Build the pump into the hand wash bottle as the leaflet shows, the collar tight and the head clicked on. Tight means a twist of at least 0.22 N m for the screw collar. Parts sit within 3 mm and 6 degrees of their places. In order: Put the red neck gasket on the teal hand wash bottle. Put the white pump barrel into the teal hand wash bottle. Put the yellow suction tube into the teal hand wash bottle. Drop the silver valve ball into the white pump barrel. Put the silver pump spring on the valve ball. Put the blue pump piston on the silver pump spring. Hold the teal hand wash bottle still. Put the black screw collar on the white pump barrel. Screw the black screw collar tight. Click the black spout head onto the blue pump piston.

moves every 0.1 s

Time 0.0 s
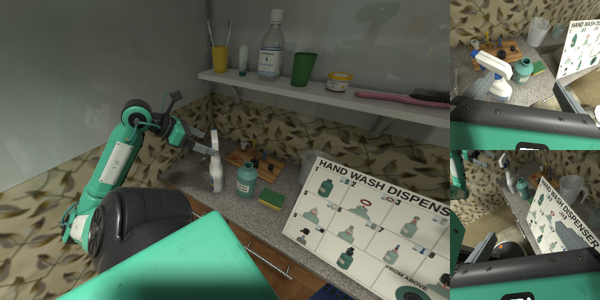C538 R603561277447560560580511559110e634594178 L486585359577559525536492407110e397625311

R499499498 L500499499
hold
R500500499 L499497498
R500500499e499499499 L499495498e500495500
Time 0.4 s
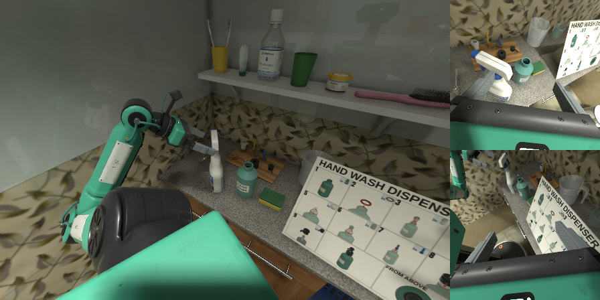C538 R603561277447560560580511559110e634594178 L486585359577559525537492407110e397624311

Re498498497 L499492498e500493499
Re498497496 L499491498e500491500
Re498497496 L500489498e500490501
Re497496496 L500487499e500487501
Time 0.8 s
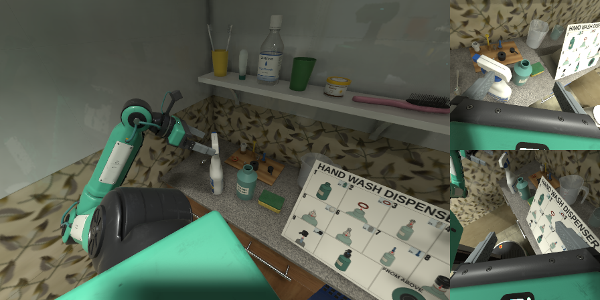C538 R603565277447560560580511559110e633597177 L486585359577559525536492407110e397625311

Re497496495 L500485499e500485500
Re496495494 L499484499e500484500
Re496494494 L499483498e500483500
Re496493493 L499481498e500482500
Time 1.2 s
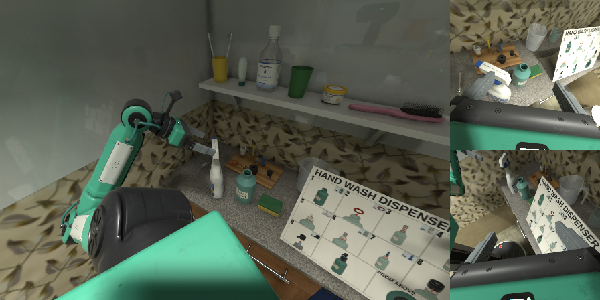C538 R603573277447560560580511559110e631602175 L486585359577559525536492407110e397626311

Re495493493 L500480499e500480501
Re495492493 L500479499e500479501
Re494492493 L500478498e500479501
Re494491492 L499476498e500478501
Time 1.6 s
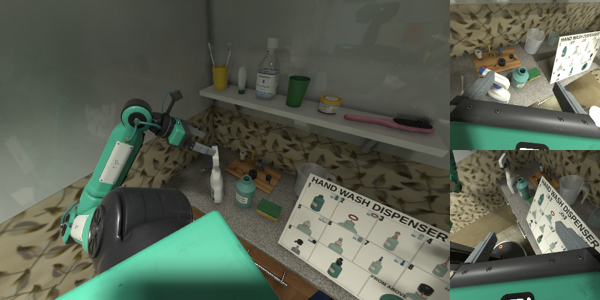C538 R603581277447560560580511559110e629607172 L486585359577559525536492407110e397626311

Re494490492 L499476499e500477501
Re494490492 L499477499e500477501
Re494490492 L500477498e499477502
Re494490493 L500476498e499478503
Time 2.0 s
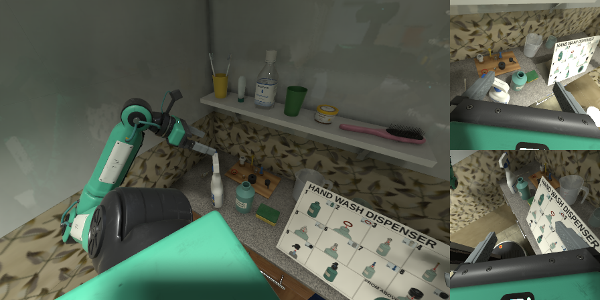C538 R603591277447560560580511559110e627612168 L486584359577559525536492407110e397625312

Re494490493 L500476499e500478503
Re493490493 L499477499e500478502
Re493489493 L499478498e500478501
Re494489494 L499479498e500479500
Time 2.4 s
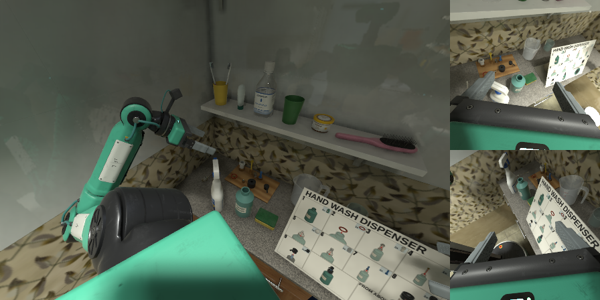C538 R603600277447560560580511559110e624616165 L486584359577559525536492407110e397625312

Re494489494 L500480498e500480500
Re494489494 L500481499e500481499
Re493489494 L500482499e500481497
Re494490495 L499484498e500483498
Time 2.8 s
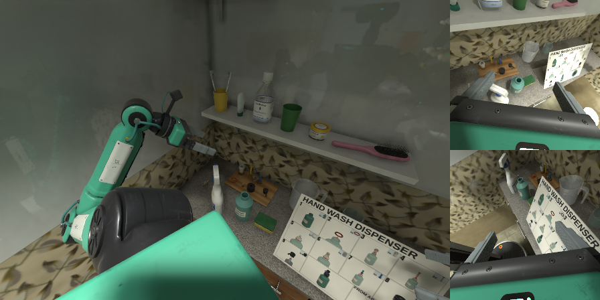C538 R603609277447560560580511559110e621620163 L486585359577559525536492407110e397625311

Re496491496 L499486498e500486499
Re497493497 L499487498e500488501
Re497494498 L499488499e500490502
L499491499e500492501
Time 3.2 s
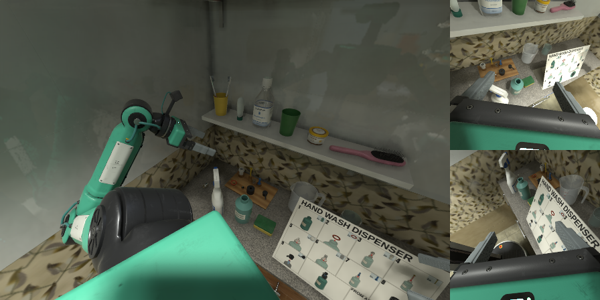C538 R603614277447560560580511559110e619622161 L486585359577559525536492407110e397625311

R499498499 L500493499e500493501
L500495498
hold
hold
hold
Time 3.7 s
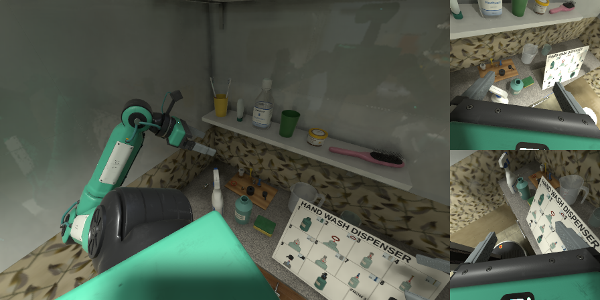C538 R603615277447560560580511559110e619622161 L486585359577559525536492407110e397625311

B501499503
B506498515
B513496532
B520494548
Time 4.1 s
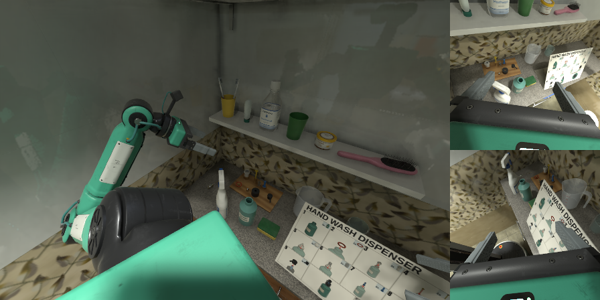C538 R604615277447560560580511559110e618622159 L487585359577559525536492407110e399624314

B524492559
B526491564
B525492564
R498498497 B523493557
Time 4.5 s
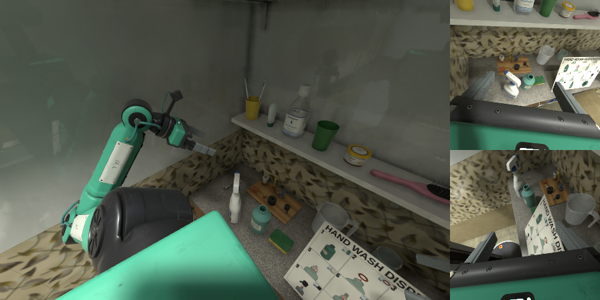C538 R603615277447560560580511559110e616622158 L486585359577559525536492407110e397624313

B518494546
B512496530
B505498513
hold
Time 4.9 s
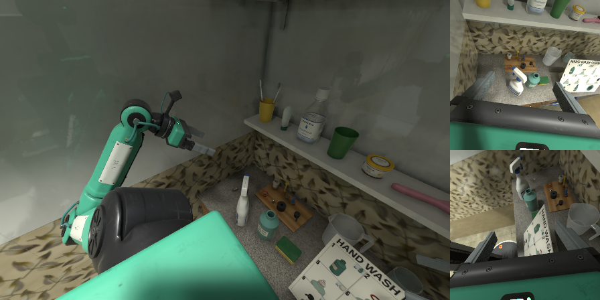C538 R603615277447560560580511559110e618622160 L486585358577559525536492407110e396625310

hold
hold
hold
L503501500499500499460
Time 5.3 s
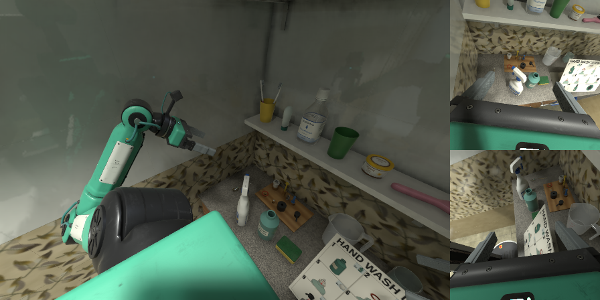C538 R603615277447560560580511559110e619622161 L487585359577559525536492407110e397624311

L512506498492500496460
L523513496484500492460
L537520494476500489469
L547524492470500487500
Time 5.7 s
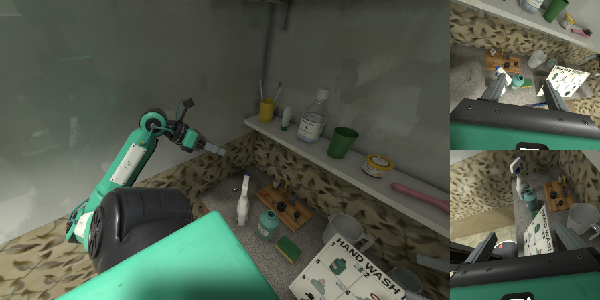C538 R603615277447560560580511559110e619622161 L499592357584553509533462414070e399626312

L552525489468499488500
L552524486468499490500
L552523483467499492500
L552522481467500494500
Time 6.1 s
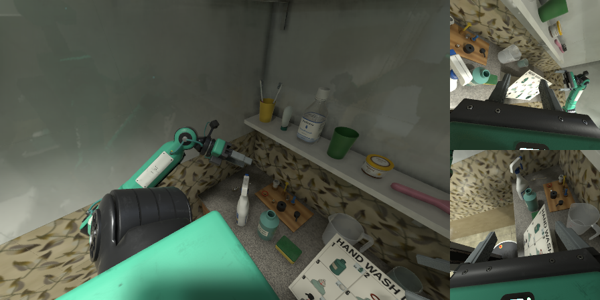C538 R603615277447560560580511559110e619622161 L519602353590542489527426439054e405630316

L551520479467500497500
L551520478466501500500
L550520478466501503500
L550521477466502507500
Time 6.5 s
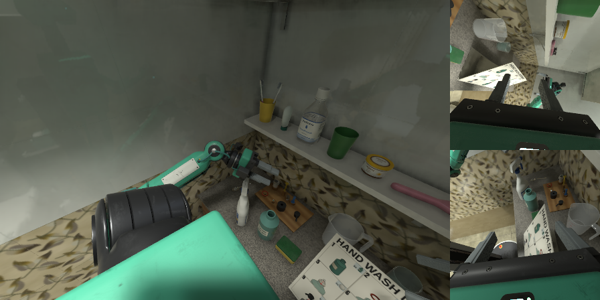C538 R603615277447560560580511559110e619622161 L544612343590530467528405488054e414632326

L549522476466502511500e537504530
L547523475467502516500e542504530
L544524475469501522500e545500532
L539526476473501528500e547496533
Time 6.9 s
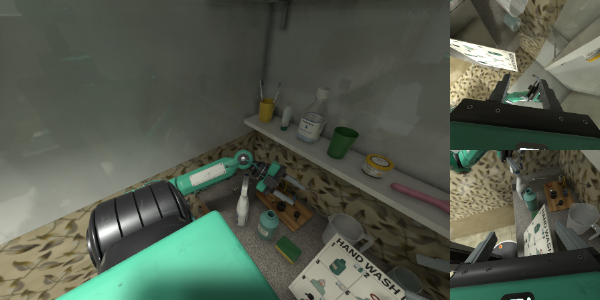C538 R603615277447560560580511559110e619622161 L564623332580533450552420530054e431634339

R499499498 L532529479479499533500e548491533
L525531483486497537500e548489531
L516531488495494538500e547486528
L510531493504491539500e548486523
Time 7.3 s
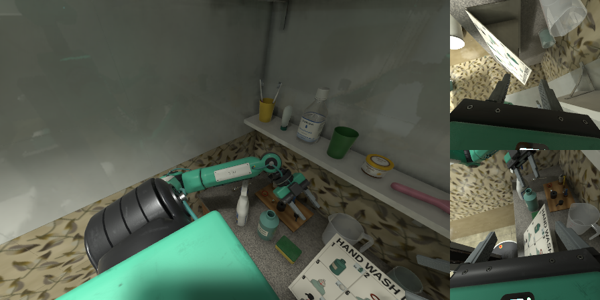C538 R603615277447560560580511559110e618622160 L573635326561558445580458544054e450629352

L504531499512489537500
L501529504518487533500
L499527510524487529500
L498524515529487525500
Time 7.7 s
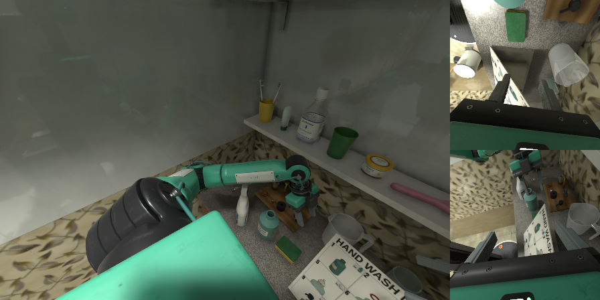C538 R603615276447560560580511559110e618622160 L574648328530591473584488553054e469624358

L498520523533488520500
L500517529535489516500
L504515538537491512500
L507514546537494509500e530483506
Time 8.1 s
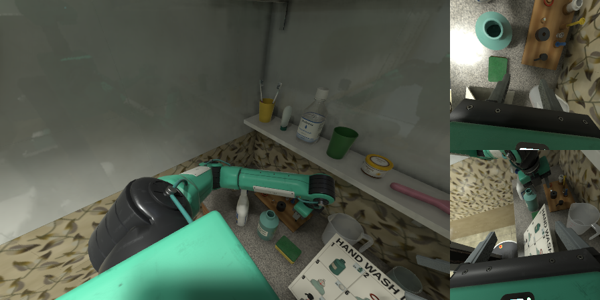C538 R602615277447560560580511559110e618622161 L576657344505594533578476558054e485621359

L505515553533497508500e524471513
L500516558528498509500e520467515
L493519558520499511500e513474511
L487522555513500513500e508480508
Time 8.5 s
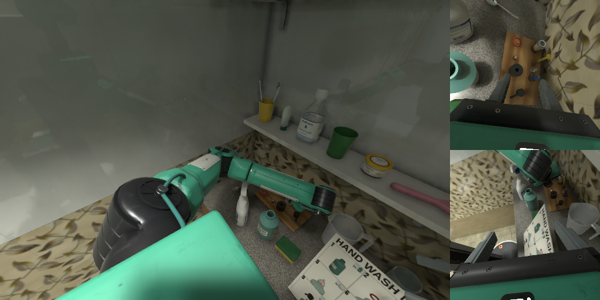C538 R602615276447560560580511559110e618622160 L575665368491576565581468549054e493609364

L481525551506501514500e504484507
L479526549500501514500e501490505
L479526543495500514500
L479525536492500513500
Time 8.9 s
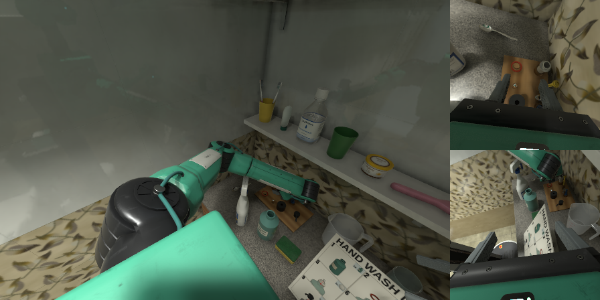C538 R602615276447560560580511559110e618622160 L568675386477572565586483549054e493605366

L481523528490500510500
L485517520490500507500
L492508510494500504500
L497502502
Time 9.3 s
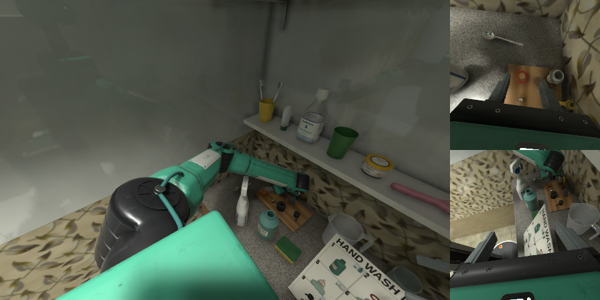C538 R602615276447560560580511559110e618622160 L562683396468577555587500550054e493605366

hold
hold
L499498499
hold
Le506495501
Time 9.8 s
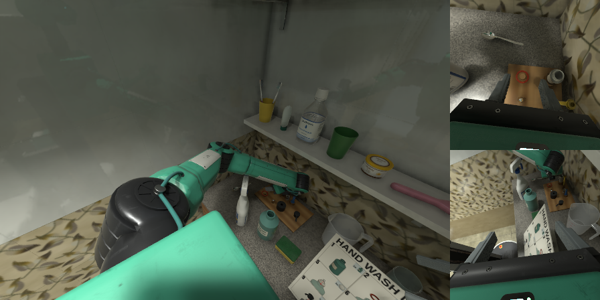C538 R602615276447560560580511559110e618622160 L562683396468577555587500550054e492605366

L500499499e510486503
Le514479505
Le515476505
Le516478503
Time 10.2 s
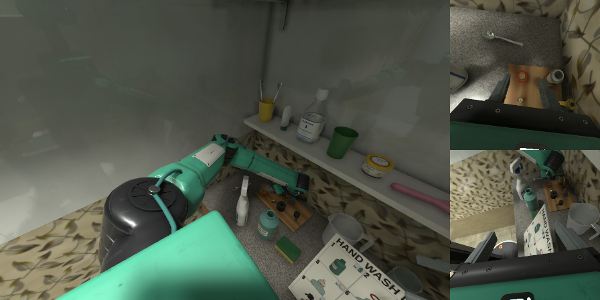C538 R602615276447560560580511559110e618622160 L562683396468577556587500550054e496597368

Le517478502
L499499498e517477501
Le520478499
Le519478498
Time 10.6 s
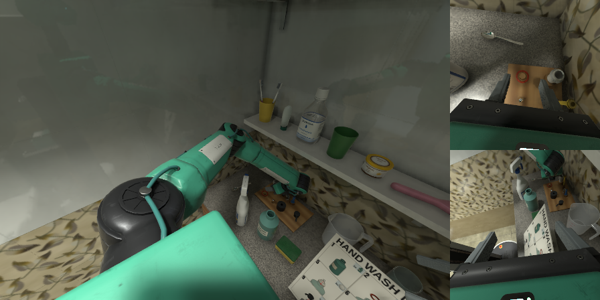C538 R602615276447560560580511559110e618622160 L562683396468576556587500550054e503587369

Le519479497
L500499498e521479495
L500498499e517486495
Le508495497
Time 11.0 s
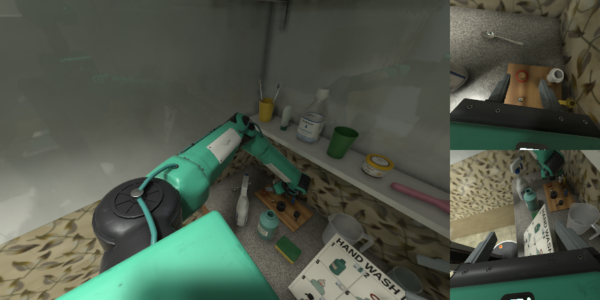C538 R602615276447560560580511559110e618622160 L562683396468576556587500550054e510578368

hold
hold
hold
L496510504e499514498
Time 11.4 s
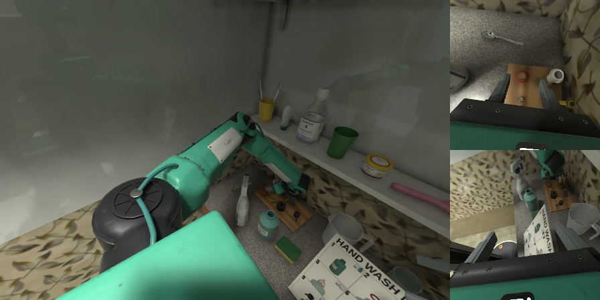C538 R602615276447560560580511559110e618622160 L562683396468577556587500550054e510578368

L493521508e492529498
L490527511e491534497
L490526512500500500500
L491526511
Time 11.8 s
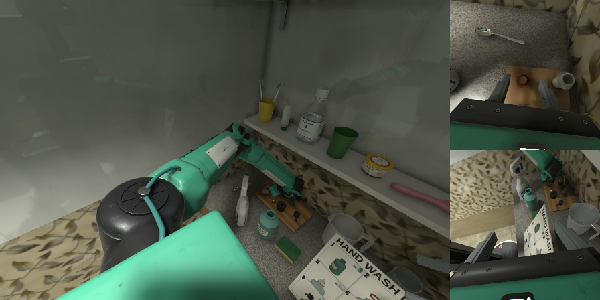C538 R602615276447560560580511559110e618622160 L559694400467577555587501550054e507589367

L492525509500500500500
L494521506
L497515503
L499508500
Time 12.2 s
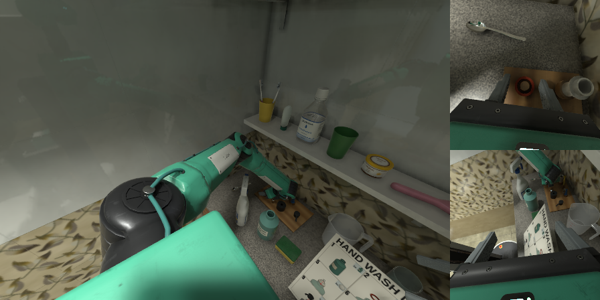C538 R602615276447560560580511559110e618622160 L557703404467577555586501550054e508595364

hold
hold
hold
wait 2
L499498499
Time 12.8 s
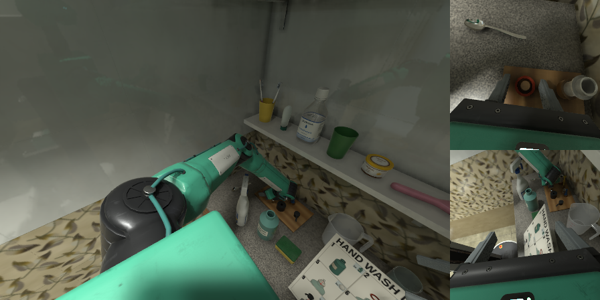C538 R602615276447560560580511559110e618622160 L557704403467577555587501550054e508596364

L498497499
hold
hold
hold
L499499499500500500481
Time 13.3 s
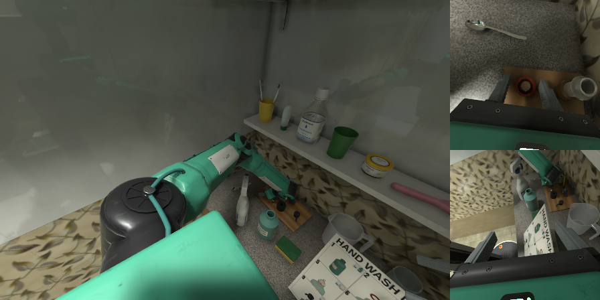C538 R602615276447560560580511559110e618622160 L556704403467577555587501550054e508596365

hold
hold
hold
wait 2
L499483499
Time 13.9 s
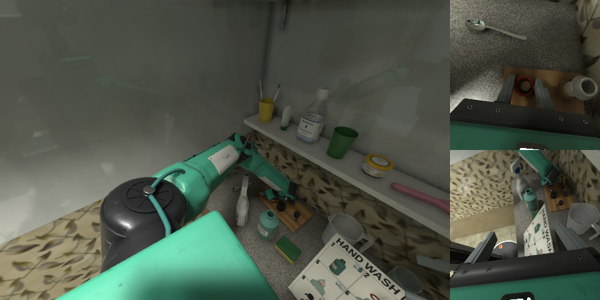C538 R602615276447560560580511559110e618622160 L556703403467577555587501550037e508596365

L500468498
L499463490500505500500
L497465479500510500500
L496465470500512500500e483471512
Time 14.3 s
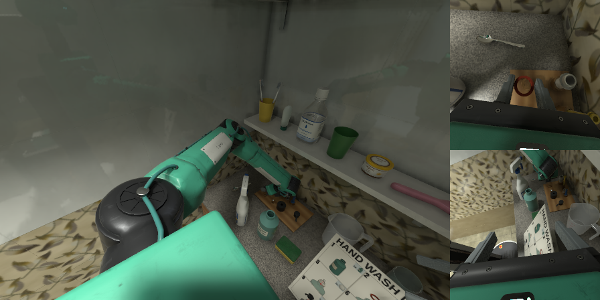C538 R602615276447560560580511559110e618622160 L556688398473577558591501541037e501585370

L496464465500513500500e484474510
L496462464500514500500e478484509
L496462465500515500500
L495463464500515500500
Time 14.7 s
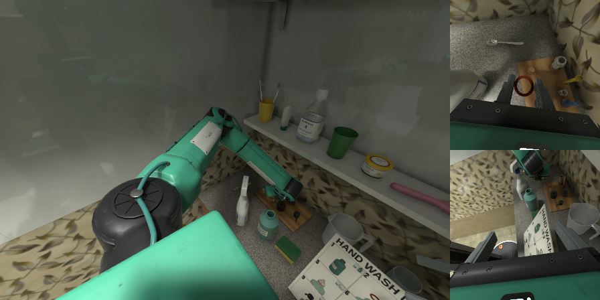C538 R602615276447560560580511559110e618622160 L554672383487577563598500521037e491576375

L495466461500515500500
L494473456500515501500
L493481452500514501500
L493488450500514500500e507496499
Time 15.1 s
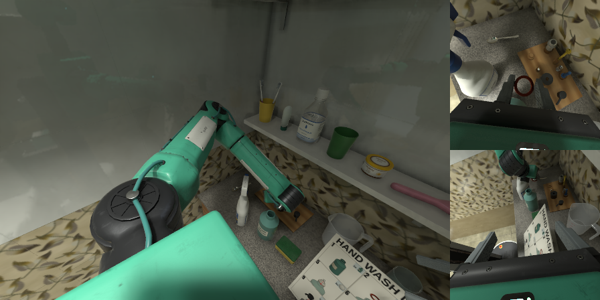C538 R602615276447560560580511559110e618622160 L552662367499577564600500502037e487571376

L493493450500514500500
L494499461500512500500
L495505473500508500500
L497505486500504500500
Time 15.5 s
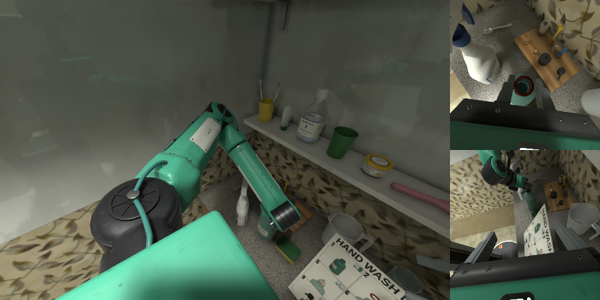C538 R603615277447560560580511559110e618622161 L550662349511577563599500484037e491572375

hold
hold
hold
L499509501
L499518502500500501500
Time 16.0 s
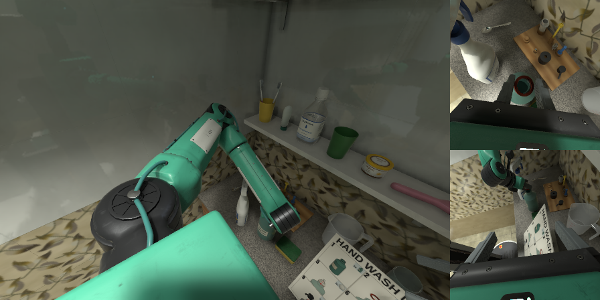C538 R602615276447560560580511559110e618622161 L550664349511577563599500483037e491573375

L499516502
L500508500e506503498
Le504500499
hold
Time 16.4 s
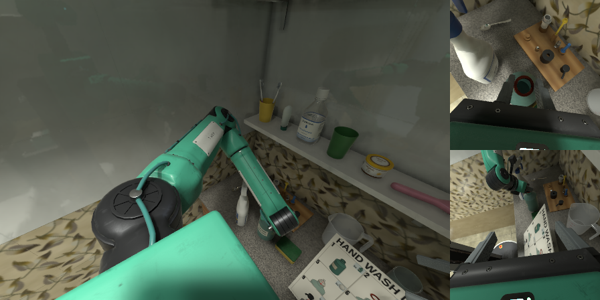C538 R603615276447560560580511559110e618622161 L550668350510577563599501483037e493575375

hold
hold
L499501499500500500511
hold
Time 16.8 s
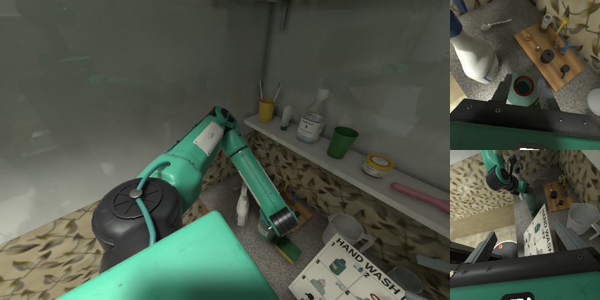C538 R603615276447560560580511559110e618622161 L550668350510577563599501484048e493575375

hold
hold
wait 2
L499493499
L500488501500501500500
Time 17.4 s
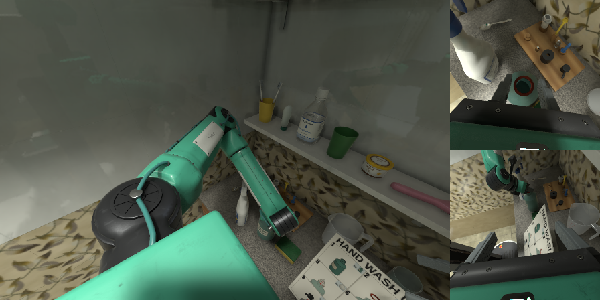C538 R602614276447560560580511559110e618622161 L550668350510577563599501483048e493575375

L503489514499503500500
L507494528498506500500e482484505
L509502539497507501500
L511508544497508501500e475498504
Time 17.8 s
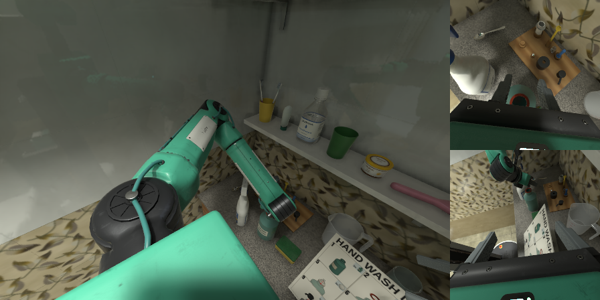C538 R603615276447560560580511559110e618622161 L553666361514579560597501476048e486570377

L511512546497509501500e474506503
L511513545497509501500
L511514544498509501500
L512514544498509501500
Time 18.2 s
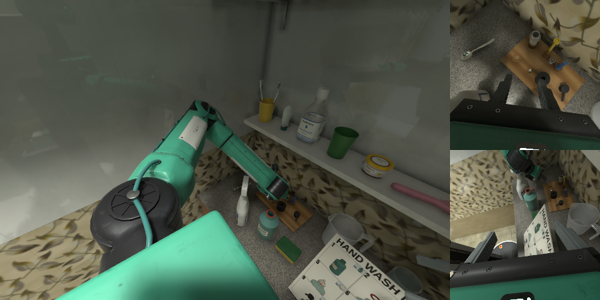C538 R603615276447560560580511559110e618622160 L558672380520581555593502464048e477571377

L512515543497509501500e495508500
L513514543497509500500e500511499
L513516543497509500500e507508499
L516516541497509501500e519506498
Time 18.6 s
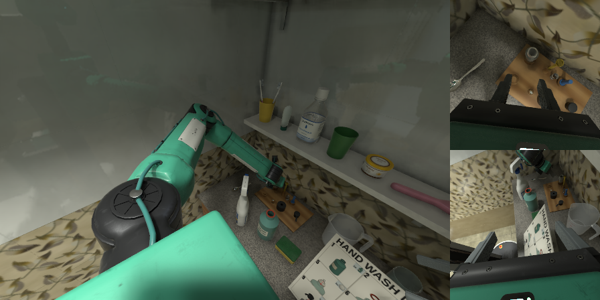C538 R603614276447560560580511559110e618622160 L564679400525584548588501452048e477574377

L521516538498508501500
L526514534498508500500e527517494
L524512523498507500500e524517493
L519509513499505500500e524514494
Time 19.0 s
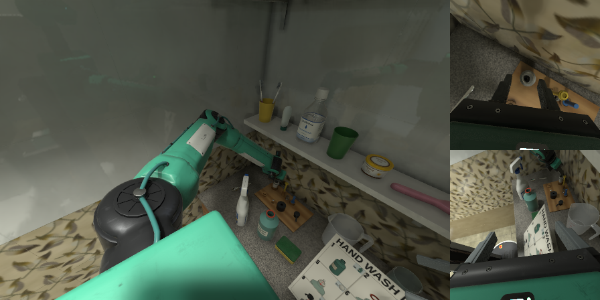C538 R602615276447560560580511559110e618622160 L573686414529586541581500442048e486579375

L511504505e517510496
L504500500500501500500
hold
L499499498
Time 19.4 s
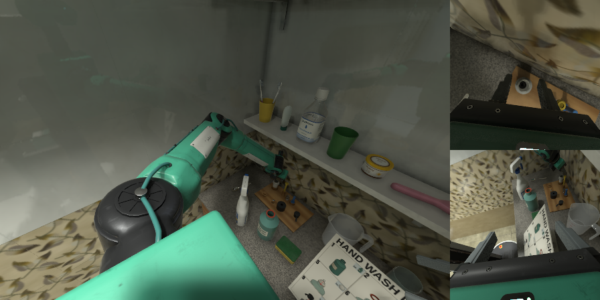C538 R602615276447560560580511559110e618622160 L577687416530587540580500440048e489581374

L499500498
L500506498
L501512497499500501500
L500513497
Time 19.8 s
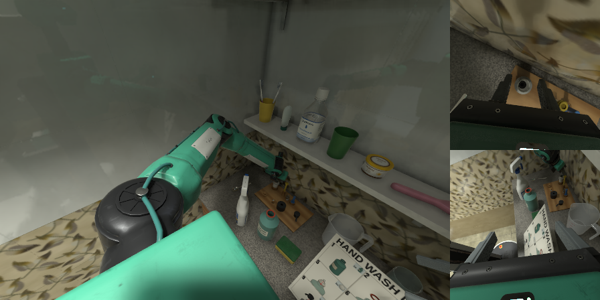C538 R602615276447560560580511559110e618622160 L577690416529587540580500440048e491583374

L499511498
hold
L499501498
hold
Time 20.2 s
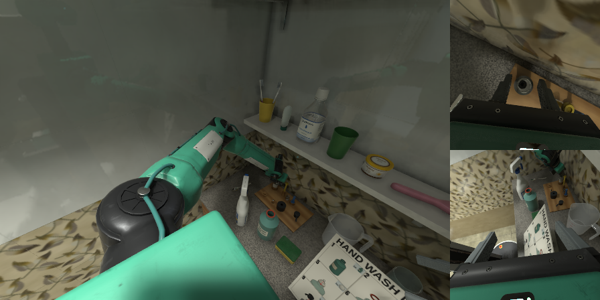C538 R602615276447560560580511559110e618622160 L577694415529587539580500440048e492585373

hold
L499498499500500500470
hold
hold
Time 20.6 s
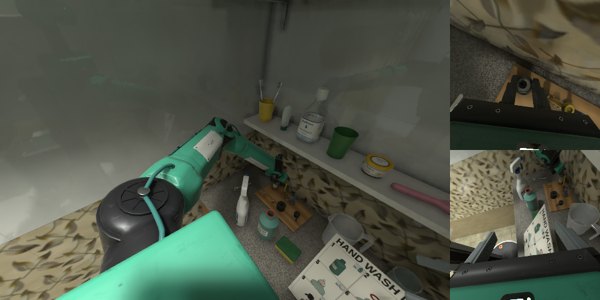C538 R602615276447560560580511559110e618622160 L577694415529587539580500440026e492585373

hold
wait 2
L500483498
L499469497
L492466487500497500500e487480507
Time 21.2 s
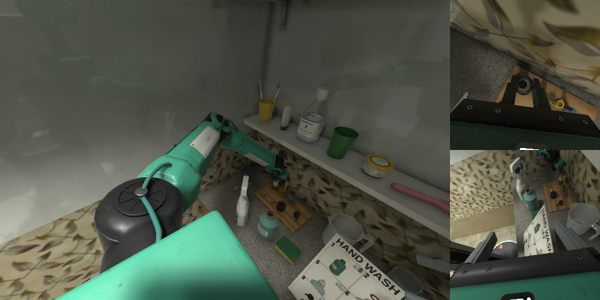C538 R602615276447560560580511559110e618622160 L577687415529587539580500440026e489581374

L483472475500494500500e480480506
L477476466500493500500e475486506
L474478461500493500500e474489504
L473480458500492500500e477491503
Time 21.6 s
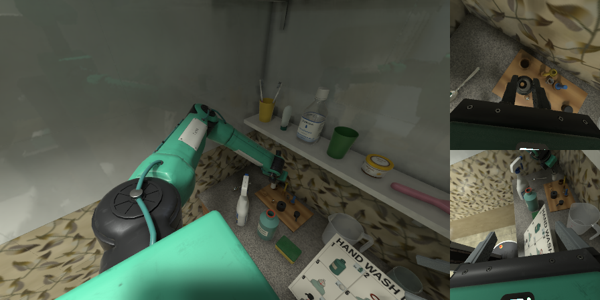C538 R602615276447560560580511559110e618622160 L568677402526587542585500448026e477574377

L475478457500492500500e482490502
L476479456500492501500
L479476456500492501500
L484473456500492500490
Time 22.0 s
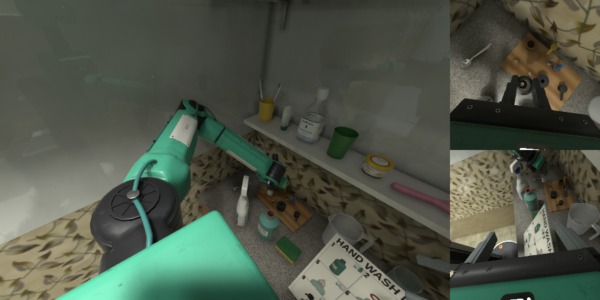C538 R603615276447560560580511559110e618622160 L557666382520587546591500459026e469570378

L490470457500492500500e503493500
L494469456499492501500e511492500
L496471455499492501500e517491500
L493477452500491500500
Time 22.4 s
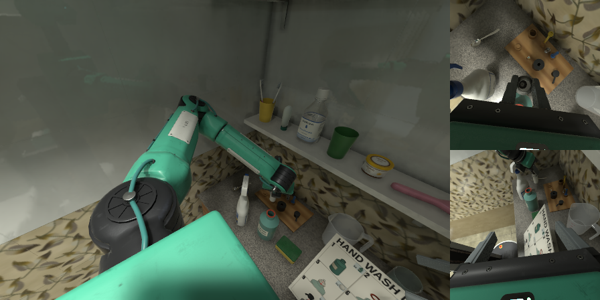C538 R603615276447560560580511559110e618622160 L555653364515587547596500470026e470567378

L488485453500492500500
L486496461500494501500
L488504474500495501500
L494505487
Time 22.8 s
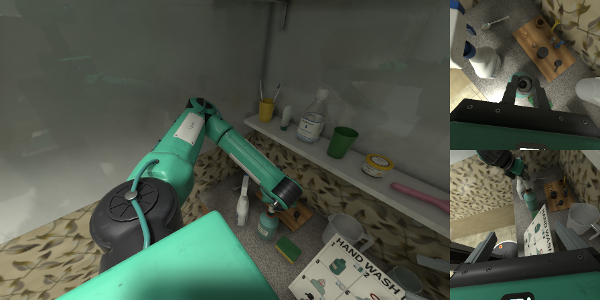C538 R603614276447560560580511559110e618622161 L550652350510587549598500479026e477568378

L498502495
hold
hold
L499503499500500499500
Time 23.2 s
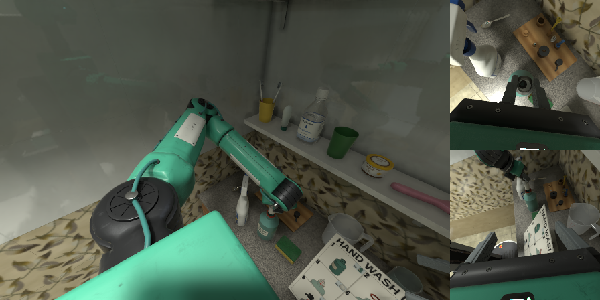C538 R603615276447560560580511559110e618622160 L550652349510587549598500479026e477569377

L500507500
L499513500
L499517499499500500500e505507499
L499519499e508507498
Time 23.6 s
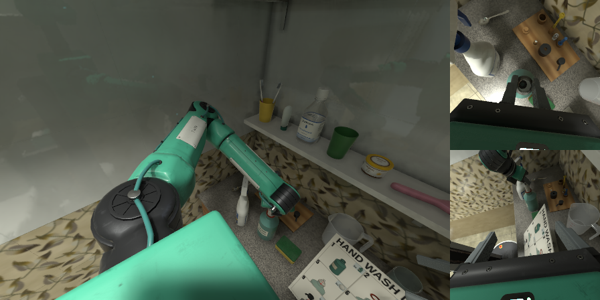C538 R603615276447560560580511559110e618622160 L550659350511587548598499479026e478572377

L499519499
L499519499
L499517499
L499510499
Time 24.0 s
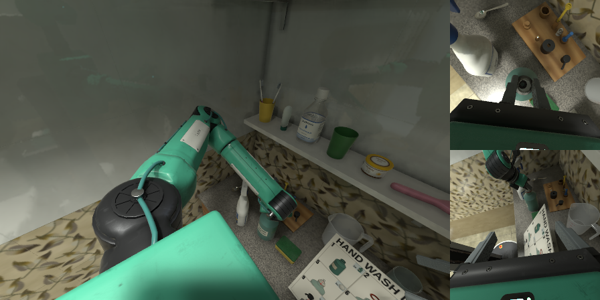C538 R603615276447560560580511559110e618622160 L550667350511587548598499479026e480576377

hold
hold
L499500500500500500518
hold
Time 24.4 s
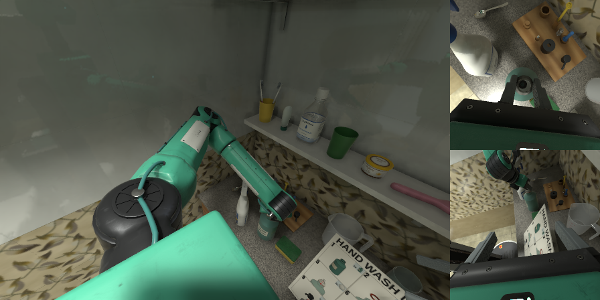C538 R603615276447560560580511559110e618622161 L550667350511587548598499479040e480576377

hold
hold
hold
hold
L500490498
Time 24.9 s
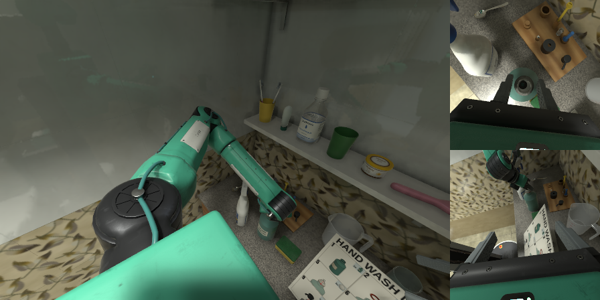C538 R603615276447560560580511559110e618622160 L550667350511587548598499479044e480576377

L501483501501500500500
L510485515503501499500e501490501
L519493529505503498500e505491500
L526501540507504498500
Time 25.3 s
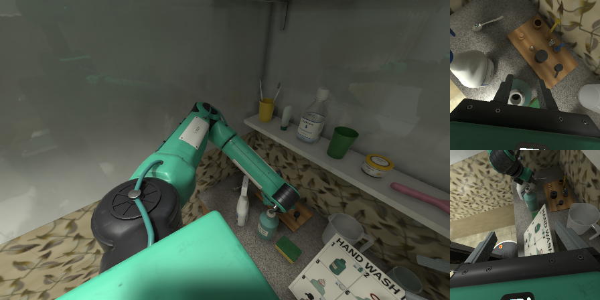C538 R603615277447560560580511559110e618622161 L556662359513584552597499476044e480572377

L530507545507504498500
L530511546507504498500e513504498
L530512545508505498500e517505497
L530513545508505498500e519507496
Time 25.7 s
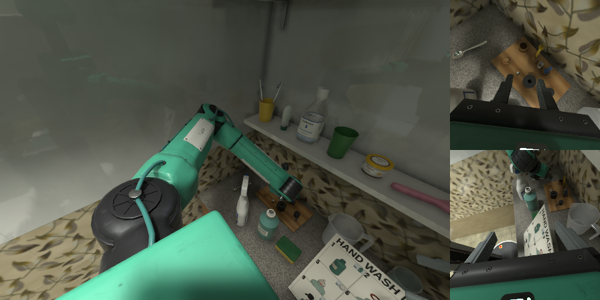C538 R602614276447560560580511559110e618622160 L569667378519578560596500470044e485573376

L529514544508505498500e520510495
L529515544508505497500e522512494
L528515542507504497500e523514493
L524512535506503498500e520513493
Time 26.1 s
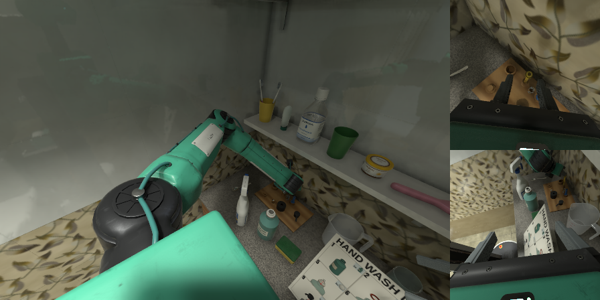C538 R602615276447560560580511559110e618622160 L580674396524572566594500465044e493578374

L517509524505503499500e515510494
L508504512503502499500
hold
hold
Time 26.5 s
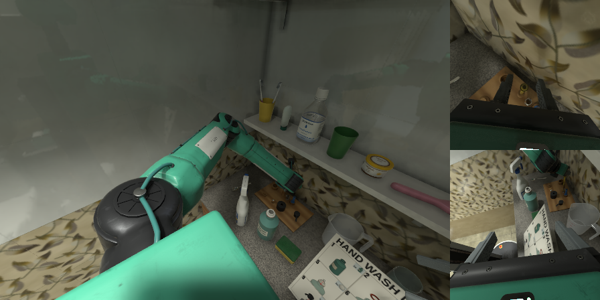C538 R602614276447560560580511559110e618622160 L585676402526568568593501463044e496580373

hold
hold
hold
hold
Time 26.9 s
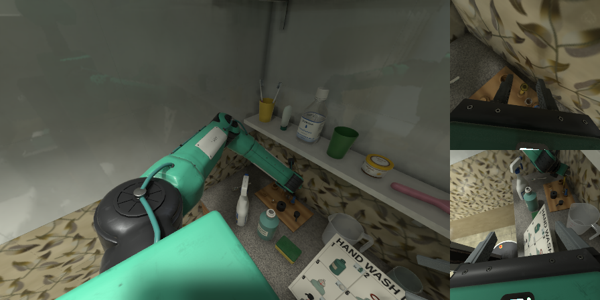C538 R602615276447560560580511559110e618622160 L585676402527568568593501463044e496580373

L500500499
hold
L499499499
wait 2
L500504499
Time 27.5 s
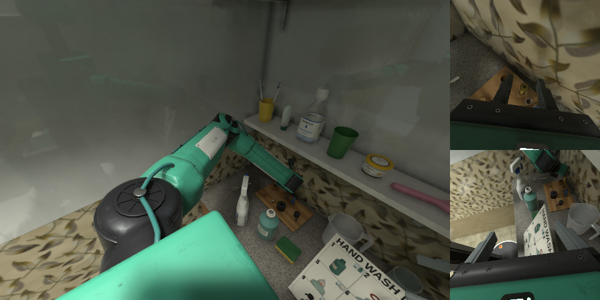C538 R602614276447560560580511559110e618622160 L585676402527568568593501463044e497581373

L501510500
L501512499500501500500
L501509499
L500505498
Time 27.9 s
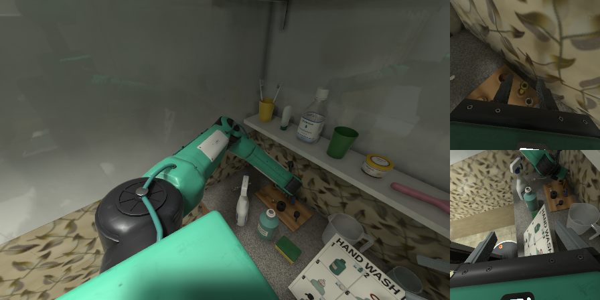C538 R602615276447560560580511559110e618622160 L585681402527568568593501462044e498584371

hold
hold
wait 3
L499498500
hold
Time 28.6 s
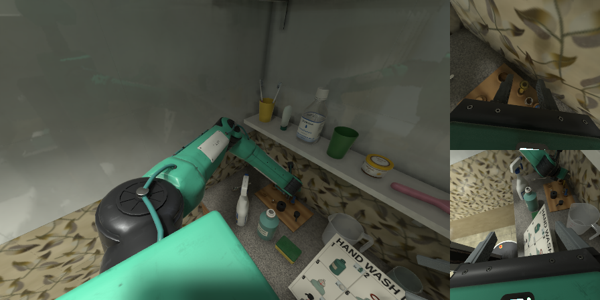C538 R602615276447560560580511559110e618622160 L585682402527568568593501462044e498584371

hold
hold
L499499499500500500467
hold
hold
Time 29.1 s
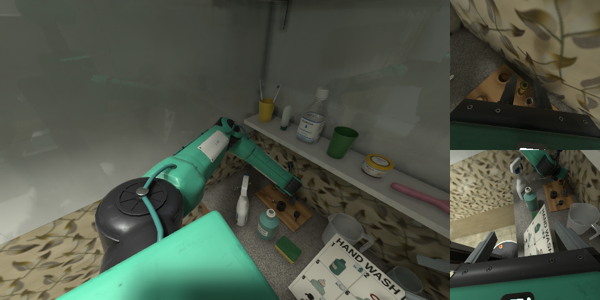C538 R602614276447560560580511559110e618622160 L585681402527569568593501462019e498584371

hold
hold
hold
L499499499500500500493
hold
L499499499500500500504
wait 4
L499485499
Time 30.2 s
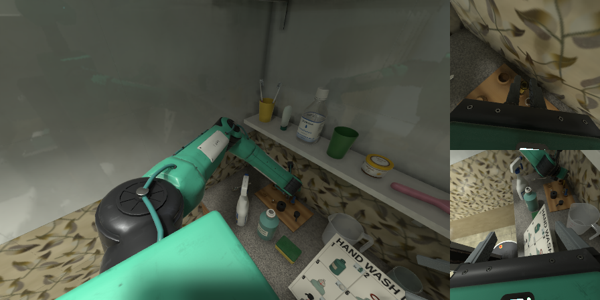C538 R602615276447560560580511559110e618622160 L585681402527569568593501462016e498584371

L500471499e497483504
L500465499e495480505
L498468497e495483504
L490476487500499500500
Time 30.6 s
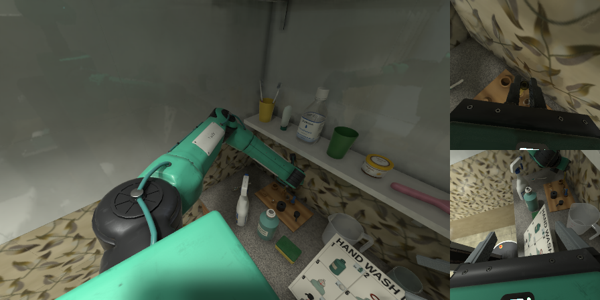C538 R602615276447560560580511559110e618622160 L585668402527569568593501462016e494577374

L483484476500498500500
L475493467500497500500
L472495463501496500500e491500502
L470492461501496500500e493496502
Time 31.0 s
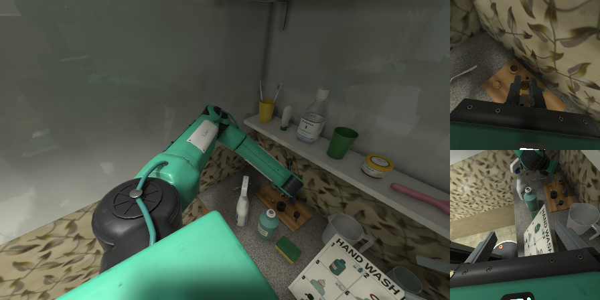C538 R602615276447560560580511559110e618622160 L574665387524568569594501466016e488575375

L472486462500497500500
L477476467500497500500
L481466472500496500500
L483461474500496500500
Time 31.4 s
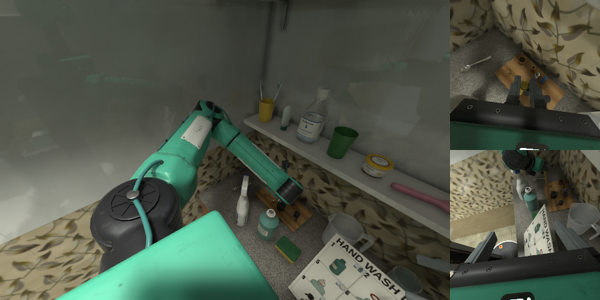C538 R602614276447560560580511559110e618622160 L565653374521568570596500471016e483571377

L485461473500497500500e496485501
L483465470500497501500e501486500
L481469467500496501500e503490500
L478476463500496500500e506496499
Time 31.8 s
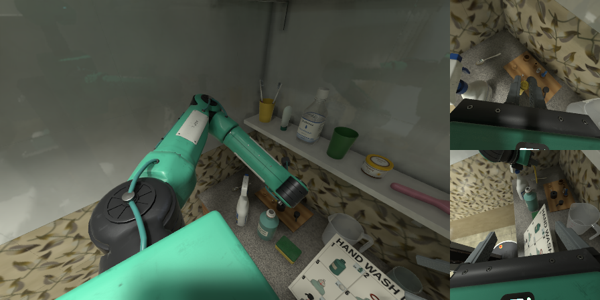C538 R602615276447560560580511559110e618622160 L557639361518568571597500475016e481566377

L477483462501497500500e510499499
L481493469501497500500e514502498
L487501478e512507498
L493503488e507505499
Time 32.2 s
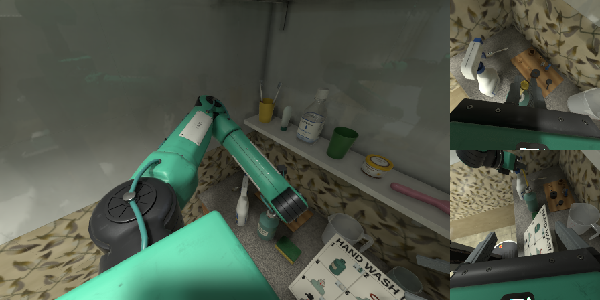C538 R603615277447560560580511559110e618622161 L550637350516568572598500478016e484566377

hold
hold
hold
hold
hold
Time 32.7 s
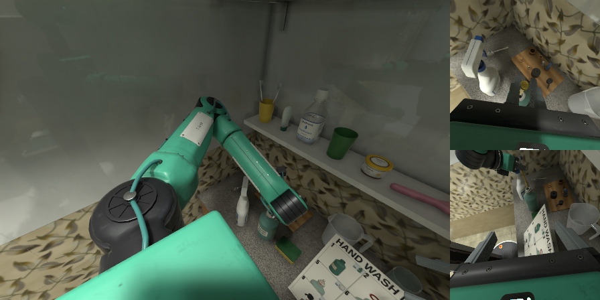C538 R603615276447560560580511559110e618622160 L550638350516568572598500478016e485567377

L499504499
L499510499
L499517499
L498524499
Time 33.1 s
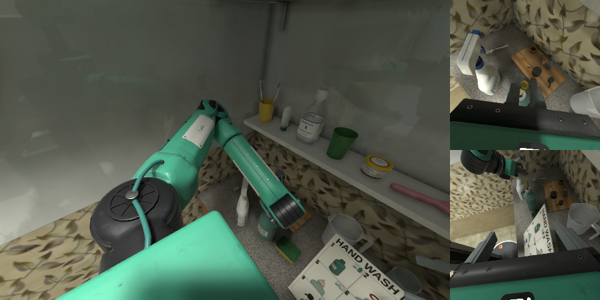C538 R603615276447560560580511559110e618622160 L550642350516568572598500478016e486570377

L498527499
L499527499e508512498
L499526499
L499526500
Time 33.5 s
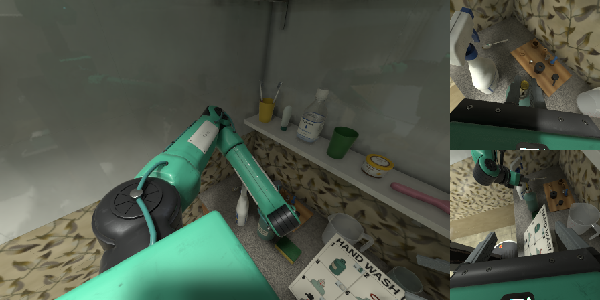C538 R603615276447560560580511559110e618622160 L549655350516568572598500479016e489575375

L499526499
L499525499
L499515499
hold
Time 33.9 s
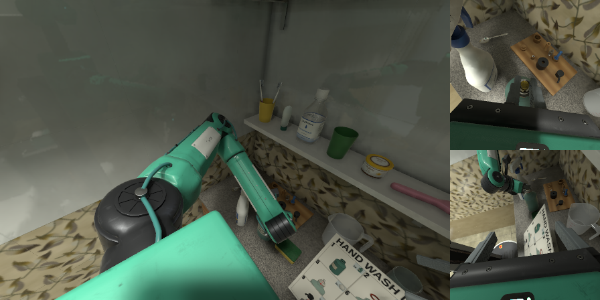C538 R602615276447560560580511559110e618622160 L549663350516568572598500478016e490581374

L499499499
hold
L499499499500500500512
hold
hold
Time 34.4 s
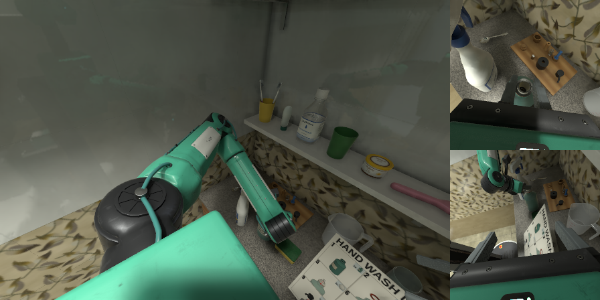C538 R603615276447560560580511559110e618622160 L549663350516568572598500478028e490581374

hold
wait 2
L499496499
L500493501500499500500e502493501
L506488511499495500500
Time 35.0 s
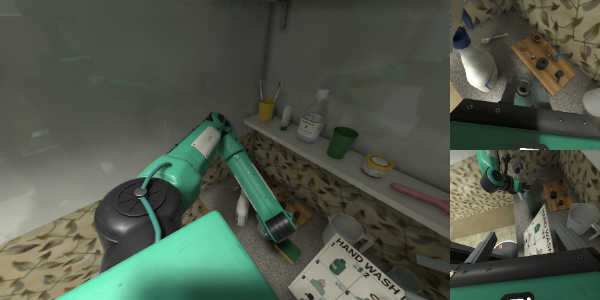C538 R603615276447560560580511559110e618622160 L549662350515568572598500479028e490580374

L512486523498490500500
L518492534498487500500
L521501540498485499500
L521510540498485499500e512502497
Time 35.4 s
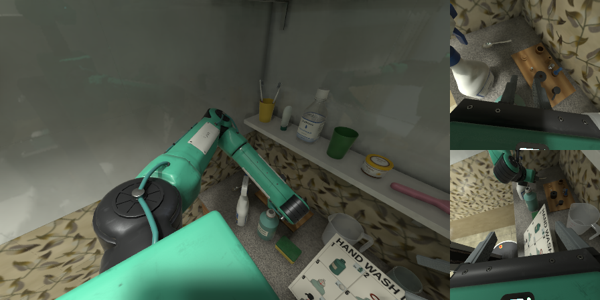C538 R603615276447560560580511559110e618622161 L557660364502570571600500497028e490577375

L519517539498486500500
L517524536498486500500
L514530532498485499500
L509536529498485499500
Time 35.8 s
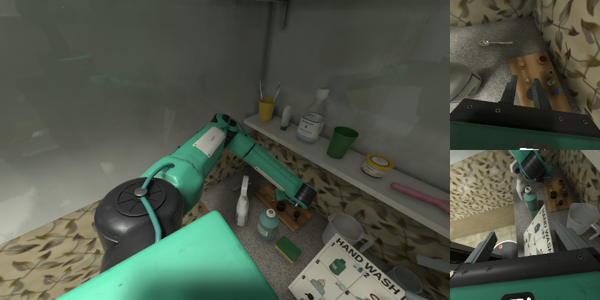C538 R602615276447560560580511559110e618622160 L565670379487572568598500519028e497582372

L505541524498486499500
L501545519498486499500e522528485
L499545515498486499500
L497537510499489499500
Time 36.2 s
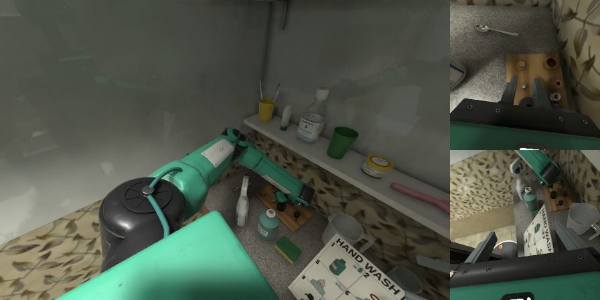C538 R602615276447560560580511559110e618622160 L566689389473575561591500540028e505593366

L496527506499492499500
L497513502
L498504500500499500500
hold
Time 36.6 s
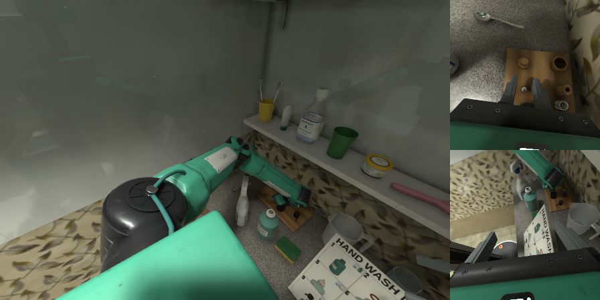C538 R602615276447560560580511559110e618622160 L565696391469575558588500547028e507599364

hold
L502507498
L503514497
L502515497
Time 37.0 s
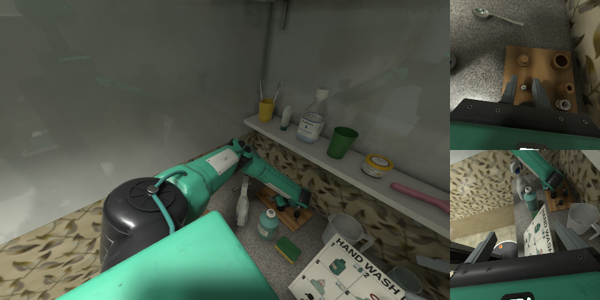C538 R602615276447560560580511559110e618622160 L566700390469575558588500547028e509601362

L500510499
L499505499
hold
hold
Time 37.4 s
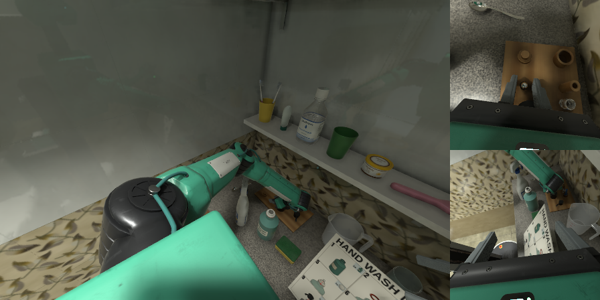C538 R602615276447560560580511559110e618622160 L566703390469575558588500547028e510603361

hold
L499499500500500500480
hold
L499499499
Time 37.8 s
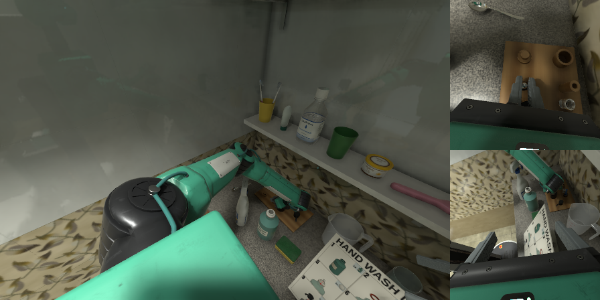C538 R602615276447560560580511559110e618622160 L566703390469575558588500547011e510603361

hold
hold
L499499499500500500497
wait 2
L499487499
L499474498500501500500
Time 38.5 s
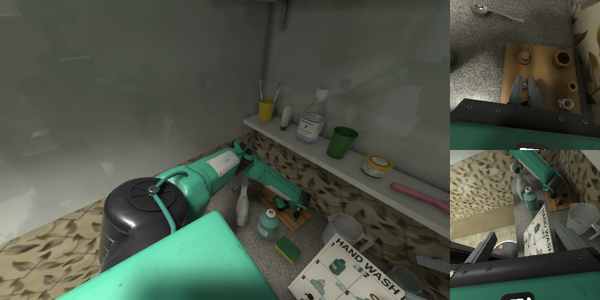C538 R602615276447560560580511559110e618622160 L566699390469575558588500547011e509602361

L499465495500505500500
L498463490500509500500
L497459486500512500500e484470516
L496456483500514500500
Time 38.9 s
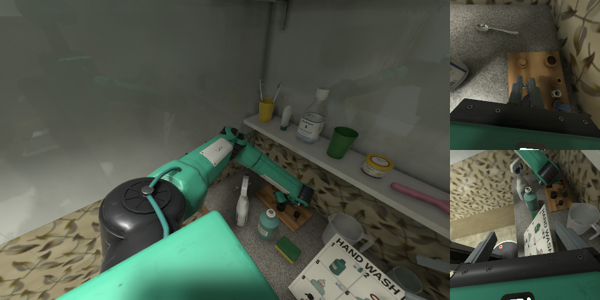C538 R602615276447560560580511559110e618622160 L566683386478575562594500533011e502591368

L494455481500515500500
L492457478500515500500
L488464472500514500500
L484471466500514501500
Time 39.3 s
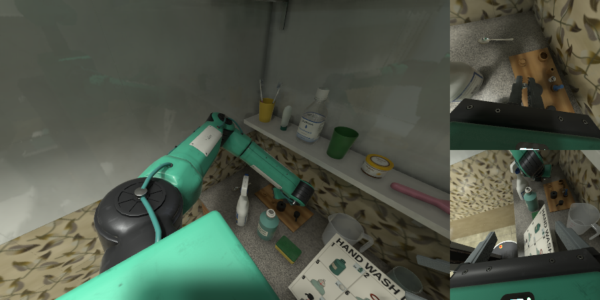C538 R602615276447560560580511559110e618622160 L561666375493576565599500511011e492580374

L481477462500514501500e487486505
L480482459500514500500
L481486457501515500500
L481490458500514500500
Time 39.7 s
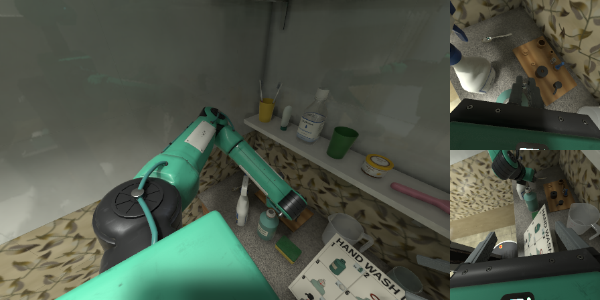C538 R602615276447560560580511559110e618622160 L553659358507575566599500489011e486576376

L484497466500511500500
L489503477500508500500
L494503488e504501499
hold
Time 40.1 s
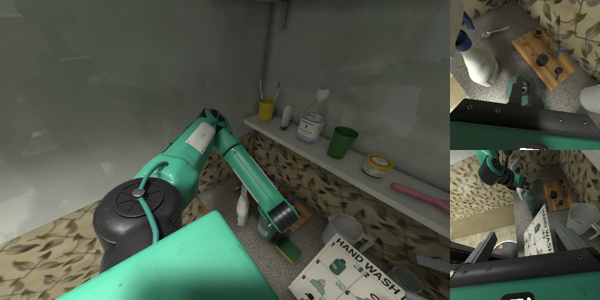C538 R603615276447560560580511559110e618622161 L550659349514575565598500480011e486577376

hold
hold
L499505499500500501500
L499510499
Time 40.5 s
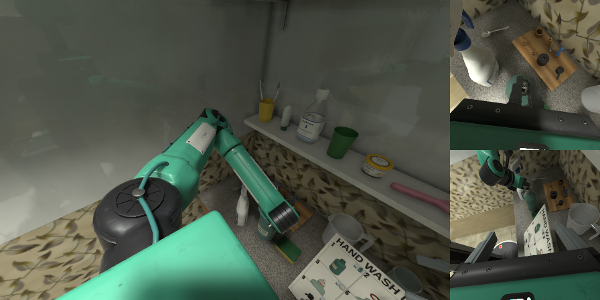C538 R602615276447560560580511559110e618622161 L550660350513575564598500480011e486577376

L499510499
L500506499
L499503499
hold
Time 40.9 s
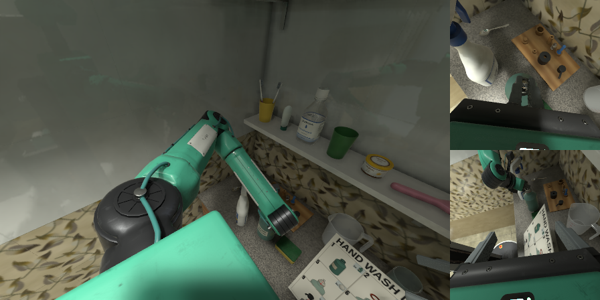C538 R602615276447560560580511559110e618622160 L550664349513575564598501480011e487579375

L499499499
hold
L500499499500501500523
hold
hold
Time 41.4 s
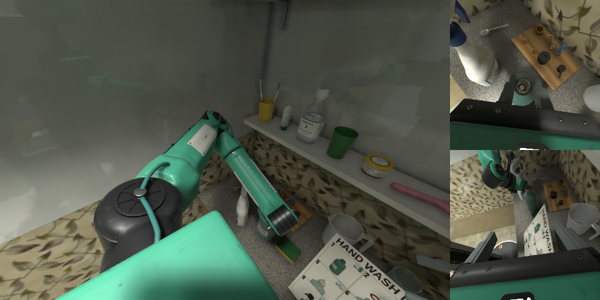C538 R603615276447560560580511559110e618622160 L550664349513575564598501479034e487579375

hold
hold
hold
L499496499
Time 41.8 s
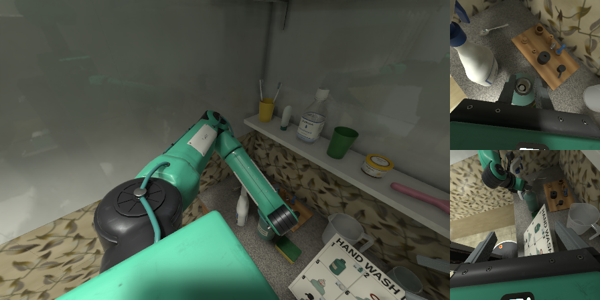C538 R603615276447560560580511559110e618622160 L550664349513575564598501479034e487579375

L500492501500499500500
L506491512499496500500
L513492524498493500500
L519499533496490499500e503492500
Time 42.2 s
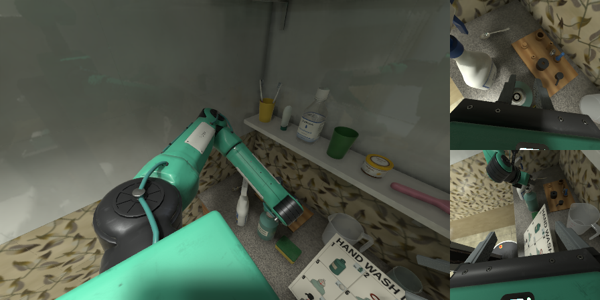C538 R603615277447560560580511559110e618622161 L554661357508577563599500486034e485577376

L522506537496489499500
L524511538496489500500
L524514536496489499500
L523517535496489499500
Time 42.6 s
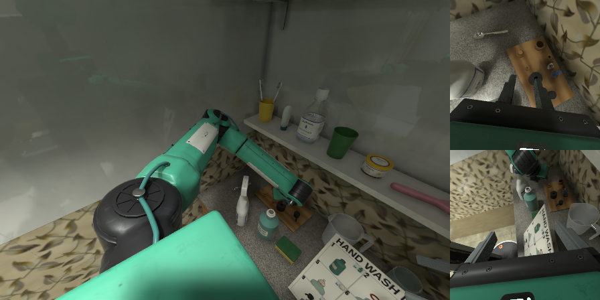C538 R602615276447560560580511559110e618622160 L564667373498581559600499504034e489578375

L523520534496489499500e522511493
L524522532496489499500e527512491
L524525530496489499500
L524527527496490499500
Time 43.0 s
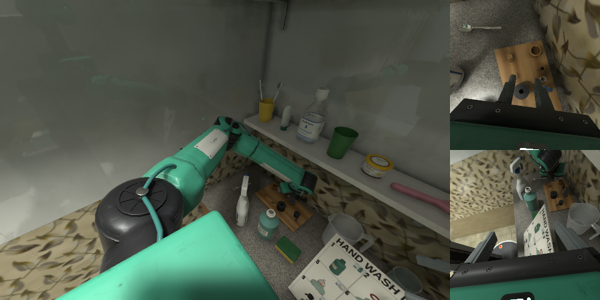C538 R602615276447560560580511559110e618622160 L575677387489584552598500520034e498583372

L524530524496490499500
L523534521497489499500
L522535516497489499500
L517530509497492499500
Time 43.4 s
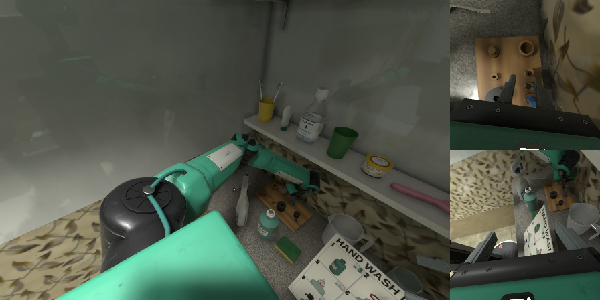C538 R602615276447560560580511559110e618622160 L584690395483587546594501534034e513594363

L511522504498494499500
L505511501
hold
hold
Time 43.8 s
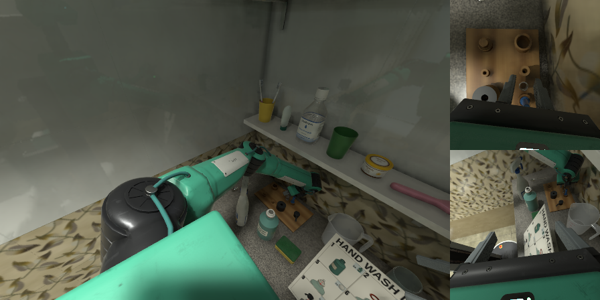C538 R602615276447560560580511559110e618622160 L587696396481588543592501540034e518599357

hold
L500507498
L500514497501500499500
L500514497
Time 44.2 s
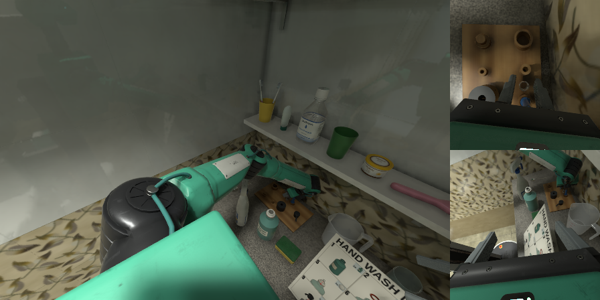C538 R602615276447560560580511559110e618622160 L587700396482588544592500539034e519602356

L499510498
L498506499
hold
hold
L499498499
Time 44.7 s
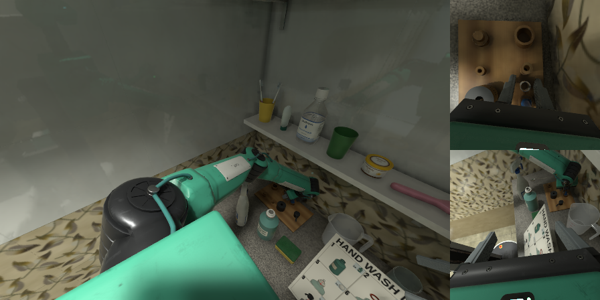C538 R602615276447560560580511559110e618622160 L587703396482588544592499539034e520604354

L499498499500501500481
hold
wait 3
L499499499500500500494
hold
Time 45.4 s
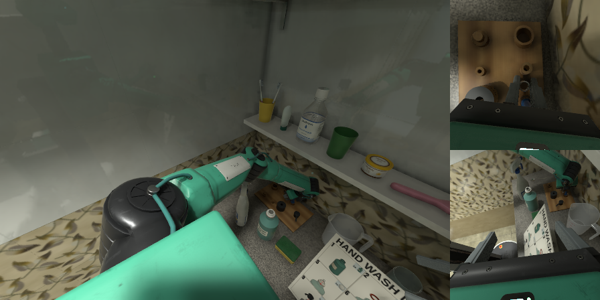C538 R602615276447560560580511559110e618622160 L587703396482588544592500539018e520603354

hold
L499483499
L497468498
L488463492500504500500
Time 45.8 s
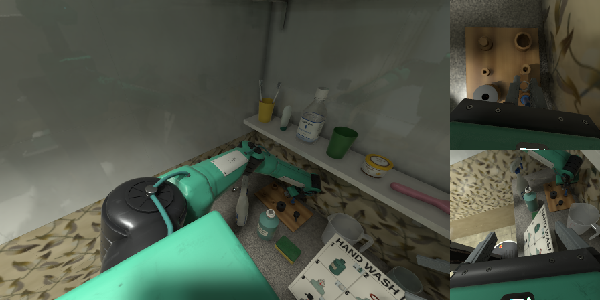C538 R602615276447560560580511559110e618622160 L587695395483588544593499538018e517599358

L477468484500509500500
L468470478499513500500e461472528
L464470474499515501500
L464468472500515501500
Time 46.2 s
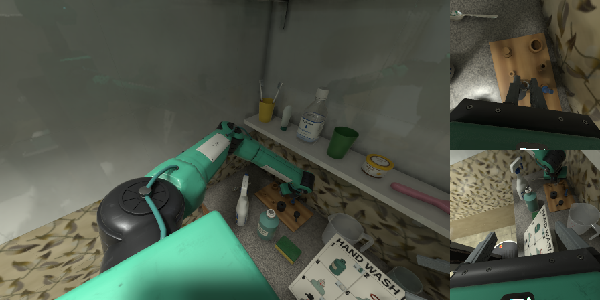C538 R602615276447560560580511559110e618622160 L576683387490588547598499522018e500587370

L466466470500515501500
L472462469499515501500
L477461467499515501500e472477509
L479464463500514501500e478481506
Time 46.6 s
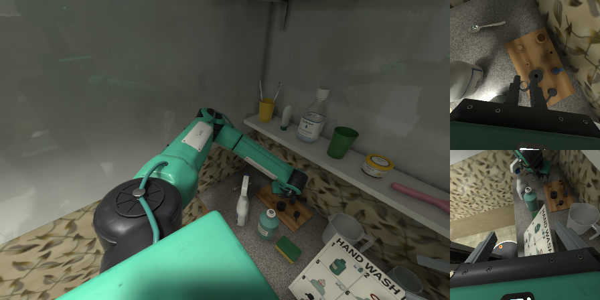C538 R602614276447560560580511559110e618622160 L563666372502588547600500496018e484577376

L479468459500514501500e481486504
L477476455500515501500e483490503
L475484455500515501500e486494502
L478495463500512500500e490500501
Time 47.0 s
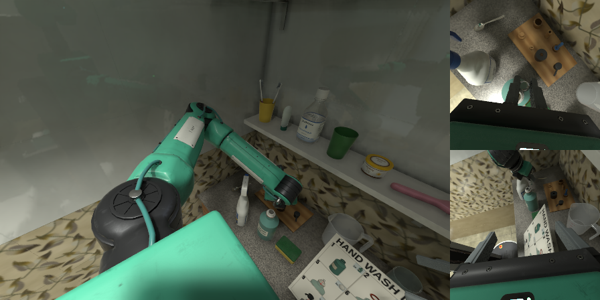C538 R603615276447560560580511559110e618622160 L553657354512588546597500475018e476572377

L484503475500508500500e496503500
L492505487500505501500
L497502495
hold
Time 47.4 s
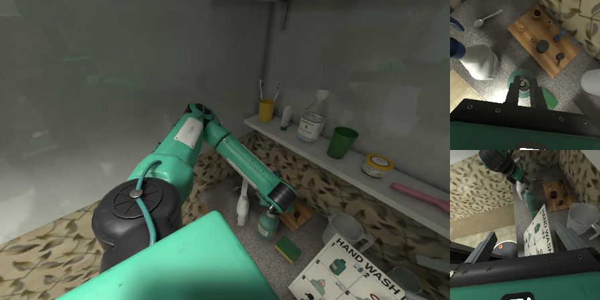C538 R603615277447560560580511559110e618622160 L550659350514588545595501470018e474573377

L499499499
L499499499
L500503499
L500507500499500500500
L500512500
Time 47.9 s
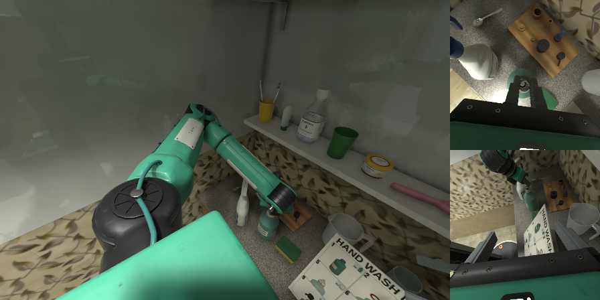C538 R603615276447560560580511559110e618622161 L550660350514588545595501470018e475574377

L499513499
L499509499
L499503499
hold
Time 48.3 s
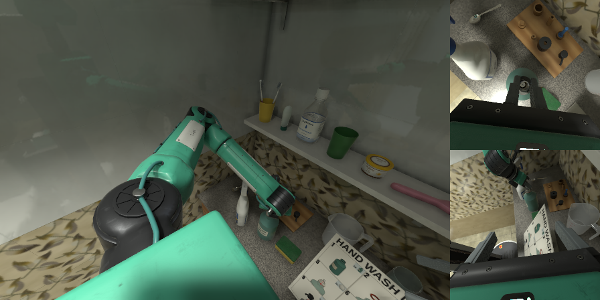C538 R603615276447560560580511559110e618622160 L550664350514588545595501470018e475576377

hold
hold
L499499499500500500512
hold
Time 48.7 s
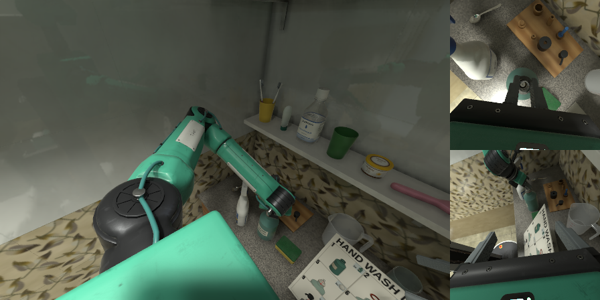C538 R603615276447560560580511559110e618622160 L550664350514589545595501470019e475576377

hold
hold
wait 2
L500495499
L501491501
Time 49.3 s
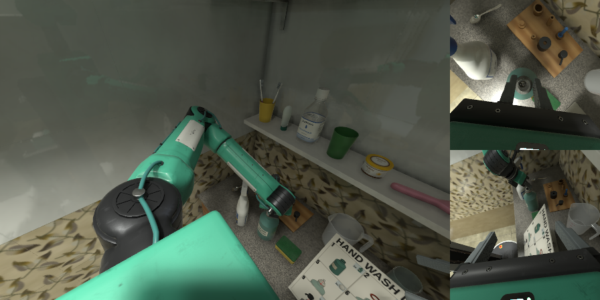C538 R603615276447560560580511559110e618622160 L550663350514589544595501470030e475576377

L509487509502500499500
L519485519504501499500e507491501
L527494527505502499500e514493500
L532506532505502498500e519500498
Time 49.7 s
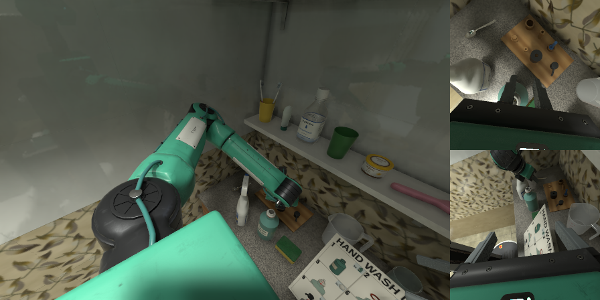C538 R603615277447560560580511559110e618622161 L559660360516586549595501468030e478573377

L533517532505501498500
L531524530505501498500
L530528528506502498500
L530529526506502498500e529517492
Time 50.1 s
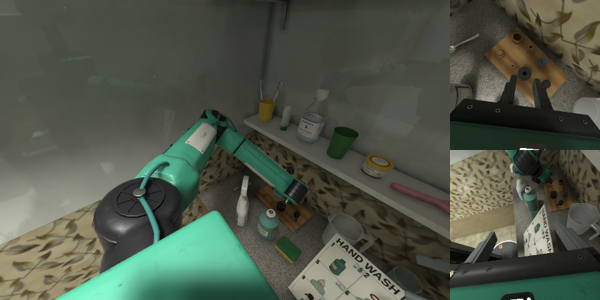C538 R602615276447560560580511559110e618622160 L573671372518581555594501466030e487578375

L531530525505502498500e531517490
L532529525505502497500e531520488
L531528524506502497500e531522486
L530527523505502498500e530522485
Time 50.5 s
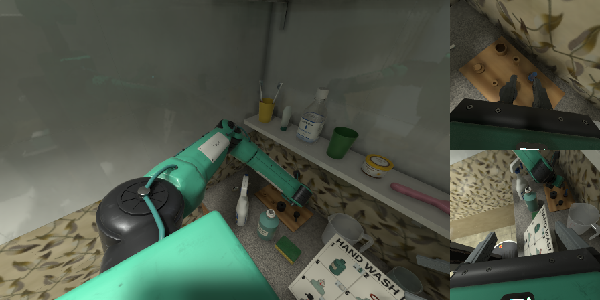C538 R602615276447560560580511559110e618622160 L587684384522576561593501464030e499586371

L525522519504502498500e526519486
L518515514503501498500
L509508506502501499500
hold
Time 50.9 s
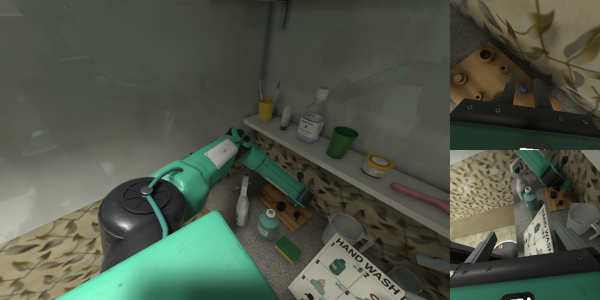C538 R602615276447560560580511559110e618622160 L594689389524574563593501463030e507591366

L499499499
hold
L499501499
L500510499501500499500
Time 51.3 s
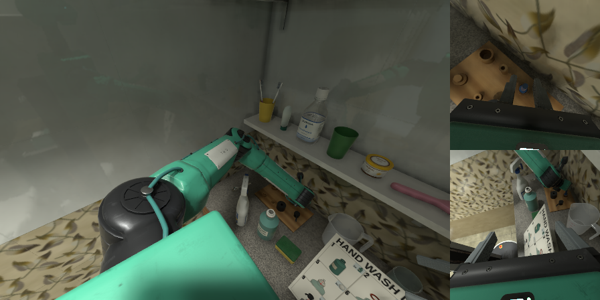C538 R602615276447560560580511559110e618622160 L594690389525574563593501463030e507591366

L501520499
L500520498
L500512499
L499505499
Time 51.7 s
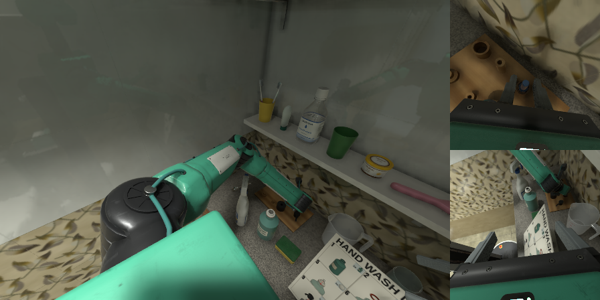C538 R602615276447560560580511559110e618622160 L594698389525573564593501463030e509597364

L499501499
hold
hold
L499499499500500500477
hold
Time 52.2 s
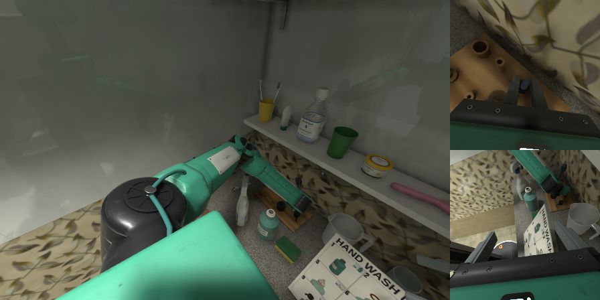C538 R602615276447560560580511559110e618622160 L594698389525573563593501463011e509597363

hold
hold
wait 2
L499490500
L499481500
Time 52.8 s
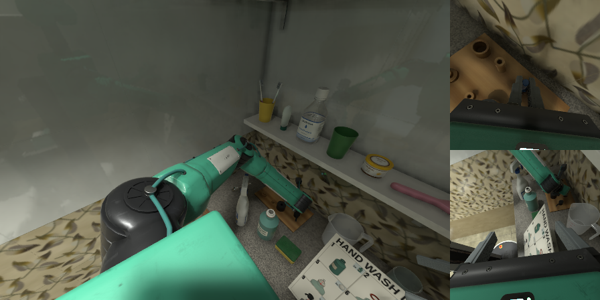C538 R602615276447560560580511559110e618622160 L594697389525573563593501463011e508596364

L499477499e497486506
L498477498e499487505
L492472493500499500500e493484508
L485467485500497500500e488481510
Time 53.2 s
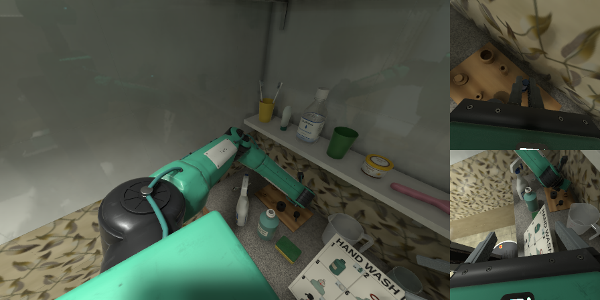C538 R602615276447560560580511559110e618622160 L593687387525573563593500463011e505590367

L476466478500496500500e484481511
L470466472500496500500e480483511
L467466470500496500500e479485510
L468466471500496500500e482485508
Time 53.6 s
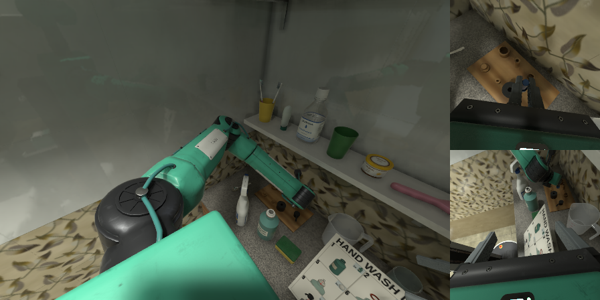C538 R602615276447560560580511559110e618622160 L582672377522573565595500468011e496582373

L469465471500496501500e484484507
L469465471500496501500e485485506
L467468470500496501500
L463474469500496501500
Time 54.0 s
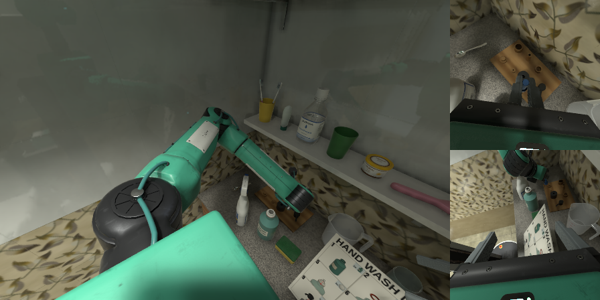C538 R602615276447560560580511559110e618622160 L568658365518573566596500473011e488576375

L460481467500496501500
L460487467500496500500e492500501
L468496473500496500500e498502500
L478504481500497501500
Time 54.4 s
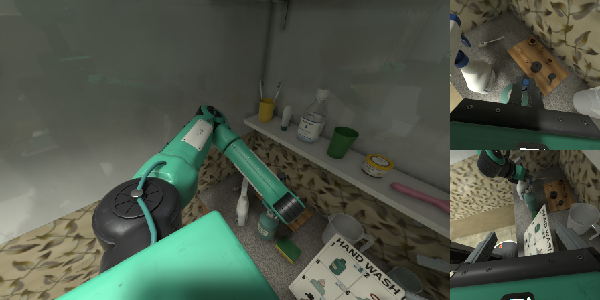C538 R603614276447560560580511559110e619622161 L553652352515573566598500478011e484575376

L488505490
hold
hold
hold
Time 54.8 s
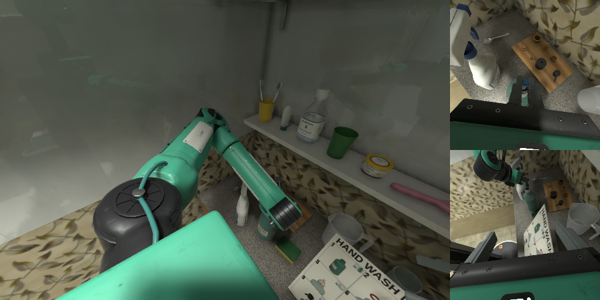C538 R603615276447560560580511559110e618622160 L550654350513574566598501479011e484577376

L499503498500500499500
L498507497
L499510498500500499500
L499512499
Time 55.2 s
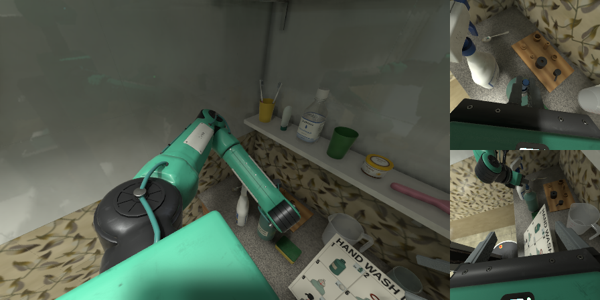C538 R603615276447560560580511559110e618622161 L550656349514573566598500479011e484579376

L499513499
L499512499
L499507499
hold
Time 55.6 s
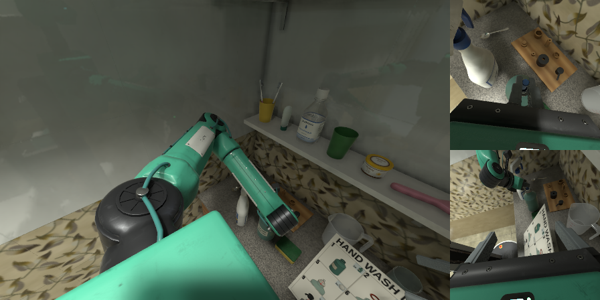C538 R603615276447560560580511559110e618622160 L549661349514574566598500479011e485581375

hold
hold
L499499499500500500540
L499499499500500500540
L499499499500500500540
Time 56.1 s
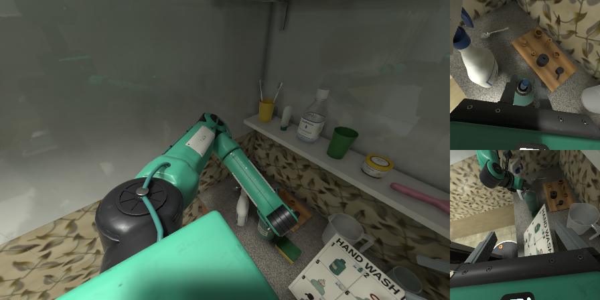C538 R603615276447560560580511559110e618622160 L549662349514574566598500479040e485581375

L499499499500500500522
hold
hold
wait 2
R490506505501502500500 L500483500e499490502
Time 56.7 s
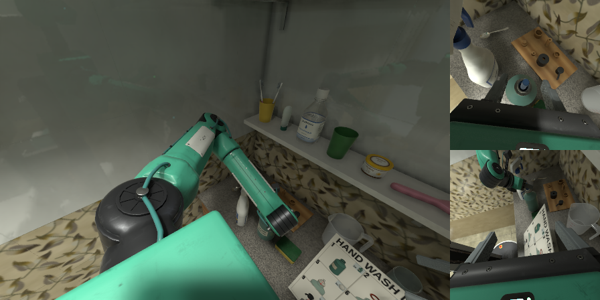C538 R603615276447560560580511559110e618622160 L549661349514574566598500479062e485581375

R479513511501503500500 L500470501e497482503
R467520517501505499500 L503477507497500500500e490483504
R461523521502506499500 L506493515493500501500
R457526524502506499500 L508506522491499502500
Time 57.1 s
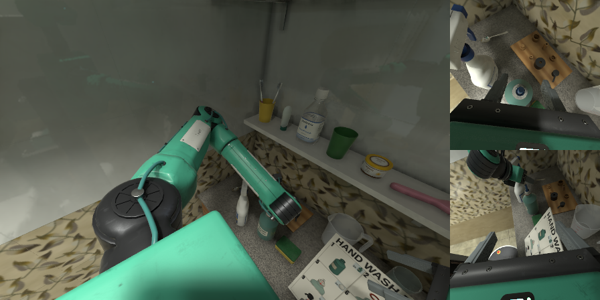C538 R591623284452559565584509554110e613629164 L551654353514577562598500479062e480575377

R458526525503507499500 L510512524490500502500
R459526524503507499500 L511515523490500502500
R459527523502507500500 L511516522490500502500
R460528523502507500500 L511517521489500502500
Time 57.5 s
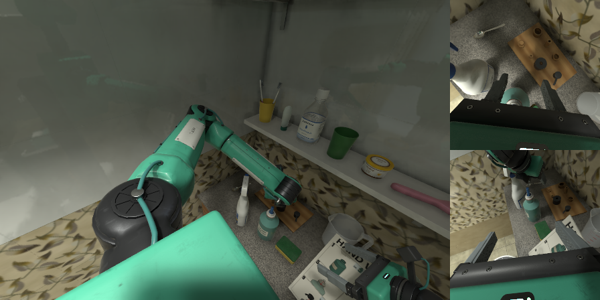C538 R573635295459557571589507546110e604639170 L556660363510586550598500480062e476575377

R462529524503506499500 L511518520489500502500
R464531525503506499500 L511519518490500502500
R466533526503507500500 L512521516490500502500e510503499
R470535527503507500500 L513523512490500502500
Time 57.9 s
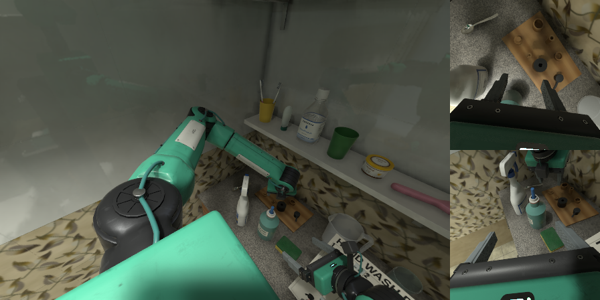C538 R557649306467554577593504537110e589650177 L561669371507593536598501480062e478576377

R474537528502507499500 L514524508490500502500
R479540529502507499500 L514526503490500502500
R484542529503507500500 L514527501490500501500
R491544529503507500500 L513527503490500501500
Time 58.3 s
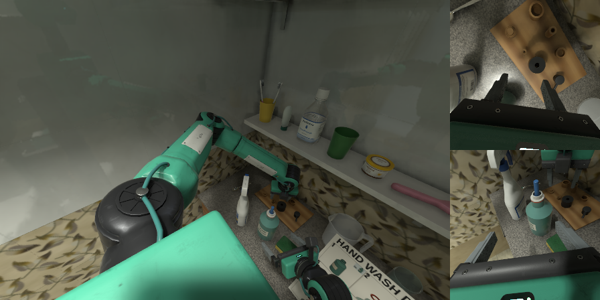C538 R548666319475551582596503528110e573657184 L567681374504598521598501480062e485581375

R498545529503507499500 L513527505490500502500
R506546528503507499500 L514526507490500502500
R512545526503506500500 L513524509490500502500
R512537520502505500500 L510518508492500501500
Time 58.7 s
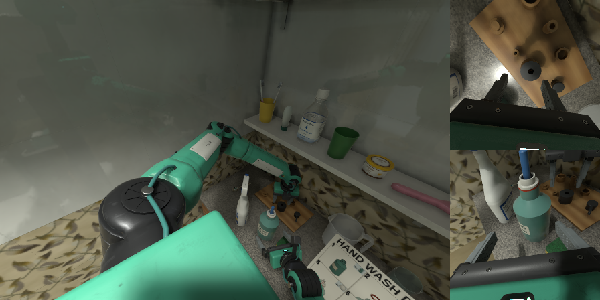C538 R549685332483548586598501519110e564659192 L573693378500600505598501480062e493589371

R509526514502504500500 L506512506495500501500
R505514506 L503505502
L500501500499500500500
R501499498
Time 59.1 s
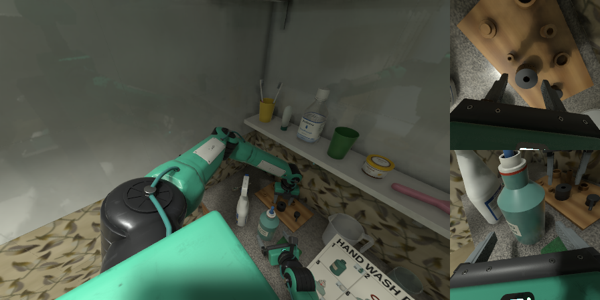C538 R551693336485546587599501516110e562659195 L575697379499600500598501480062e496593370

hold
R501499499500501500500
hold
Re504498503 L500498498
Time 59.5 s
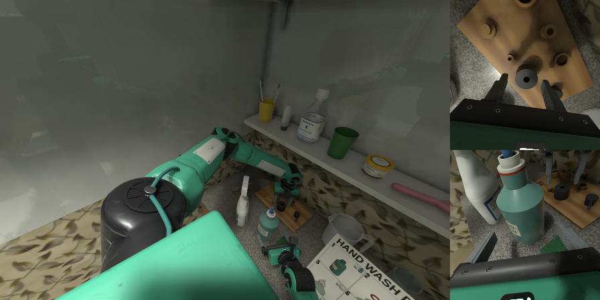C538 R551693336486546588599501515110e561659195 L575697380499600499598501480062e496593370

Re513496503
Re517495504
R500501503500500499500 L500504498501500500500
R500505511499500498500 L501516497501501499500
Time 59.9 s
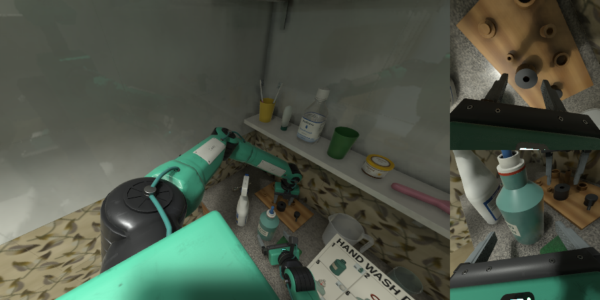C538 R552693336486546588599501515110e565658196 L575697379499600500598501480062e496593370

R498510520499500498500 L501522496501501499500
R497513526 L500518498
R496513526 L501509499
R496511520 L499504498
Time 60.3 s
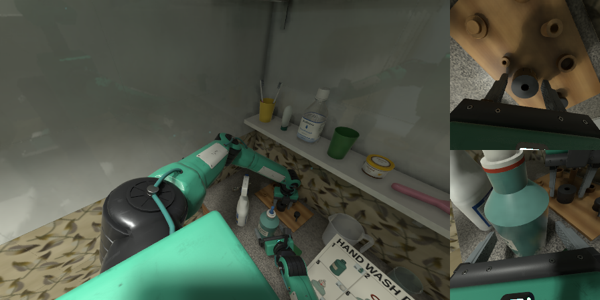C538 R551698346487547587599499515110e564654208 L576705379500600501598500479062e499598367

R498507513e501491521
R499503505e503494512 L499498498e505498499
Re503497505
hold
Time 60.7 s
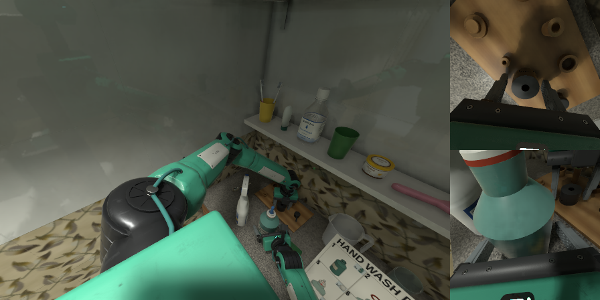C538 R550701351487547587599499515110e564652213 L576705379500600501598500479062e499597367

hold
hold
hold
R498498498
hold
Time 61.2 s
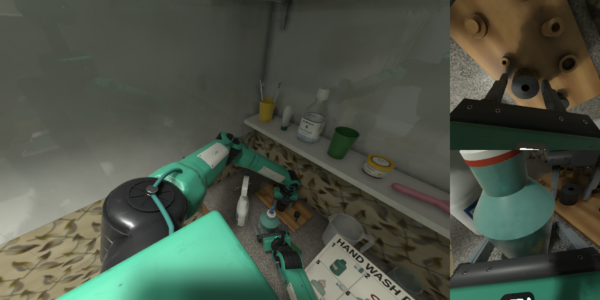C538 R550700351487547587599499515110e563652213 L576705379500600501598500479062e499597367

hold
R499498498
hold
R500498499500500500465 L500498499500500500478
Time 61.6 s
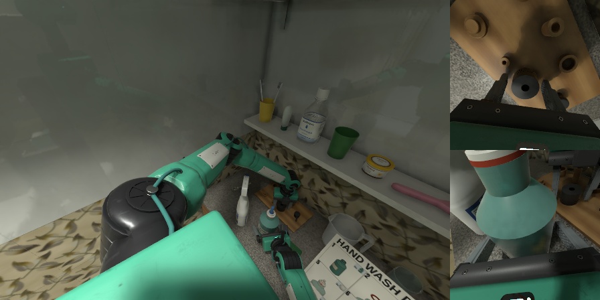C538 R550700351487547587599499515110e563653212 L576705379500600501598500479062e499597367

R500498499
hold
hold
hold
L499499498501500500493
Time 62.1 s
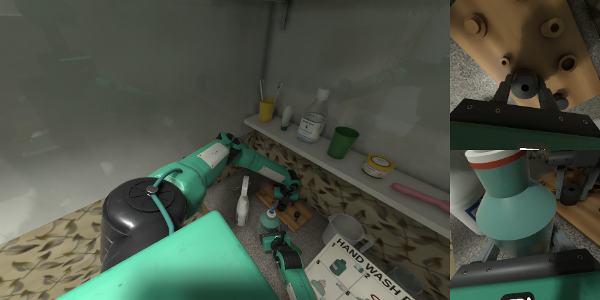C538 R550700351487548587599499515084e563652212 L576705379500600501598500479046e499597367

hold
hold
hold
hold
L500489498
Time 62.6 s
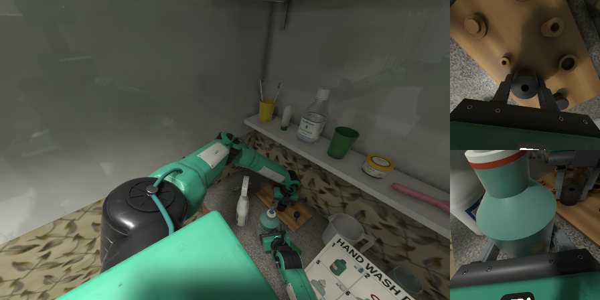C538 R550700351487548587599499515084e563652213 L576705379500600501598500479046e499597367

L498479498
L490471494500498500500
L479468488499496500500
L472465486500494500500
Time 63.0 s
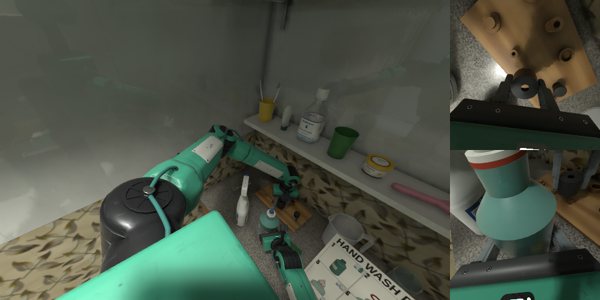C538 R550700351487548587599499515084e563653213 L571695376500600501598500482046e492590372

L467463484500494500500
L467461484499494501500
L469459485499494501500
L472456485500493501500
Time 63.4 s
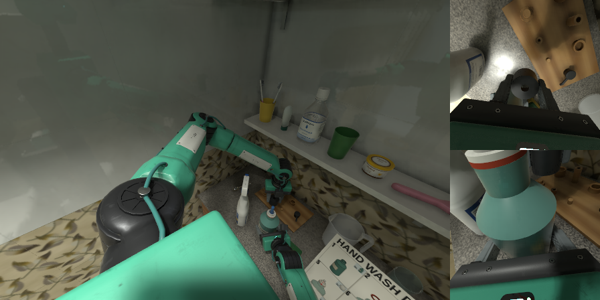C538 R550700351487548587599499515084e563652213 L558679371500600501600500491046e475580376

L475454485500493500500e470479503
L480453485499494500500e474478502
L486452483499494500500
L495453477500494501500
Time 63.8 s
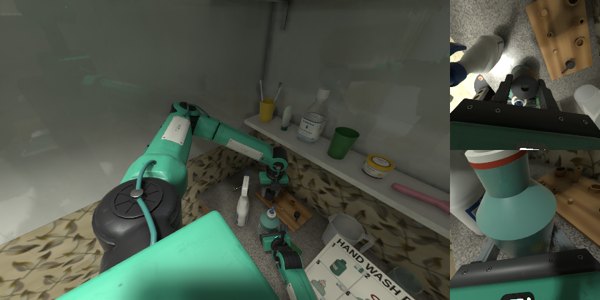C538 R550700351487548587599499515084e564652213 L549659365501600501600499500046e463571377

L504458470500494501500
L514475463500493501500
L520493459500493501500
L517507466500495500500
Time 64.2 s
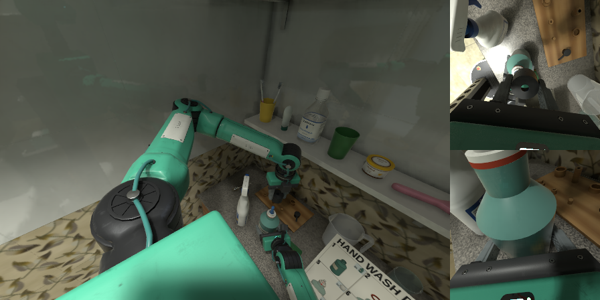C538 R550700351487548587599499515084e564652213 L554648350499600502599501510046e469569377

L510513478500497500500
L503510489
hold
hold
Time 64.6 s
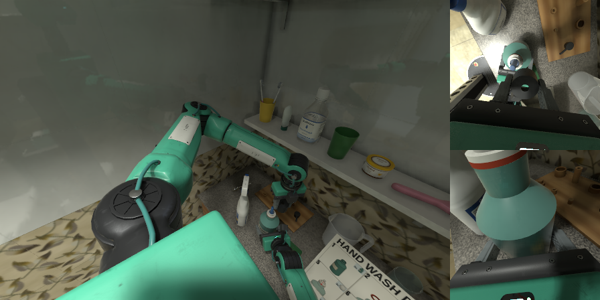C538 R550700351487548587599499515084e563652213 L557652345499600502599501513046e474571377

hold
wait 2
L500499498
Le503497500
hold
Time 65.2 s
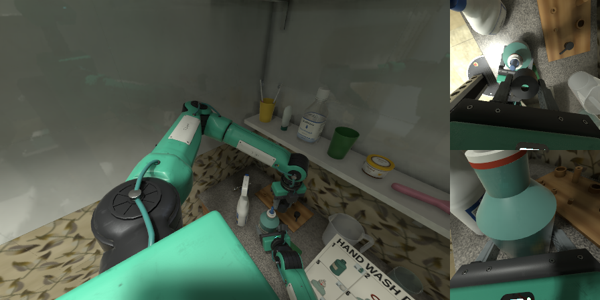C538 R550700351487548587599499515084e563652213 L557652345499600502599501513046e474571377

hold
hold
L486502503499500499500
L474504508
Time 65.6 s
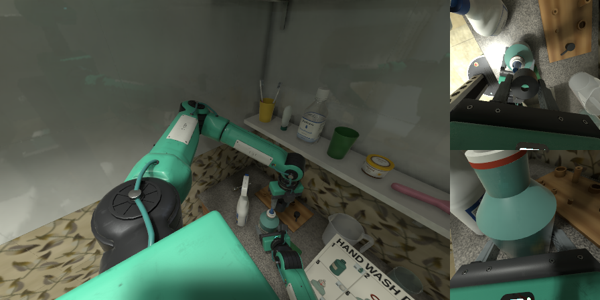C538 R549700351487548587599499515084e563652213 L553653346500600501599500513046e471571377

L478508506
L491512501
L500518498
L502521498
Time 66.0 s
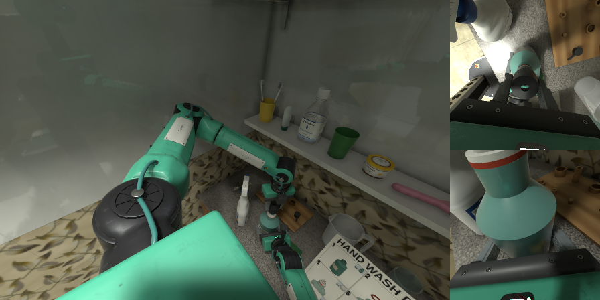C538 R550700351487548587599499515084e564652213 L550660347500600501599500513046e467573377

L500518499
L499513499
L499506498
hold
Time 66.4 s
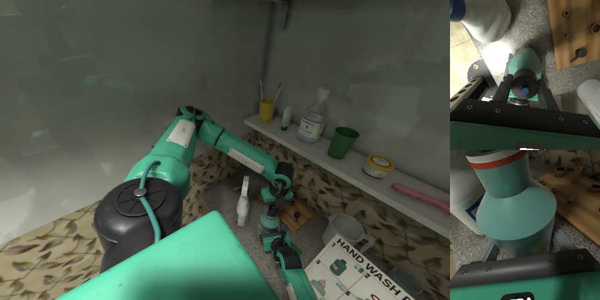C538 R550700351487548587599499515084e564652212 L550665347500600501599500513046e468575377

L500499498
hold
hold
L500502498
L500505498500500501500
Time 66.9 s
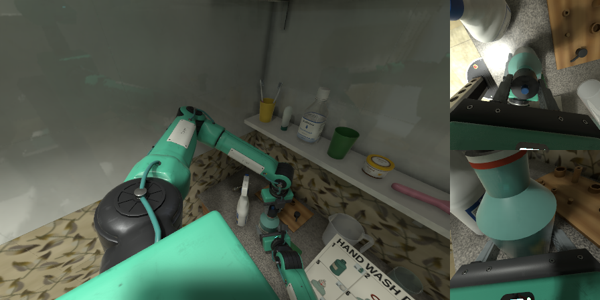C538 R550700351487548587599499515084e563652213 L550666347500600501599500513046e468576377

L500507498
L500508499e506500500
L500505499e504500500
L500501499
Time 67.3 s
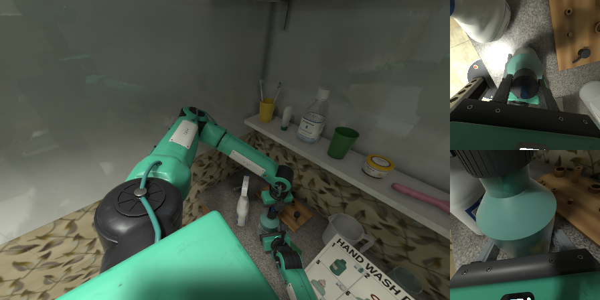C538 R550700351487548587599499515084e563652213 L550668347499600501599501513046e470576377

hold
hold
L499501499501521500500
L499501499501543500500
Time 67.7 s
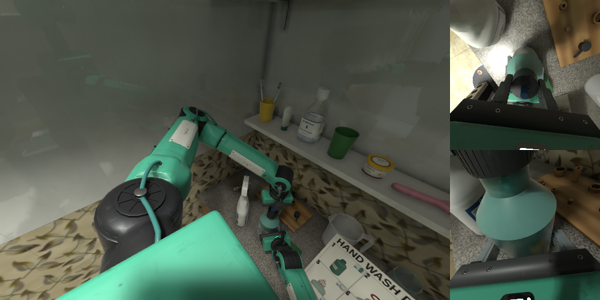C538 R550700351487548587599499515084e563652213 L550668347499600501600501492046e470576377

L500501499500552501500e504495501
L499501499500553501500
L499501499500553501500e507495500
L499501499500553501500
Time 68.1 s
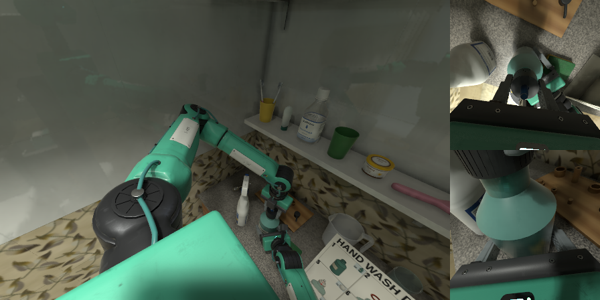C538 R550700351487548587599499515084e563653213 L550669347499600501566501425046e471574377

L499501499501553501500
L499501499501554501500e507495500
L499501499501553501500
L499501499501553501500
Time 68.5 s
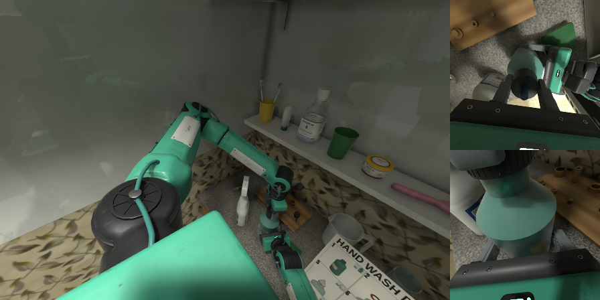C538 R550700351487547587599499515084e563652213 L550669347500600501494501400046e472572377

L499501499501554501500e507495500
L499501499501554501500
L500501499501553501500
L500501499501553501500e506496500
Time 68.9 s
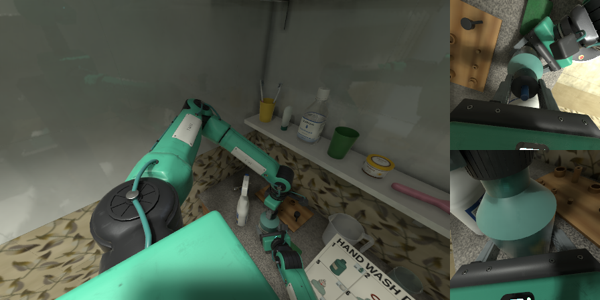C538 R550700351487548587599499515084e563652213 L550669347499600501431500427046e474570377

L500501499501553501500
L500501499500554501500e507493500
L500501499500554501500
L500501499500553501500
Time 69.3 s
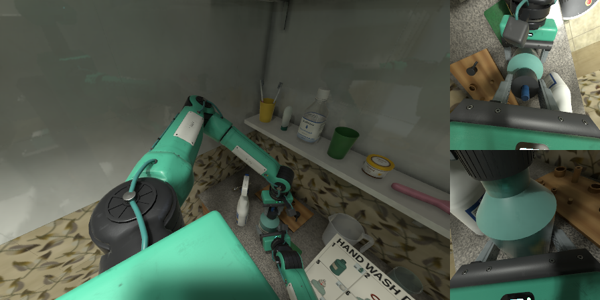C538 R550700351487548587599499515084e564652213 L550669347500600502400499506046e476567378

R499499499500500499500 L499501499500553501500
L499501499500553501500e506494500
L500501498501553501500
Re501498502 L500501499501554501500e501504500
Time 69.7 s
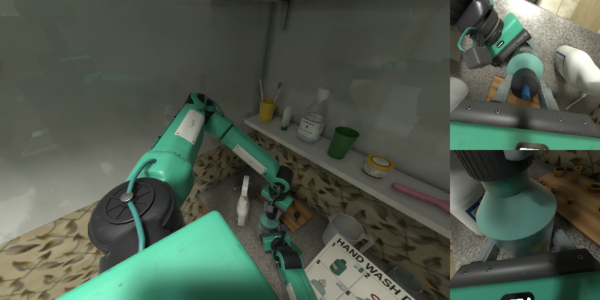C538 R550700351488547587599499515084e563653213 L550669347500600501434499575046e477565378

L500501499500553501500
L499501499500553501500
L500501498501553501500
L500501499501550501500
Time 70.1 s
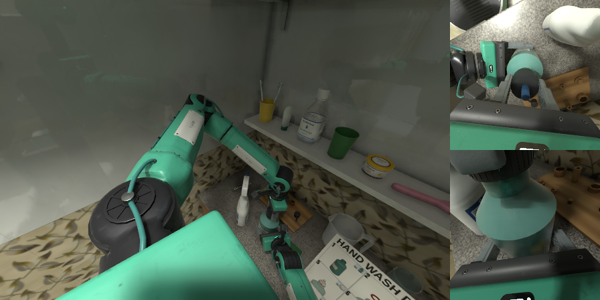C538 R550700351488547587599499515084e563653213 L550669347500600501505499600046e476566377

L500501499501532500500
hold
hold
hold
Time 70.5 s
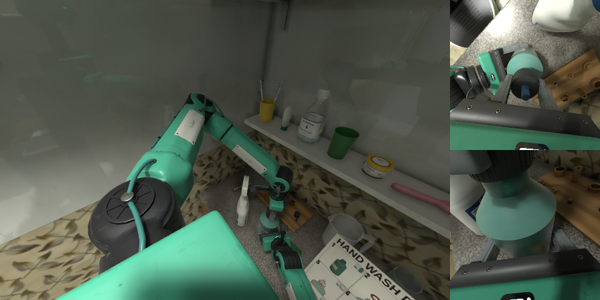C538 R550700351488548587599499515084e563653213 L550669347500600501523499597046e476565377

L500501499501501500511
hold
hold
hold
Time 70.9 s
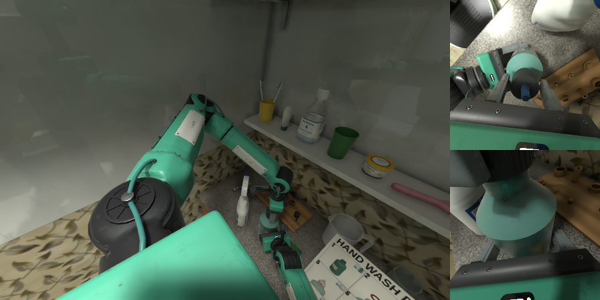C538 R550700351488548587599499515084e563653213 L550670347500600501524499597057e477565377

L500498498500488500500e503498500
L500498498500467500500
L500499499500453499500
L499500499500448499500
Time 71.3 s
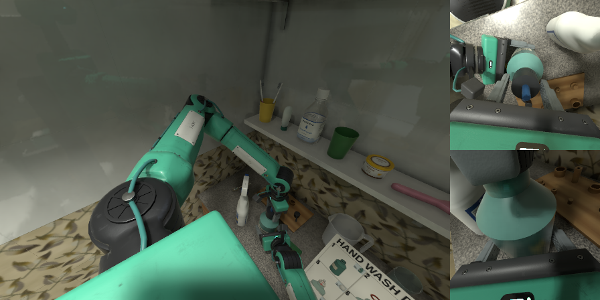C538 R550700351488548587599499515084e563653213 L550670347500600501474499596057e476566377

L499499499500447499500e498504500
L499499498500448500500
L500498498500448500500
L500499498501448499500
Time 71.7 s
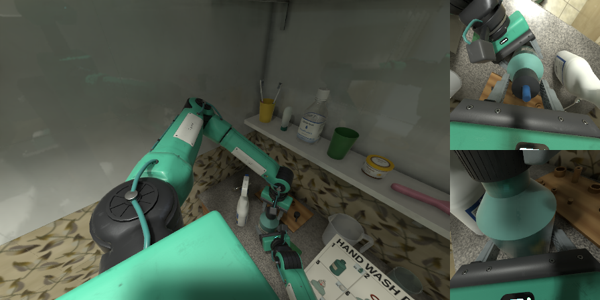C538 R550701351488548587599499515084e563652213 L550670347499600501413499550057e475569377

L499499499501447499500e498505500
L499499499500448499500
L499499498500448499500
L499499498500447500500
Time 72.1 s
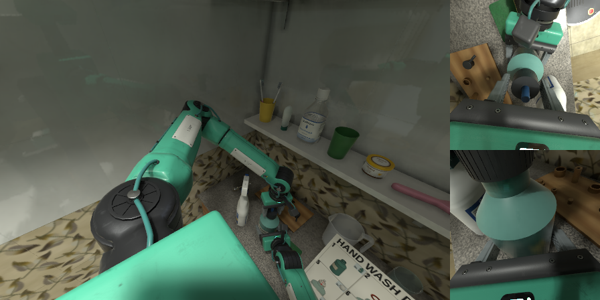C538 R550700351488548587599499515084e563653213 L550670347499600502403500474057e473571377

L500499499500447500500e500503500
L500499499500447499500
L500499499501448499500
L499499498501448499500
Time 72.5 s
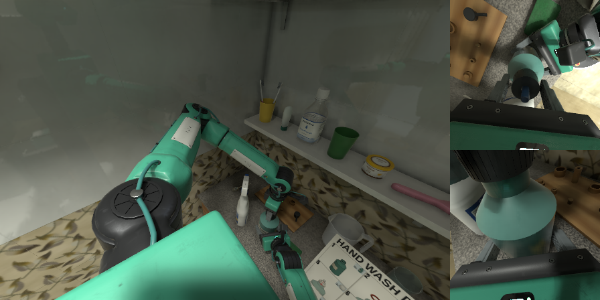C538 R550700351488548587599499515084e563653213 L550670347499600502450501414057e472573377

L499499498500447499500e500505499
L500499499500447499500
L500499499500448499500
L499499498500448499500
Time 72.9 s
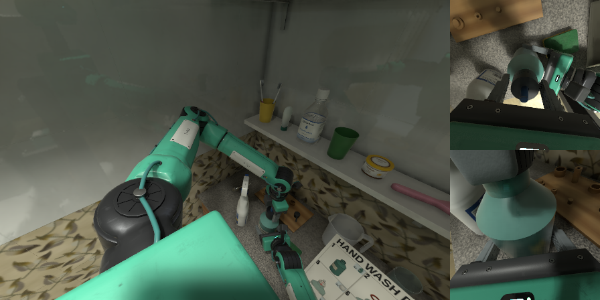C538 R550701351488548587599499515084e563652213 L550670347499600501525501403057e471576377

L499499498501448500500e499504500
L499499499501447500500
L500499499500447499500
L500499498500447499500e499506499
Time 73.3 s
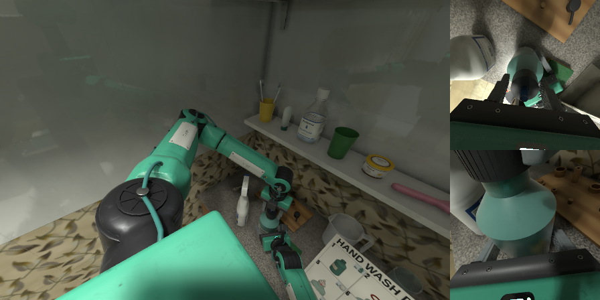C538 R550700351488548587599499515084e563653213 L550670347499600501586501450057e469578377

L499499498500448500500
L500498499500448500500
L499499499501448499500e500504499
L500499499501448499500
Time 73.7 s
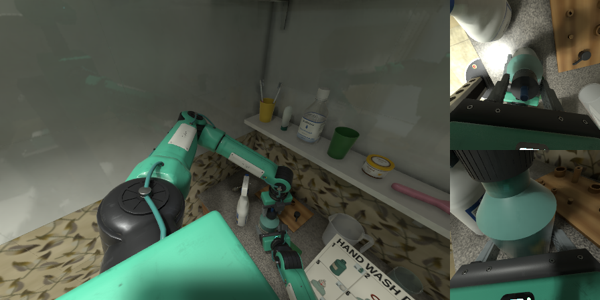C538 R550700351488548587599499515084e563653213 L550670347499600501597500525057e468580376

L500499498500447499500
L499499498500448499500
L499499499500460500500e501504499
L500499499500480500500
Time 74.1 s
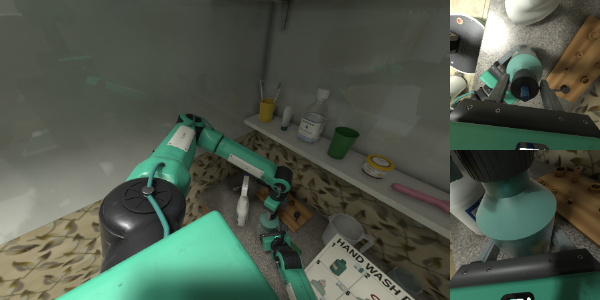C538 R550700351488548587599499515084e563653213 L550670347499600501562500579057e467582376

hold
L500499498
hold
hold
L499499498500500500483
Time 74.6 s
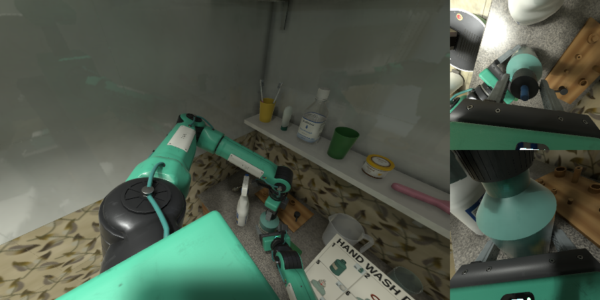C538 R550700351488548587599499515084e563653213 L550670347500600501560499580055e467582376

hold
hold
L500499499
L500499499500504500492
L500499499500522500500
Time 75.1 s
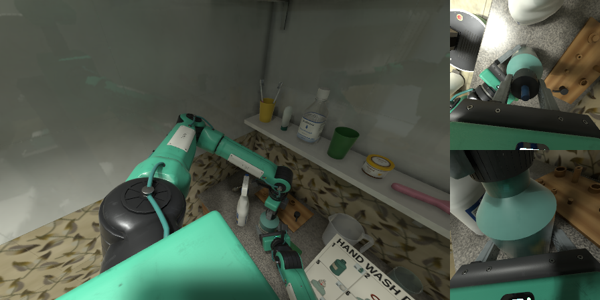C538 R550700351488548587599499515084e563653213 L550670347499600501562500578046e467582376

L500499499500541500500
L500499499500550501500e506494501
L500499499500553501500
L500499499500553501500
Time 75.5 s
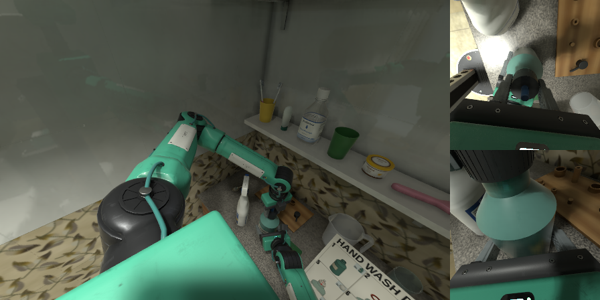C538 R550700351488548587599499515084e563652213 L550670347499600501595500531046e469580376

L499499498500552501500e505494501
L499499498501552501500
L499499499501553501500
L499499499501553502500
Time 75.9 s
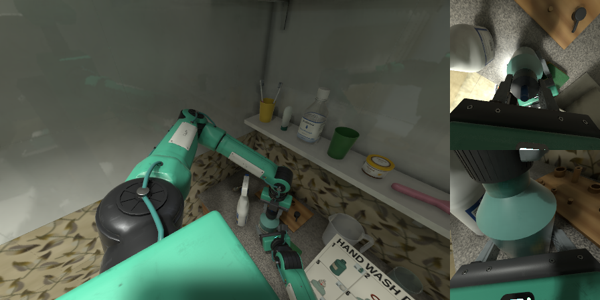C538 R550700351488547587599499515084e563653213 L550670347500600501589500455046e469578377

L500499499501552502500e507494501
L500499499501552502500
L499499499501553502500
L499499499501553501500e505493501
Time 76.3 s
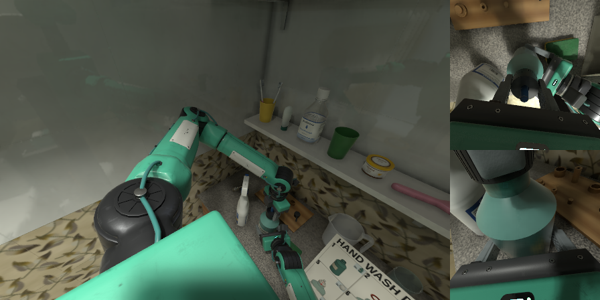C538 R550700351488547587599499515084e563653213 L550670347499600501522501403046e470576377

L500499499501552501500
L500499499501552501500
L500499499501552501500e507495500
L500499499501552500500
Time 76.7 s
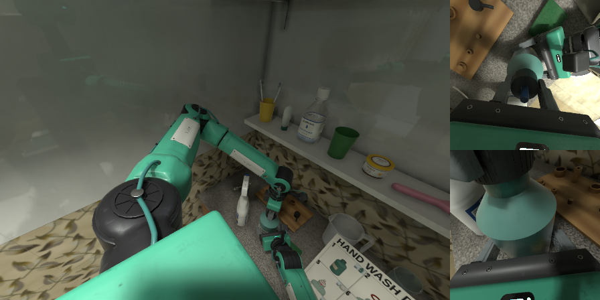C538 R550700351488548587599499515084e563653213 L550670347499600501447500415046e472573377

L500499499501553500500
L500499499501553500500e506494500
L500499499501552500500
L500499499501552500500
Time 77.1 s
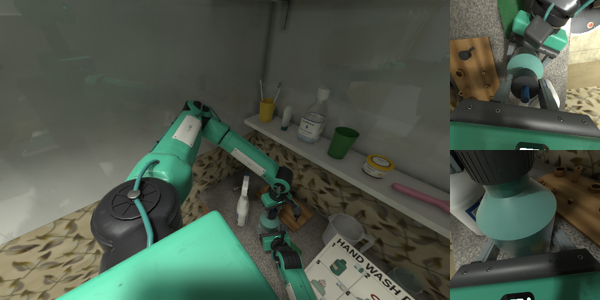C538 R550700351488548587599499515084e563653213 L550670347499600501403500477046e474571377

L500499498501552500500
L500499498501553501500e507494500
L500499498501553501500
L500499499500552501500
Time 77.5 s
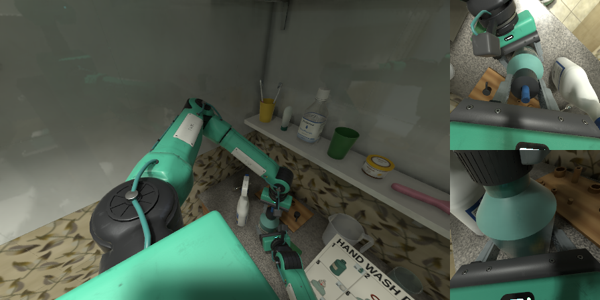C538 R550700351488547587599499515084e563653213 L550670347500600501415499553046e475569377

L500499499500552501500e506494500
L500499499501553501500
L500499498501553501500
L500499498501552501500e506494500
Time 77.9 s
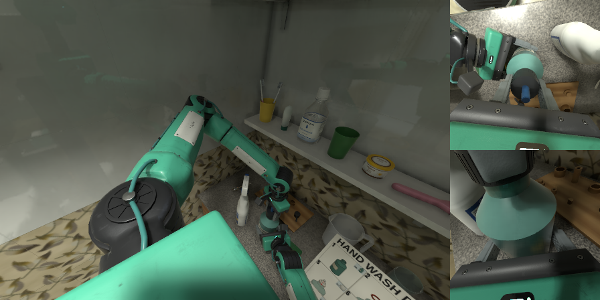C538 R550700351488547587599499515084e563653213 L550670347500600501477499597046e476566377

L500499499501549501500
L500499499501530501500
L500499499501511500500
L500499499501502500500
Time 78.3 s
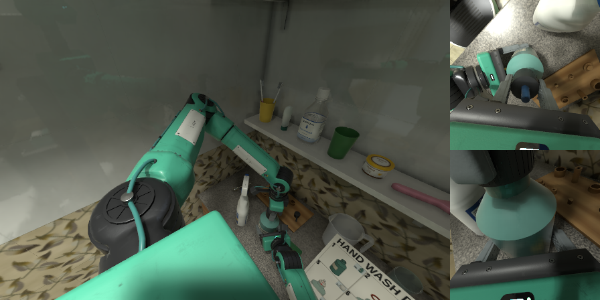C538 R550700351488547587599499515084e563653213 L550670347500600501523499597046e477565377

hold
L500499499501500500511
hold
hold
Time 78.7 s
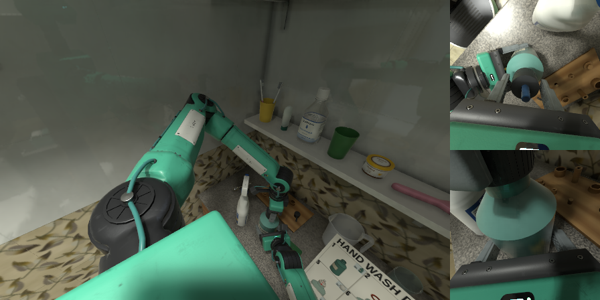C538 R550700351488548587599499515084e563653213 L550670347500600501523499597057e477565377

hold
L500499498500496500500
L500499498500478500500
L499499499500459500500e500502500
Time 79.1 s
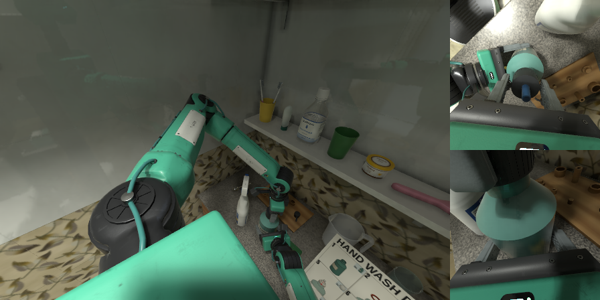C538 R550700351488548587599499515084e563653213 L550670347500600501510499599057e477566377

L499499499501449499500
L499499499501447499500
L499499498500448500500
L500499499500448499500e498505500
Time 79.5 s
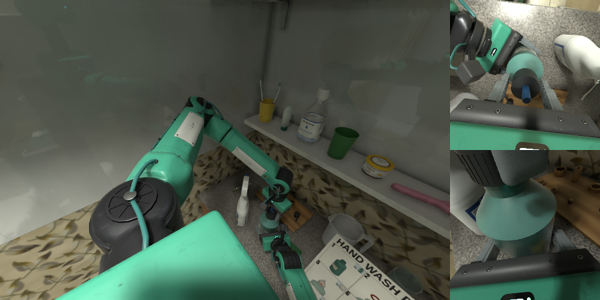C538 R550700351488548587599499515084e563652213 L550670347499600502438498579057e476568377

L500499498500448499500
L499499498500448499500
L499499499500447499500
L500499499500448499500e499504500
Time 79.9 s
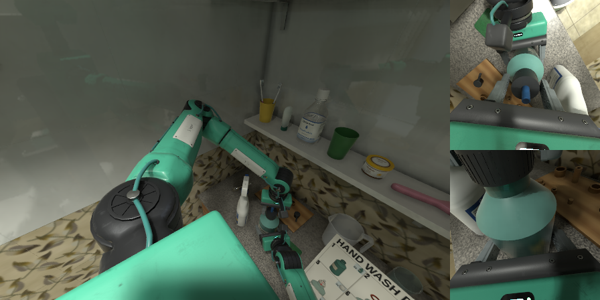C538 R550701351488548587599499515084e563652213 L550671347500600502401499512057e474571377

L500499499500448500500
L500498498500447500500
L499498498501448499500
L499499498501448499500e497505500
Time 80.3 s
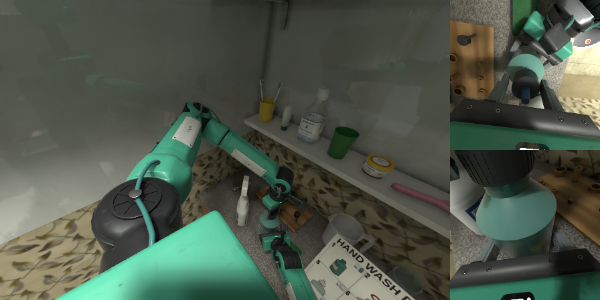C538 R550700351488548587599499515084e563653213 L550670347499600502421500439057e473573377

L499499499500448499500
L500499499500448499500
L500500499500448499500e500505499
L500499498500447499500
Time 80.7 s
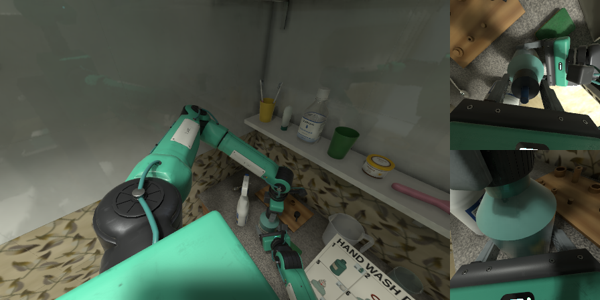C538 R550700351488548587599499515084e563652213 L550670347499600501477501403057e472575377

L500499498500447500500
L499499499501448500500
L499499499501448500500e498504500
L500499498500448499500
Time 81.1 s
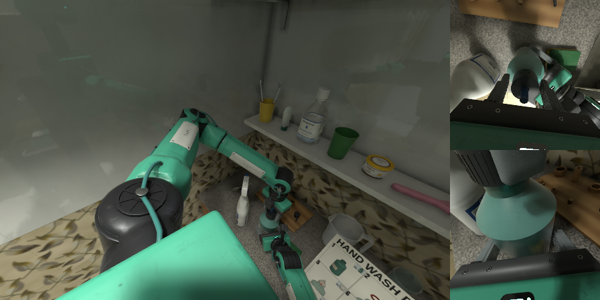C538 R550700351488548587599499515084e563653213 L550670347499600501561502420057e470577377

L500499498500448499500
L499499498501448499500e499505499
L499498499501447499500
L500499499500447500500
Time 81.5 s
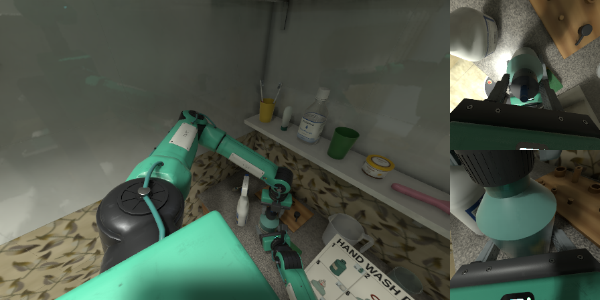C538 R550700351488548587599499515084e563652213 L550670347499600501597501476057e469580376

L500499499500448500500e500506499
L500499498500448499500
L500499498501448499500e498503500
L499499499500451500500
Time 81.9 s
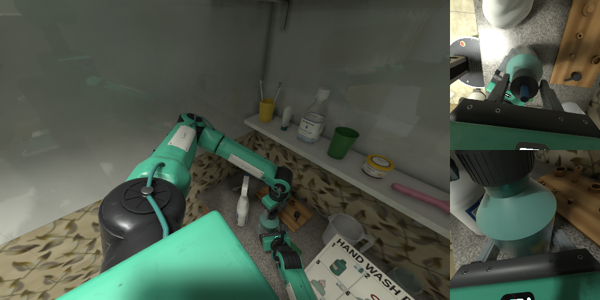C538 R550700351488548587599499515084e563653213 L550670347500600501580500560057e468582376

L500499498500470500500
L499499498500489500500
hold
hold
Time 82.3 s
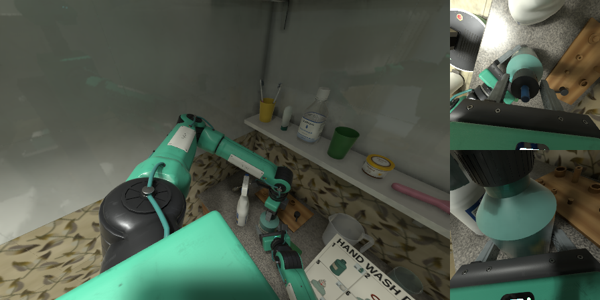C538 R550700351488548587599499515084e563653213 L550670347499600501560500580057e468582376

L500499499500501500483
hold
hold
hold
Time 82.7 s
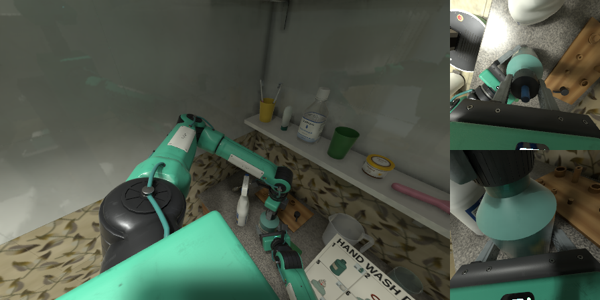C538 R550700351488548587599499515084e563653213 L550670347499600501561500579046e468582376

L500499499501503500500
L500499499500521500492
L500499499500541500500
L500499498500551500500e504494501
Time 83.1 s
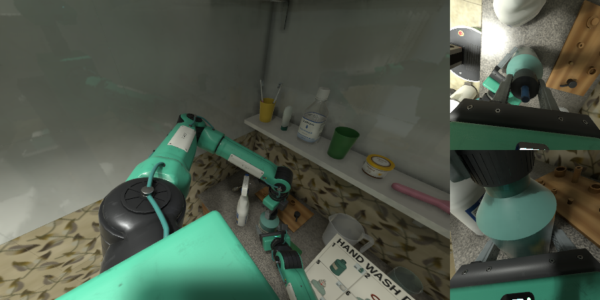C538 R550700351488548587599499515084e563653213 L550670347499600501582500557046e468582376

L500499498500553500500
L500499498500552501500
L500499499500552501500e505494501
L500499499500553501500
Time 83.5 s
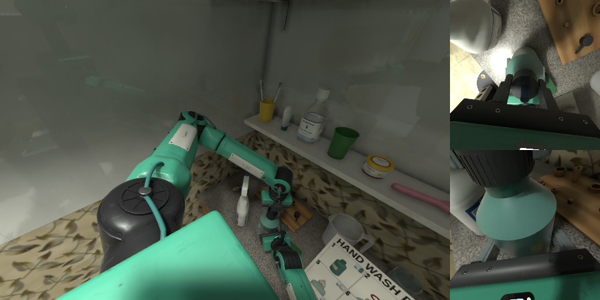C538 R550700351487547587599499515084e563652213 L550670347499600501600501492046e469579376

L499499498500552501500
L499499498501552501500e505494501
L499499499501553501500
L500499499501552502500
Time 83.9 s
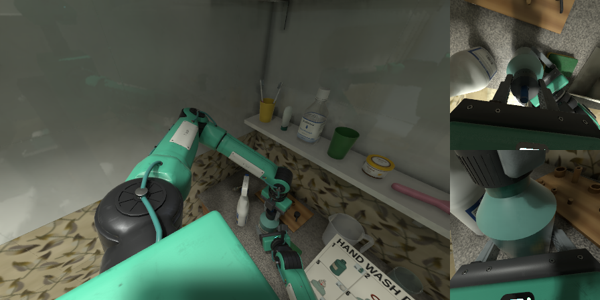C538 R550700351488547587599499515084e563653213 L550670347500600501557501418046e470577377

L500499499501552502500
L499499499501552502500e506493501
L499499499501553501500
L500499499501553501500
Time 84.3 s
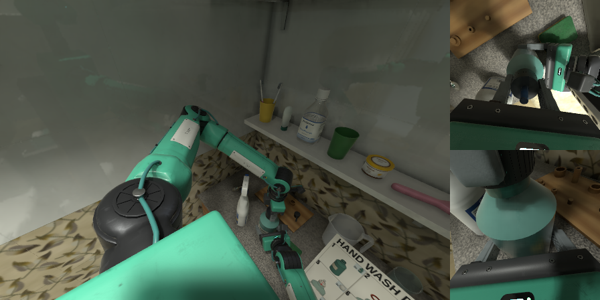C538 R550700351488548587599499515084e563653213 L550671347499600501483501401046e471575377

L500499499501552501500e508495500
L500499499501552501500
L500499499501553500500
L500499499501552500500e505495500
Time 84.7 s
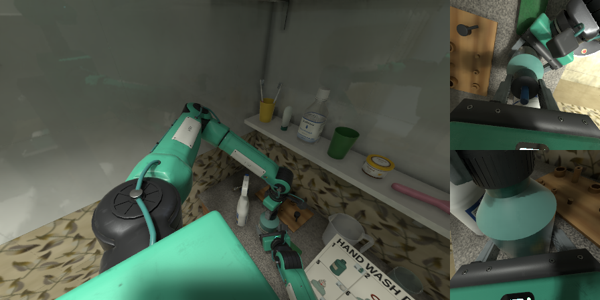C538 R550700351488548587599499515084e563653213 L550671347499600501418500442046e473573377

L500499499501552500500
L500499499501553500500
L500499499501552501500e506495500
L500499499501552501500
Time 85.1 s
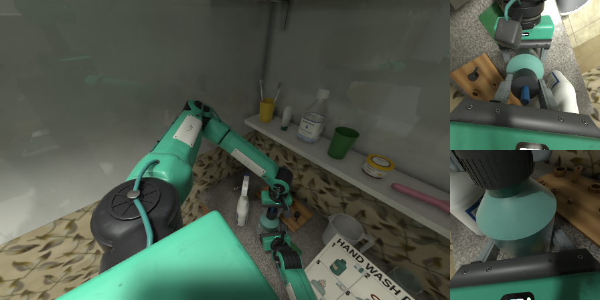C538 R550700351488548587599499515084e563653213 L550671347500600501401499516046e474570377

L500499499500552501500e506494500
L500499498500553501500
L500499498501553501500e507493500
L500499498501553501500
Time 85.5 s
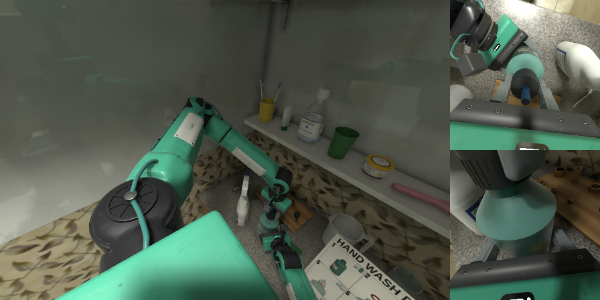C538 R550700351488547587599499515084e563653213 L550671347500600501442499581046e476568377

L500499499501552501500
L500499499501552501500e506494500
L500499499501549501500
L500499499501531501500
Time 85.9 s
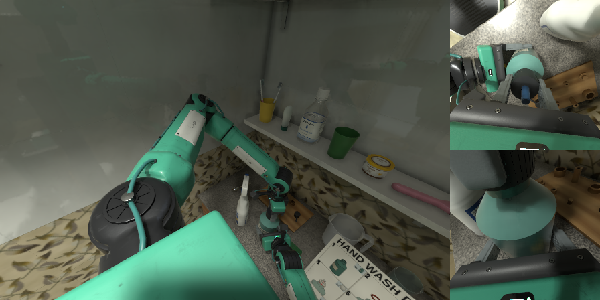C538 R550700351488547587599499515084e563653213 L550671347500600500514500599046e477565377

hold
hold
hold
L500499499501500500511
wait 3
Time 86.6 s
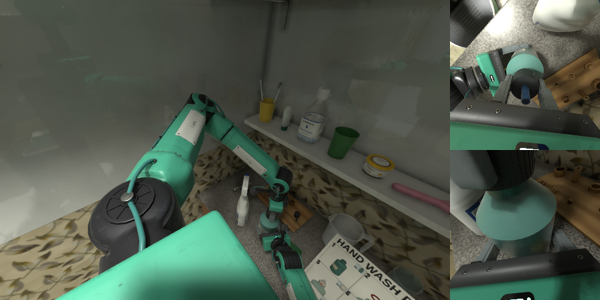C538 R550700351488547587599499515084e563653213 L550671347500600500523500597046e477565377

hold
hold
hold
hold
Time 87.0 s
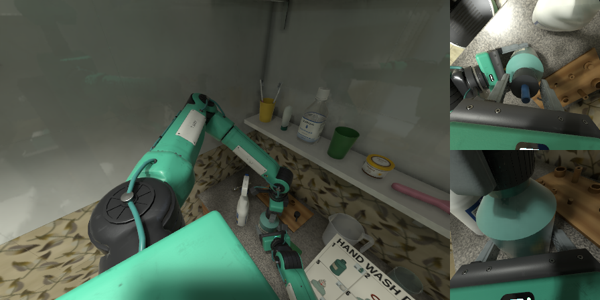C538 R550700351488548587599499515084e563653213 L550671347500600501523499597057e478565377

L499499498501488500500
L499499498500466500500e500503500
L499499498500451500500
L500499499500447499500
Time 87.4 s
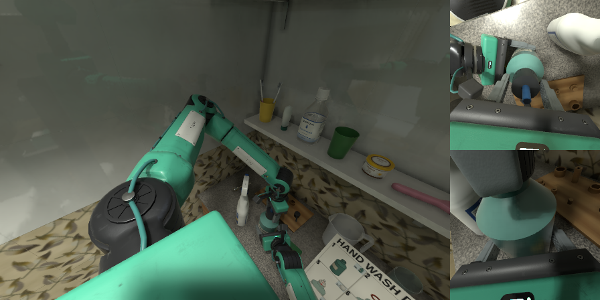C538 R550700351488548587599499515084e563653213 L550671347500600501471499596057e477566377

L500499499500446499500e497506500
L499499499500446500500
L499499498500446500500
L500499498501446499500e497507500
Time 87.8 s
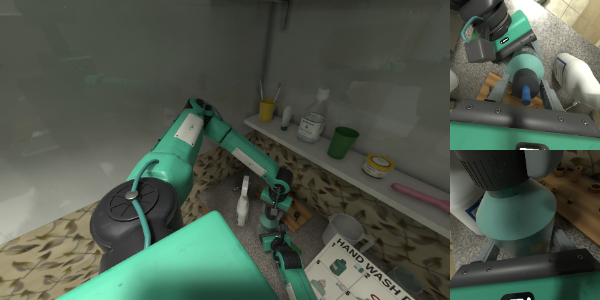C538 R550700351488548587599499515084e563653213 L550671347499600501411499546057e475569377

L500499499501446499500
L500499499500446499500e498504500
L499499498500446499500
L500498498500446499500
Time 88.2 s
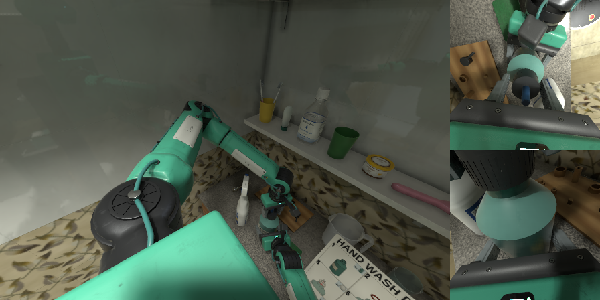C538 R550700351488548587599499515084e563653213 L550671347499600502406500467057e474571377

L499499498500446499500
L499499499500446499500e498503500
L499499499500446500500
L500499499501446500500
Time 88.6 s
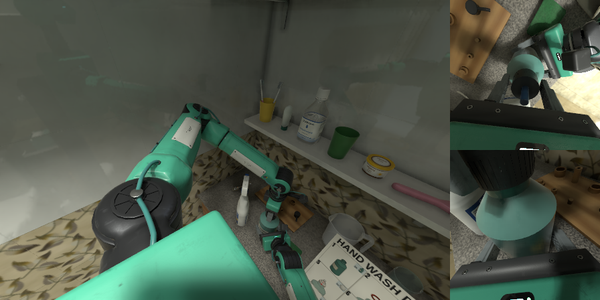C538 R550700351488548587599499515084e563653213 L550671347499600501459501409057e473573377

L500499498501458500500
L500499498500480499500
L499499499500495499500
hold
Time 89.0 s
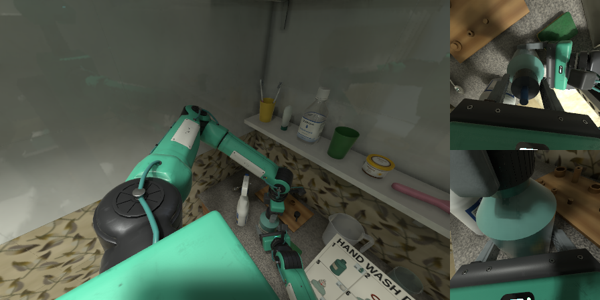C538 R550700351488548587599499515084e563653213 L550671347499600501486501401057e472575377

hold
L500499498500500500482
hold
hold
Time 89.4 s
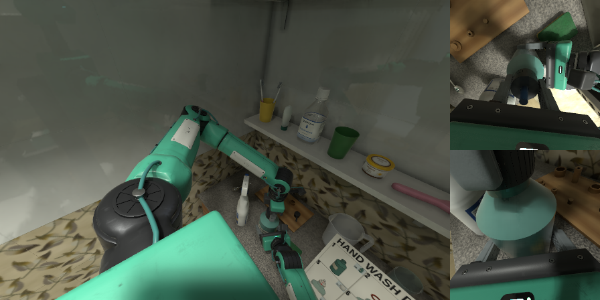C538 R550700351488548587599499515084e563653213 L550671347499600501486501401046e472575377

hold
L500499499500512500500
L500499499500532501500e506496500
L500499499500546501490
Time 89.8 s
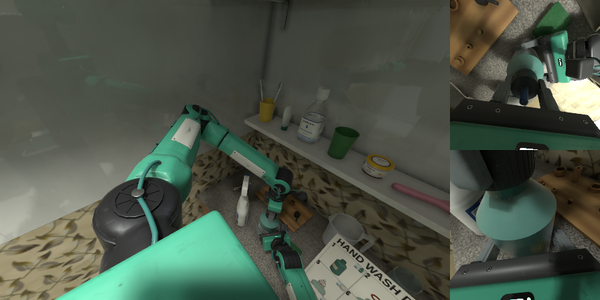C538 R550700351488548587599499515084e563653213 L550671347499600501457501410046e472574377

L500499498500551501500
L500499498500552501500e506495500
L500499499500551501500
L500499499500551501500
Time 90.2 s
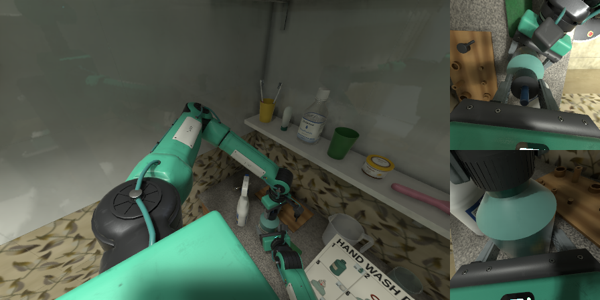C538 R550700351487548587599499515084e563652213 L550671347500600502410500457045e474573377

L499499499500551501500e506494500
L500499499501551501500
L500499498501551501500
L500499499501552501500e507493500
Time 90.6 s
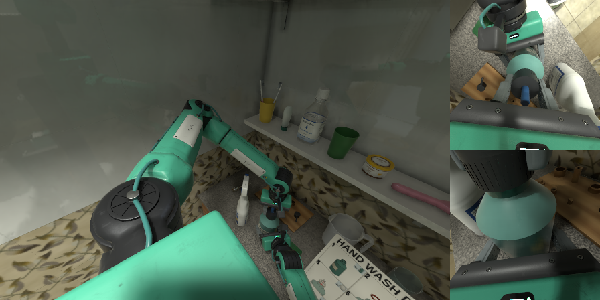C538 R550700351488547587599499515084e563653213 L550671347500600501408500540045e474570377

L500499499501552501500
L500499499501551501500
L500499498501552501500
L499499498501541501500
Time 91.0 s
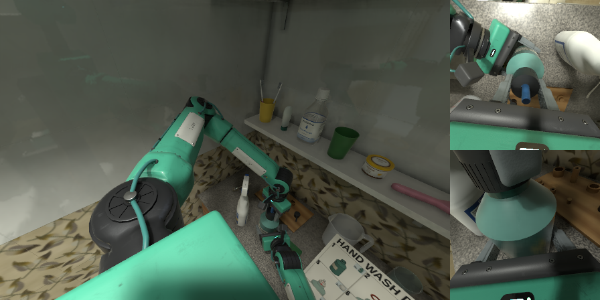C538 R550700351489548587599499513084e561653212 L550671347500600501458499591046e476568377

L498500498501522501500
hold
hold
hold
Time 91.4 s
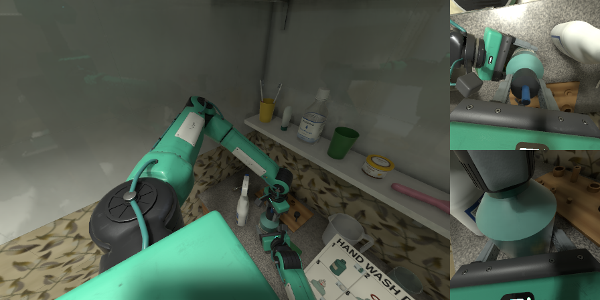C538 R550700351489548587599499513084e562653213 L550671347500600501468499595045e476567377

L500499499500520501500e506494500
L500499499500537501500
L500499499500528501500
L499499499501511501500
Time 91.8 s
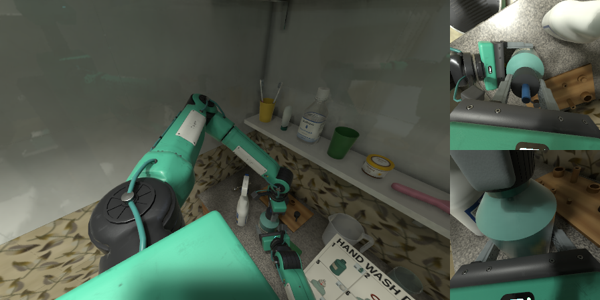C538 R550700351489548587599498513084e561653213 L550671347500600500501500600046e478566377

L498500499
L498500499501502500500
hold
L498500499501502500511
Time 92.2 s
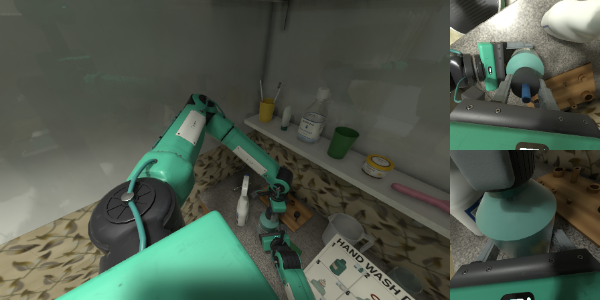C538 R550700351489548587599498513084e561653213 L550671347500600500502500600045e478565377

hold
hold
R500499498
L500498498
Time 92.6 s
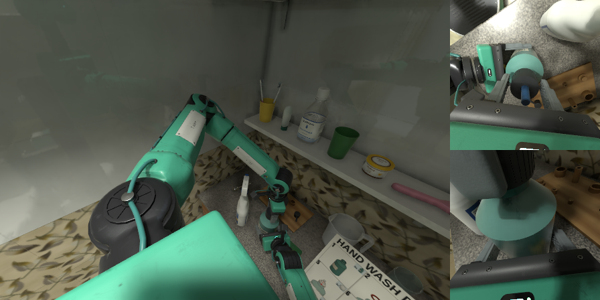C538 R550700351487547587599499515084e563652213 L550671347500600501504499600057e477566377

hold
hold
hold
L500483498
L500467498
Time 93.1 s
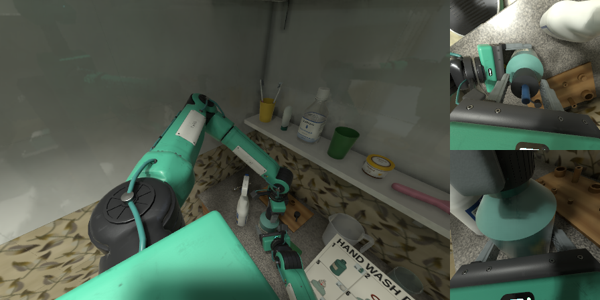C538 R550700351487548587599499515084e563653212 L550669347500600501504499600057e477564377

L500460498
L500463499500498500500
L505475502501486500500e501489499
L510489504503473500500
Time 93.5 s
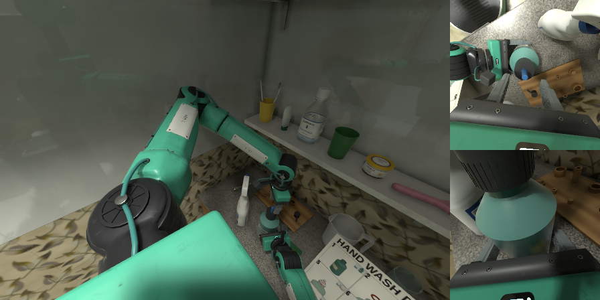C538 R550700351488547587599499515084e563653213 L550655348500600501500499600057e473559377

L514499506504464499500
L516503508504460498500
L516506509504459497500
L515507509504459497500e519506498
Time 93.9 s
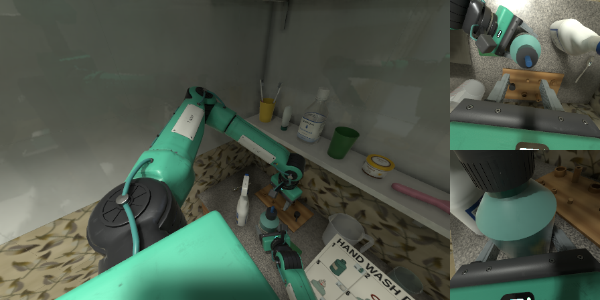C538 R550700351488548587599499515084e563653212 L557656352500600508442493581057e478560377

Re503497503 L515508509504459496500e519505498
L515509509504459495500e517506498
L514510508504459495500
L513511508504459494500
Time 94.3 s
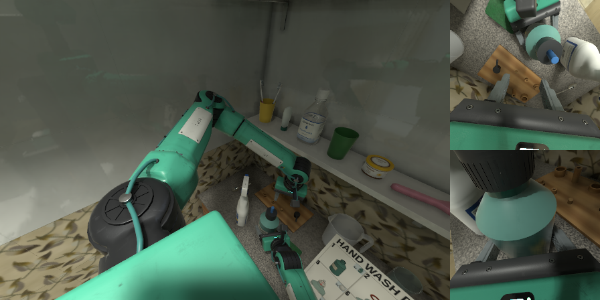C538 R550701351488548587599499515084e563652213 L564661356499599514405495532057e486563376

L511513507505460493500
L509515506505459493500
L508516504504459492500
L508516504504460491500e511514497
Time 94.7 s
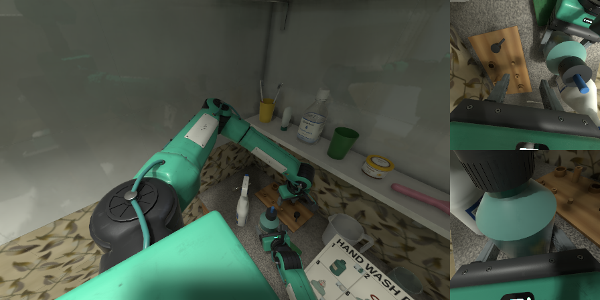C538 R550701351488548587599499515084e563652213 L568667359499598520404505472057e490569375

L508517503504460491500e513515496
L510516502504460491500e515516495
L510515502505460490500e512518495
L511515502505460489500e513519494
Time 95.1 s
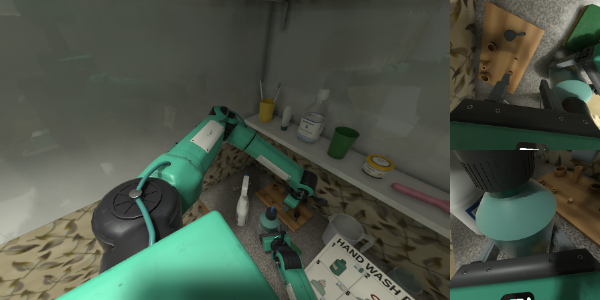C538 R550700351488547587599499515084e563652213 L573674361499597526438520424057e496575373

L511515503504460488500e512518494
L512514503504460488500e513518493
L512514504505461487500e511518493
L512514503505461487500
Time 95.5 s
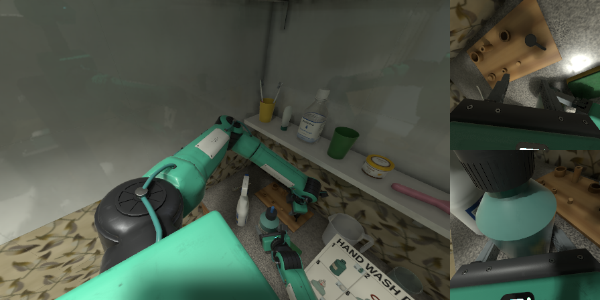C538 R550700351488548587599499515084e563652213 L578681363499595531496531405057e501583371

L512514503504461486500
L513513503504461485500
L513513504505461485500
L513514504505461485500
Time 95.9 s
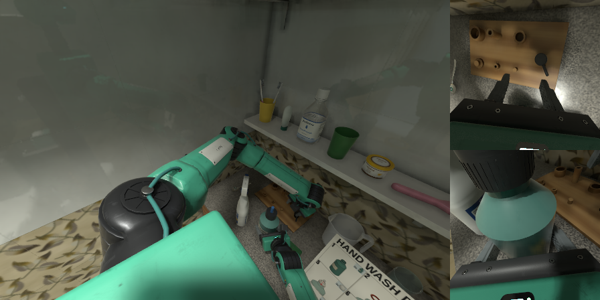C538 R550700351488548587599499515084e563652213 L583688365499593537555531422057e505592367

L513514504504462484500
L513513503504462483500e511518488
L513512503505462482500
L513512504505464483500
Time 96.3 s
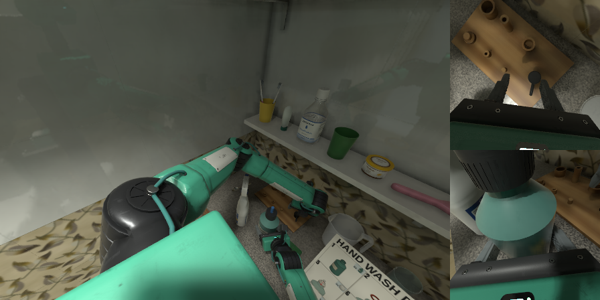C538 R550701351488548587599499515084e563652213 L589694367499591542593515468057e509600362

L509510503504471486500
L507506502503479489500
L504502500502489494500
hold
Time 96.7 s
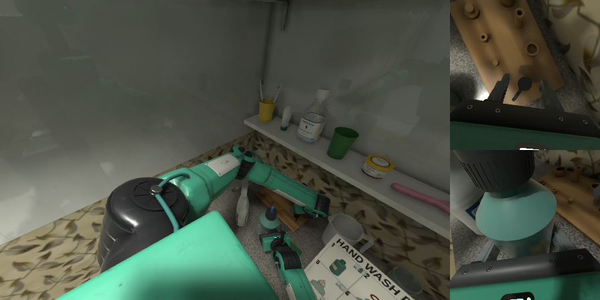C538 R550701351487548587599499515084e563652213 L593698369499589546600501501057e511606358

hold
L500508500500501499500
L501516501
L501516500500501500500
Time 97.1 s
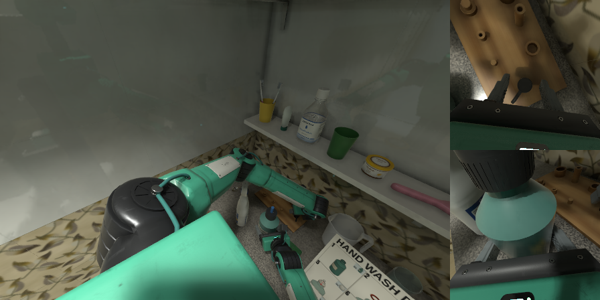C538 R550701351488548587599499515084e563652213 L593702369500589546600500500057e512608357

L501511499
L499505499
hold
hold
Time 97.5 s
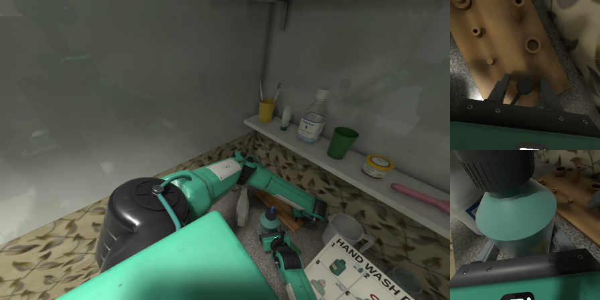C538 R550701351488548587599499515084e563652213 L593705369500589545600500500057e512609356

L500499499500500500463
hold
hold
hold
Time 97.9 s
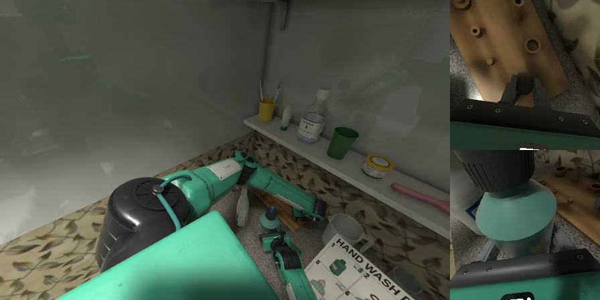C538 R550701351488548587599499515084e563652213 L593705369500589545600500500028e512609356

hold
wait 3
L499486499
L499473498500501500500
L495464495500504500500
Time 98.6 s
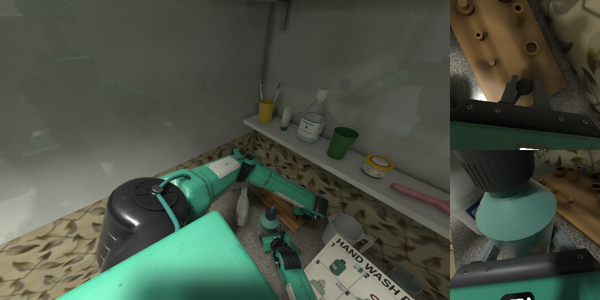C538 R549701351487548587599499515084e563652213 L593700369501589545600500499028e511607358

L489461490500509500500e485478519
L483456486500512500500e477473522
L477454481500513501500e473474521
L473454479500513501500e470475519
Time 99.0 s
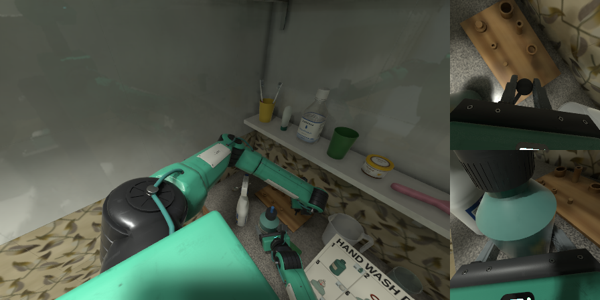C538 R549700351487548587599499515084e563652213 L588684365507589545599500485028e500596367

L472457479500513501500e469477517
L470458479499513501500e468477515
L468460479499514501500e467479512
L468460477500514500500e467479510
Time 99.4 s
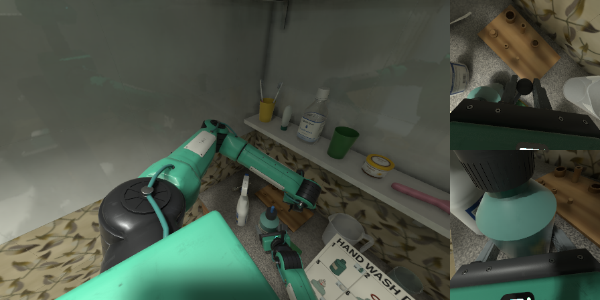C538 R550700351487548587599499515084e563652213 L574663356516589542593500463028e486586374

L469462476500513500500e470479508
L475471480500510501500e477486505
L482483485500508501500e484494502
L491493491e493497501
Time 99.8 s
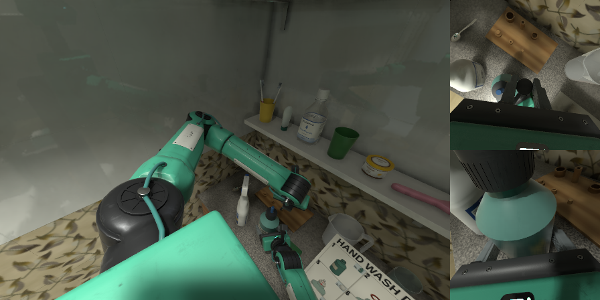C538 R550700351488548587599499515084e564652213 L564652348522589539587500450028e476580376

L497497496
hold
hold
L488500500
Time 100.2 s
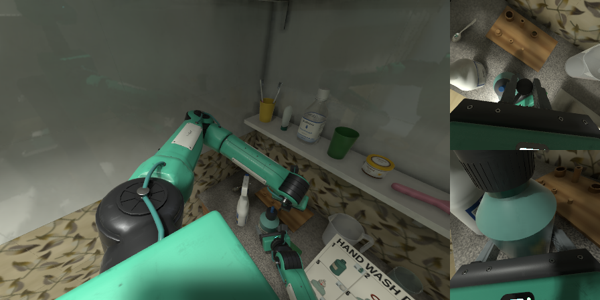C538 R550700351488548587599499515084e563652213 L562651347523589539586500448028e475579376

L476501502
L471501503500499500500
L473501502
L484503500
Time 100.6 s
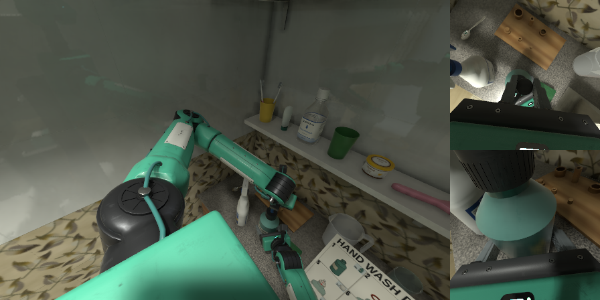C538 R550700351488548587599499515084e564652213 L552652349523589539586500449028e464578376

L495505499500500501500
L500507499
L500508499
L499508498
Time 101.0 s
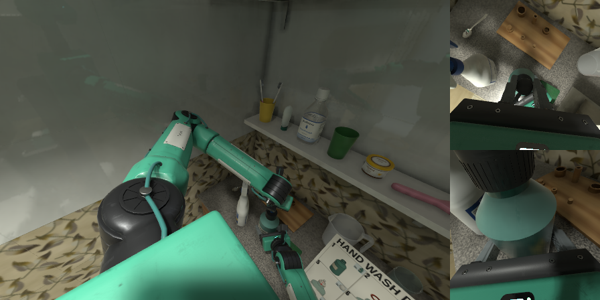C538 R550700351487548587599499515084e563652213 L551655349522590539586501449028e463580376

L499508498
L499509498
L499510498
hold
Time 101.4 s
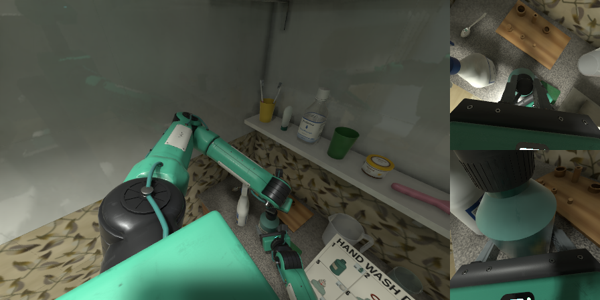C538 R550700351488547587599499515084e564652213 L551657349523589539586501449028e464581376

hold
hold
L499496499
L499488499e500492501
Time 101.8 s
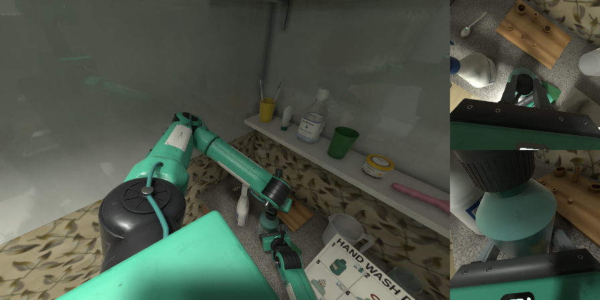C538 R550700351488548587599499515084e564652213 L551657349522590539586501449028e464581376

L499487498
L499493498
hold
hold
L500503498
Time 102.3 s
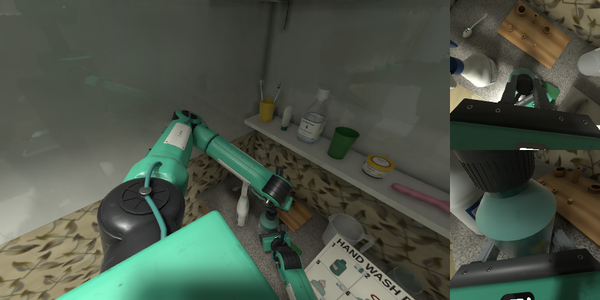C538 R550700351488548587599498515084e563652212 L550655349522590538586501449028e464579376

L500508498
L499507498
L499502498
hold
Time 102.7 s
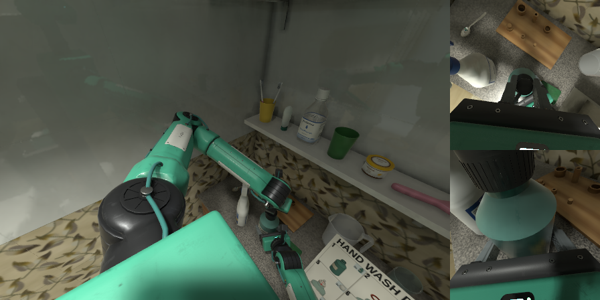C538 R550700351488547587599498515084e563652213 L551658349522589539586501449028e464580376

hold
R500499499500500500526 L499499498500500500540
L500500498500500500540
L500499499500500500538
L500499499
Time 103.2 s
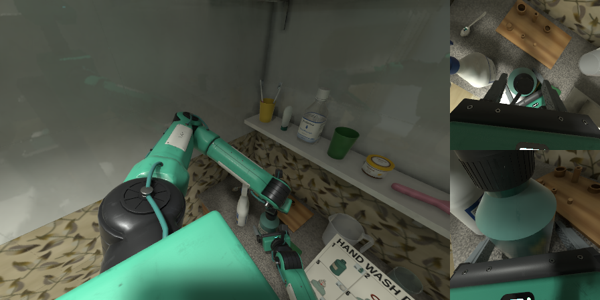C538 R550700351488548587599498515110e564652213 L551658349522589539586501449070e464580376

hold
hold
R500495492 L500493498
R502489481 L500483498
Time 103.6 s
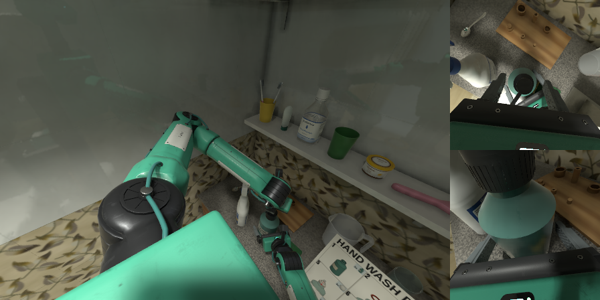C538 R550699349488548587599499515110e564653211 L551656348522589539586501449070e464580376

R503483468 L500470493
R502477458 L502459483
R502475454 L503458477e512486503
R501475455 L503463478e515487502
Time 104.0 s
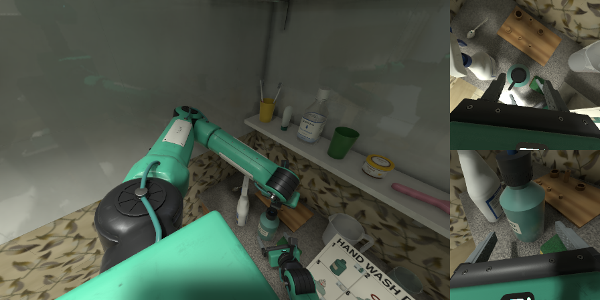C538 R552690332488548587599498515110e565658194 L552640342523589539586500449070e466575377

R501479462 L503475484e513491501
R501484472 L501489492
R501491483
R501496492
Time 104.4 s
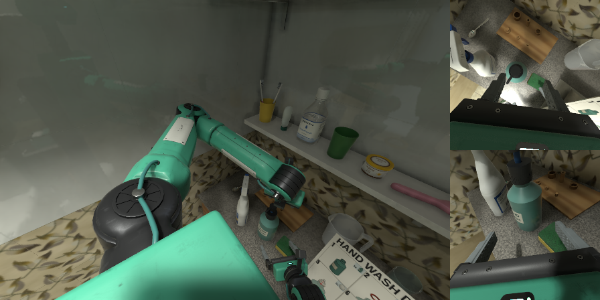C538 R552684322488548587599498515110e566660182 L552636340522589539586501449070e469573378

hold
hold
hold
hold
hold
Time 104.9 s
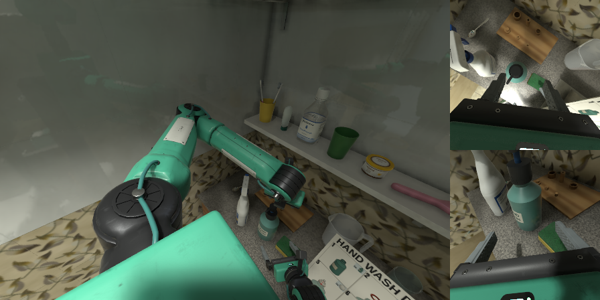C538 R552684322488548587599498515110e566660181 L552636340522589539586501449070e469573377

R500499499
hold
hold
hold
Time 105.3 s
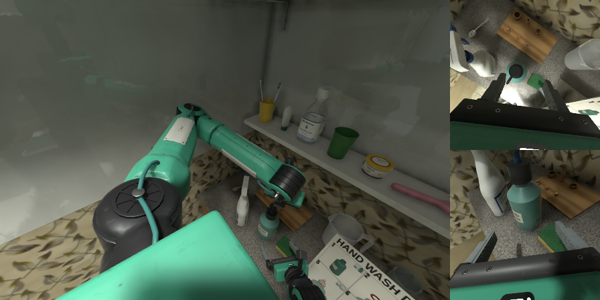C538 R552684322488548587599498515110e566660181 L552636340522589539586501449070e469573377

hold
hold
hold
hold
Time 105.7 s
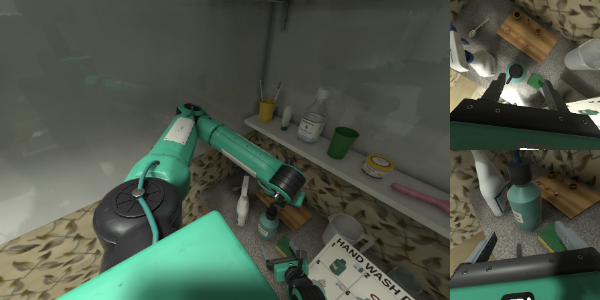C538 R552684322488548587599498515110e566660181 L552636340522589539586501449070e469573377

done
